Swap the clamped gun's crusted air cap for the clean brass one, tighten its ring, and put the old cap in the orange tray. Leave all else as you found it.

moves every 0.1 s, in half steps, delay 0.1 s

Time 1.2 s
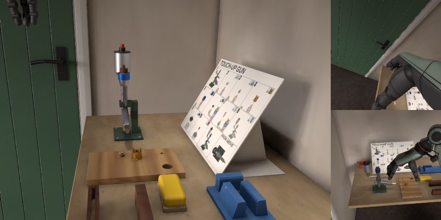C516 R397503454500600500504500600115t519487648i527625649m505626650r484626645e379514376

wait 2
Ri501500500m501500500r500488501
Ri502500500m502500500r500451492
Ri503500500m502500500r502430465
Rm502500500r503439437
Rr504471444
hold
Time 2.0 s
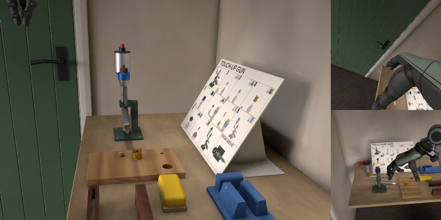C516 R397503454500600500504500600115t519487648i530625649m507626650r485555612e379514376

Rr500500491
Ri500499500
R509500498502506500500t500504501i500494501m500496500
R519502496504516501500t500507501i500491501m500493500
R535504492507532504500t500510501i500489500m500490500
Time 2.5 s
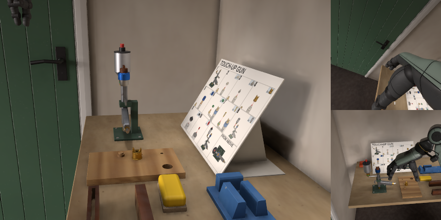C516 R398503454500600501506499600115t519488648i530623650m508625650r487549580e379514376

R550506489509544504500t500510500i500489500m500489500
R562506488511554505500t500510500i500489500m500489500
R569506485513560505500t500511500i500490500m500489500
R571506484514564503500t500511500i500489500m500489500
R571508486514564503500t500512500i500489500m500489500
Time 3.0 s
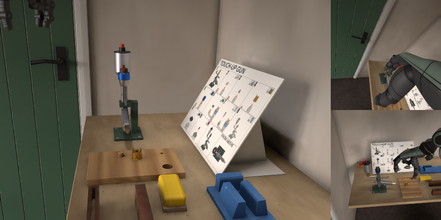C516 R412505452497599511547492588084t520503649i530605650m508609650r487549580e379518369

R571508486516564504500t500511500i501495500m500489500
R571508486514564503500t500503500i500495500m500495500
R571508486514564503500t500503500i500498500m500496500
R573508486514564503500t500503500i500498500
R571508486513566505500t500507499i500497499m500496499r500500498
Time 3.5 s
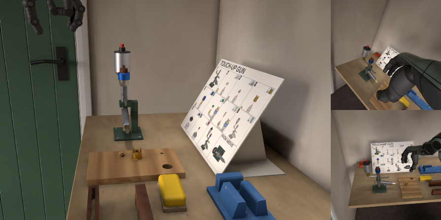C516 R432507448503597524589486543061t520515649i530594650m508596650r487549580e377519366

R571508487513566505500t499500500i500499500m500499500r500500499
R570508489514564503500t500502500i500499500m500499500
R570506489514564503500t500499500i500501500m500501500r500500501
R569506487513564505500i500501500
R569506487513564505500t500499500
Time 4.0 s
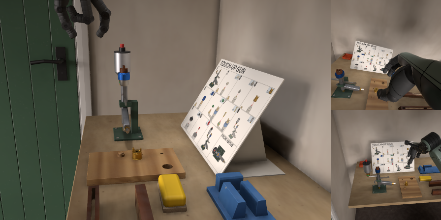C516 R453509444515593532598490482055t519519649i531593650m508593650r487549579e381516371

R566506490511560505500
R557506493510554502500
R543504493508542502500
R528502494506528501500
R517500498504514501500
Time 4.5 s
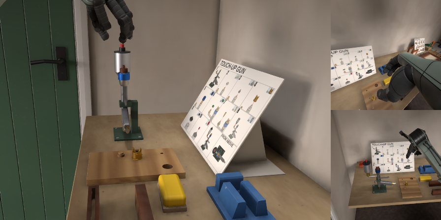C516 R469510442528591531575499434056t519518649i531594650m508594649r487549580e389509381

hold
hold
R498500500498500500500
hold
R500500500500500500500 B501500500
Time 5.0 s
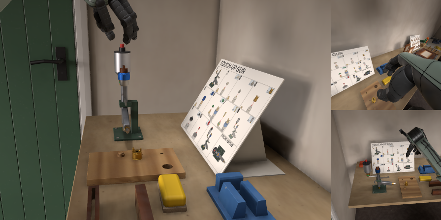C516 R472510441530591530571500430056t519518649i531594650m508594649r487549580e391507382

B508500503
B521500508
B534500513
B543501517
B549501519
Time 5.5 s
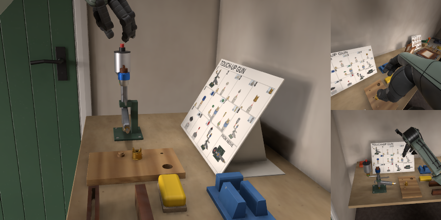C516 R470510447529590531572500431056t519518649i531594650m508594649r487549580e390507391

B552501518
B549501518
B542501516
B532500511
B520500507
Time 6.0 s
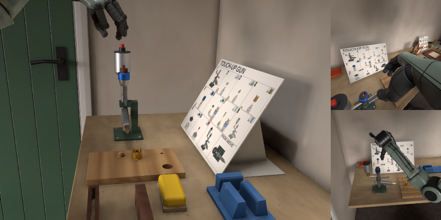C516 R459511486527591532577500436056t519518649i531594650m508594649r487549580e384507419

hold
hold
hold
hold
hold
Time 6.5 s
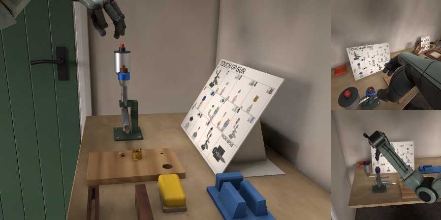C516 R457510491527591533578500437056t519518649i531594650m508594649r487549580e383507425

hold
hold
hold
hold
hold
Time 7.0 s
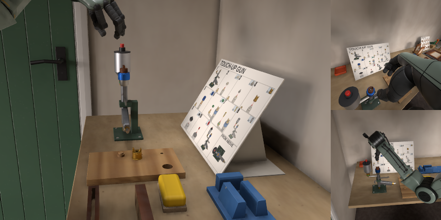C516 R457510492527591533578500437056t519518649i531594650m508594649r487549580e383507425

R502522509500504500500t500501500
R507544516500510500500t500505500i500498500m500499500r500500499
R509566523500516500500t500501500i500499500r500499500
R512580527500522500500t500503500i500498500r500500499
R514584530500524500500t501510499i500495500m500495500r500500497
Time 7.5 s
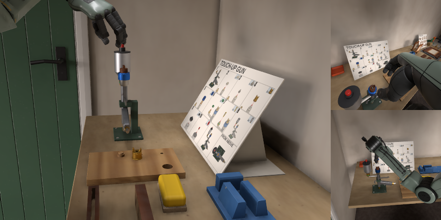C516 R458517494528591531575500433054t519521649i531593650m508594649r487549580e383507426

R514580528500524500500t500501500i500498500m500498500r499500500
R511568523500524500500t500505500i500497500m500497500
R511554517502524500500t499497500m500500501r500500502
R509538512502522500500t499500500i500499500m501500500
R506526508500518500500t500498500m500499500
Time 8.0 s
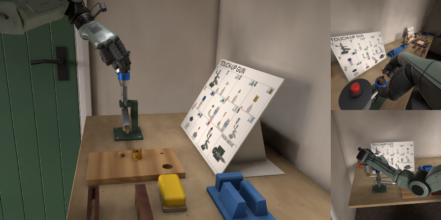C516 R462540501535591523555500417044t520526648i531589650m508590650r486548579e385499434

R505520505500514500500
R505516505500510500500
R503508503500506500500
hold
hold
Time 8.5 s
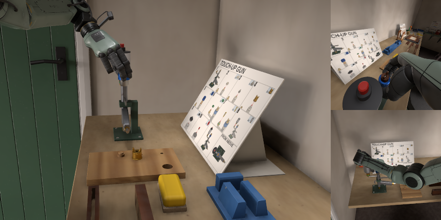C516 R464545503538591518544499410046t520524648i531588650m508589650r487548580e388492440

Ri500499500
Rt500504500i500496500m500496500
Rt500507500i500492500m500492500
Rt500510500i500490500m500490500
Rt499500500i500499500m501500500
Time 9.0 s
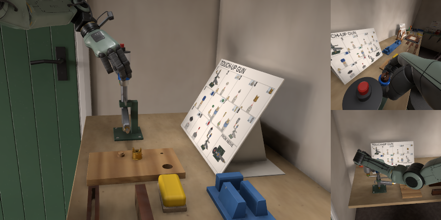C516 R464545503538591518544500410036t520529648i531584650m508584650r487548580e388492440

Rt500506499i499497499m500499499r500500498
Rt502518495i499492497m500494497r500500496
Rt503527491i498486496m499488495
Rt503525492r500500496
Rt503526492i498483496m499486496r500500497
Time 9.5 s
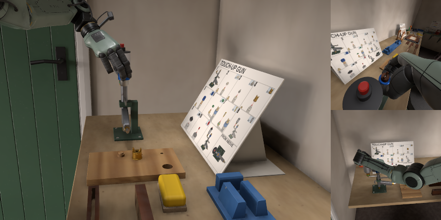C516 R464545503538591518544500410031t520533648i531583650m508582649r487548576e388492440

Rr500500497
Rm500487496r500501497
R498500500r500501497
hold
Rr500501497
R500500500500494500500
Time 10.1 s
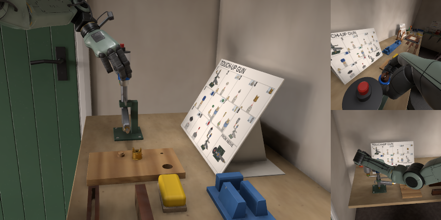C516 R464545503538591518544500410031t520532648i531582650m508581649r487549571e388492440

R502500498500478500500
R502500498502462500500r500501498
R504500499502450500500t500527491
R506500499500442500500
R506500499502440498500
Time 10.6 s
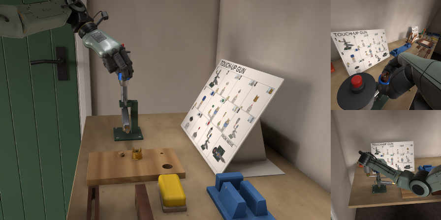C516 R464545502531591527565500424031t522532648i531582650m507581649r487551567e385502431

R504500499502438498500
R506500499502436498500
R506500499502434500500t502520494i498488497m500491497r500501500
R506500499502436500500t502518495i499489497
R506500501502438498500t502512497i499492498m500495498
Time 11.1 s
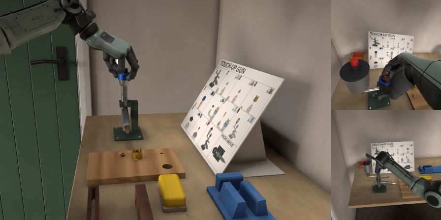C516 R465545502510591540597500475030t518532648i531582650m508582649r487551567e383514413

R506500501502440498500t502510498i499494498m501496499
R505500503500442498500t502509499i499495499
R505500503500442500500
R503500503502442500500t503511498i499494499
R503500505502442500500t503510498m500496499
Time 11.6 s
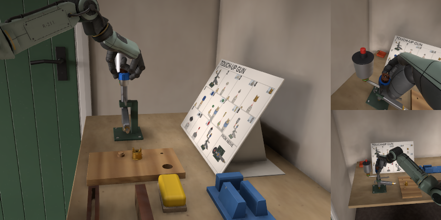C516 R465545502487591539595500531032t518531648i531582650m508582649r487552567e388515405

R503500505502442500500
R503500507502442500500t502511497
R503500507500444500500t502512497m500496499
R501500506500444500500t502513497
R501500506500444500500t502515497i499493498m500496499
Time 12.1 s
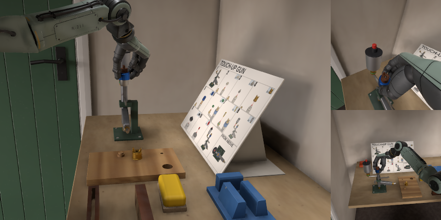C516 R466545502468591527564500577032t519530648i531582650m508581649r487552567e402508408

R501500506500450502500m500495499
R499500506500458502500
R497500503500480500500t501508498i500497499m500498499
R496500501500512500500t500501500i500501500m500501500
R494500499500538500500t499500500
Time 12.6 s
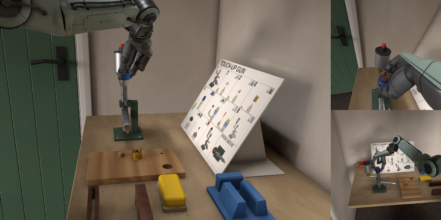C516 R466545503460591512529500596032t519530648i530581650m508580649r487552567e415496414

R495500497500554500500t501500500i500501500m500502500
R493502496500560500500t501500500i500502500
R493504496500560500500t501500500m500502500
R495504497500558500500t501499499i500503500m500503500
R495504495500560500500t501498499
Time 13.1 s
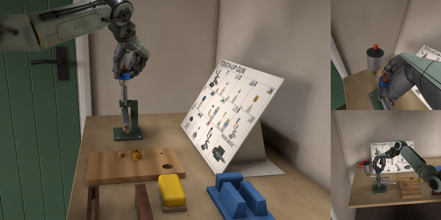C516 R466545503470591530569500572037t518527649i531583650m508583649r487552567e400510407

R493502496500560500500m500501500
R492502498498560500500t500499500i500501500r500499502
R494500499498560500500i500501500m500501500r500498506
R494502499498560500500t500500501m500501501
R494502499498560498500r500499506
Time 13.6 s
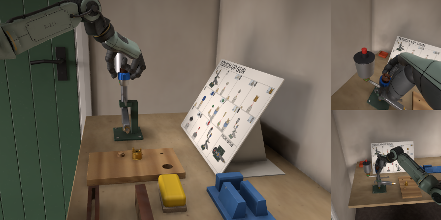C516 R465545502489590541597500525041t519526648i531586650m508586649r487551569e387516405

R494500499498562498500r500499506
R494500499500564500500r500499506
R494500501500566500500r500499504
R493500503498566500500
R495498503498564500500
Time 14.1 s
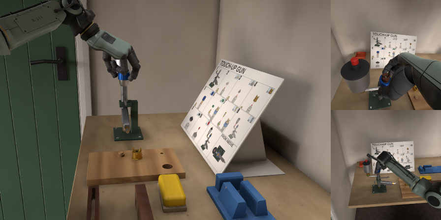C516 R465545502513590541594501467042t519526649i531586650m508586650r487549579e383514414

R495498503498560498500
R495498503498558498500
R498498502498558500500t500501500r500500501
R498498502498552500500t500504500i500497500
R498498502498542500500t500505500i500496500
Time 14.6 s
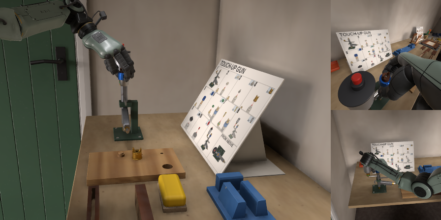C516 R464545503532590529566501425042t519526649i531586650m508587650r487549579e386501432

R498498500498514500500t500505500i500496500
R500496498500480500500t501503499i500499500m500497499r500500499
R501498494500458500500t501512497i499494499m500493498r500500497
R501498494500448500500t502522493i499489497m500488496r500500496
R503498495500444500500t502526492i498486497m500487496
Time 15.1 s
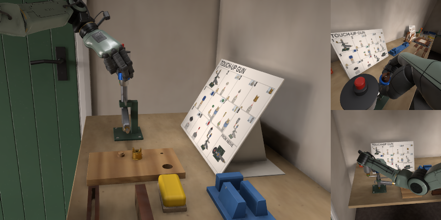C516 R464545503533591526561500421034t520532648i531584650m508585649r487549579e386500433

R505498495500440500500r500500497
R505498495502438498500m500487496r500500497
R505498495502436498500t502524493r500500497
R507498497502436498500t501522494i499489497m500489497r500500497
R506498499502438498500t501520494i499490497m500491497r500501497
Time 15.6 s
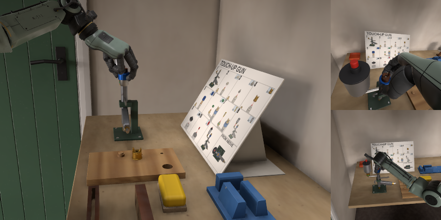C516 R465545502513591539595500467031t520533648i530583650m508583649r487549574e383513414

R506498499502440500500t501517496i499491498m500492498r500501497
R506498501502440500500t501516496i499492498r500501497
R506498501502442498500t501514496i499493498m500493498r500501497
R506500501502442498500t501514497
R505500503500442500500i499494499r500502498
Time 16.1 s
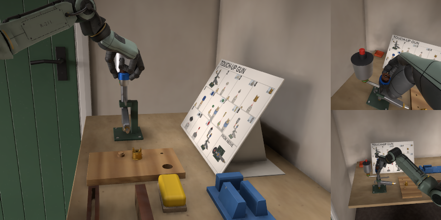C516 R465545502490591541597500525032t519532648i531582650m508583650r487550569e387516405

R507498504500442500500t501515497
R505500505502442500500t501516496i499493499
R505500505502442500500
R505500505502444500500t501514496i500495498m500495498
R503500507500446500500t501513497
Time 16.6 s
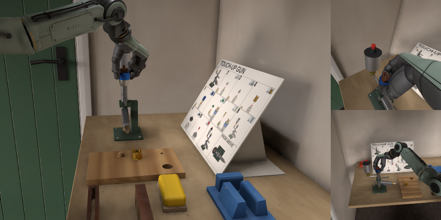C516 R466545502470591529569500573032t519532648i531582650m508583649r487552567e400510407

R503500507500446500500t501512497m500496499
R503500507500452500500t501516496m500495499
R501498506500464500500t501514497i499495499
R499498504500494500500t500506499i500498500m500498499
R498498502500524500500t499500500i500501500m500501500
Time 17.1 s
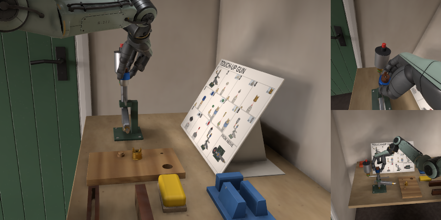C516 R466545502460591512529500596032t520531648i531582649m508582649r487552567e415496414

R497500497500544500500t499500500
R495502497500556500500t500500499i500502500m500502500
R495502497500560500500t501500500m500502500
R495502497500560502500t502499500i500502500m500503500
R492504498500560502500i500501500m500501500
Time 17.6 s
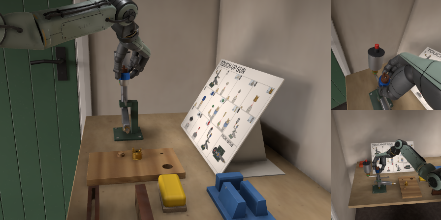C516 R466545502468591527564499577037t518528648i531583649m508584649r487552567e402508407

R492504498498560500500
R492502498498560500500t500499500r500499502
R492502498498560500500i500501500m500501500r500498505
R494502499498560498500r500497507
R494502499498560498500t500499500r500499506
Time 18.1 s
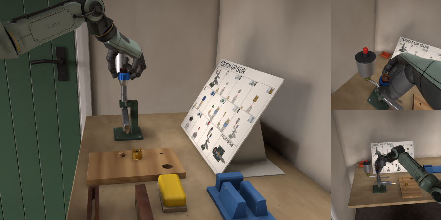C516 R465545502486590540595500531039t519527649i531584649m508585649r487551569e388516405

R494502499500560500500i500501500r500499505
R494502501500562500500r500499504
R494500501498564500500r500499504
R493500503498566500500
R493500503498566500500r500500502
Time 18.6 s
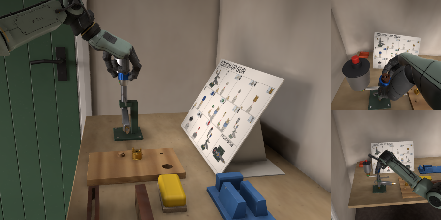C516 R465545502510590542597501474041t519526649i531586649m508586649r487548577e383514412

R495500503498562498500
R495498503498560500500
R495500503498558500500
R497498503498556500500t500502500m501499500
R497498503498548500500t500505500i499497500m501496500
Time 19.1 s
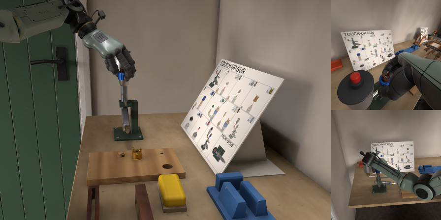C516 R465545503531590529567501426041t519526649i531586649m508586649r487548579e385503430

R498496502498532500500
R498498500498500500500t500504500m500501500
R500498498500470502500i499500500m499499499
R501498494500452500500t501513497i499494499m499493498r500500498
R503498495500444498500t502523493i499488497m499487496r500500496
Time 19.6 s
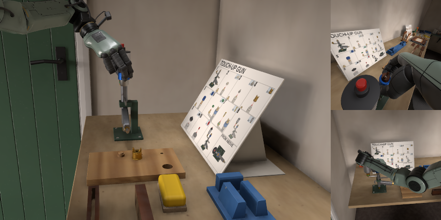C516 R464545503534591524557500418036t520531649i530585650m508586649r487548579e387498435

R503500495500442500500t502527491i499486497m500486496
R505500495500442500500i499486497m500486496r500500496
R505500497502438498500t501524492i499487497m500487496r500500497
R505500497502436498500t501523493i499488497r500500497
R507500497502436498500t501520494i499490498m500489497r500501497
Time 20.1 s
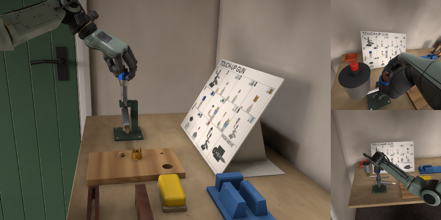C516 R465545502519591537589500454031t520533648i531583649m508583649r487548575e383512416

R506500499502438500500t501519495m500490497r500501497
R506500501502440500500t501517495i499492498m500491497r500501497
R508500502502442500500t501516496m500491498r500501497
R506500501502442500500t501515496i499493498m500492498
R505500503500442500500t502514497i499494499m500493498r500501498
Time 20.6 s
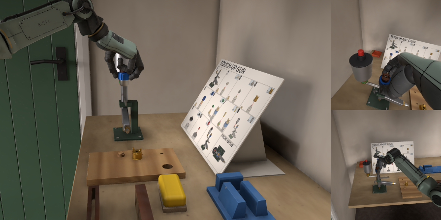C516 R465545502492591541598500518031t519532648i531582649m508583649r487550569e386516406

R505500503500442500500r500502499
R505500503502442500500
R505500505502442500500i499495499
R505500505502444500500
R503500507502444500500t501514497m500495499
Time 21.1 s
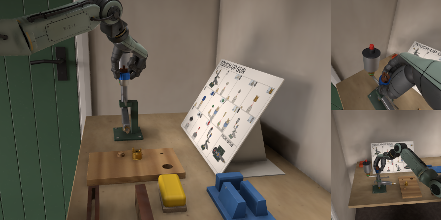C516 R466545502473591532577500563032t519531648i531582650m508582649r487552568e398511406

R503500507500444500500
R503500507500448500500t500513497
R501500506500458500500i499496499
R501500506500472500500
R499500504500484500500t500513497m500496499
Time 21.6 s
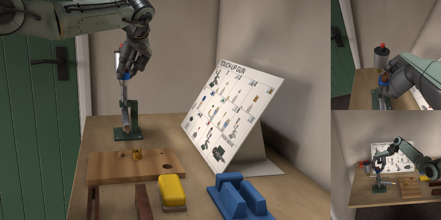C516 R466545502460591514533500594032t520531649i530582650m508582649r487552568e414497413

R499500504500492500500t500513497
hold
hold
hold
R500500502500518500500t500508498i500498499m500498499
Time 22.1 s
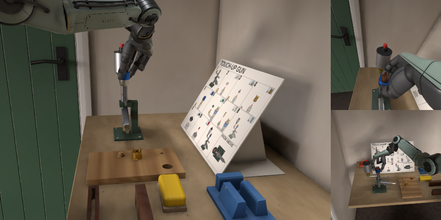C516 R466545502459591511525499597032t520531649i530582650m508582649r487552568e417494415

R500500500500536500500t500501500i500499500m500499500
R497500497498550500500t501500500i500501500m500501500
R497500497498556500500t501500500i500501500
R495502497500560500500t501500500i500501500m500502500
R495502497500560500500i500502500m500502500
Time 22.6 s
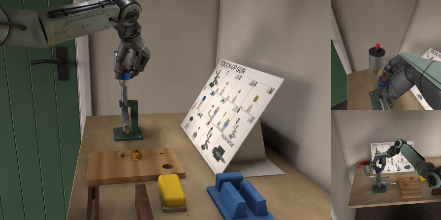C516 R466545502467591526560500580036t519528649i530583650m508582649r487552568e406506409

R492502498500560500500t501498500i500503500m500503500
R492502498500560500500i500502500
R494502499498560500500
R494502499498560500500m500501500r500498505
R494502499500560500500i500501500r500499506
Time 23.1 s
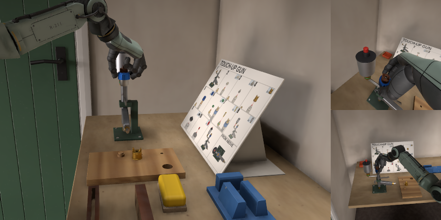C516 R466545502485591540594500535041t520526649i530585650m508586649r487552568e390515405

R494502499500560498500r500499506
R494500499498560498500r500499506
R492500500498562500500r500498505
R493500503498564500500r500498505
R495500503498566500500
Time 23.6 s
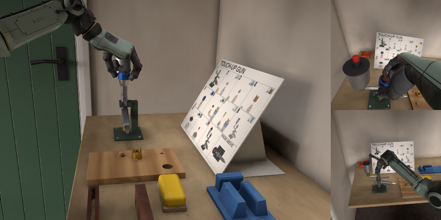C516 R465545502508590542598501479042t520526649i530586650m508586650r487549577e383515410

R495498503498566500500
R495498503498562498500
R495498503498560498500
R495498503498558500500
R497498503498554500500t500503500i500499500m500498500
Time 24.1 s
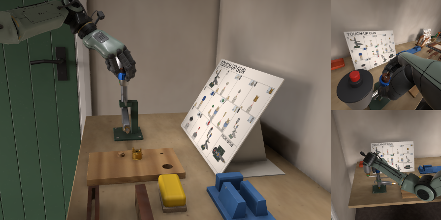C516 R465545503530590530570501429042t520526649i530586650m508586650r487548580e384506426

R497498503498546500500t500506500i500496500m500496500
R498496502498530500500
R500496500500498500500i500496500m500501500
R501498496500468500500t500506499i500498500m500497499
R501498494500452500500t501516495i499493498m500491497r500500497
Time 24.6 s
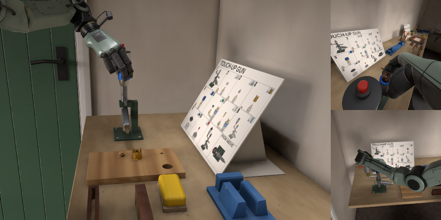C516 R465545503536591523554500416035t520530649i531583650m508585650r487548580e388495438

R503498495500444500500t502525492i499490497m500487496r500500496
R503498495500442500500t501522493m500489496
R503498495500440498500t501521494m500489497r500500496
R505498495502436498500t501520495i499491498
R507498495502436498500r500500497
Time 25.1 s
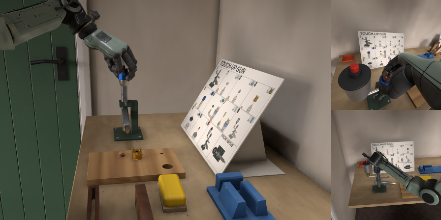C516 R465545503518591537590500456031t520533648i531582649m508583649r487548574e383510420

R507498497502436498500t501519495r500501497
R507498497502438500500t501519495i499493498m500491497r500501497
R508498500502440500500t501517496i499493499r500501497
R508498500502440500500t500516496i499494499m500492498r500501497
R508498500502442500500t500515496i499495499m500493498
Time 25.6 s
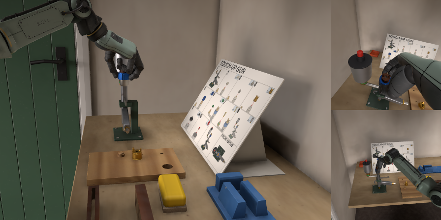C516 R465545502494591541599500514031t520532649i531582649m508583649r487550570e385516407

R508498502502442500500t500514497r500501498
R508498502502442500500t500513497i499496499m500494498r500502499
R507498504502442500500
R507498504502442500500t500513497
R507498504502444500500i500496499
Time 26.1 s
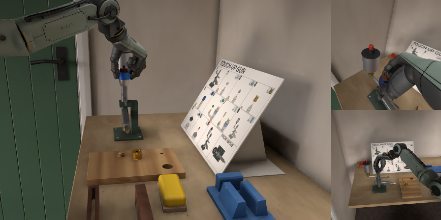C516 R466545502473591532577500564032t520531649i530582649m508583649r487552567e395512406

R507498506502444500500
R505498505502444502500
R505498505500448502500
R505498505500456500500
R503498505502478500500t500508498i500498499m500497499
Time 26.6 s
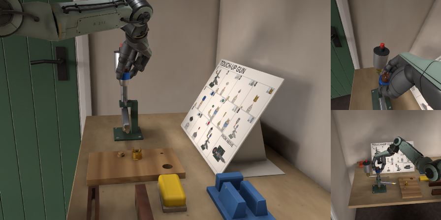C516 R466545502461591514535500594032t520531649i531582649m508582649r487552567e412500412

R502498500502510500500t499501500i500499500m500500501
R500498498500536500500t499500500i500501500m500501500
R497498497500552500500t499500500i500501500m500502500
R495500497500558500500i500501500
R495500497500558500500t501500500i500502500m500502500
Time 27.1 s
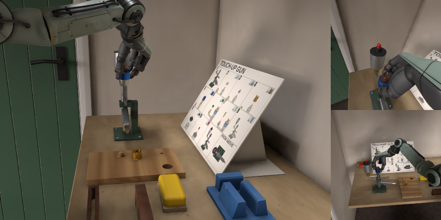C516 R466545502465591523556500583036t519528649i531583649m508583649r487552567e407504410

R494502499500558500500t501498500i500503500m500503500
R494502499500560500500t502498499m500501500
R494502499500560500500i500501500m500501500
R494500499500558500500t500498500r500498504
R494500501500558500500t499499500r500499506
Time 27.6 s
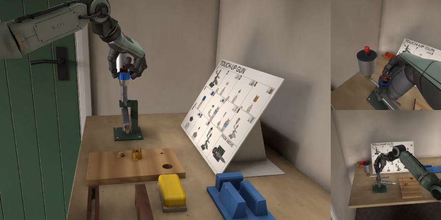C516 R466545502483591539591500541040t521526648i531586649m508586649r487552568e391515405

R494502501500558500500i500501500m500501500r500499506
R494502501498558500500r500499507
R494502501498560500500
R493502503498564500500r500498505
R493502505498564500500
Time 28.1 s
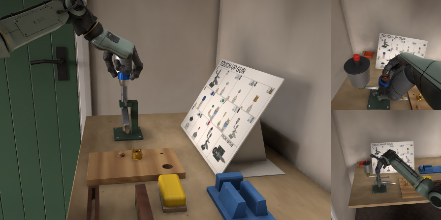C516 R465545502506590542599500486042t520525648i531587649m508587649r487549577e383516409

R495500505498566500500
R495500505498564500500
R495500505498560500500
R495500505498556502500
R497500503500556502500i500501500
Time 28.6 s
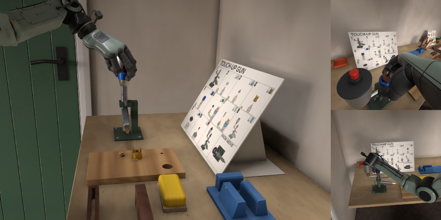C516 R465545503529590532574500433042t520526648i531587649m508587649r487548579e384507424

R497500503500552500500t500503500i500498500m501497500
R497498503498542500500t500504500i500496500m501496500
R498498502498518502500
R500498498500484502500t500504500i500496500m500500501
R501498496500460502500t500501500i499500500m500499500
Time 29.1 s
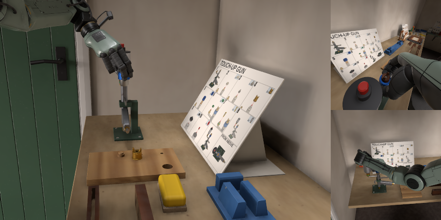C516 R465545503537591521550500413036t520529648i531584650m509584650r487548579e388494439

R501500494500446500500t501512497i499495499m499493498r500500498
R503500495500442498500t501523493i498490497m499487495r500500496
R505500497500442498500t501525492i499488497m499487495
R505500497500438500500t501525492i499488497r500500496
R505500495502436500500m500488496r500500497
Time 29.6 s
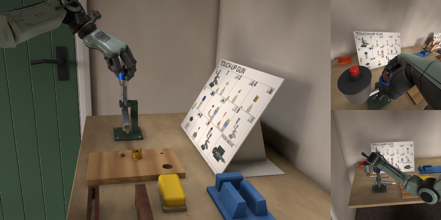C516 R465545503521591536586500449031t520532648i531582649m507583649r487548576e383509422

R507500495502436498500t501523493r500500497
R507498497502436498500t501522493i498490497r500501497
R508498500502438500500t501521494i498491498m500489497r500501497
R508500500502442500500t501520495m500490497r500501497
R508500500502442500500t501519495i499492498r500501497
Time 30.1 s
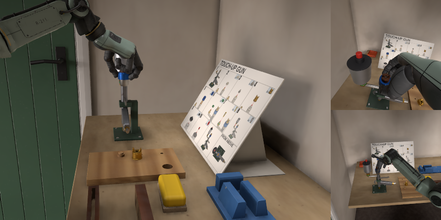C516 R465545502497591541600500507031t520532648i530582649m508583649r487549571e384516408

R508500502502442500500m500491497
R508500502502442500500t500518495i500493498r500501498
R507500504502442500500t500517495m500492497r500502499
R507500504502442500500i499494499
R507498504500442500500
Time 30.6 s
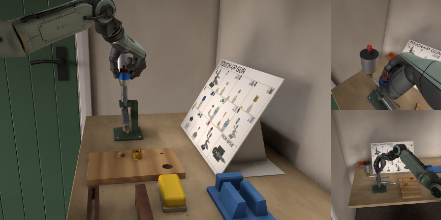C516 R466545502475591534581500559032t520531648i531581649m508582649r487551568e394513405

R505498505500444500500t500520494i499493498m500491497
R505500505502444502500
R505500505502444502500
R505500507500452500500t501521494i499492498m500490497
R505498505500462500500t500519495i499493498m500491497
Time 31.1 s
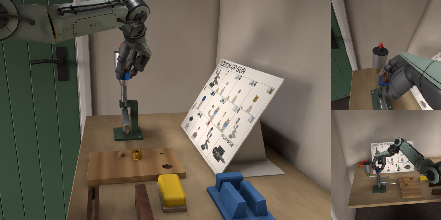C516 R466545502462591517539500592032t520531648i531581649m508582649r487552568e410502411

R502498502500490502500t500508498i500497499m500497499
R500498500500522502500t499500500i500501500m500501500
R498498498500544500500
R497500497500556500500t499500500i500501500m500501500
R495500497500558500500t501500500i500501500m500502500
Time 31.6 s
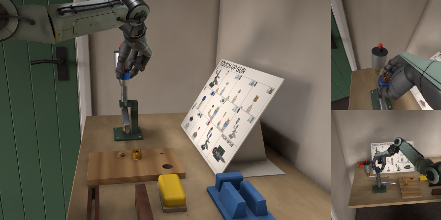C516 R466545502464591521550500587035t519529648i531583649m508583649r487552568e410502411

R495502497500558500500i500501500m500502500
R494502499500560500500
R494502499500560500500
R494502499500560500500
R494502501500560500500t501501499i500499500
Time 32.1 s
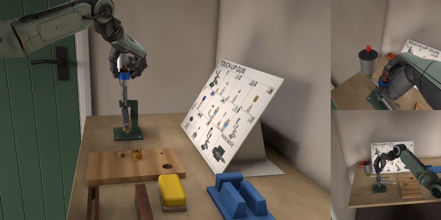C516 R466545502480591537588500547037t520528648i531584649m508585649r487552568e393514405

R494502501500558500500
R494502501500558500500
R494502501498560500500
R493502503498562500500
R493502503498564500500
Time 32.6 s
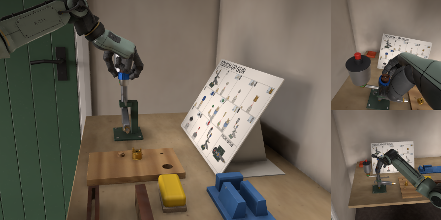C516 R465545502503590543600500493037t520528647i531583649m508585649r487552568e384516407

R495500505498566500500t499500500
R495500505500566500500i499500500
R495500505500562500500
R495500503498558502500
R495500503498558502500
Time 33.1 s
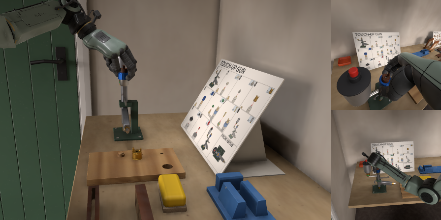C516 R465545503526590534579500439037t519528647i530584649m508585649r487552568e383509422

R497500505498556502500t500497502i500502501m500500501r500496512
R497498505498548502500m500496501
R497498503498538500500t500497501
R498498502500522500500t501506499i500498499m500498499
R498498500t501518496i499492498m500494497r500501498
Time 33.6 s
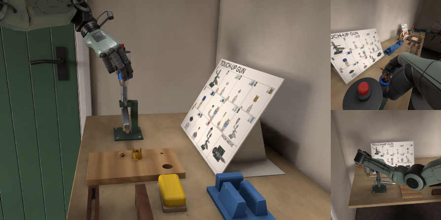C516 R465545503538590520547500412041t519525649i530586650m508584651r487548579e388493439

Rt502528493i499487497m500488495r500500496
Rt502524493i499488497
R500498500498496500500t502520495i499490498m499491497r500500496
R500498498500482500500t502519495r500500497
R501498496500466500500t501518495r500500497
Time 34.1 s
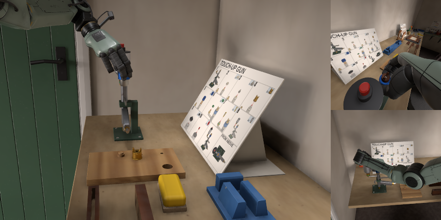C516 R465545503537591519547500412032t520532648i531583649m508583649r487548574e389492440

R503500495500454500500t501520495m500490497r500501497
R503500495500446500500t501522493i499487497m500488496r500501497
R503498495500442498500
R505498495502440498500t501520494i499489497m500490497r500501497
R505498495502438500500t501519495i499490498
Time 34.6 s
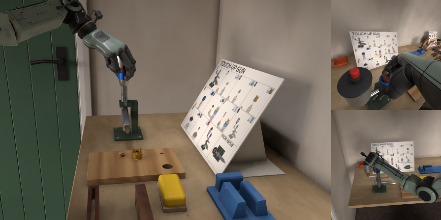C516 R465545503524591534583500444031t520532648i531582649m507582649r487549570e384507424

R505498497500436500500t501519495m501491497r500501498
R507500497502436498500t501518495i499491498r500502499
R507500497502438498500t501517496i498492498m500492498
R506498499502440500500t501516496m500493498
R506498501502442500500t500516496
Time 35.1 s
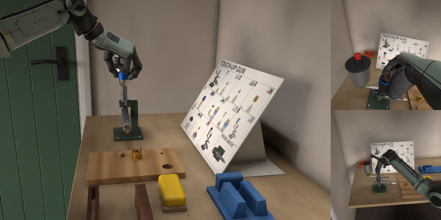C516 R465545502500591541600500500031t520531648i531582650m508582649r487552568e384516409

R506500501502442500500t500515496i499493498
R506500501502442500500
R508498502502442500500
R507498504502442502500
R507498504502442502500t500517496i499492498
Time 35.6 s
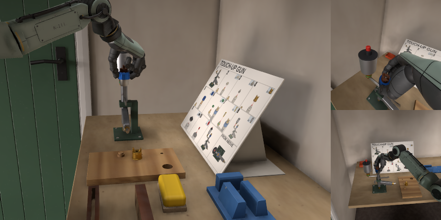C516 R466545502478591535585500553032t520531648i531581649m508582649r487552568e392514405

R505498503502442502500t501518496
R505498505502444500500
R505498505500446500500
R505500505500448502500t500517496
R503500507500454502500
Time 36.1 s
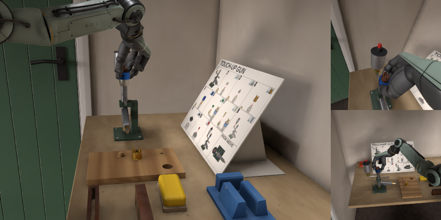C516 R466545502463591519545500589032t521531648i531581649m508581649r487552568e407504410

R503498505500470502500t500511497i499495499m500496499
R502498502502504502500t500503500i500499500m500499500
R498498498502532500500t499500500i500501500m500501500
R497498495500550500500t500501500
R497500497500558502500t500500499i500501500m500502500
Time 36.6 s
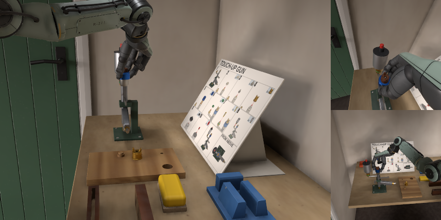C516 R466545502463591519544499590035t520528649i531582650m508582649r487552568e412500412

R495502497500558502500i500501500
R492502498500558500500t501498500i500503500m500503500
R494502499500560500500
R494502499500560502500i500501500
R492502498500558502500m500501500r500498504
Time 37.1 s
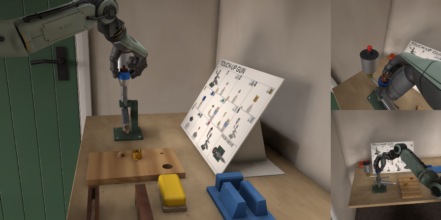C516 R466544502478590536585499553040t520526649i531585649m508585649r487552568e395513405

R492502500498558500500t499500500i500501500m500501500r500497507
R494504501498560500500r500497508
R493502503498560500500r500499507
R493504503498558500500r500500505
R493502503500560500500
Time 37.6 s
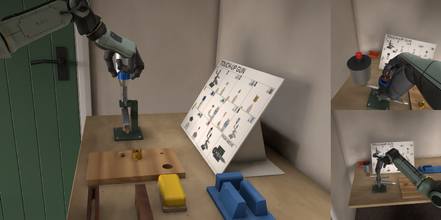C516 R465544502500590543600500500041t520526649i531586650m508586649r487549577e385516407

R493502503500566502500r500500502
R495502503498568502500
R495502505496564499500
R495502505498560500500
R495500505498558502500
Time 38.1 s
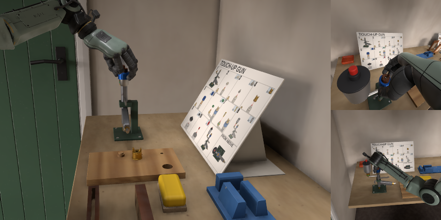C516 R465545502524590536583500444041t520526649i531586650m508586649r487549580e383510420

R495500505498556502500
R497500505498554502500t500503500i500498500m500498500
R497500503498546502500t500505500i500496500m500496500
Rt500505500
R498498498500490500500i500496500m500499500
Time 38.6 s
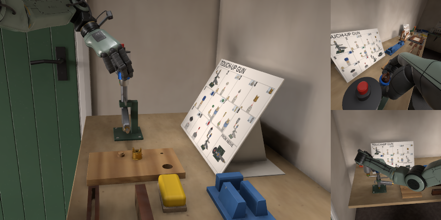C516 R465545503537591520548500412036t520529649i531584650m508585650r487549580e388495438

R501498496500464500500t500508498m500496499r500500499
R501500494500448500500t501519495i499492498m500491497r500500496
R503500495500442500500t502527492i498489497m500487496
R505500495500442500500t502523493m500489496r500500496
R505498495500440498500m500488496r500500497
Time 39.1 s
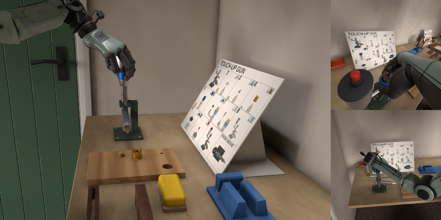C516 R465545503526591533579500438031t520532648i531582649m508583649r487549576e384506426

R505498495502438498500t501521494m500489497r500500497
R507498495502436500500t501520495i499491498m500490497r500500497
R507498497502434500500t501519495r500501497
R506498499502438498500t500518495i499492498m500492497r500501497
R506498499502440498500t500516496i499493499m500492498r500501497
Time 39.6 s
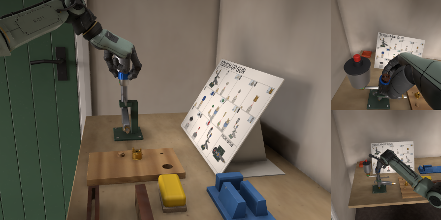C516 R465545502505591541599500488031t520532648i531582649m508583649r487549572e384515410

R508498500502442500500t500515496i499494499m500493498r500501497
R508498502502442500500
R508500502502442500500t500514497r500502498
R508500502502442500500t500513497i499495499m500494499
R507498504502442500500
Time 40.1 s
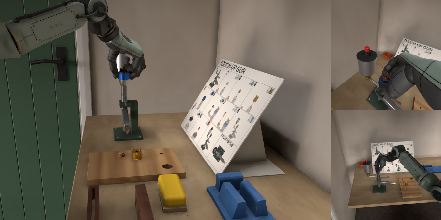C516 R465545502480591537588500547032t520531649i531582650m508582649r487551567e391515405

R507498504502442502500t500513497
R507500506502444502500t500512497i500496499m500495498
R505500505500444500500t500511497
R505498505500444500500i500497499m500496499
R505500505500450502500
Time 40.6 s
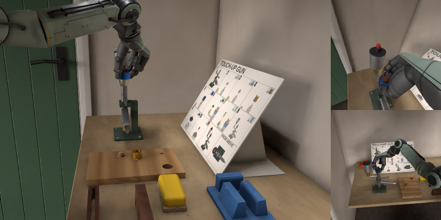C516 R466545502464591521550500586032t520531648i531581650m508582649r487552567e405506409

R505500505500458502500t500514497i499496499m500495499
R502498502502482500500t500507499i500498500m500498500
R500498500502516500500t499500500i500500501m500501500
R498498498500540500500i500501500
R497500497500554500500t499500500i500501500m500501500
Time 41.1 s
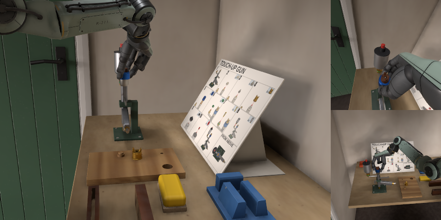C516 R466545503461591515535500594034t520529649i531582650m508582650r487552567e413498413

R497500497500558502500t501500500i500501500m500502500
R495500497500558502500t501499500i500502500m500503500
R494502499500560500500t502498500i500503500m500503500
R494502499500560500500
R492502498500558500500
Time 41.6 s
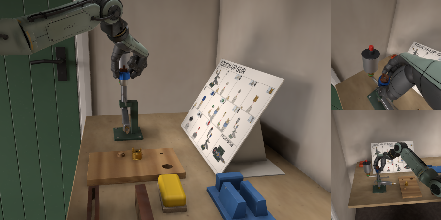C516 R466545502475591534581500558040t520527649i531585650m508586650r487552567e397512406

R492502498500558500500t499500500r500498505
R494502501500560500500t499500500r500497507
R494500501498560500500i499501500r500497509
R493500503498558500500m500501500r500499507
R493502503498560500500r500499505
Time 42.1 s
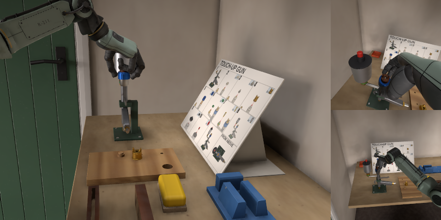C516 R465544502497590543600500506041t520526649i531586650m508586650r487549575e385516406

R493502503498564500500r500500503
R495502503500566500500
R495502503498566500500r500500501
R495500505498562500500
R494500507498558502500
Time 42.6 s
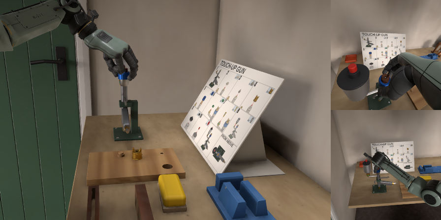C516 R465545502522590537586500449042t520526649i530587650m508587650r487548579e383512418

R495500505498556502500
R497498503498556500500t500501500i500499500m500499500
R497500503498550500500t500505500i500495500m500496500
R497500503500540502500m500495500
R498498502500510502500t500505500i500495500m500495500
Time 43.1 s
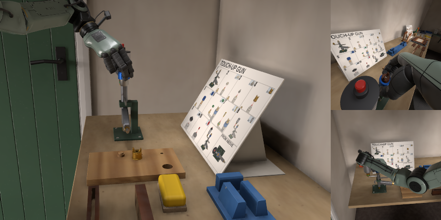C516 R465545503537590522551500414037t520528649i530584650m508585650r487548579e387497436

R500498498498478502500t500507498i500497499m500497499
R501498494500456500500t501517496i499491498m500492497r500500497
R503498495500446500500t502523493i499489497m500490496r500500496
R503498495500442500500t501520494
R503498495502440498500t501520494i499489497r500500497
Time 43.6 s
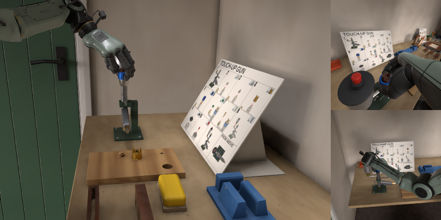C516 R465545503528591531574500433032t520531648i531582650m508583649r487548576e385504429

R505498495502438498500t501519495r500500497
R505496495500436500500t501518496i498490498m500491498r500500497
R507496497502436500500r500500497
R507498497502436498500t500518496i498491498m500492498r500501497
R506498499502438498500t500517496i499492498m500493498r500501497
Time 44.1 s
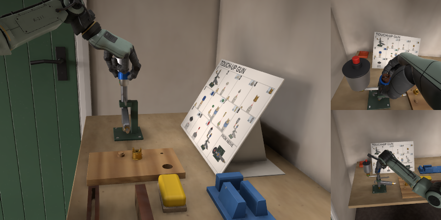C516 R465545502505591541599500486032t520531649i531581650m508582649r487548572e383514412

R506498499502442500500t500514496i499493498m500495498r500501497
R506498499502442500500t500511498i500495499m500496499r500501498
R506498501502440500500t499510498
R506498501502442500500r499502499
R507498504502442500500i499495499
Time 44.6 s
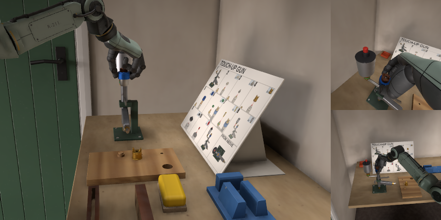C516 R465545502483591538591500542033t520530649i531582650m508582650r487550568e389515405

R507498504502442500500m500496499
R505498503502442500500t500510498i499496499m500497499
R505498503502444500500
R505498505502444502500t500509498
R505498505500446502500
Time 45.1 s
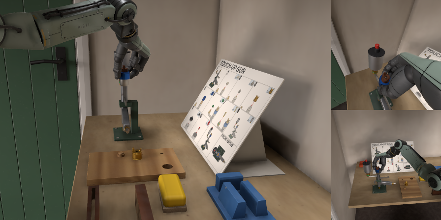C516 R466545502467591525560500580033t520530649i531582650m508582650r486552568e403507408

R505498505500454500500
R503498505502462500500t499511497
R502496502502478500500t499512497
Rt499513497i499495499m500497499
Rt499514497m500496499
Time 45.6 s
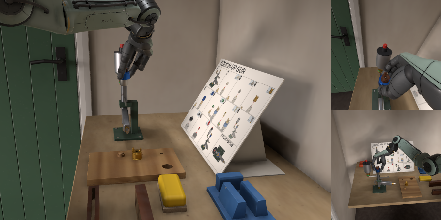C516 R466545503459591511526500597033t520530649i531581650m508582649r486552568e417494415

Rt499515497i499494499m500495499
R502498502500504500500t500511498i499495499m500496499
R502496500500518500500t500503499i500498499m500499499
R500496498500534500500t501500500i500501500m500501500
R498496498500548500500t500499500
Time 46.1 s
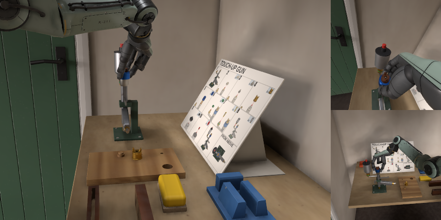C516 R466545503461591515534500594034t520529649i531582650m508582649r486552568e415496414

R497498497500556502500i500501500m500501500
R495500497500560502500t501500500i500502500m500502500
R495502497500560500500t501498500i500503500m500503500
R495502497500560500500i500503500
R494502499500560500500
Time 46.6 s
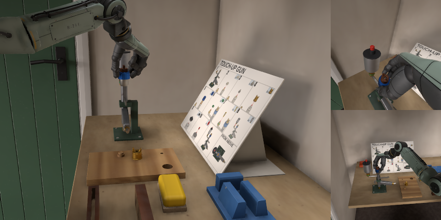C516 R466544502473591533578500563039t520526649i531585650m508585649r486552568e398511406

R494502499500558500500t500499500r500499503
R492502498498558500500t499500500i500501500r501498507
R492502500498560500500m500501500r501497508
R494500501498560500500r500498508
R494502501498558500500r500499505
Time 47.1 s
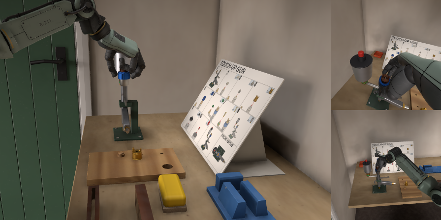C516 R465544502495590542599500512042t520526649i531586650m508586650r487549575e386516406

R493502503498560500500r500500503
R493502503498564500500
R495500505498566500500r500500501
R495502505498564500500
R495502503498560500500
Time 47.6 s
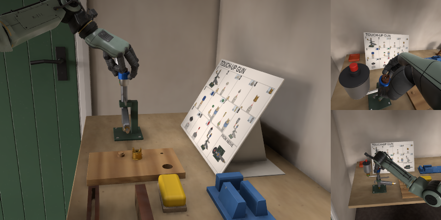C516 R465544502519590538589500454042t520526649i531587650m508587650r487548579e383512416

R495500503498558502500
R495500505498558502500
R497500505498554502500
R497500503498546502500
R498498502498532500500t500504500i500497500m500498500
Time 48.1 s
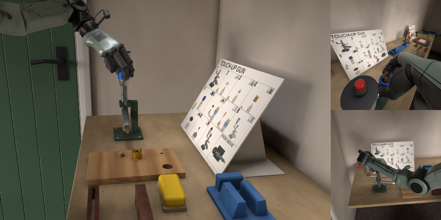C516 R465544503536590523554500416042t520526649i531587650m508587650r487548580e387498434

R498498500500514500500t500506500i500495500m500496500
Ri500495500m500496500
R500498498500496502500t500501500i500499500m501500500
R500498500500492502500t500509498i499497499m500497499r500500499
R500500500500484500500t501520494i499492498m500492497r500500496
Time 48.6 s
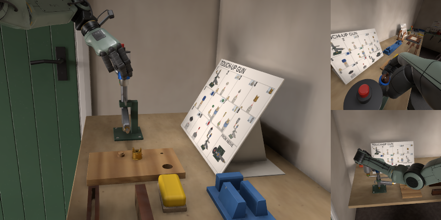C516 R465544503537591520546500411036t520529649i531583650m508585650r487548580e389493440

R500500498500472500500t502528491i499487497m499487496
R501500496500460500500t502525492i499487497r500500496
R503500495500452498500t502525492i498486496m499486495r500500497
R504500493500444498500m499487496r500500497
R504500493500438500500t502524493i498488497m500488496r500501497
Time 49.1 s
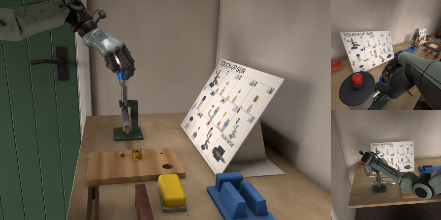C516 R465544503528591531574500432031t520532648i531582650m508583649r487548574e385504429

R505500495502438500500r500501497
R505500495502438500500t501523493i499489497r500501497
R507500495502436498500t501522494m500490497r500501497
R507500497502438498500t501521494i499490498r500501497
R507500497502440500500r500501498
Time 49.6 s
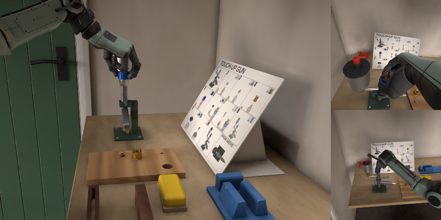C516 R465544502506591541599500486031t520532648i531581649m508583649r487550569e383515412

R508500500502440500500t501520494m499491497r500502498
R508500500502440500500
R508500502500440500500t500519495i499491498
R508500502500440500500m500492498
R508500502502442500500
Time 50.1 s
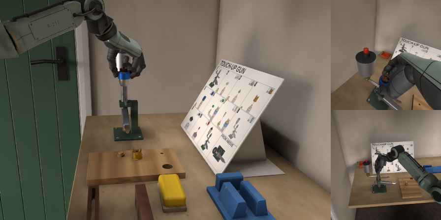C516 R465544502483591537591500542031t520531648i530581650m508583649r487552567e390515405

R508498502502450502500
R505496503502460502500
R503494503502470500500
R504494501502478500500
R503494503500484500500t501518495i499493498
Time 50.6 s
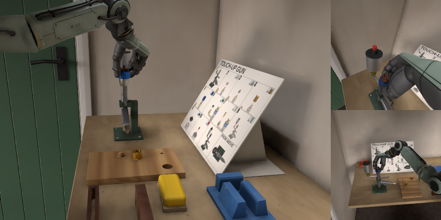C516 R466544502469591529567500574032t519531648i531581650m508583650r487552567e400510407

R503496503500490500500
hold
hold
Rt501519495
R502490500
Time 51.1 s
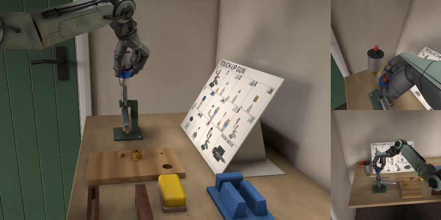C516 R466543502467591526562500578032t519531648i530581650m508583650r487552567e403508408

R502476500
R502462500
R502454500
R499454487500504502500
R497458460500514502500t502519495i499491498m500491497
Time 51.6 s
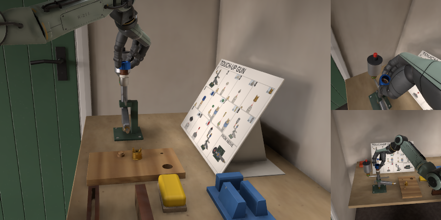C516 R466534502468591527563499578032t519531648i531581650m508583650r487552567e404507409

R497466434498522500500
R495480415498530500500
R495500405500534500500
R495524406500534500500
R496540411498534500500
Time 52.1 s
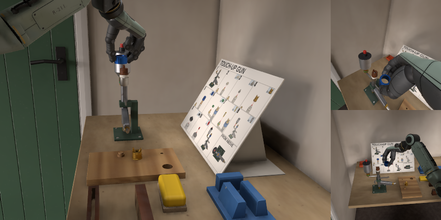C516 R466529484475591533579499562032t519531648i531581650m508583650r487552567e395515398

R495552413498534500500
R495560415498534500500
R494564419498534500500
R495566425498536500500
R496572429498536500500
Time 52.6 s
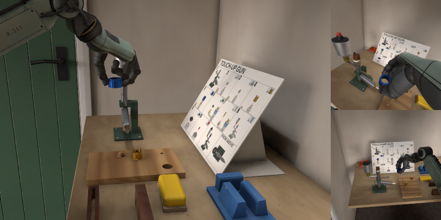C516 R465544459489591540596498529032t519531648i531581650m508583650r487552567e376524383

R494576435498534500500
R495582439498534500500
R496586444498536498500
R496590448498536498500
R495592452498534498500
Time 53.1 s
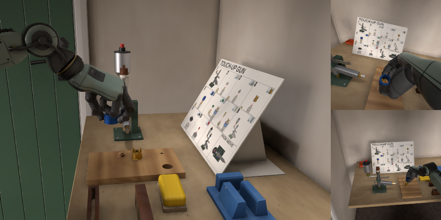C516 R464566441503591540600498496032t519531648i531581650m508583650r487552567e360527373

R494592455500534498500
R496584464500528500500
R498570481498514500500
R499554494
R498536498498502500500
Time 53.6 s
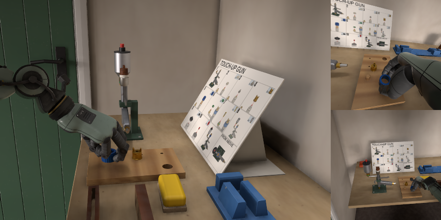C516 R464588432513591538597497474032t519531648i531581650m508583650r487552567e354527369

R498520500
hold
hold
hold
R500500500500500500500
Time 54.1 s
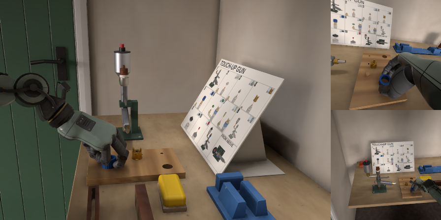C516 R464591432514592538596497474031t520531648i531581650m509583649r487552567e354527369

hold
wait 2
Rt502518495i499492498m499492497
Rt501508498i500496499m500496499
Rt500499500i500501500m501500500
Rm500501500
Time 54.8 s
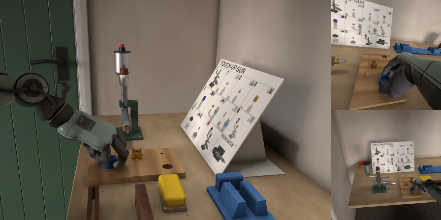C516 R464591432514592538596496474032t520531648i531581650m508583649r487552567e354527369

hold
Rt500500499i500501500m500501500
Rt500499500i500502500m500502500
Rt500498500i500503500m500503500
Ri500501500
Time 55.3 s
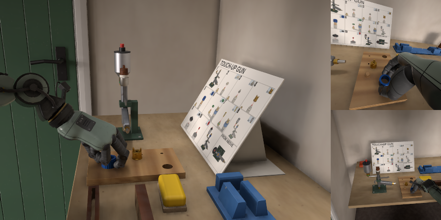C516 R464591432514592538596496474036t520529648i531583650m509584649r487552567e354527369

R499488496t500495500i500504500m500506500r500499502
R496470489t500495500i500504500m500508501r500497507
R495444497i500504500m500504500r500497508
R493420513500498500500m500499500r500497508
R495408532498496500500i500501500r500499506
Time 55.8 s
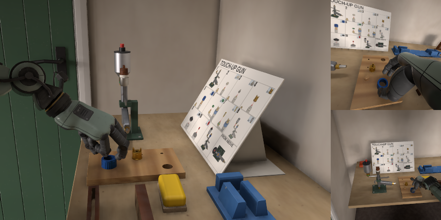C516 R463584431514591538596496474048t519523648i531588650m509593650r487549573e352527368

R499408547498498498500r500500504
R502410556498498498500
R501412560498496498500r500500501
R499414566498496498500r500500501
R500418570498496498500
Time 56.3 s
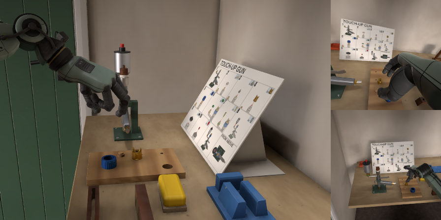C516 R463557445515592537597493476048t520523648i531589650m509590649r487548579e358527372

R501424576498496498500
R500432582497496497500
R500438588
R500446590498498498500i500499500
R499456594499496496500t500504500i500496500m500497500
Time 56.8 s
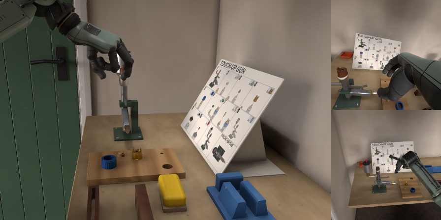C516 R463537468517592535597490479048t520523648i531589650m509590649r487549580e371525388

R500468600t500505500i500498500m500498500
R500482598498496498500t500499500m500500501
R499492594t500501500i500499500m500498500
R499500576500498498500t500507499i499496499m499497499r500500499
R499504551500498498500t500499500i499500500m500499500r500499500
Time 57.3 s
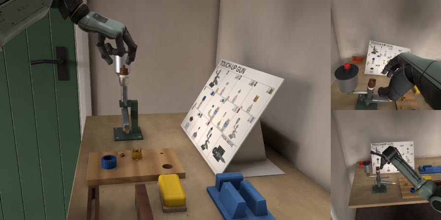C516 R463531494518592534597487482043t520525648i531586650m509587650r487549580e379517407

R498504526t500499500i500501500r500500501
Rt500498501i501501501m500500501r500500501
hold
Rt500501500i500499500
Rt500501500i500498500m500499500
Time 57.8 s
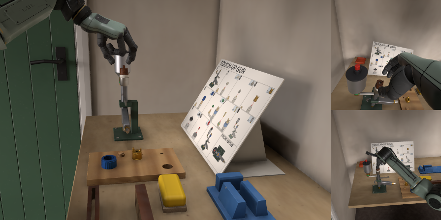C516 R463532499519592534598487482040t520527649i531586650m508586650r487548580e381515412

R502508502t500503500
R505520507t500506499i500496499m500497499r500500498
R506530512t500501500i500498500m500498500r500500499
R507534514t500501500m500499500
R506530512t500504500i499498500m500498500r500500499
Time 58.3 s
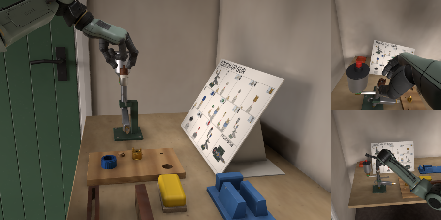C516 R464537501519592534598487482033t520530648i531582650m508584650r487548579e381515412

R505522507t500501500i500499500r500500501
R501512504t500499500m500499500
Rt500498500m500499500
hold
Rt500502500i500498500m500498500
Rt500504500i500495500m500495500
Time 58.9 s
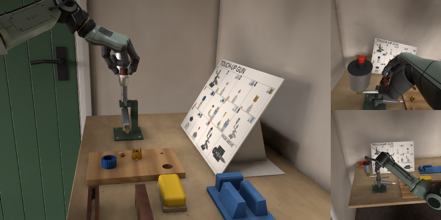C516 R465541503519592534598487482032t520531648i531581650m508582650r487548580e381515413

Rt500504500i500495500
Rt500504500i500495500m500495500
Rt500504500i500496500m500495500
hold
Rt500501499m500499499
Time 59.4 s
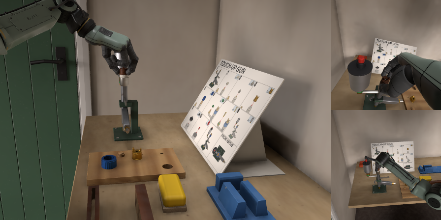C516 R465541503519592534598487482021t520535649i531575650m508576650r487548580e381515413

Rt500506498i499497499m500498498r500500498
Rt501511497i499495498m500496498r500500496
Rt501512497m500495498
Rr500500496
Rt500507498i499497499m500496499r500500497
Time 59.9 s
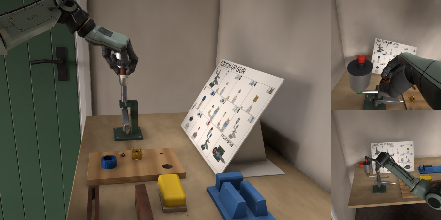C516 R465541503519592534598487482019t520537648i531574650m508575649r487548576e381515413

Rr500500497
Rr500501497
Rr500501497
R500496500
R500480500r500501497
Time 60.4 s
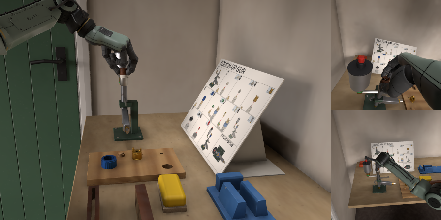C516 R465541503519592534598487482019t520537648i530574650m508575650r487549572e381515413

R501464496
R506456485
R512456466r500501498
R523468436
R531486411t500508498r500501499
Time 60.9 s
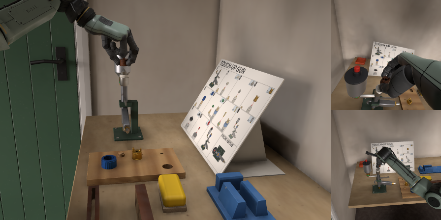C516 R466532499519592534598487482019t520537648i530574649m508575650r487550568e382515412

R533506401t500509498i500496499m499495498
R531522402t500511498i500495499m499494498
R529540408
R528552414t500511497m500494498
R527558416i499495499m500493498
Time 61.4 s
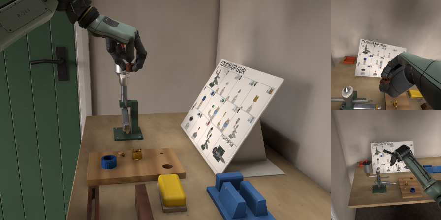C516 R474535473518592535598487482018t520537648i531573650m507575650r487551567e380521396

R527560418
R526564422
R525570428
R521578433
R519584437
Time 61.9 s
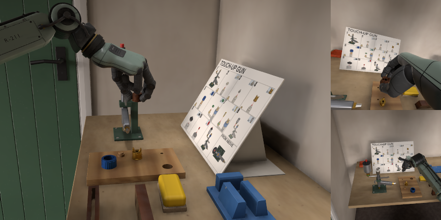C516 R482553451518592534598487483018t520537648i531573650m508575650r487551567e373525383

R517586442
R516590446
R517590451
R514586458
R508574475
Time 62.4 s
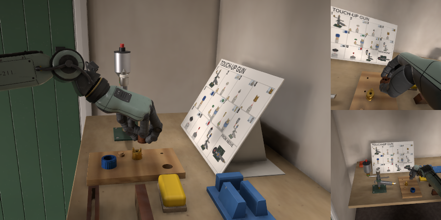C516 R487577435518592534598487483018t520537648i531573650m508575650r487551567e370526377

R502558490
R500538500
R500522500
R500508500
R498506500
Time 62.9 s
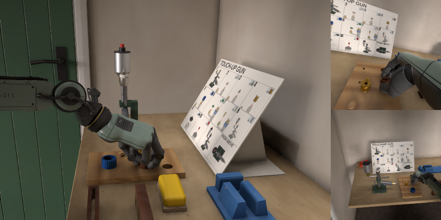C516 R488591432519592535598487482018t520537648i531573650m508575650r487551567e371526377

hold
hold
R500500500
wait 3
Rt499508498i499496499m500495498
Rt500503499i500499499m500498499
Rt500499500i500501500m500501500
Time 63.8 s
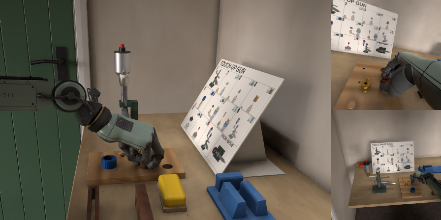C516 R488591432519592534598487482018t520537648i531573650m508575650r487551567e371526378

hold
Rt500499500i500501500m500501500
Rt500499500i500501500m500501500
Rt500496500i500503500m500503500
hold
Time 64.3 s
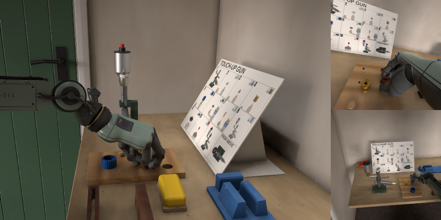C516 R488591432519592534598487482022t520536648i531575650m508577650r487551567e371526378

Rt500496500
hold
R500498500t499496501i500501500m500501500
R500482500t499491501i500507500m500505500r500498505
R498466502500498500500t499490501i500509500m500507500r500497508
R496460507494484499500t500495500r500498509
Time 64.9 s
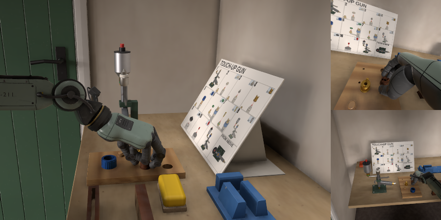C516 R488589432519592534598487482031t520529649i531579650m508581650r487551568e371526377

R495464511490468498500t500499500r500499507
R496476516488458497500t500502500
R496490518486456497500r500500503
R496494518486454497500
R494494517486452499500
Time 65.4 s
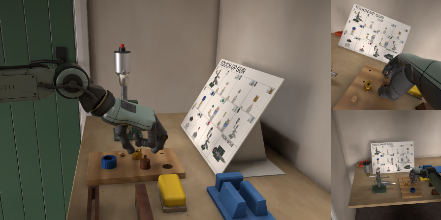C516 R486582435511595530598484512042t520525649i531587650m508586650r487548579e372526377

R494494519486452499500
R494496519484452496500
R492496519484450496500
R491496521486450499500
R493496521484452498500
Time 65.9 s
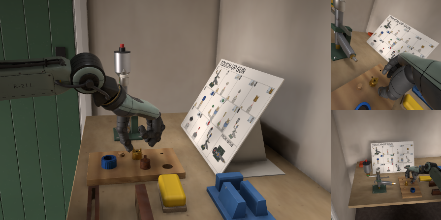C516 R484581440503598518581487557042t520526649i531587650m508586650r487549580e380524379

R493494521484452498500
R492496519486452499500
R492496517486456499500
R493496515490466500500
R496496509494476499500
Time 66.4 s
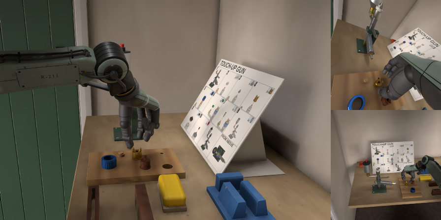C516 R482580444500600504547497588042t520526649i531587650m508586650r487549580e391520383

R499498504496486499500
hold
hold
R500516500500498500500t500501500i500499500m500499500
R502534502500496500500t500505499i499497499m500497499r500500499
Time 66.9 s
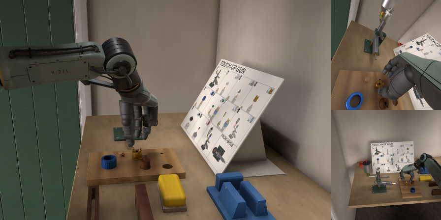C516 R481579446500600500536500593042t520526649i531587650m508586650r487549580e395519385

R502542502500496500500t500502500i500498500m500498500r500499500
R502540500500496500500i500499500r500499500
R502534498t500505499i500497500m500497499r500500499
R500524500t500501500i500499500m501498500r500501500
R500512500t500502500i500499500
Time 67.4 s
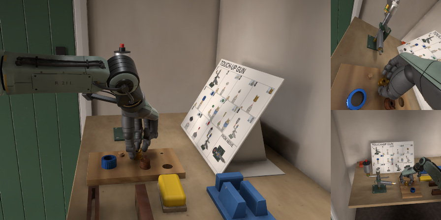C516 R482589446500600500533500595038t520528649i531585650m508584650r487548580e398517386

Rt500506499i500497499m500497499r500500498
R500500500t500501500i500499500m500499500r500500501
Ri500499500m500498500r500500501
Rt500501501i500497501m500496501
Ri500496500
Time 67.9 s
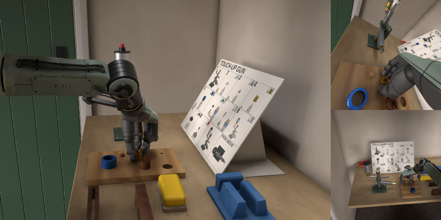C516 R482591446500600500533500595030t520532648i531582650m508581650r487548580e398517386

Rt500504500i500495500m500495500
Rt500505500i500494500m500496500
hold
Rt500503499i500499499m500498499r500500499
Rt500508498i499499499m500496498r500500496
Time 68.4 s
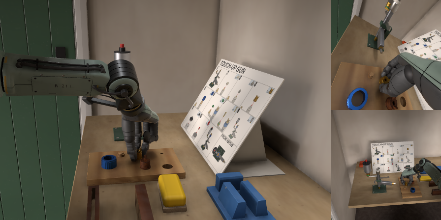C516 R482591446500600500533500595021t520536649i531576650m508575650r487549580e398517386

Rt501512496i499497498m500494497
Ri499496499r500500496
Rt500512496i499494498m499492497r500500497
Rt500512497r500500497
Ri499493498r500500497
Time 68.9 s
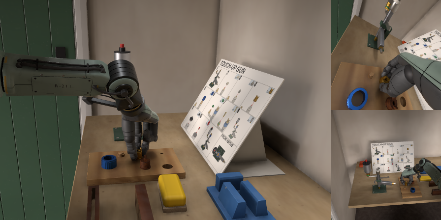C516 R482591446500600500533500595018t520538648i530575649m508575650r487549575e398517386

R500496500m500492497r500501497
R500476502t501513497r500501497
R499454504500504500500t501513496r500501497
R495434513500514500500i500495499r500501497
R491422522500524500500
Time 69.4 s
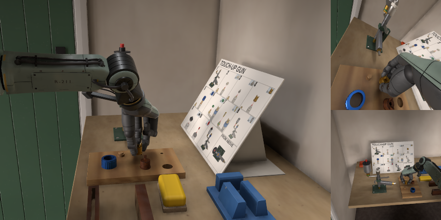C516 R482586446500600500534500594018t520538648i530575649m508574650r487550570e396518386

R491420531500532500500
R490424535500536502500i499494498r500501499
R490426537500536502500
R490426537500536500500
R489430539500536500500
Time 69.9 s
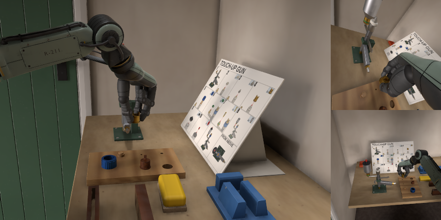C516 R479565454500600500560500580017t520538648i531575649m508575650r486551568e390520388

R486432542500536500500
R485434546500536500500
R486438550500534500500
R486440554498534500500
R483442558498536502500
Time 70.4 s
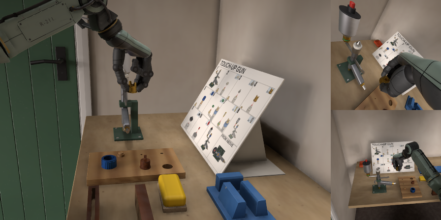C516 R476548465500600501582499557017t520538648i531575649m508575650r486551568e389518396

R482446561500536502500
R481450563500536500500
R479456563498536500500
R479462565498536500500
R480478571500534500500
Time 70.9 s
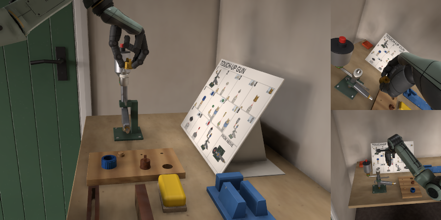C516 R471532483500600500598500522017t520538648i531575649m508575650r486551568e392511413

R479496573500534500500
R481510565500532500500
R483516556500526500500
R488524534500514500500
R494526515500506498500
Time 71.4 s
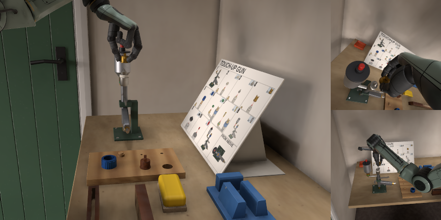C516 R466531501500600499600500491017t520538648i531575649m508575650r486551568e392500430

R500518502
hold
Rt500513496m500491496
hold
hold
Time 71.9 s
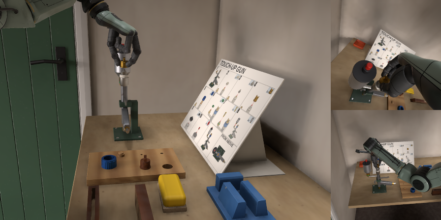C516 R465535503501600500599499488017t520538648i531574649m508575650r486551568e392499431

R498504500498500500500
R498506500495500497500
R498508500495500497500
R498510500495500497500
R498512500
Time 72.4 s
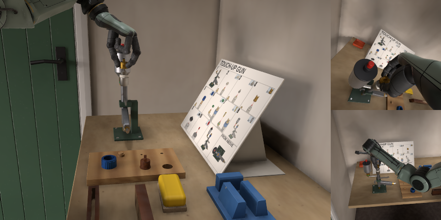C516 R465536503502600497599498488018t519538648i531574649m509575650r486551568e391499432

R498512500498500500500
R500512500
R500512500
R500512500
R500514500
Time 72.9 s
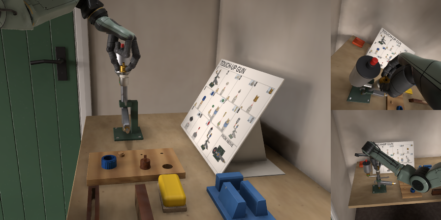C516 R465539503503600495599496488018t519538648i531574649m509574650r486551568e391499432

R500514500i499496499
R500508500500500500500
hold
hold
Rt501507498i500498499m499495498
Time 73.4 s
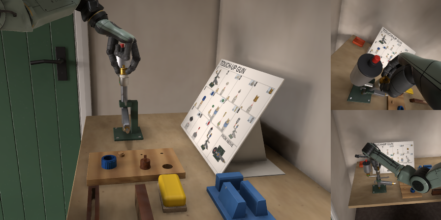C516 R465541503503600495599496488018t519538648i531574649m509575650r486551568e390499432

Rt500499500i500499500m500499500
Ri500501500m500501500
Rt500499500
Ri500501500m500501500
Rt500499500i500501500m500501500
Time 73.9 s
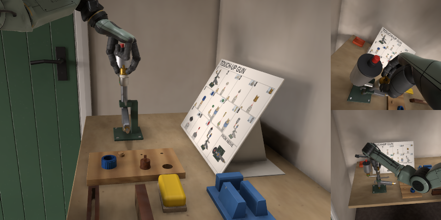C516 R465541503503600495599496488021t519536648i531575649m508576650r486551568e390499432

R500488500t500497500i500503500m500503500
R500466500t500493500i500507500m500509499r500499503
R500454482502500498500t500497500i500503500m500504499r500498504
R499458452506502499500t500495501i500506501m500505500r500498507
R499472426508504500500t501494500i500507500m500505500r500499507
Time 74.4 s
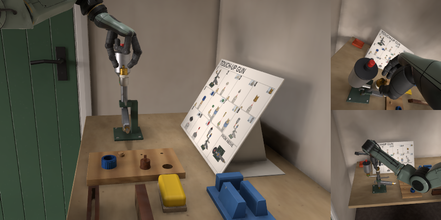C516 R465535502504600496599496488032t519531648i531581649m508583649r487550570e390500431

R498486409513504499500t501490500i500511500m500509500r500499507
R498500401515504499500i500507500
R497520397515504499500
R497540397515504499500i500501500r500500501
R497552399515504499500r500500501
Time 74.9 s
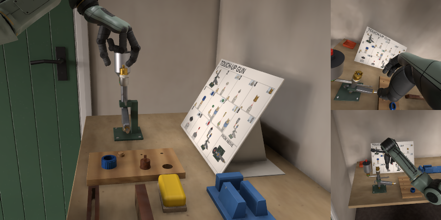C516 R464533478505600508599496484051t520521648i531591650m509591649r487548579e385514411

R498556403515506499500
R497560407515506499500
R498566411513504497500t500499500i500501500m500501500
R499574416515504497500
R497580421515506497500
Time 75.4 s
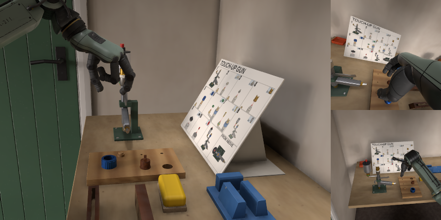C516 R464548452507597522598497480052t520521648i531592650m509592649r487548580e371525385

R498584430515506497500
R497588434515506497500
R497586440515506497500
R498580448513504499500
R499560461509504498500
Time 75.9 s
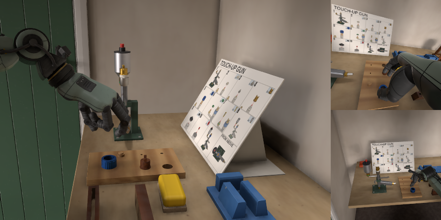C516 R463571433510593536597499475054t520520648i531592650m509592649r487548580e355527370

R500538475507502497500
R501518488
hold
R500500500
hold
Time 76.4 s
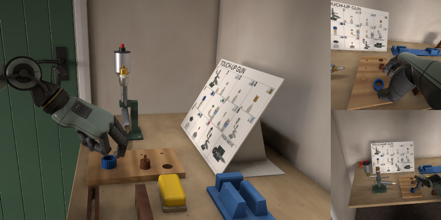C516 R463581428511590541597500474054t520520648i531592650m509592649r487548580e350527367

R500504502t500502500i500498500m500498500
R502516509t500504500i500499500m500499500
R503528513t500510500i499496500m500496500r500500497
R505534515t500502500i500498500m500498500r500500501
R504534517t500505500i500497500m500497500r500499500
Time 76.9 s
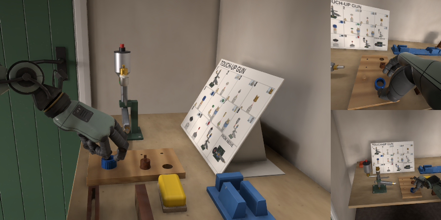C516 R463584429511591541597500474048t520524648i531591650m508591649r487548579e352527368

R503530513t501513497i500492499m499492498r500500498
R502522509t500498500i500499500m500499500r500500501
Rr500500501
R500504502t499491502i500503501m500503502r500500502
Rt500496501m500504502
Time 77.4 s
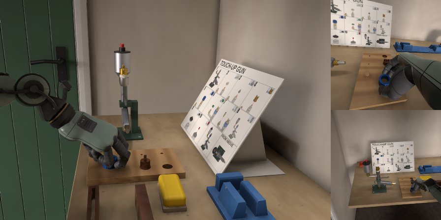C516 R464591432511591541597500474040t520527648i531587649m508586649r487548579e354527369

Rt500502500i500499500m500500501
Rt500507500i500495500m500497501
Rt500510500i500491500m500493501
Rt500511500i500489500m500490501
Rt500504499i500498499m500499499
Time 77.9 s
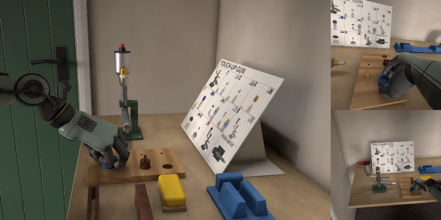C516 R465590432512591541597499474035t519529649i531583650m508583650r487548580e354527369

Rt502515496i499495498m499495497r500501497
Rt503527491i498491496m499490495r500500496
Rt503529490i498487496m499487495
R498502500t503528491i498484496m499485495r500500497
Rr500500497
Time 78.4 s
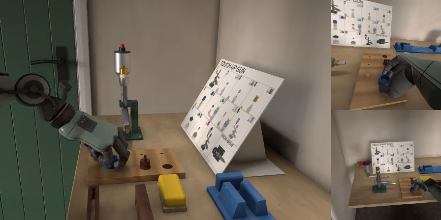C516 R464591432512591541597499474031t520533648i531583650m508583649r487548576e354527370

Rr500500497
Rr500501497
Rr500501497
R498498500
R498478500t502527491r500501497
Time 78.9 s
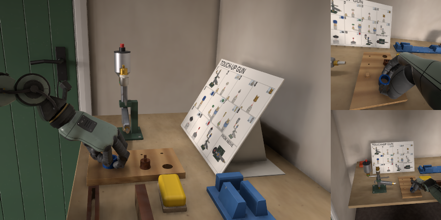C516 R464590432511591541597499474031t520533648i531582650m507582649r487549571e354527370

R501452506500498500500t502524493i498487497m500488497r500501497
R502428519500490500500t501520494i498488497m501490497
R502412529500482500500t502519495i498489497r500501498
R503404540500476500500t502520494i498488497
R505404550500472500500t502524493i498487497m500488496
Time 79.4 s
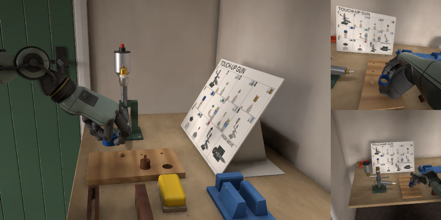C516 R464573437508591542599499483031t519532648i531582650m508582649r486551567e355527370

R504406554500472500500t503527491i498486496m499486495r500501500
R503408558500470500500t503528491i498485496
R504412564500470500500
R504418571500470500500
R503422577500470500500
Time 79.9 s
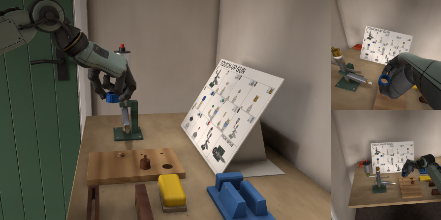C516 R465548453497591542600498510031t519532648i531582650m508582649r486552567e366527377

R502428580502470500500
R503434585502470500500
R504440589500472498500
R503448593500472498500
R502460597500470500500
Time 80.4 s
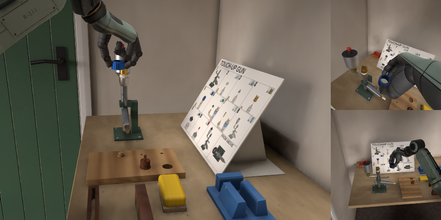C516 R465530477487591539593497537031t519532648i531582650m508582649r486552567e384521391

R503484601502470500500
R502506597502474498500
R501522574502482498500
R502530546502488498500
R499532520502498498500
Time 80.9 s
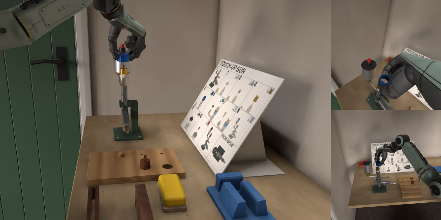C516 R466530500478591535581498558031t519532648i531582650m508582649r486552567e396512406

R499530504502504500500
R499528496500508500500
R500524498500508500500t502520494i498488497m500489496
R498514500t502519495i498489497m500490497
R500504500500502498500
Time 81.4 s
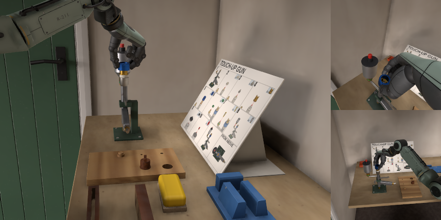C516 R465537502479591536583498555031t519532648i531582650m508582649r486552567e394513406

hold
hold
R498500500500502500500
R498500502496506499500
R498502502493508496500
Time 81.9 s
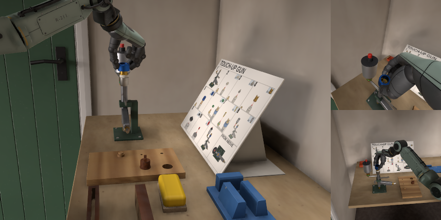C516 R465537502480591536584497554031t519532648i531582650m508582650r486552567e394513405

R498502502495510497500
R498504500498510498500
R498506500498510500500
R498506500500510500500
R500506500500510500500
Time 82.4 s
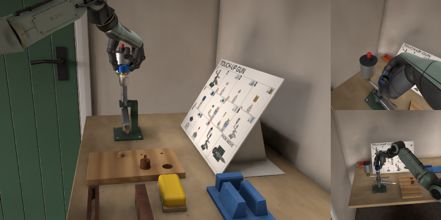C516 R465538502485593534589497546031t519532648i531582650m508582650r486552567e392514406

R498508500500508500500
R498506502500508500500
R500504500500510500500
R500504500500510500500
R498506500500510500500
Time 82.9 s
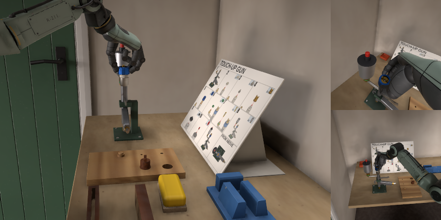C516 R465540502488593536593497538031t519532648i531582650m508582650r486552567e390515406

R498506500500510500500
R498508500500510500500t502521494m500489496
R498512500498510500500t502524493i498487497m500488496
R498514500498510500500t503527492i498486496m500487495
R500510502500510500500t503525493i498487497
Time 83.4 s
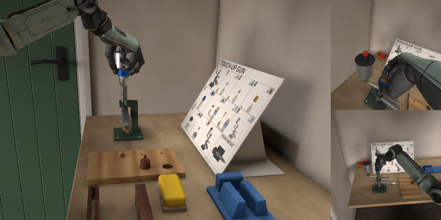C516 R465542502492593536596497528031t519532648i531582650m508582649r486552567e388515406

R500508500500510500500t502519495i498489497m500490496
R498506500500510498500
R498506500500510500500
hold
hold
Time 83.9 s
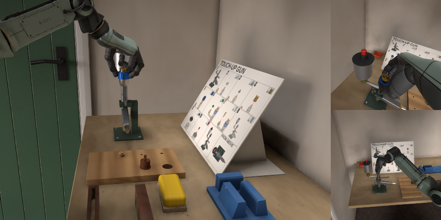C516 R465544502495593537598497519031t519532648i530582650m508582649r486552567e386516407

hold
R498502500500508500500
R498502502500518500500
R496502501500530500500
R496502501500540500500t502522494i499488497m500489496
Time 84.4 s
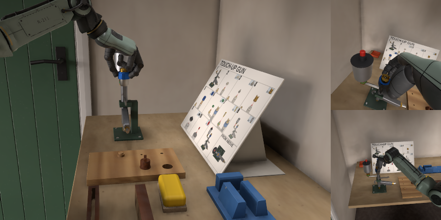C516 R465544502498593538599498510031t519532648i530582650m508582649r486552567e385516408

R493502503498550500500t503525492i498486496m500487495
R493502503498558500500t503528491i498485496m500486495
R495502505498562500500
R495502505498562500500
R495502505500562500500
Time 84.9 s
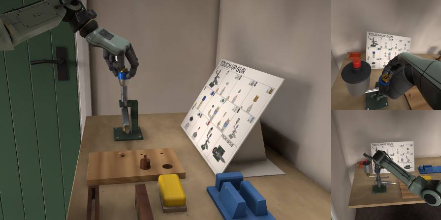C516 R465544502517593533591497459031t519532648i531582650m508582649r486552567e383512417

R497502505500562500500t503525493i498487497m500487496
R497502505498556500500t503520495i498489497m500490497
R497502505498552502500t502516496i498491498m500492497
R499502506500546502500t502513497i499492498m500493498
R499502506500538502500t502510498i499493498m500494498
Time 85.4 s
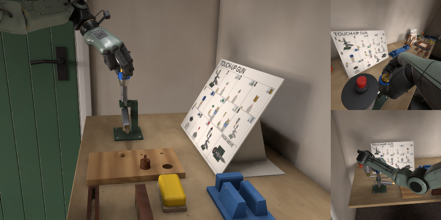C516 R464544503532593521561497421031t519532648i531582650m508582649r486552567e387498435

R500502502500520500500t501505499i499497499m500497499
R500504500505494497500t501500500i499500500m500499500
R500504498509476496500t501500500m500501500
R503504497507462497500t500499500i500501500
R505506497502452498500m500501500
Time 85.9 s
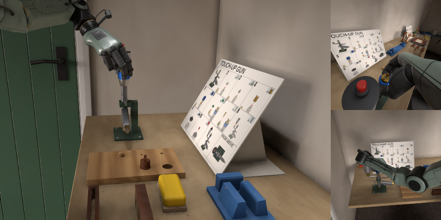C516 R464544503534591523557500418035t520530648i530584650m508584649r486552567e387496437

R505504497502444498500t499499500i500501500
R505502495502442498500t499497500i500503500m500503500
R505498495500440500500t499496500m500503500
R505498495500436500500t500497500
R505500497502434498500m501500500r500498505
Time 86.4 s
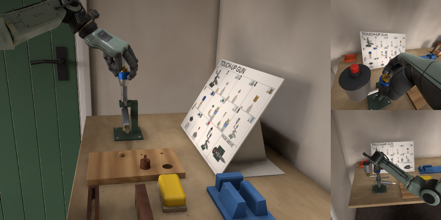C516 R465544503517591538591500459041t519527648i530587650m508587650r486552567e383511419

R507500497502436498500m500499500r500499506
R506500499502438500500i500499500r500499506
R506500499502440500500r500499506
R506498499502442500500r500499506
R506498499502442500500r500498505
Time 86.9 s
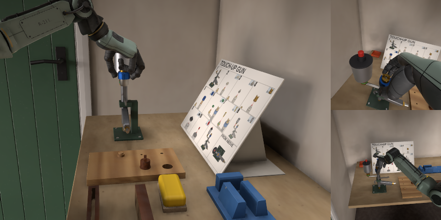C516 R465545502493591541599500517042t519526648i530586650m508587650r487550575e386516407

R506498501502442500500r500499503
R508498502502442500500
R508498502502442500500
R505498503502442500500
R505498503502442502500
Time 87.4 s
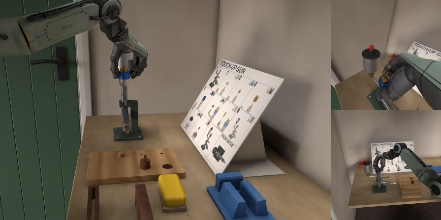C516 R466545503473591531575500566041t519526648i530586650m508587650r487549579e396512406

R505498503500444502500
R503498503500444500500i500499500
R503500503500450500500t501504500i500496500m500496500
R503498503500460500500i500495500
R500496500502488500500t501500500m500495500
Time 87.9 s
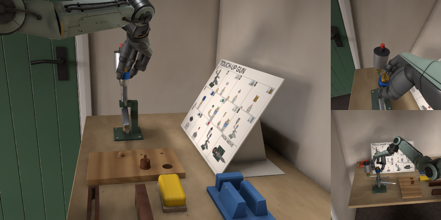C516 R466545503461591514533500594038t520527649i530584650m508585650r487549579e413498413

R498496498502520500500t500504500i500499500m500499500
R497500497500542500500t501514497i500496498m500496498r500500498
R495500497500554500500t502524494i499491497m500492497r500500496
R495500497500558500500t503526493i499489497m500491497
R496500499500558500500i498488497m500490497r500500496
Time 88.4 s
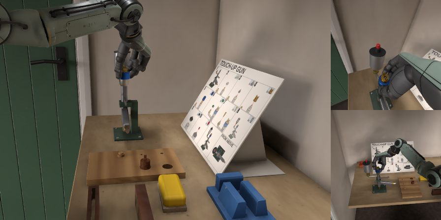C516 R466545502466591525558500581032t519531648i531581649m508581649r487549577e406505409

R496500499500558500500r500500497
R496500499500560500500t504522494r500500497
R494500501500560500500t504521495i499490498m499492498r500501497
R494500501500558500500t503520495r500501497
R494500501500558500500t503519496i499491498m500493498r500501497
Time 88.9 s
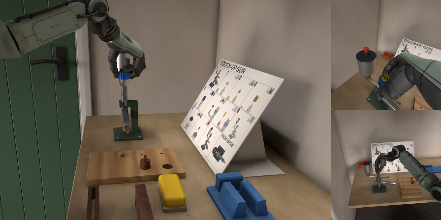C516 R466545502484591539593500538031t518531648i531581649m508581649r487549572e391515405

R493500503500558500500t504517496r500501497
R495500503498558500500t504515497i499492498m500494498
R495500503498560500500t504512497i499493498m500495498r500501498
R493500505498564500500t503511498i499494499m500496499r500501499
R494500507498566500500
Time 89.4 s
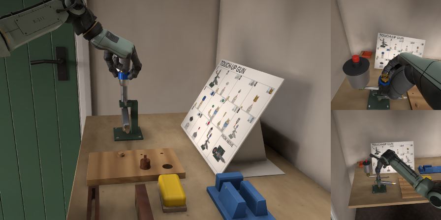C516 R465545502507591542598500482032t519530648i531581650m508581649r487551568e383515409

R494500507500564500500
R494500507500562500500
R496500507498558500500
R496500507498556500500t504510498i499495499m500496499
R498500508498556502500t504509498
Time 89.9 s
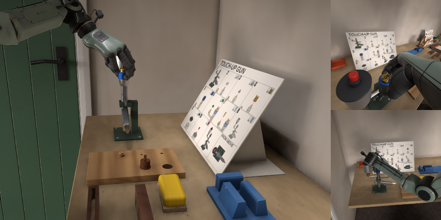C516 R465544502530590531572500431032t518530648i531581650m508581649r487551568e384507425

R498500508498548502500
R499500506500536500500t503507499i499496499m500497499
R501500504500508500500t501502500i500498500m500499500
R502500500500476502500t500499500i501500500m500499500
R504500499500456502500i500501500m500501500
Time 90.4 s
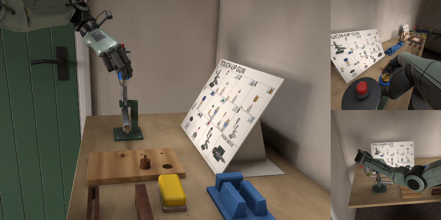C516 R465544503537591522552500414033t519530648i531582650m508583650r487551568e388495438

R505500497500444500500t500499500
R505500497500440500500t500499500i499501500m500501500
R505502497500440500500t500497500i500503500m500502500
R505502497502440498500t500496500m500503500
R505500497502438498500t500497500
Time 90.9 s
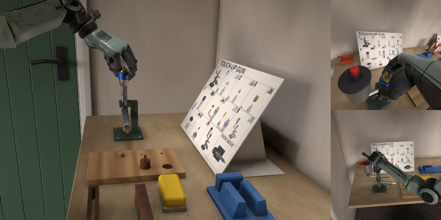C516 R465545503520591536588500453039t519527649i531585650m508585650r487551568e384509421

R505500497502434500500t500499500i500502500m500501500r500499504
R505500497502436500500i500501500r500499506
R507500497502440500500r500499506
R506500499502442500500r500499507
R506500501502442500500r500499506
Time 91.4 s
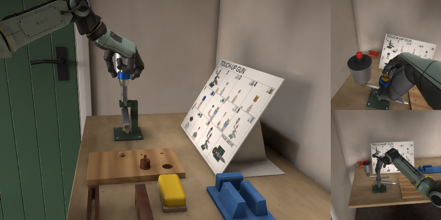C516 R465544502496591542599500511042t519525649i531587650m508586650r487550574e385516407

R506500501502442500500r500499505
R506500501502442500500
R506500501500442500500
R505500503500442502500
R505500503502442502500
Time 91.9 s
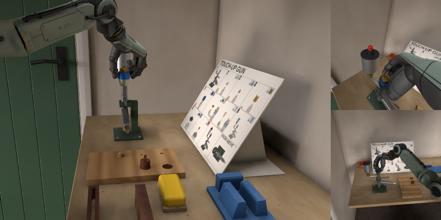C516 R466545502475591533579499562042t519525649i531587650m508586650r487549580e394513405

R505500503502444502500
R503500503500444502500
R503498505500446502500t501502500i500497500m500498500
R503498505500454500500t501505500i500494500m500495500
R502498502500470500500
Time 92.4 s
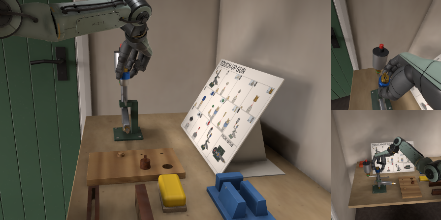C516 R466545503461591516537500593040t519526649i531585650m508585650r487549580e411500412

R498498500500500500500t500501500i500499500m500501500
R497498497500530500500t500508498i499497499m500499499r500500498
R495500495500548500500t501517496i499494498m500495498r500500496
R495500497500556500500t502523494i499490497m500490497
R497500497500558500500t503523494i499488497m500491497r500500496
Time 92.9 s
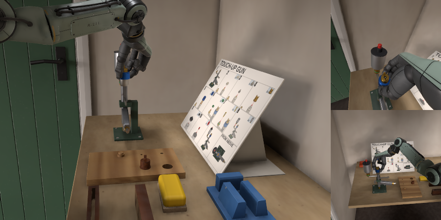C516 R466545502465591522553500585033t519530648i531582650m508581649r487549577e408503410

R496500499500560500500t504523494i498486497m500490497r500500497
R496500499500560500500i498487497r500500497
R494500499502558500500t504521495i498488497m499492498r500501497
R494500501500558500500t503519495i499490497m499493498r500501497
R494500501500560500500t503517496i499491497m500494498r500501497
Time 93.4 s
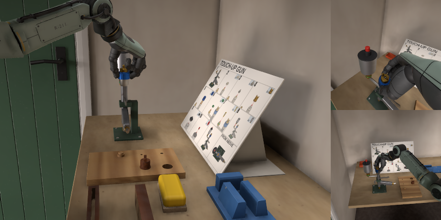C516 R466545502481590538590500544031t519530648i531581650m508580649r487549572e392514405

R494500501500560500500t503515497i499492498m500495499r500501497
R493500503500558500500t503514497m500496499r500501497
R493500503498558500500t503513497
R493500505498562500500i499492498r500501499
R493500505498564500500t503512498
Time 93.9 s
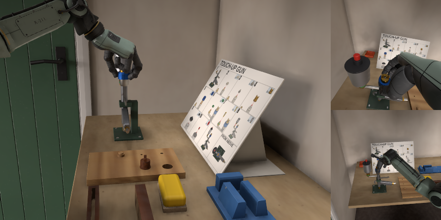C516 R465545502504591542599500490032t519530648i531581650m508581649r487551568e384516408

R495500505500566500500
R494500507500564500500
R494500507498560500500
R496500507498558500500t503511498m500496499
R496500507498558500500i498493499
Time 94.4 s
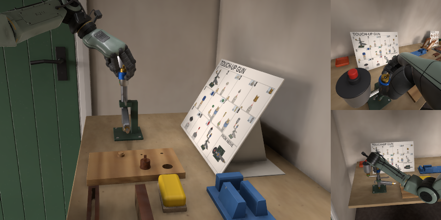C516 R465545502525590534580500440032t519530648i531581650m508581649r487552568e384508423

R496500507500554500500
R498500508500544502500
R499500506498532502500t503509498m500496499
R499500504498518500500i499493498
R501500504500506500500t503508498m500497499
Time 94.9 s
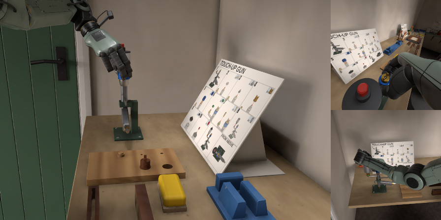C516 R465545503538591519545499411032t519530648i530582650m508581649r487552568e388493439

hold
Rt503510498i499492498m500496499
R500500500t503512498m500495499
hold
Ri499492498
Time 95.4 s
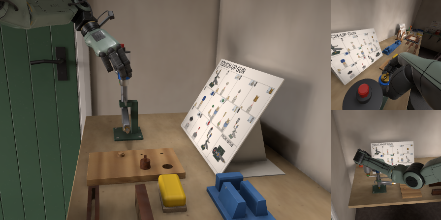C516 R465545502538591518544500410032t520530648i530582650m508581649r487552568e389492440

hold
R502500502500496500500t502508499i499494499m500497499
R502500502500480500500t500502500i500498500m500499500
R502500500502464500500t500499500i500501500m500501500
R504500499502452500500
R504500499500444498500t500499500i500501500m500501500
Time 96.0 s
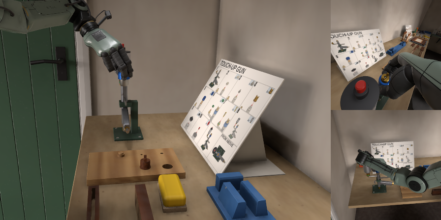C516 R465545503534591524556500417034t519530649i531583651m508582649r487552568e387498435

R505502497500442498500t500499500i500501500
R505502497500440498500t500497500i500503500m500502500
R505500497502438500500m500502500
R505500497502436500500
R505500495502436498500
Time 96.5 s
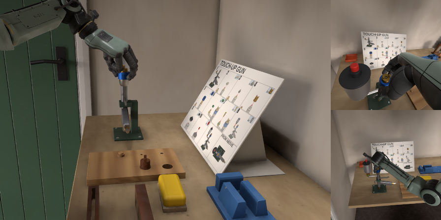C516 R465545503519591537589500455039t519527649i531585650m507584650r487552568e383512417

R505500497502438500500i500501500r500498505
R506500499502440500500m501501500r500497508
R506500499502442500500r500497508
R506502499500442500500r500499507
R506502501500442500500
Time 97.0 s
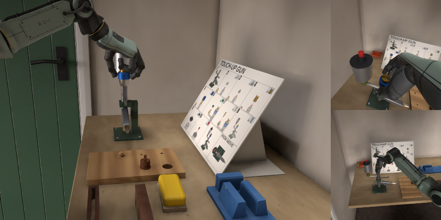C516 R465544502492591541598500519042t519526649i531587650m508586650r487548575e386516406

R506500501502442502500r500500503
R506500501502442502500
R506500501502444502500
R503500503500444502500
R503500503500444502500
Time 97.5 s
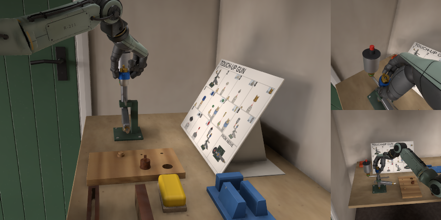C516 R466545503472591531574499568042t519526649i531587650m508586650r487548579e398511406

R503500503500444502500
R503500503500448502500t500503500i500496500m500497500
R501500504500456502500t500505500i500494500m500495500
R500500502500474502500t500501500
R500498498500506500500t500503500i500499500m499500500
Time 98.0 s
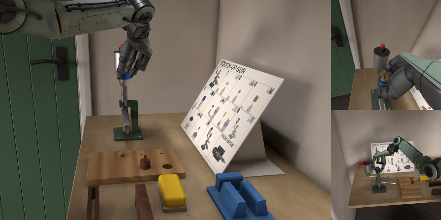C516 R466545503460591514532500595038t520527649i531584650m508584650r487548579e414497414

R499498496500534500500t501510498i499497499m500498499r500501498
R495500495500550500500t501519496i499493498m500495498r500500496
R493500496500558500500t502521494i499491497m500492497
R494500499500560500500t503519495r500500497
R494500501500558500500t504519495i499489497m499491497r500500497
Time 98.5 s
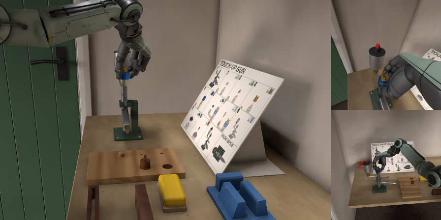C516 R466545502466591525559500581032t518530648i530582650m508581649r487548576e404507408

R494500501500558500500r500500497
R494498501500560500500t504521495r500500497
R494498501500560500500m500492498r500501497
R493500503500558498500t504520495r500501497
R493500503500558498500t504519496i499490498m500493498r500501497
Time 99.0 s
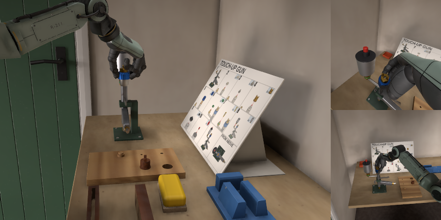C516 R466545502484591539593500537032t518530648i531581650m508581649r487549572e390515405

R493500505500558500500t504517496i499491498
R495500505500560500500t504516496m500494498r500501498
R494500507500562500500t504514497i499492498r500502499
R494500507498564500500t504514497m500495498r500502499
R494500509498566500500t504513498m500495499
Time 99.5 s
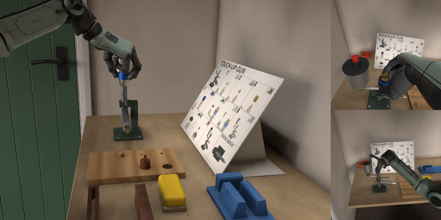C516 R465545502508590542598500481032t518530648i531581650m508581649r487551568e383515411

R494500509498564500500i499493499
R496500509500560500500
R498500510500558500500t503512497
R498500510498556500500t503510498i499494499m500496499
R500500510498552502500t504509498m500497499
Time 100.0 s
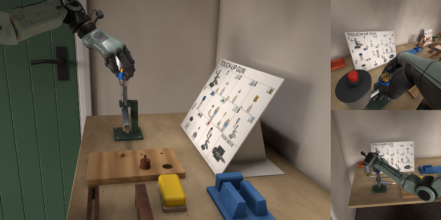C516 R465545502530590531571500430032t518530649i531582650m508581649r487552568e384505427

R500500508500544502500t504508499i499495499
R501500506500520500500t502504499i500497499m500498499
R503500503500488500500t501500500i500499500m500499500
R504500501500462500500t500499500i501500500m500500501
R504500499500448500500t500499500i500501500m500501500
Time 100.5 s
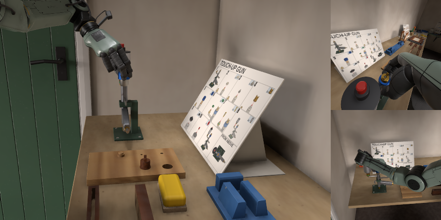C516 R464545503536591522552500415034t518530648i531583650m508582649r487552568e387496437

R505500497500442500500t500499500
R505500497500440500500t500498500i499501500m500501499
R505500497500440498500t500496500i500503500m500503500
R505500497502438498500i500503500m500503500
R505500497502436500500t500498500i500503500m500502500r500499501
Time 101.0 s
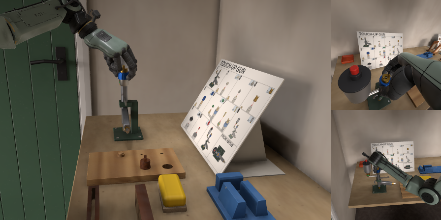C516 R465545503520591537589500454038t518527648i530585651m508585649r487552568e383511419

R505500497502436500500t501500500r500498506
R507500497502438500500
R506502499502442500500i500500499r500499506
R506500499502442500500r500499506
R506500499502442500500r500499506
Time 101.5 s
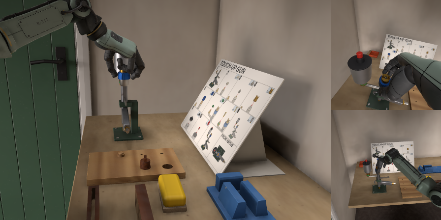C516 R465545503495591542599500512042t519526648i530587650m508587649r487550574e385516407

R506500501502442500500r500499504
R505500503500442500500
R505500503500442502500
R505500503502442502500
R505500503502444502500
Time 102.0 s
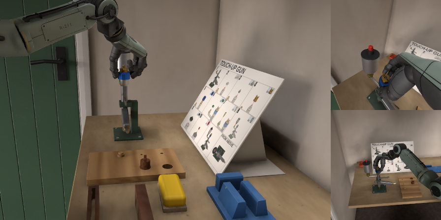C516 R466545503474591533578499563042t519526648i530587650m508587649r487548579e396512406

R503500503500446502500
R503500503500446502500i500501500
R501500504500450502500t500504500i500497500m500497500
R502498502500458502500t501500500m500496500
R500498500500486502500i500496500m500496500
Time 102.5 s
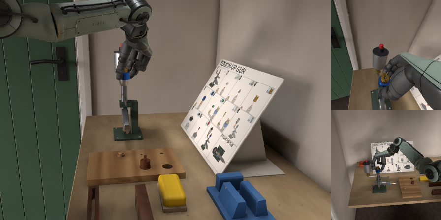C516 R466545503461591516537499593042t519526648i530587650m508586649r487548579e413499413

R498498498500520500500t500499500i500496500m500496500
R495500495500542500500
R493498494500554500500t500506499i500499500m500499500
R493500496500558500500t501517497i500495499m500495498r500500497
R495502497500558500500t502527493i499490497m499489496r500500496
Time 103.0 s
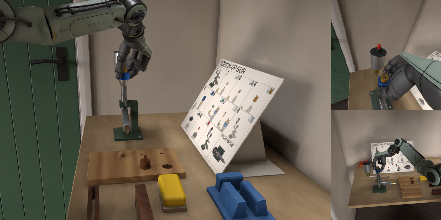C516 R466544502465591523554500584037t519526648i530582650m508582650r487548579e406505409

R497502497500558500500t503529492i499487497m499486495
R496502499500558500500t503527492m499485495r500500497
R496502499500558500500t503525493m500486495r500500497
R496502499498560500500t503523494i498490497m500488496r500500497
R496502501498560500500t503520495i498491498m500489497r500501497
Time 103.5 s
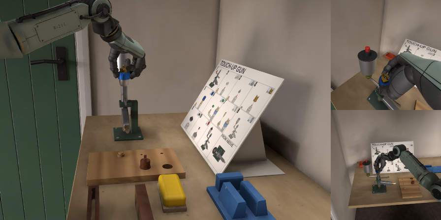C516 R466544502482590539590500543031t519531648i531580650m507581649r487549574e391515405

R494502501500558500500t502518496i498493498m500491497r500501497
R493502503500558500500t502516497i499494499m500492498r500501497
R495502503498560500500t502513498i499495499m500493498r500501497
R493502503498562502500t502512498m500494498
R493504505498564502500t502510498i499496499r500501498
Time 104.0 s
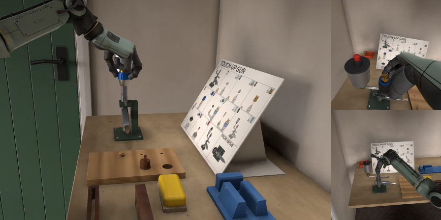C516 R465544502503590543600500494032t519530648i531581650m508581650r487550570e383516409

R494504507498566500500t501509498i499497499m500495498r500502499
R495502505498562500500t501507498m500496499
R494502507498558502500m500495499
R496504507498556502500t502510498i500495499m500494498
R496504507498556502500t502513497i499493498m500492497
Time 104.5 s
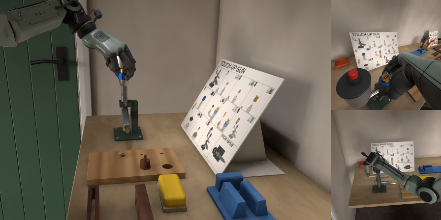C516 R465544502528590533576500435033t519530648i530582650m508582650r487552568e384507425

R496502507498550502500t503516496i499492498m500491497
R499502506498536502500t502513497i499494498m500492498
R500502502500506502500t501505499i500498499m500497499
R500502500500476502500t500499500i500501500m500501500
R502502498500456502500
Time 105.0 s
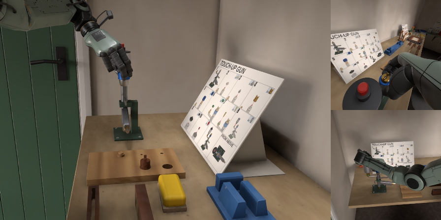C516 R465545503537590521549500413032t519531648i531582649m508582650r487552568e388495438

R505502497500444500500t499498500i500501500m500501500
R505502497500440500500
R505502497500440500500t500497500i500502500m500502500
R505500497500438500500m500502500
R505500497500436498500
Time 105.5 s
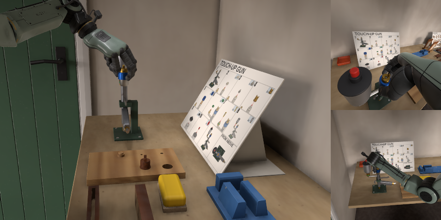C516 R465545503522591535585500447037t519528648i531584649m508584650r487552568e383510421

R505500497502434498500i500502500m500501500r500498505
R505500497502436500500r500497508
R506500499502440500500r500497508
R508500500502442500500r500499506
R506500499502442500500r500499504
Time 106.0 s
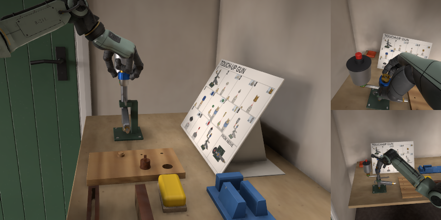C516 R465545502498591542600500505041t519526648i531586650m508586650r487549575e385516407

R506500501500440500500r500500503
R506500501500440500500
R507498504502442500500r500500501
R505500503502442502500
R505500503500442502500
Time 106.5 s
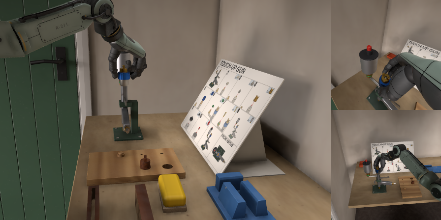C516 R466545503477591535582499557041t519526648i531586650m508586650r487549579e394513405

R505500503500444500500
R503498503502444500500
R503498503502446502500t500501500i500499500m501498500
R503498505500452502500t500504500i500496500m501495500
R503498503500464500500
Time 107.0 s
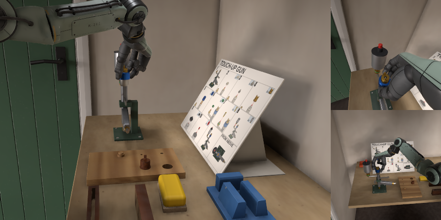C516 R466545503462591518542500591041t519526648i531586650m508586650r487548579e411501412

R502498502500480500500t500499500i500496500
Rt500502500i500501500
Rt501514497i499496499m499495498r500500498
Rt502526494i499491498m499489496r500500496
R500500500500504500500t502530492i499488497m499487495
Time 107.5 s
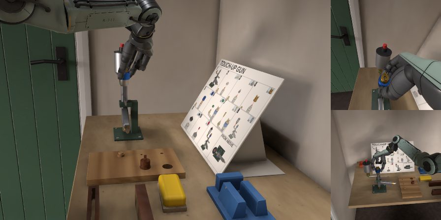C516 R466545503459591511525500597035t520528648i531582649m508581650r487548579e417493415

R500498500500520500500t502527492r500500496
R498498498500536500500t502527492i498488497m499486495r500500497
R497498497500548500500t502525493i498490498m500487496r500500497
R497500497500556500500t502522494i498491498m500488496r500501497
R497500497500560500500t502520495i499492498m500489497r500501497
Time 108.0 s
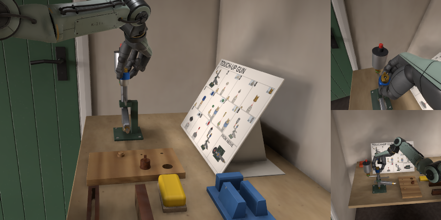C516 R466545502463591520548500588031t519530648i530580649m508581649r487549573e409503410

R497500497500560500500t502516496i499494498m500492497r500501497
R494500499500558500500t502514497i500495499m500493498r500501497
R494500499500558500500t502513497i499496499
R494500499500560500500t502512498r500501498
R494500501500560500500i499496499r499502499
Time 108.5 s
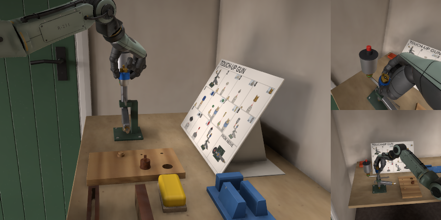C516 R466545502479591537587500549032t519529648i531581649m508581650r487550569e393514405

R494500501500558500500t502512498
R493500503500558500500
R493500503498560500500t502511498m500493498
R493500503498562500500
R493500505498564500500
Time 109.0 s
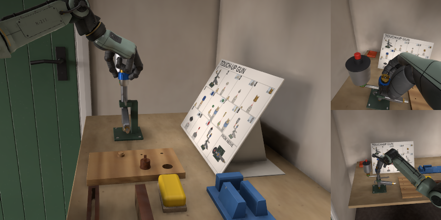C516 R466545502502591542600500495033t519529649i530581649m508581650r486552568e384516408

R493500505498564500500
R492500506500564500500
R494500507500562500500
R494500507498558500500
R496502507498556500500
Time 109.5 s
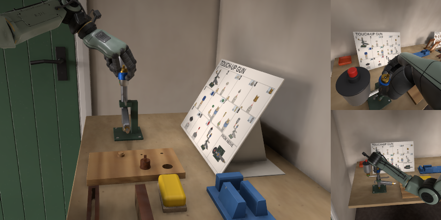C516 R465545502526590534580501439033t519529649i530581650m508581650r486552568e384508423

R496502507500552500500
R498500508500544502500
R499500506498528502500t501506499i500497500m500496499
R499500504500496500500t500501500i500499500m500499500
R502500500500466500500t500499500i500501500m500500499
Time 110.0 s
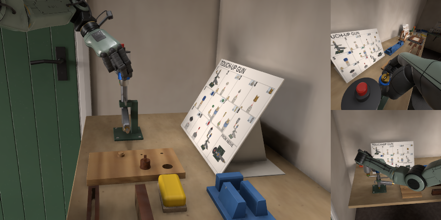C516 R465545503537591521549500413033t519530648i530581650m508582650r486552568e388494439

R503500497500450500500m500499500
R505502497500442500500t500498500m500500499
R505502497500440500500i500501500m500501500
R505500497500440500500t500496500i500503500m500503500
R505500497502438498500t500497500i500503500
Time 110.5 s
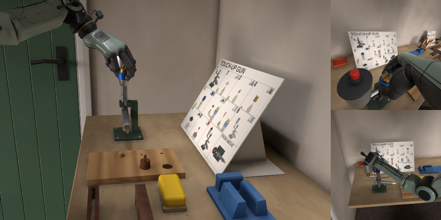C516 R465545503524591534581500442037t519528649i531583650m508584650r486552568e384508423

R505500497502436498500t500498500i500501500
R505500497502436500500m500501500r500499502
R505500497502438500500t501500500i500501500r501497507
R506500499502440500500i500501500r501497508
R506500499502442500500r501498508
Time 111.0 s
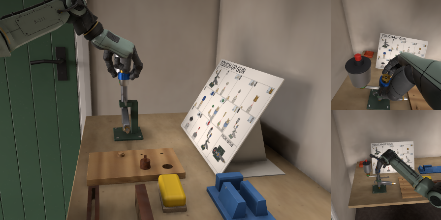C516 R465545502501591542600500498042t519525649i531585650m508587650r486551570e384516408

R506500499502444500500r500499505
R506500499502442500500r500500504
R506500501502442502500r500500502
R505500503500442502500
R505500503500442502500
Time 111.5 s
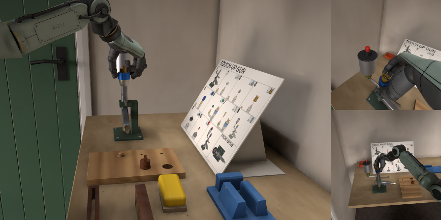C516 R466545502479591536586500552042t519525649i531586650m508587650r487549579e393514405

R505500503502444502500
R503500503502446502500
R503500503500446502500
R503500505500448502500t500503500i500497500m500496500
R501500504500456500500t500505500i500495500m500494500
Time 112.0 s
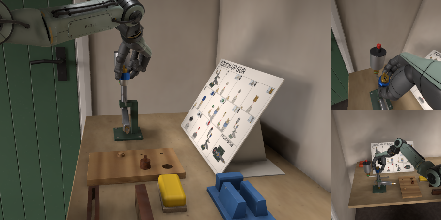C516 R466545503463591520547500588043t519525649i531586650m508587650r487549579e409502411

R500498500500480500500
R498498498500514500500i500500499m500499499
R497498495500540500500t501512497i499497499m500497498r500500498
R495498497500552500500t501520495i499493498m499493497r500500496
R495500497500558502500t503525493i499490498m499491497
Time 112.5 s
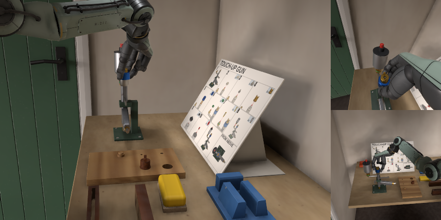C516 R467545503462591518542500591035t519528649i531582649m508581649r487549579e411501411

R494500499500560500500t504524493i499489497m499490496r500500496
R494500499500558500500t504525493i499487497m500489496r500500497
R496500499500558500500t504524494r500500497
R496500501500560500500t504523494i498489497m500490497r500501497
R494500501500560500500t504522495i498490498m500491498r500501497
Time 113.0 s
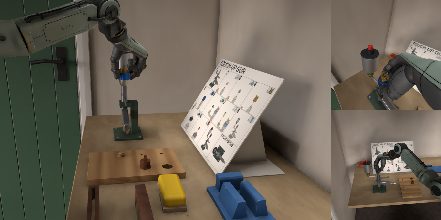C516 R466545502477591535584500555031t518530648i531581649m508580648r487549573e394513405

R493500503500558500500t504519495i498491498m500492498r500501497
R493500503500558500500t504517496i499492498m500493498r500501497
R493500503500560500500t504515497i499493498m500494498
R493500505498560500500t504513497m500495498r499501498
R493500505498562500500t503512498i499494499r499501499
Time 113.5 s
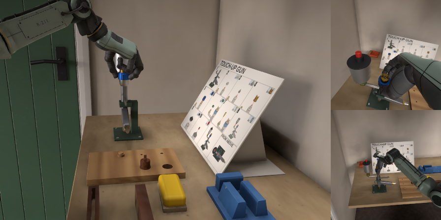C516 R465545502499590543600500502032t518530648i531581650m508580649r487550569e384516407

R494500507500566500500
R494500507500566500500m500495499
R494500507498562500500
R496500509498560500500
R496502509500558500500t503511498m500496499
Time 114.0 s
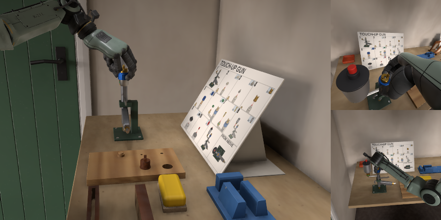C516 R465545502523590536584500445032t518530649i531582650m508581649r486551568e383510421

R498502510500556502500t504509498i499495499
R498500508498550502500
R498500508498542500500t503508499m500496499
R501500506500514500500t501504500i500498500m500498500
R502500502500482502500t499500500i500499500m500499500
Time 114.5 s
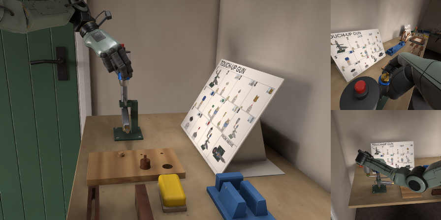C516 R465545502537591520549499413032t518530648i531582650m508581649r486551568e388494438

R504500499502458500500t500499500i500500499m500501500
R504502499502446500500t500499500i500500499
R504502499500442500500t500499500i500501500m500501500
R505500497500440498500t500498500i500502501m500501500
R505500497502438498500t500496500i500503501m500503500
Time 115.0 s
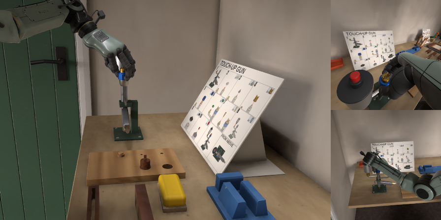C516 R465545503526591532577500436036t518529649i531584650m508584650r486551568e384506425

R505500497502438498500t500497500i500502500
R507500497502436498500
R507500497502436500500t501499500r500498504
R507500497500440500500t501500500r501497507
R506500499500442500500r501497508
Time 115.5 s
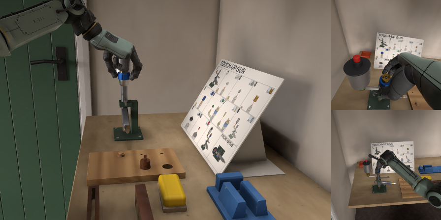C516 R465545503504591542600500491042t518526649i531586650m508587650r486551568e384515409

R506500501502442500500t501500500r500499507
R506500499502442500500r500500505
R506500499502442500500
R505498503502442502500r500500502
R505500503502442502500
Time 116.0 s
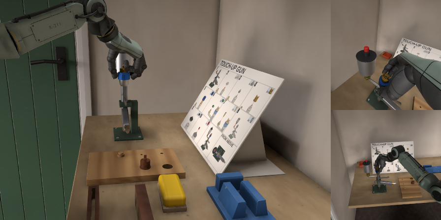C516 R466545502482591537589499546042t519526649i531586650m508587650r487548579e391514405

R505500503502442502500
R503500503500444502500
R503498503500446502500
R503500503500446502500t500502500i500498500m500499500
R501500504500452502500t500505500i500495500m500495500
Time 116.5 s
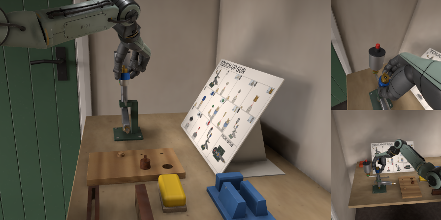C516 R466545503465591522552500585042t519526649i531586650m508587650r486548580e407505410

R501498504500464502500i500495500
R500498500500494500500t500501500i500499500m500499500
R498498498500524500500t500506498i500498499m500499499r500500499
R495500495500544500500t501515496i499495498m500496498r500500497
R495500497500556500500t502522494i499491497m500492497r500500496
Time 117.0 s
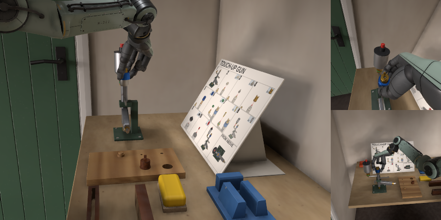C516 R467545503461591516537500593036t519527649i531582650m508583650r486548579e413499413

R494500499500560500500t504526493i498488497m500490497
R494498499500560500500t505526493i498487497r500500497
R496498499500558500500t505527493i498486497m499489497r500500497
R494500501500558500500t505526493i499487497r500500497
R494500501500560500500t505524494i499488497m499491497r500501497
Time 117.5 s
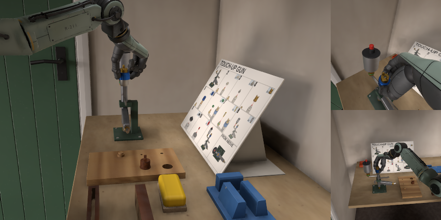C516 R466545502474591533580500560031t517531648i530581650m508581649r486548574e396512406

R494500501500560500500t505519496i499491498m500494498r500501497
R493500503500558500500t504515496i499493498m500495498r500501497
R493500505500558500500t504513497i499494498m500496498r500501497
R493500505500560500500t504512498m500497499
R495500505498562500500t504511498i499494499r500501498
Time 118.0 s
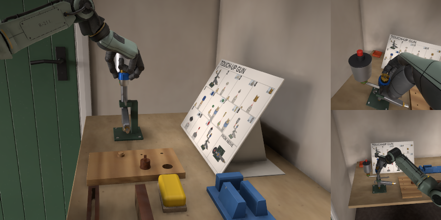C516 R465545502496590542600500509032t518530648i531581650m508581649r486550569e385516406

R494500507498564500500t504515497i499492499m500495499r500502499
R494500507498564500500t504516496i499491498m500494498
R494500507498564500500t504517496i499490498m500493498
R496500507500562500500t504515497i499491498
R496500509500560500500
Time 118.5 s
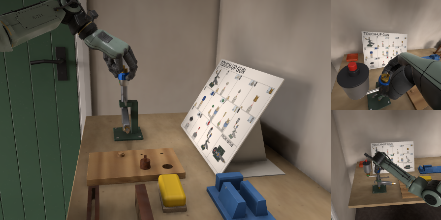C516 R465545502520591537587500451032t518530648i531581650m508581649r486552568e383511419

R498500510498556500500t504514497m500495499
R498500510498554500500t504513497i499492498
R498500508500548500500t504512498
R501500506500536500500
R501500504500520502500t504511498i499492498
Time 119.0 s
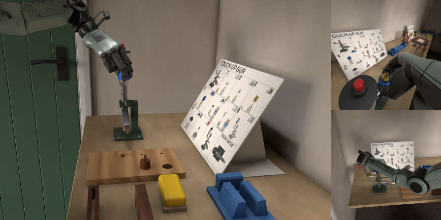C516 R464545502537590522552500415032t518531648i531582650m508581649r486552568e387496437

hold
R501500504500502500500
Rt504511498i499493499m500496499
Rt504510498
R500500502
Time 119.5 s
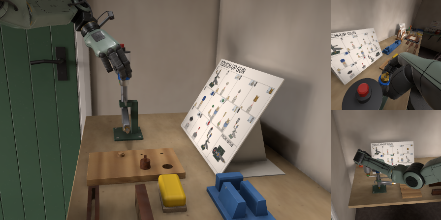C516 R464545502538591519544500410032t518530648i531582650m508581649r486552568e389492440

hold
hold
hold
R500500500
hold
hold
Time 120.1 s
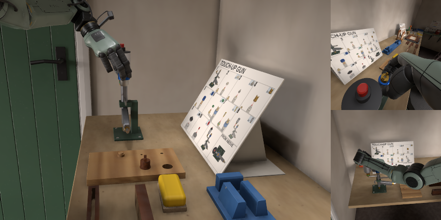C516 R464545502538591519544500410032t519530649i531582650m508581649r486552568e388492440

hold
R502500500500482500500t502509498i499493498
R504500501500464500500t501504499i500497499m500498499
R506500501502452500500t500499500i501500500m500501500
R506500499502444500500i500501500
R506500499500442498500t501499500m500501500
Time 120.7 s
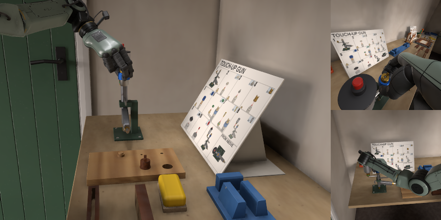C516 R465545502532591526563500423034t519530648i531583650m508582649r486552568e386501432

R505502497500440498500t500499500i499501500
R505500497502438500500t500498500i500502500m500502500
R505500497502436500500t500497500i500504500m500503500
R505500497502436498500m500503500
R507500497502438498500r500499501
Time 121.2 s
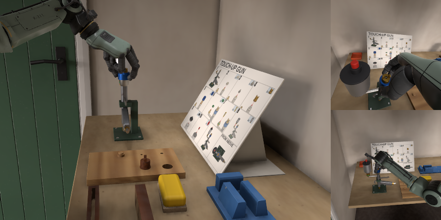C516 R465545503512591540596500471039t519527649i531585650m508585650r486552568e383513414

R507500497500440500500m501500500r500498505
R506502499500442500500r500499506
R506500499502442500500r500499506
R506500499502442500500r500499506
R506500501502442500500r500499505
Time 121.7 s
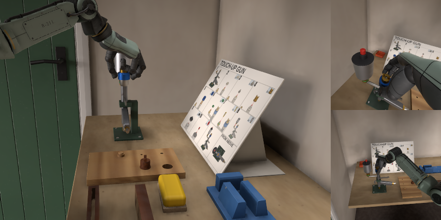C516 R466545502489591540596500528042t519526648i531587650m509586649r486550574e388516405

R505502503502442502500r500499504
R503502503500442502500i500499500
R503500503500444502500
R503500503500444502500r500500501
R503500503500444502500
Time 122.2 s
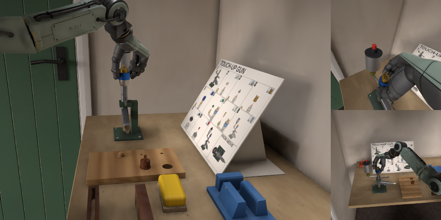C516 R466545503469591528567499574042t519526649i531587650m509586649r486549579e401509407

R503500503500448502500t500502500i500497500m499498500
R502500502500456502500t500505500i500494500m499496500
R502498502500472502500m500496500
R500498500500502500500t500501500i500499500m500501500
R497498497500532500500t501509498i499497499m500498499r500500498
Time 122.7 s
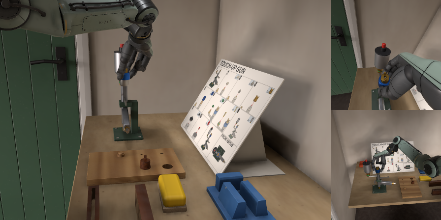C516 R466545503460591513529500596036t519527649i531581650m508583649r486549580e416495414

R495500495500550500500t502518496i499493498m500494498r500500496
R495500497500556500500t503526493i499489497m500489497
R495500497500558500500i499489497r500500496
R494500499500560500500t503524494i498487497m499490497r500500497
R496500499500560500500t504522495r500500497
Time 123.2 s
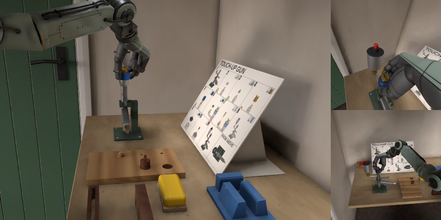C516 R466545502469591528567500575032t518530648i531581650m508581649r486549576e401509407

R494500499500560500500t504520495i498489497m499492497r500501497
R494500501500560500500t504518496i499491498m500493498r500501497
R494500501500558500500t503515497i499492498m500495499r500501497
R494500501500558500500t503513497i499493498m500496499r500501497
R493500503500560500500t503511498i499494498r500501497
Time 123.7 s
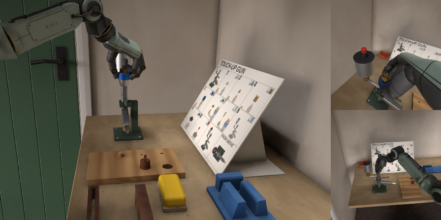C516 R466545502488591541596500528032t518530648i531581650m508581649r486550571e388516405

R493500503500560500500t503510498m500497499
R493500505498562500500t503509498r500501498
R493500505498564500500t503510498r500501499
R495500505498566500500t503512498i499492499m500495499
R494500507500566500500t504514497i499491498m500494498
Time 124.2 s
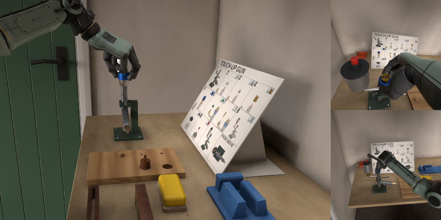C516 R465545502512591541596500471032t518530648i531581650m508581649r486551567e383514413

R494500507500562500500t504515497
R496502507498558500500t504513497
R496500507498556500500t504512498i499492498m500495499
R496500507500552500500i499493498
R498500508500546500500
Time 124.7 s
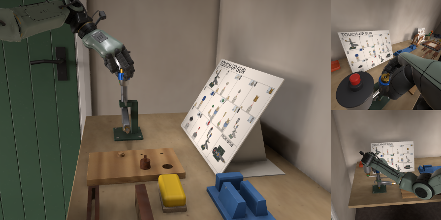C516 R465545502533590527564500424032t518530648i531581650m508581649r486552567e385502431

Rt502506499i499496499m500497499
R502500502500490502500t500501500i500499500m500499500
R502500498500464502500t500499500i500499500m500500499
R504502499500450500500t500498500i500500499
R504502499500444498500i500501500m500501500
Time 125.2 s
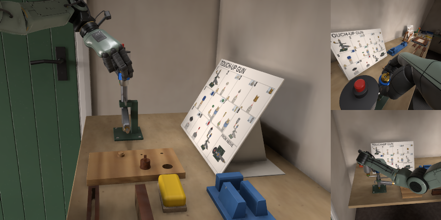C516 R465545503535591523555500417033t518530649i531582650m507582649r486552567e386499434

R504502499502442498500t500499500
R505500497502440500500t500497500i500503501m500503501
R505500495500436498500t500498500i500502500m500502500
R505498495500434498500
R505500497502436500500t501499500i500502500r500498504
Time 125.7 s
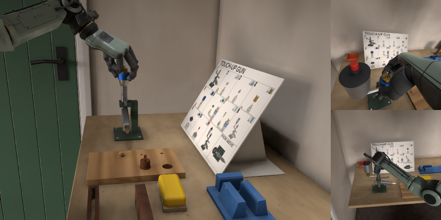C516 R465545503515591539593500464040t518527648i531585651m507585649r486552567e383513416

R506500499502438500500i500502500r500499506
R506500499502440500500m501500500r500499506
R506500499502442500500r500499507
R506500499502442500500r500499506
R506500501502442500500r500498505
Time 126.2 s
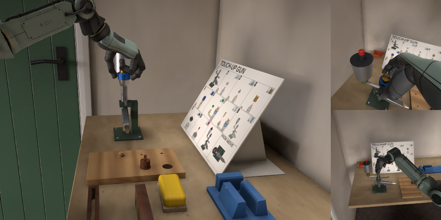C516 R465545503491591540598500522042t519526648i531587650m508586649r486550574e387516406

R506500501502442500500r500499503
R506500501502442502500
R505498503500440502500
R505500503500438502500
R503500503502442502500t500502500i500496499m500498500
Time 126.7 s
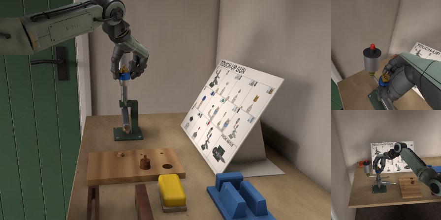C516 R466545503471591529571500571042t519526648i531587650m508586649r486548579e400510407

R503498503502452502500t500506500i500492499m500495500
R502498502500466500500t501500500i500490500m500491500
R500498500500484500500t500499500i500496500m500496500
Ri499501500m500496500
Rt501511498i499497499m500498499r500500499
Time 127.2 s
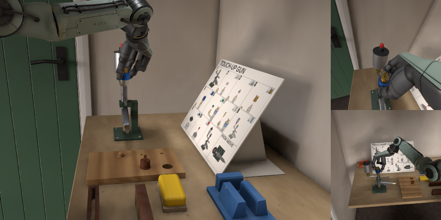C516 R466545503462591517539499592035t519526649i531580650m508580650r486548580e412499412

Rt502522495i498490497m499492497r500500497
Rt502526494i499487497m499490496r500500496
Rt502521495i499489497m499491496
R500500500500504500500i499489497m500490496r500500497
R500498500500510500500t502521495i498489497r500500497
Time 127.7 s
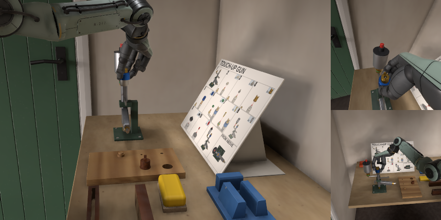C516 R466545503461591517539500592032t519529648i531580650m508580649r486548576e412500412

R498498498500520500500t502522495i498488497r500500497
R498498498500528500500t502523494r500501497
R497500497500534500500t502524493i498487496m499489496r500501497
R497500497500536500500t503527492i498486496m499487496r500501497
R497500497500536500500t503529491i498485495m499487495r500501497
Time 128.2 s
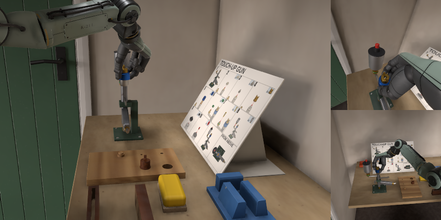C516 R466545502466591526560500580031t519529648i531580650m508580649r486549571e405506409

R497500497500538500500m500486495
R496500499500538500500r500501498
R496500499500538500500r500502499
R496500499500538500500
R494500499500536500500
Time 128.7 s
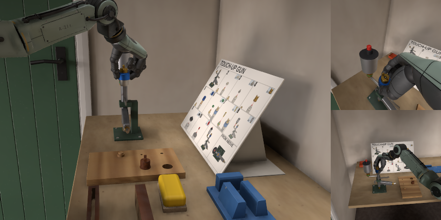C516 R466545502477590536585500553031t519530648i531580650m508579649r486551568e394513405

R494500501500536500500
R496500501498538500500
R494500501498538500500
R494500501500538500500
R496500501500538500500
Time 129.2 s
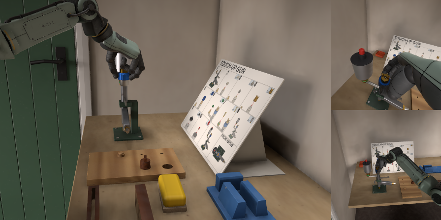C516 R466545502492591542598500519031t519530648i531580650m508580649r486552568e387516405

R494500501498538500500
R493500503498538500500
R495500503500538500500
R495500503500536500500
R495500503498536500500
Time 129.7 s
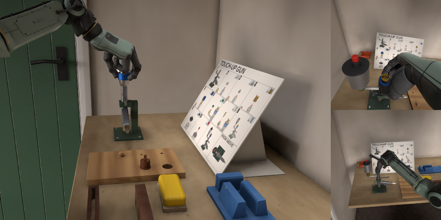C516 R465545502508590542598500483031t519530648i531580650m508580649r486552568e383515410

R495500505498538500500
R495500505500538500500
R495500505500538502500
R495500505498538502500t505528492i497484496
R495500505498538500500
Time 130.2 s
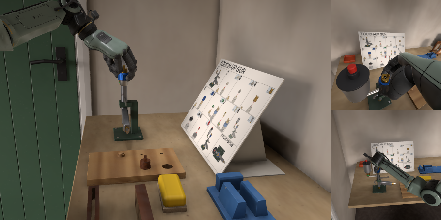C516 R465545502522590537586500449031t519530648i531580650m508580649r486552568e383511418

R495498505498538500500
R497500505500538502500
R496500507500538502500
R496500507498538502500
R497500505498536502500
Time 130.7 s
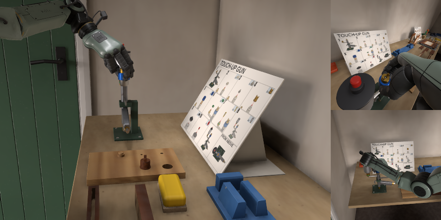C516 R465545502534590526562500421031t517530648i530580650m508580650r486552568e385502431

R497500505500530502500
R497500505500522502500
R497500503500512502500t509528492i498484495
hold
hold
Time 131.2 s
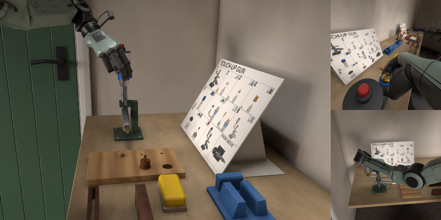C516 R465545503538590519545500410031t516531648i531580650m509581650r486552568e389492440

Rt506517496i499490497m499490496
Rt501503500i500498500m500498500
Rt499500500i500501500m500501500
Rt500499500
Rt500499500i499501500
Rm500500499
Rt500496500i499503500m500503500
Rt502496500i500505499m500504499r500498505
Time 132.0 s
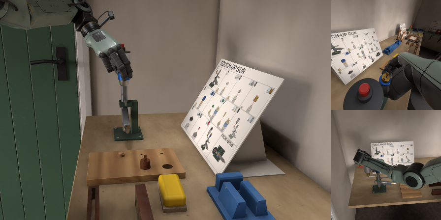C516 R465545503538590519544500410036t516529648i531583651m509584650r486552568e389492440

Rt503497500i500505498m499504499r500497508
Ri500502499m499501499r500497508
Rt502500500r500499506
Ri500499501r500500504
Rr500500503
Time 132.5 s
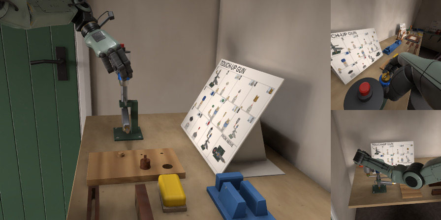C516 R465545503538591519544500410043t518525648i531588649m508588649r487549576e389492440

hold
R500500500500494500500
R500500498500478500500
R503500495500462500500
R504500493500450500500
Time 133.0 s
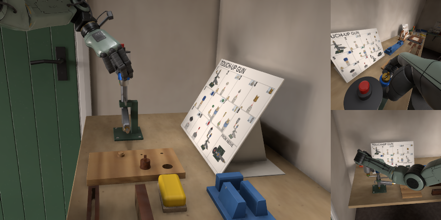C516 R465545503536591522551500414043t519525648i531587650m508587649r487549579e388495438

R503500495500444500500
R503500495500440498500
R505500495502436498500
R505502495502434500500
R505500497502434500500
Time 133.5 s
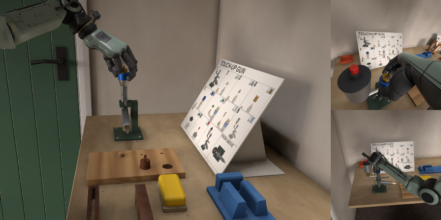C516 R465545503520591537588500453043t519525648i531587650m508587649r487549579e383511419

R507500497502438498500i500499500m500501501
R506500499502446498500t500503501i500495500m500497501
R504500501502456500500t501506501i500492500m500494501
R502500500502472500500t500510501i500494500m500490500
R500500500500488500500t500502500i500494500m500494500
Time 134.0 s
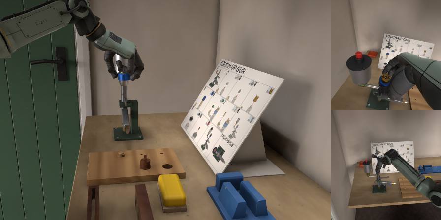C516 R465545502498591542600500506037t519527649i531583650m508585650r487549579e385516407

Rt500503499i500497499m500499499
R500502500t501515496i499492498m500494497r500500498
Rt502527492i498488496m500489495r500500496
R498500500502504500500t502528491i498487496m500487495
R498500500502510500500t502522494i499489497m500490497r500500497
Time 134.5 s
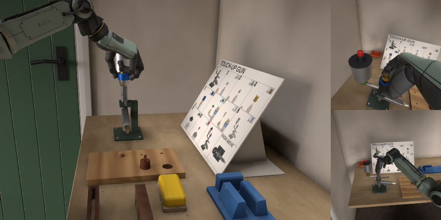C516 R465545502496591542599500511032t520530649i531580650m508582650r487549577e385516407

R498498500500518500500r500500497
R498498500500526500500t503524493i498487496m499488496r500500497
R498500500500526500500t504527492i497486496m499486495r500501497
R498500498500520500500t506530490i497485495m499484493r500501497
R498500498500516500500t507530491r500501497
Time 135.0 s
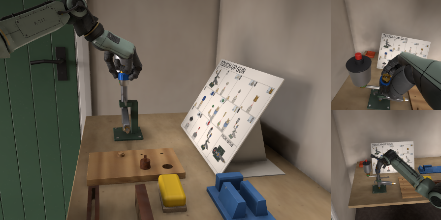C516 R465545503503590543600500494031t516531648i531579650m508583650r487549572e384516409

R500500498498514500500t508530491r500501497
R500500498498514500500t508529491r500501497
R500500500500500500500
hold
Rt510529491m499483494r500501499
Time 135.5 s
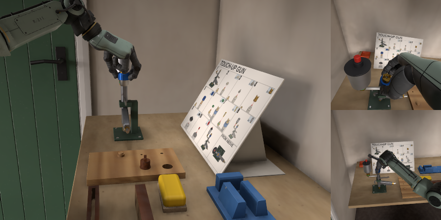C516 R465545503506591542599500486030t516532648i532579650m508583650r486551568e383515410

hold
hold
R499498496500512500500
R499498494500524500500t511530491i497484495
R499498494500528498500
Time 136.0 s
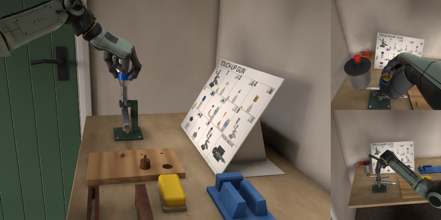C516 R465545503507591542599500484031t516532648i532579650m508583650r486552567e383515411

R497498493500530498500
R496498491500530500500
R496498491500530500500
R496498491498530500500
R495498493498530502500
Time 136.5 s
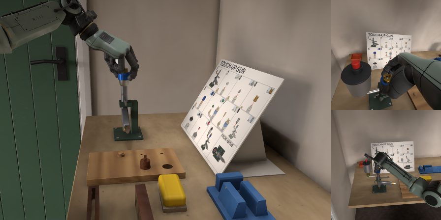C516 R465545503517590540592500461030t518532648i532578650m508584651r486552567e383513416

R495498493500520502500m499481492
hold
Rt512529491
hold
R499498494500506500500
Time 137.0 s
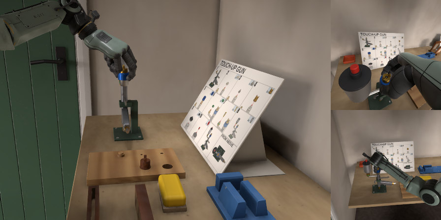C516 R465545503521590537587500450030t517532648i532579650m508583650r486552567e383511419

R497500493500514500500
R497500495500520500500
R497500495498524500500
R497500495498524500500t514529490m499482493
R497500493500518500500
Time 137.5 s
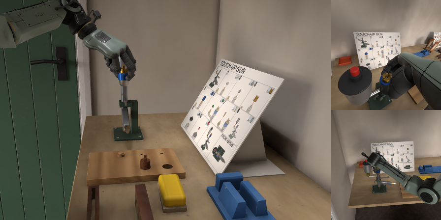C516 R465545503524590535583500444030t516532648i532579650m508583650r486552567e383509423

R497500493
Rt517529491i495483495
hold
R498498498500500500500
hold
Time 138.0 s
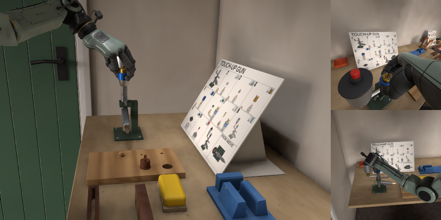C516 R465545503527590533578500438030t515532648i532579650m508583650r486552567e384507424

Rt518529490i496483494
hold
R500500500500500500500
hold
hold
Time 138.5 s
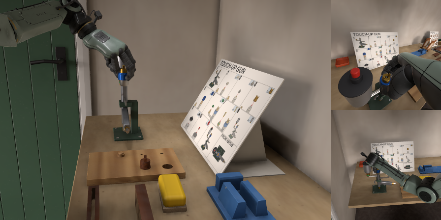C516 R465545503526590534580499441030t516532648i532579650m508583650r486552567e383508423

hold
Rt514529491m499483493
R498498498t509514497i498492498m499492497
R499500496500506500500t500499500i500500501m500499500
R499500494500502500500i500501500m500501500
R499498496500498500500
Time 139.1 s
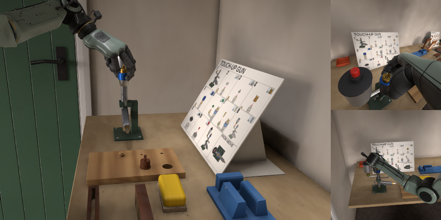C516 R465545503526590534580499440032t516531648i532580651m508583650r486552567e383508423

R498498498500494500500t501500500i500500499m500501500
R498496498500494500500i499501500m500502500
R496480491500496500500t500496500i499505499m500505500r500499501
R491464484t502491500i499510499m500508500r500498506
R489454475500498500500t502491500r500499507
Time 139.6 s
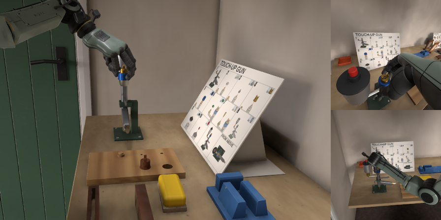C516 R465543502524591535583499444037t517528648i531584651m508586650r486551567e383510421

R494452466t502495501i500504500m500503500r500500508
R510460447496494501500t501499500m500499499r500499506
R523474427493490503500t501501500r500498505
R532488413491488502500
R536504408492488500500r500499502
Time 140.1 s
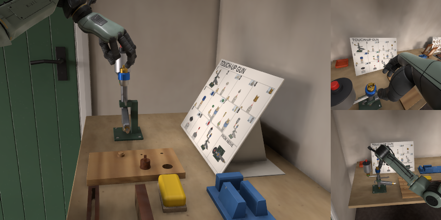C516 R465532489522591534586499448051t519521649i531591650m508591650r487549578e382514414

R535524410492488500500r500500501
R534538413492488500500
R533548417492488500500
R531552419492488500500
R530558421492488500500
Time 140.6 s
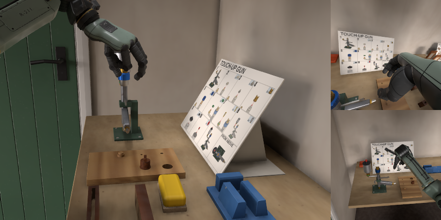C516 R475539464517594529591496459050t519521648i531591650m508591649r487548580e381520398

R530562425492488500500t500501500i500498500m500499500
R526568430490486500500t500504500i500496500m500496500
R525574436490486500500t501507500i499496500m500497500r500500499
R522580441492488500500t500501500i500499500m500500501r500500501
R521582445492488500500t500499500i500499500m501500500r500500501
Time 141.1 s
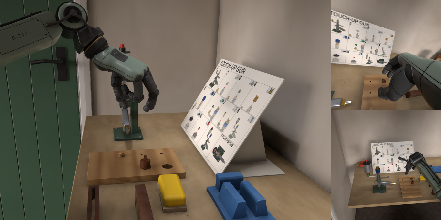C516 R482558444512597523596494473044t519525648i531588650m508588649r487548579e377524386

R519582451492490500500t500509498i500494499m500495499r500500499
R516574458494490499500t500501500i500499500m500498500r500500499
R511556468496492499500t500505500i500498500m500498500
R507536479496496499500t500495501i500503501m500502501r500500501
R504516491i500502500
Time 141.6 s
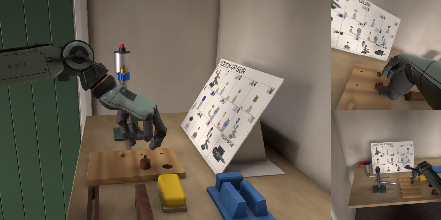C516 R487578431509598518598494483038t519529648i531585650m508586650r487548579e375525381

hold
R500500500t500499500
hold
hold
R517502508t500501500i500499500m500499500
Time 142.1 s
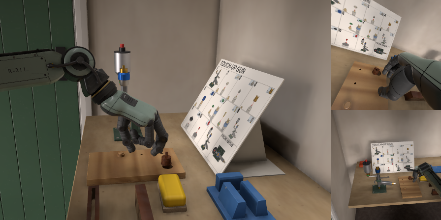C516 R487580429510598517598493484042t520526648i531587650m508587650r487548580e375525380

R535506518t500502500
R552510524t500506499i500497500m500497499r500500498
R559512528t500502500m500497500r500501500
R548516523i499500500m500499500r500500501
R529520517t500503500i500498500m500498500r500500499
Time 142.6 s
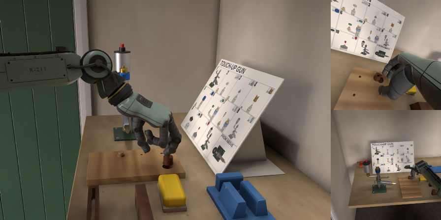C516 R498582434509598517598493484036t520530648i531584650m508584649r487548579e386522386

R514524511t500499500i500499500r500499500
R505528507t500499500i501500500m500499500
R501528504t500504499i500498499m500497499r500500499
R501524504t500500501i500499500m500499500r500500501
R502514502t500501500
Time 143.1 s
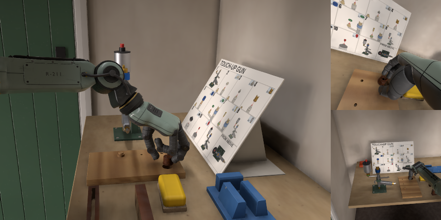C516 R502589437510598517598493484034t520530648i531583650m508582650r487548579e392519389

Rt500504500i500498500m500498500r500500499
Rt500500501i500499500m500500501r500501500
Rt500500501m500499500
Rt500502500i500496500m500497500r500500501
Rt500505500m500495500
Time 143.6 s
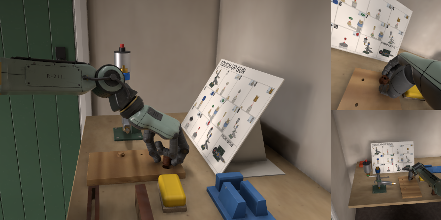C516 R502591438510598517598493484029t520533649i531582650m508581650r487549579e392519389

Ri500496500m500495500
Rt500505500i500496500m500495500
Ri500496500
Rt500503499i499500500m500499500
Rt500508498i499498499m500498499r500500498
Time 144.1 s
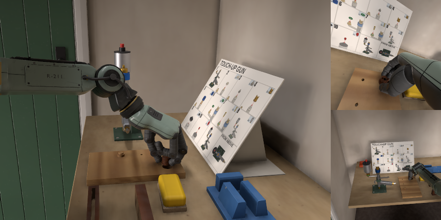C516 R502591438510598517598493484021t520536649i531577650m508575650r487548580e392519389

Rt501513496i499496498m500496498r500500496
Rt501511497
Rt500508498i500497499m500497498r500500496
Rt500507498r500500497
Rr500500497
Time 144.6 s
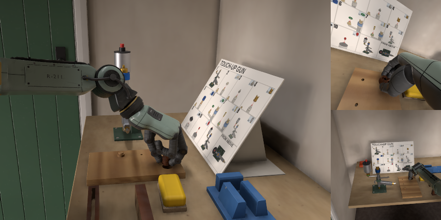C516 R502591438510598517598493484019t520538648i531577649m508575650r487548576e392519389

Rr500501497
hold
R500496500r500501497
R498478500
R494456501500498500500i499496499m500496499r500501497
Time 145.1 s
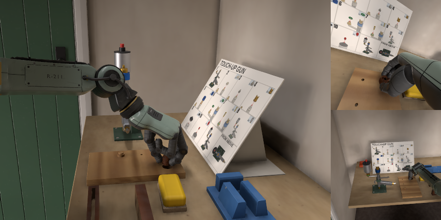C516 R502591438510598517598493483019t519538648i531577649m508575649r486549571e392519389

R476436505500494500500
R455426508500490500500
R438424510500488500500t501509498i499495499r500501499
R427428514500486502500t502510497i499494499m500495498
R423430515500484502500t502511497r500501499
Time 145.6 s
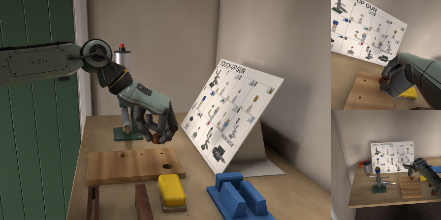C516 R494574439509598517599492490019t519538648i531577649m508574649r486551568e383523385

R425430514500484502500
R423430515502484502500t501511497
R422432517502484502500i499493498
R424432519500484502500
R425432524500484502500
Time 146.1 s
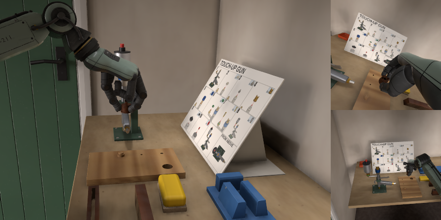C516 R472554443507598519600492504018t520539648i531577650m508574649r486552567e370526380

R424434528500484502500
R425436532500484502500
R426438536500484502500
R425440540500484502500
R426440547500484502500
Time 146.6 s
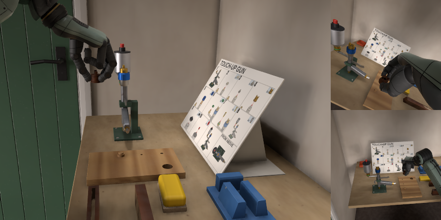C516 R451536451505598519598492519018t520539648i531577650m508574649r486552567e365527379

R427442551502484502500
R426448555502482502500
R425454557499482504500
R423464560500484502500
R421476566500484502500
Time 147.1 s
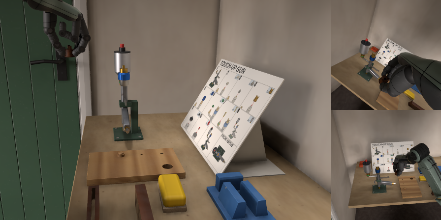C516 R433523463502598520594492532018t520539648i531577650m508574649r486552567e367526386

R424488565500484502500
R431498560502486502500
R450502546502488502500
R469504530
R484504515502496500500
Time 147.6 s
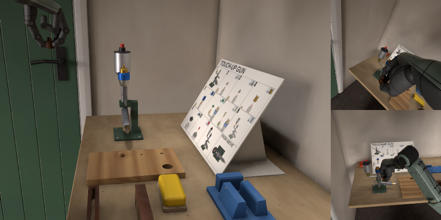C516 R412518481498598519589493545018t520539648i531577650m508574649r486552567e365524394

Rt501507499i500495499m499497499
hold
R500500500500500502500
Ri499496499m500497499
hold
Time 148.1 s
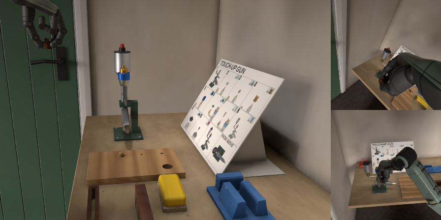C516 R410519483497598520588493547018t520538649i531577650m507574649r486552567e364524394

hold
B501500497
B504500492
B507500487
B510500482
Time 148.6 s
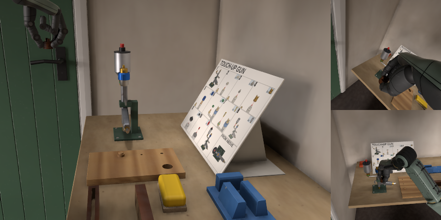C516 R411519483497598520589493546018t520538649i531577650m508574649r486552567e365524395

B513500476
R502500500 B516500471
B518499467
B520499462
B522499458
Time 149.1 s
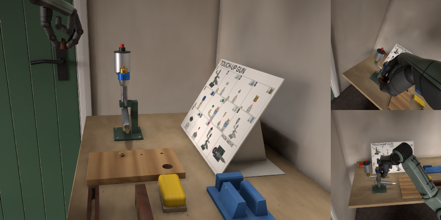C516 R424519484499598520593493537018t520538649i531577650m508574649r486552567e369524402

B525499454
B527499450
R502500500 B529499446
B531498443
B532498439
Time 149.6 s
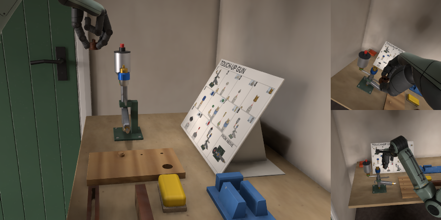C516 R448519484503598519598493519018t520538649i531577650m508574649r486552567e379524413

B533498438
B534498437
B536498434
B536498432
B537497431
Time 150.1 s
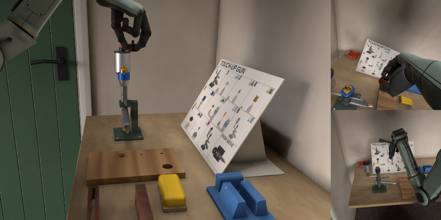C516 R478519476508598518600493495018t520538649i531577650m508574649r486552567e394524424

R500500498 B537497431
B537497433
Rt501508498i499495499m500498500 B536497434
B536497434
B535497435
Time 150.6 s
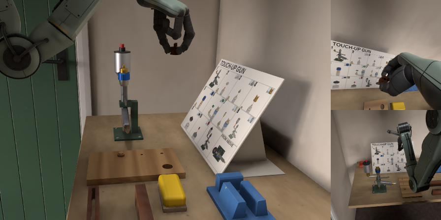C516 R509519460512598515595493468018t520538649i531577650m508574649r486552567e414524432

B534498436
B533498439
Rt501507498i499495498 B532498440
Rt501506498m500498499 B531498443
B529498447
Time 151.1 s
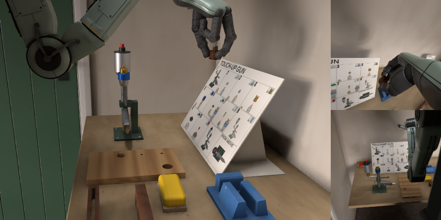C516 R532519438515598512584493446018t520538649i531577650m508574650r486552567e433524434

Rt501507498 B527498450
Rt501508498 B525498454
B523498459
B520499463
R500498502 B517499468
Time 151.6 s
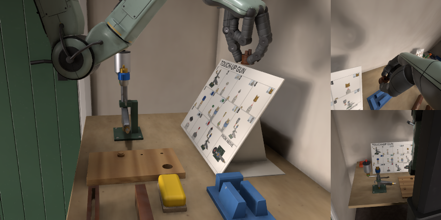C516 R546519418517598509572493431018t520538649i531577649m508574650r486552567e449524433

B515499471
B513499475
B510499481
B507499486
R498500502 B504499491
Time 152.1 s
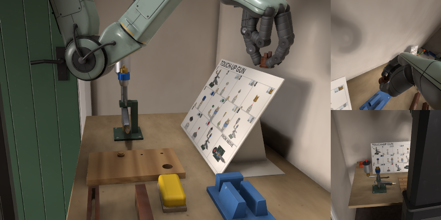C516 R552519407518598507565493424018t520538649i531577649m508574650r486552567e457524431

hold
hold
hold
hold
R502500500
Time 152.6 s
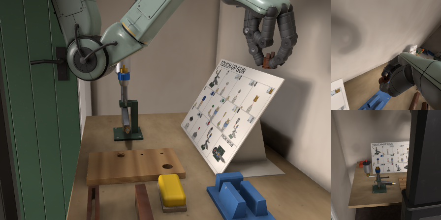C516 R553519405518598507564493423018t520538649i531577649m508574650r486552567e457524431

hold
hold
R499498504 B500500500
R499498522500496500500
R500496545500492500500
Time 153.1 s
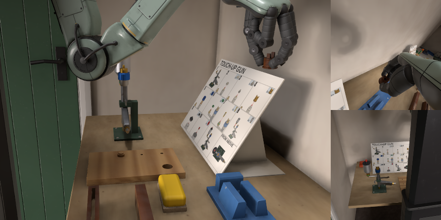C516 R553519405518598507563493423018t520538649i531577649m508574650r486552567e458524431

R500496572500486500500
R501494595500482500500
R499494604500482500500
R499494604500482500500t501510498i499494499m500497499
R501494605502480500500t501511497i499494498
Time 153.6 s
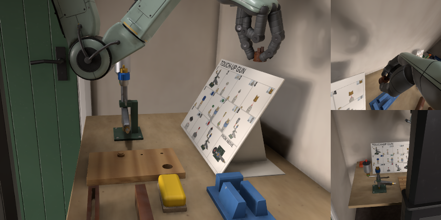C516 R553518426518598508573493432018t520538649i531577649m508574650r486552567e456524436

R503494605502480500500t501511497i499493498m500496499
R500496607502480500500
R500498607502480500500
R500496607502480500500
R500496607502480500500
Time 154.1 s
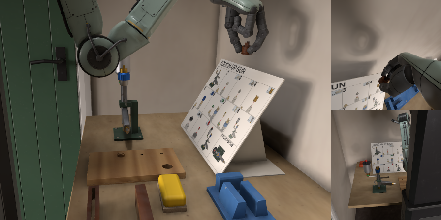C516 R553517455516598511584492446018t519538649i531577649m508574650r486552567e458524443

R500498607502480500500
R503498605502482500500
R503500605502482500500
R500500607502480500500
R500500607502480500500
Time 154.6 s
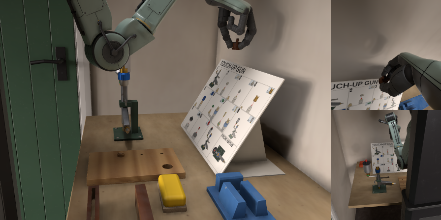C516 R554516485513598514592493462018t519538649i531577649m508574650r486552567e462521453

R501500605502480498500
R501500605502480498500
R500502607502480500500
R502502607502480500500
R502504607502480500500
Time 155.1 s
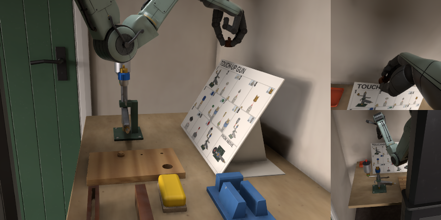C516 R553516515510598516598493480018t519538649i531577649m508574650r486552567e466517464

R501506605502482498500
R501506605502482498500
R501510605500480498500
R501520601500480498500
R501546584502484500500
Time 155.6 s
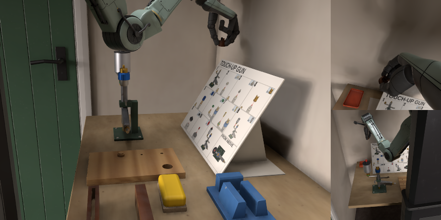C516 R553519545507598517600493498018t519538649i531577649m508574650r486552567e470510477

R502570564504488501500
R502590537
R501602513502498498500
R502608500
R503608497
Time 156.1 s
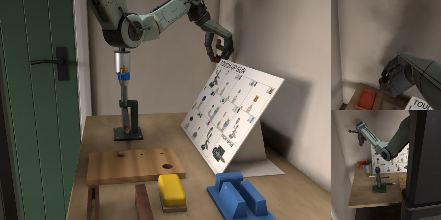C516 R553539560505598518599494508018t519538649i531577649m508574650r486552567e468510479

R503610497
R503608497
R501604494
R501594494
R501570496
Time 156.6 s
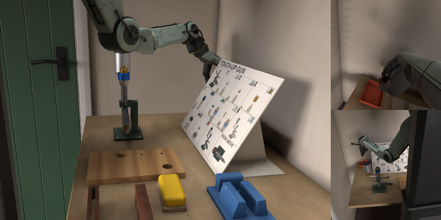C516 R554568560505598518599493508018t519538649i531577649m508574650r486552567e466512476

R501546496
R503522497
Rt502509497i499494498
R500500498t501507499i499495499m500498499
hold
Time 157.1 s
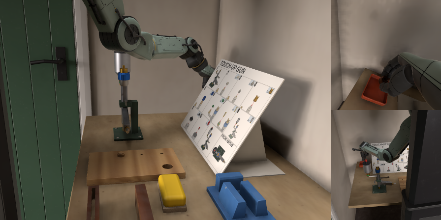C516 R554579560505598519599493508018t519538648i531577649m508574650r486552567e467511477

Rt501507498
hold
R502508500
R501520504
R500534508
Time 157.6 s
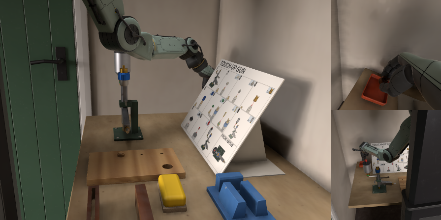C516 R554580560505598519599493508018t520538648i531577650m508574650r486552567e467511477

R500546510
R501546506
R500538502t501509498m500497499
R500528500t501511497i499494498m500496498
R498520500i499493498
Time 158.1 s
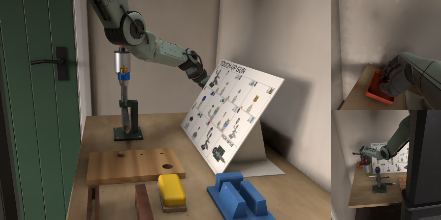C516 R554590562505598518599493508018t520538648i531577650m508574650r486552567e470507482

R500512500t501509498i499494498
R500504500t501507498i499495498m500498499
Ri499496499
hold
hold
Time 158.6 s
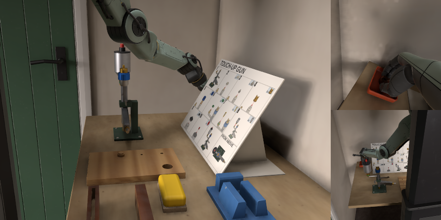C516 R554594562506598519599493508018t519537648i530576649m508573649r486552567e471506483

Rt501504499i500497499m500499499
Rt500499500i500499500m500499500
Ri500500499m500501500
Rt500499500i500501500
Rt500499500i500501500m500502500
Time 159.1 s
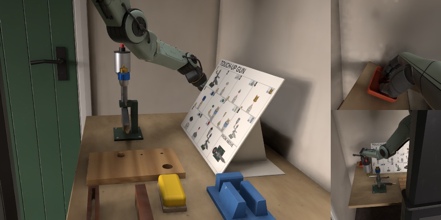C516 R554594562506598519599493508020t519536649i531577650m508574649r486552567e471506483

Rt500499500i500502500
R500490500t500499500m500502500
R500472500m500501500
R498450500t500496500i500503500m500505500r500499503
R497432495t500493500i500507500m500508500r500497507
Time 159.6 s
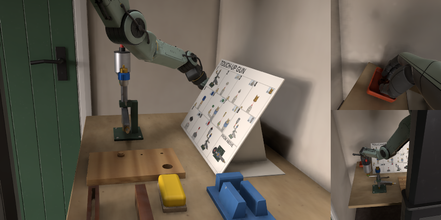C516 R554592562506598519599493508024t519535648i531579649m508576649r486552567e470508482

R492422492t500490500i500511500m500511500r500497508
R488414489t500489500i500512500m500512500r500498508
R489412487t500488500i500512501m500512501r500500506
R489418487r500500504
R489428487i500503500
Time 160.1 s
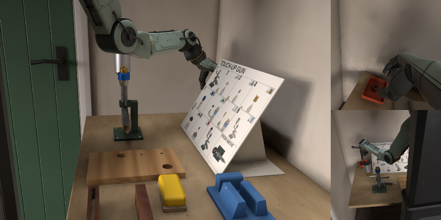C516 R552570559506598519599492508051t519522649i531593649m508591649r487548578e464514475

R492446492i500499500
R495466495
hold
R500496500
hold
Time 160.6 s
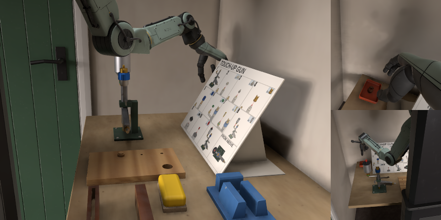C516 R549557557506598519599493508060t519517648i531596650m508595650r487548579e463515473

hold
hold
hold
hold
hold
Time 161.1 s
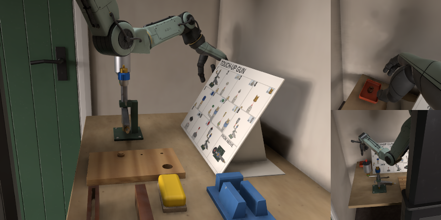C516 R550557557506598519599493508060t519517648i531596650m508595650r487548579e463515473

hold
hold
hold
hold
hold
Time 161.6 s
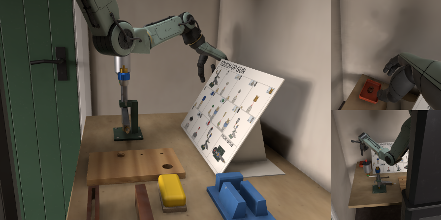C516 R550557557506598519599493508060t519517648i531596650m508595650r487548579e463515473

done
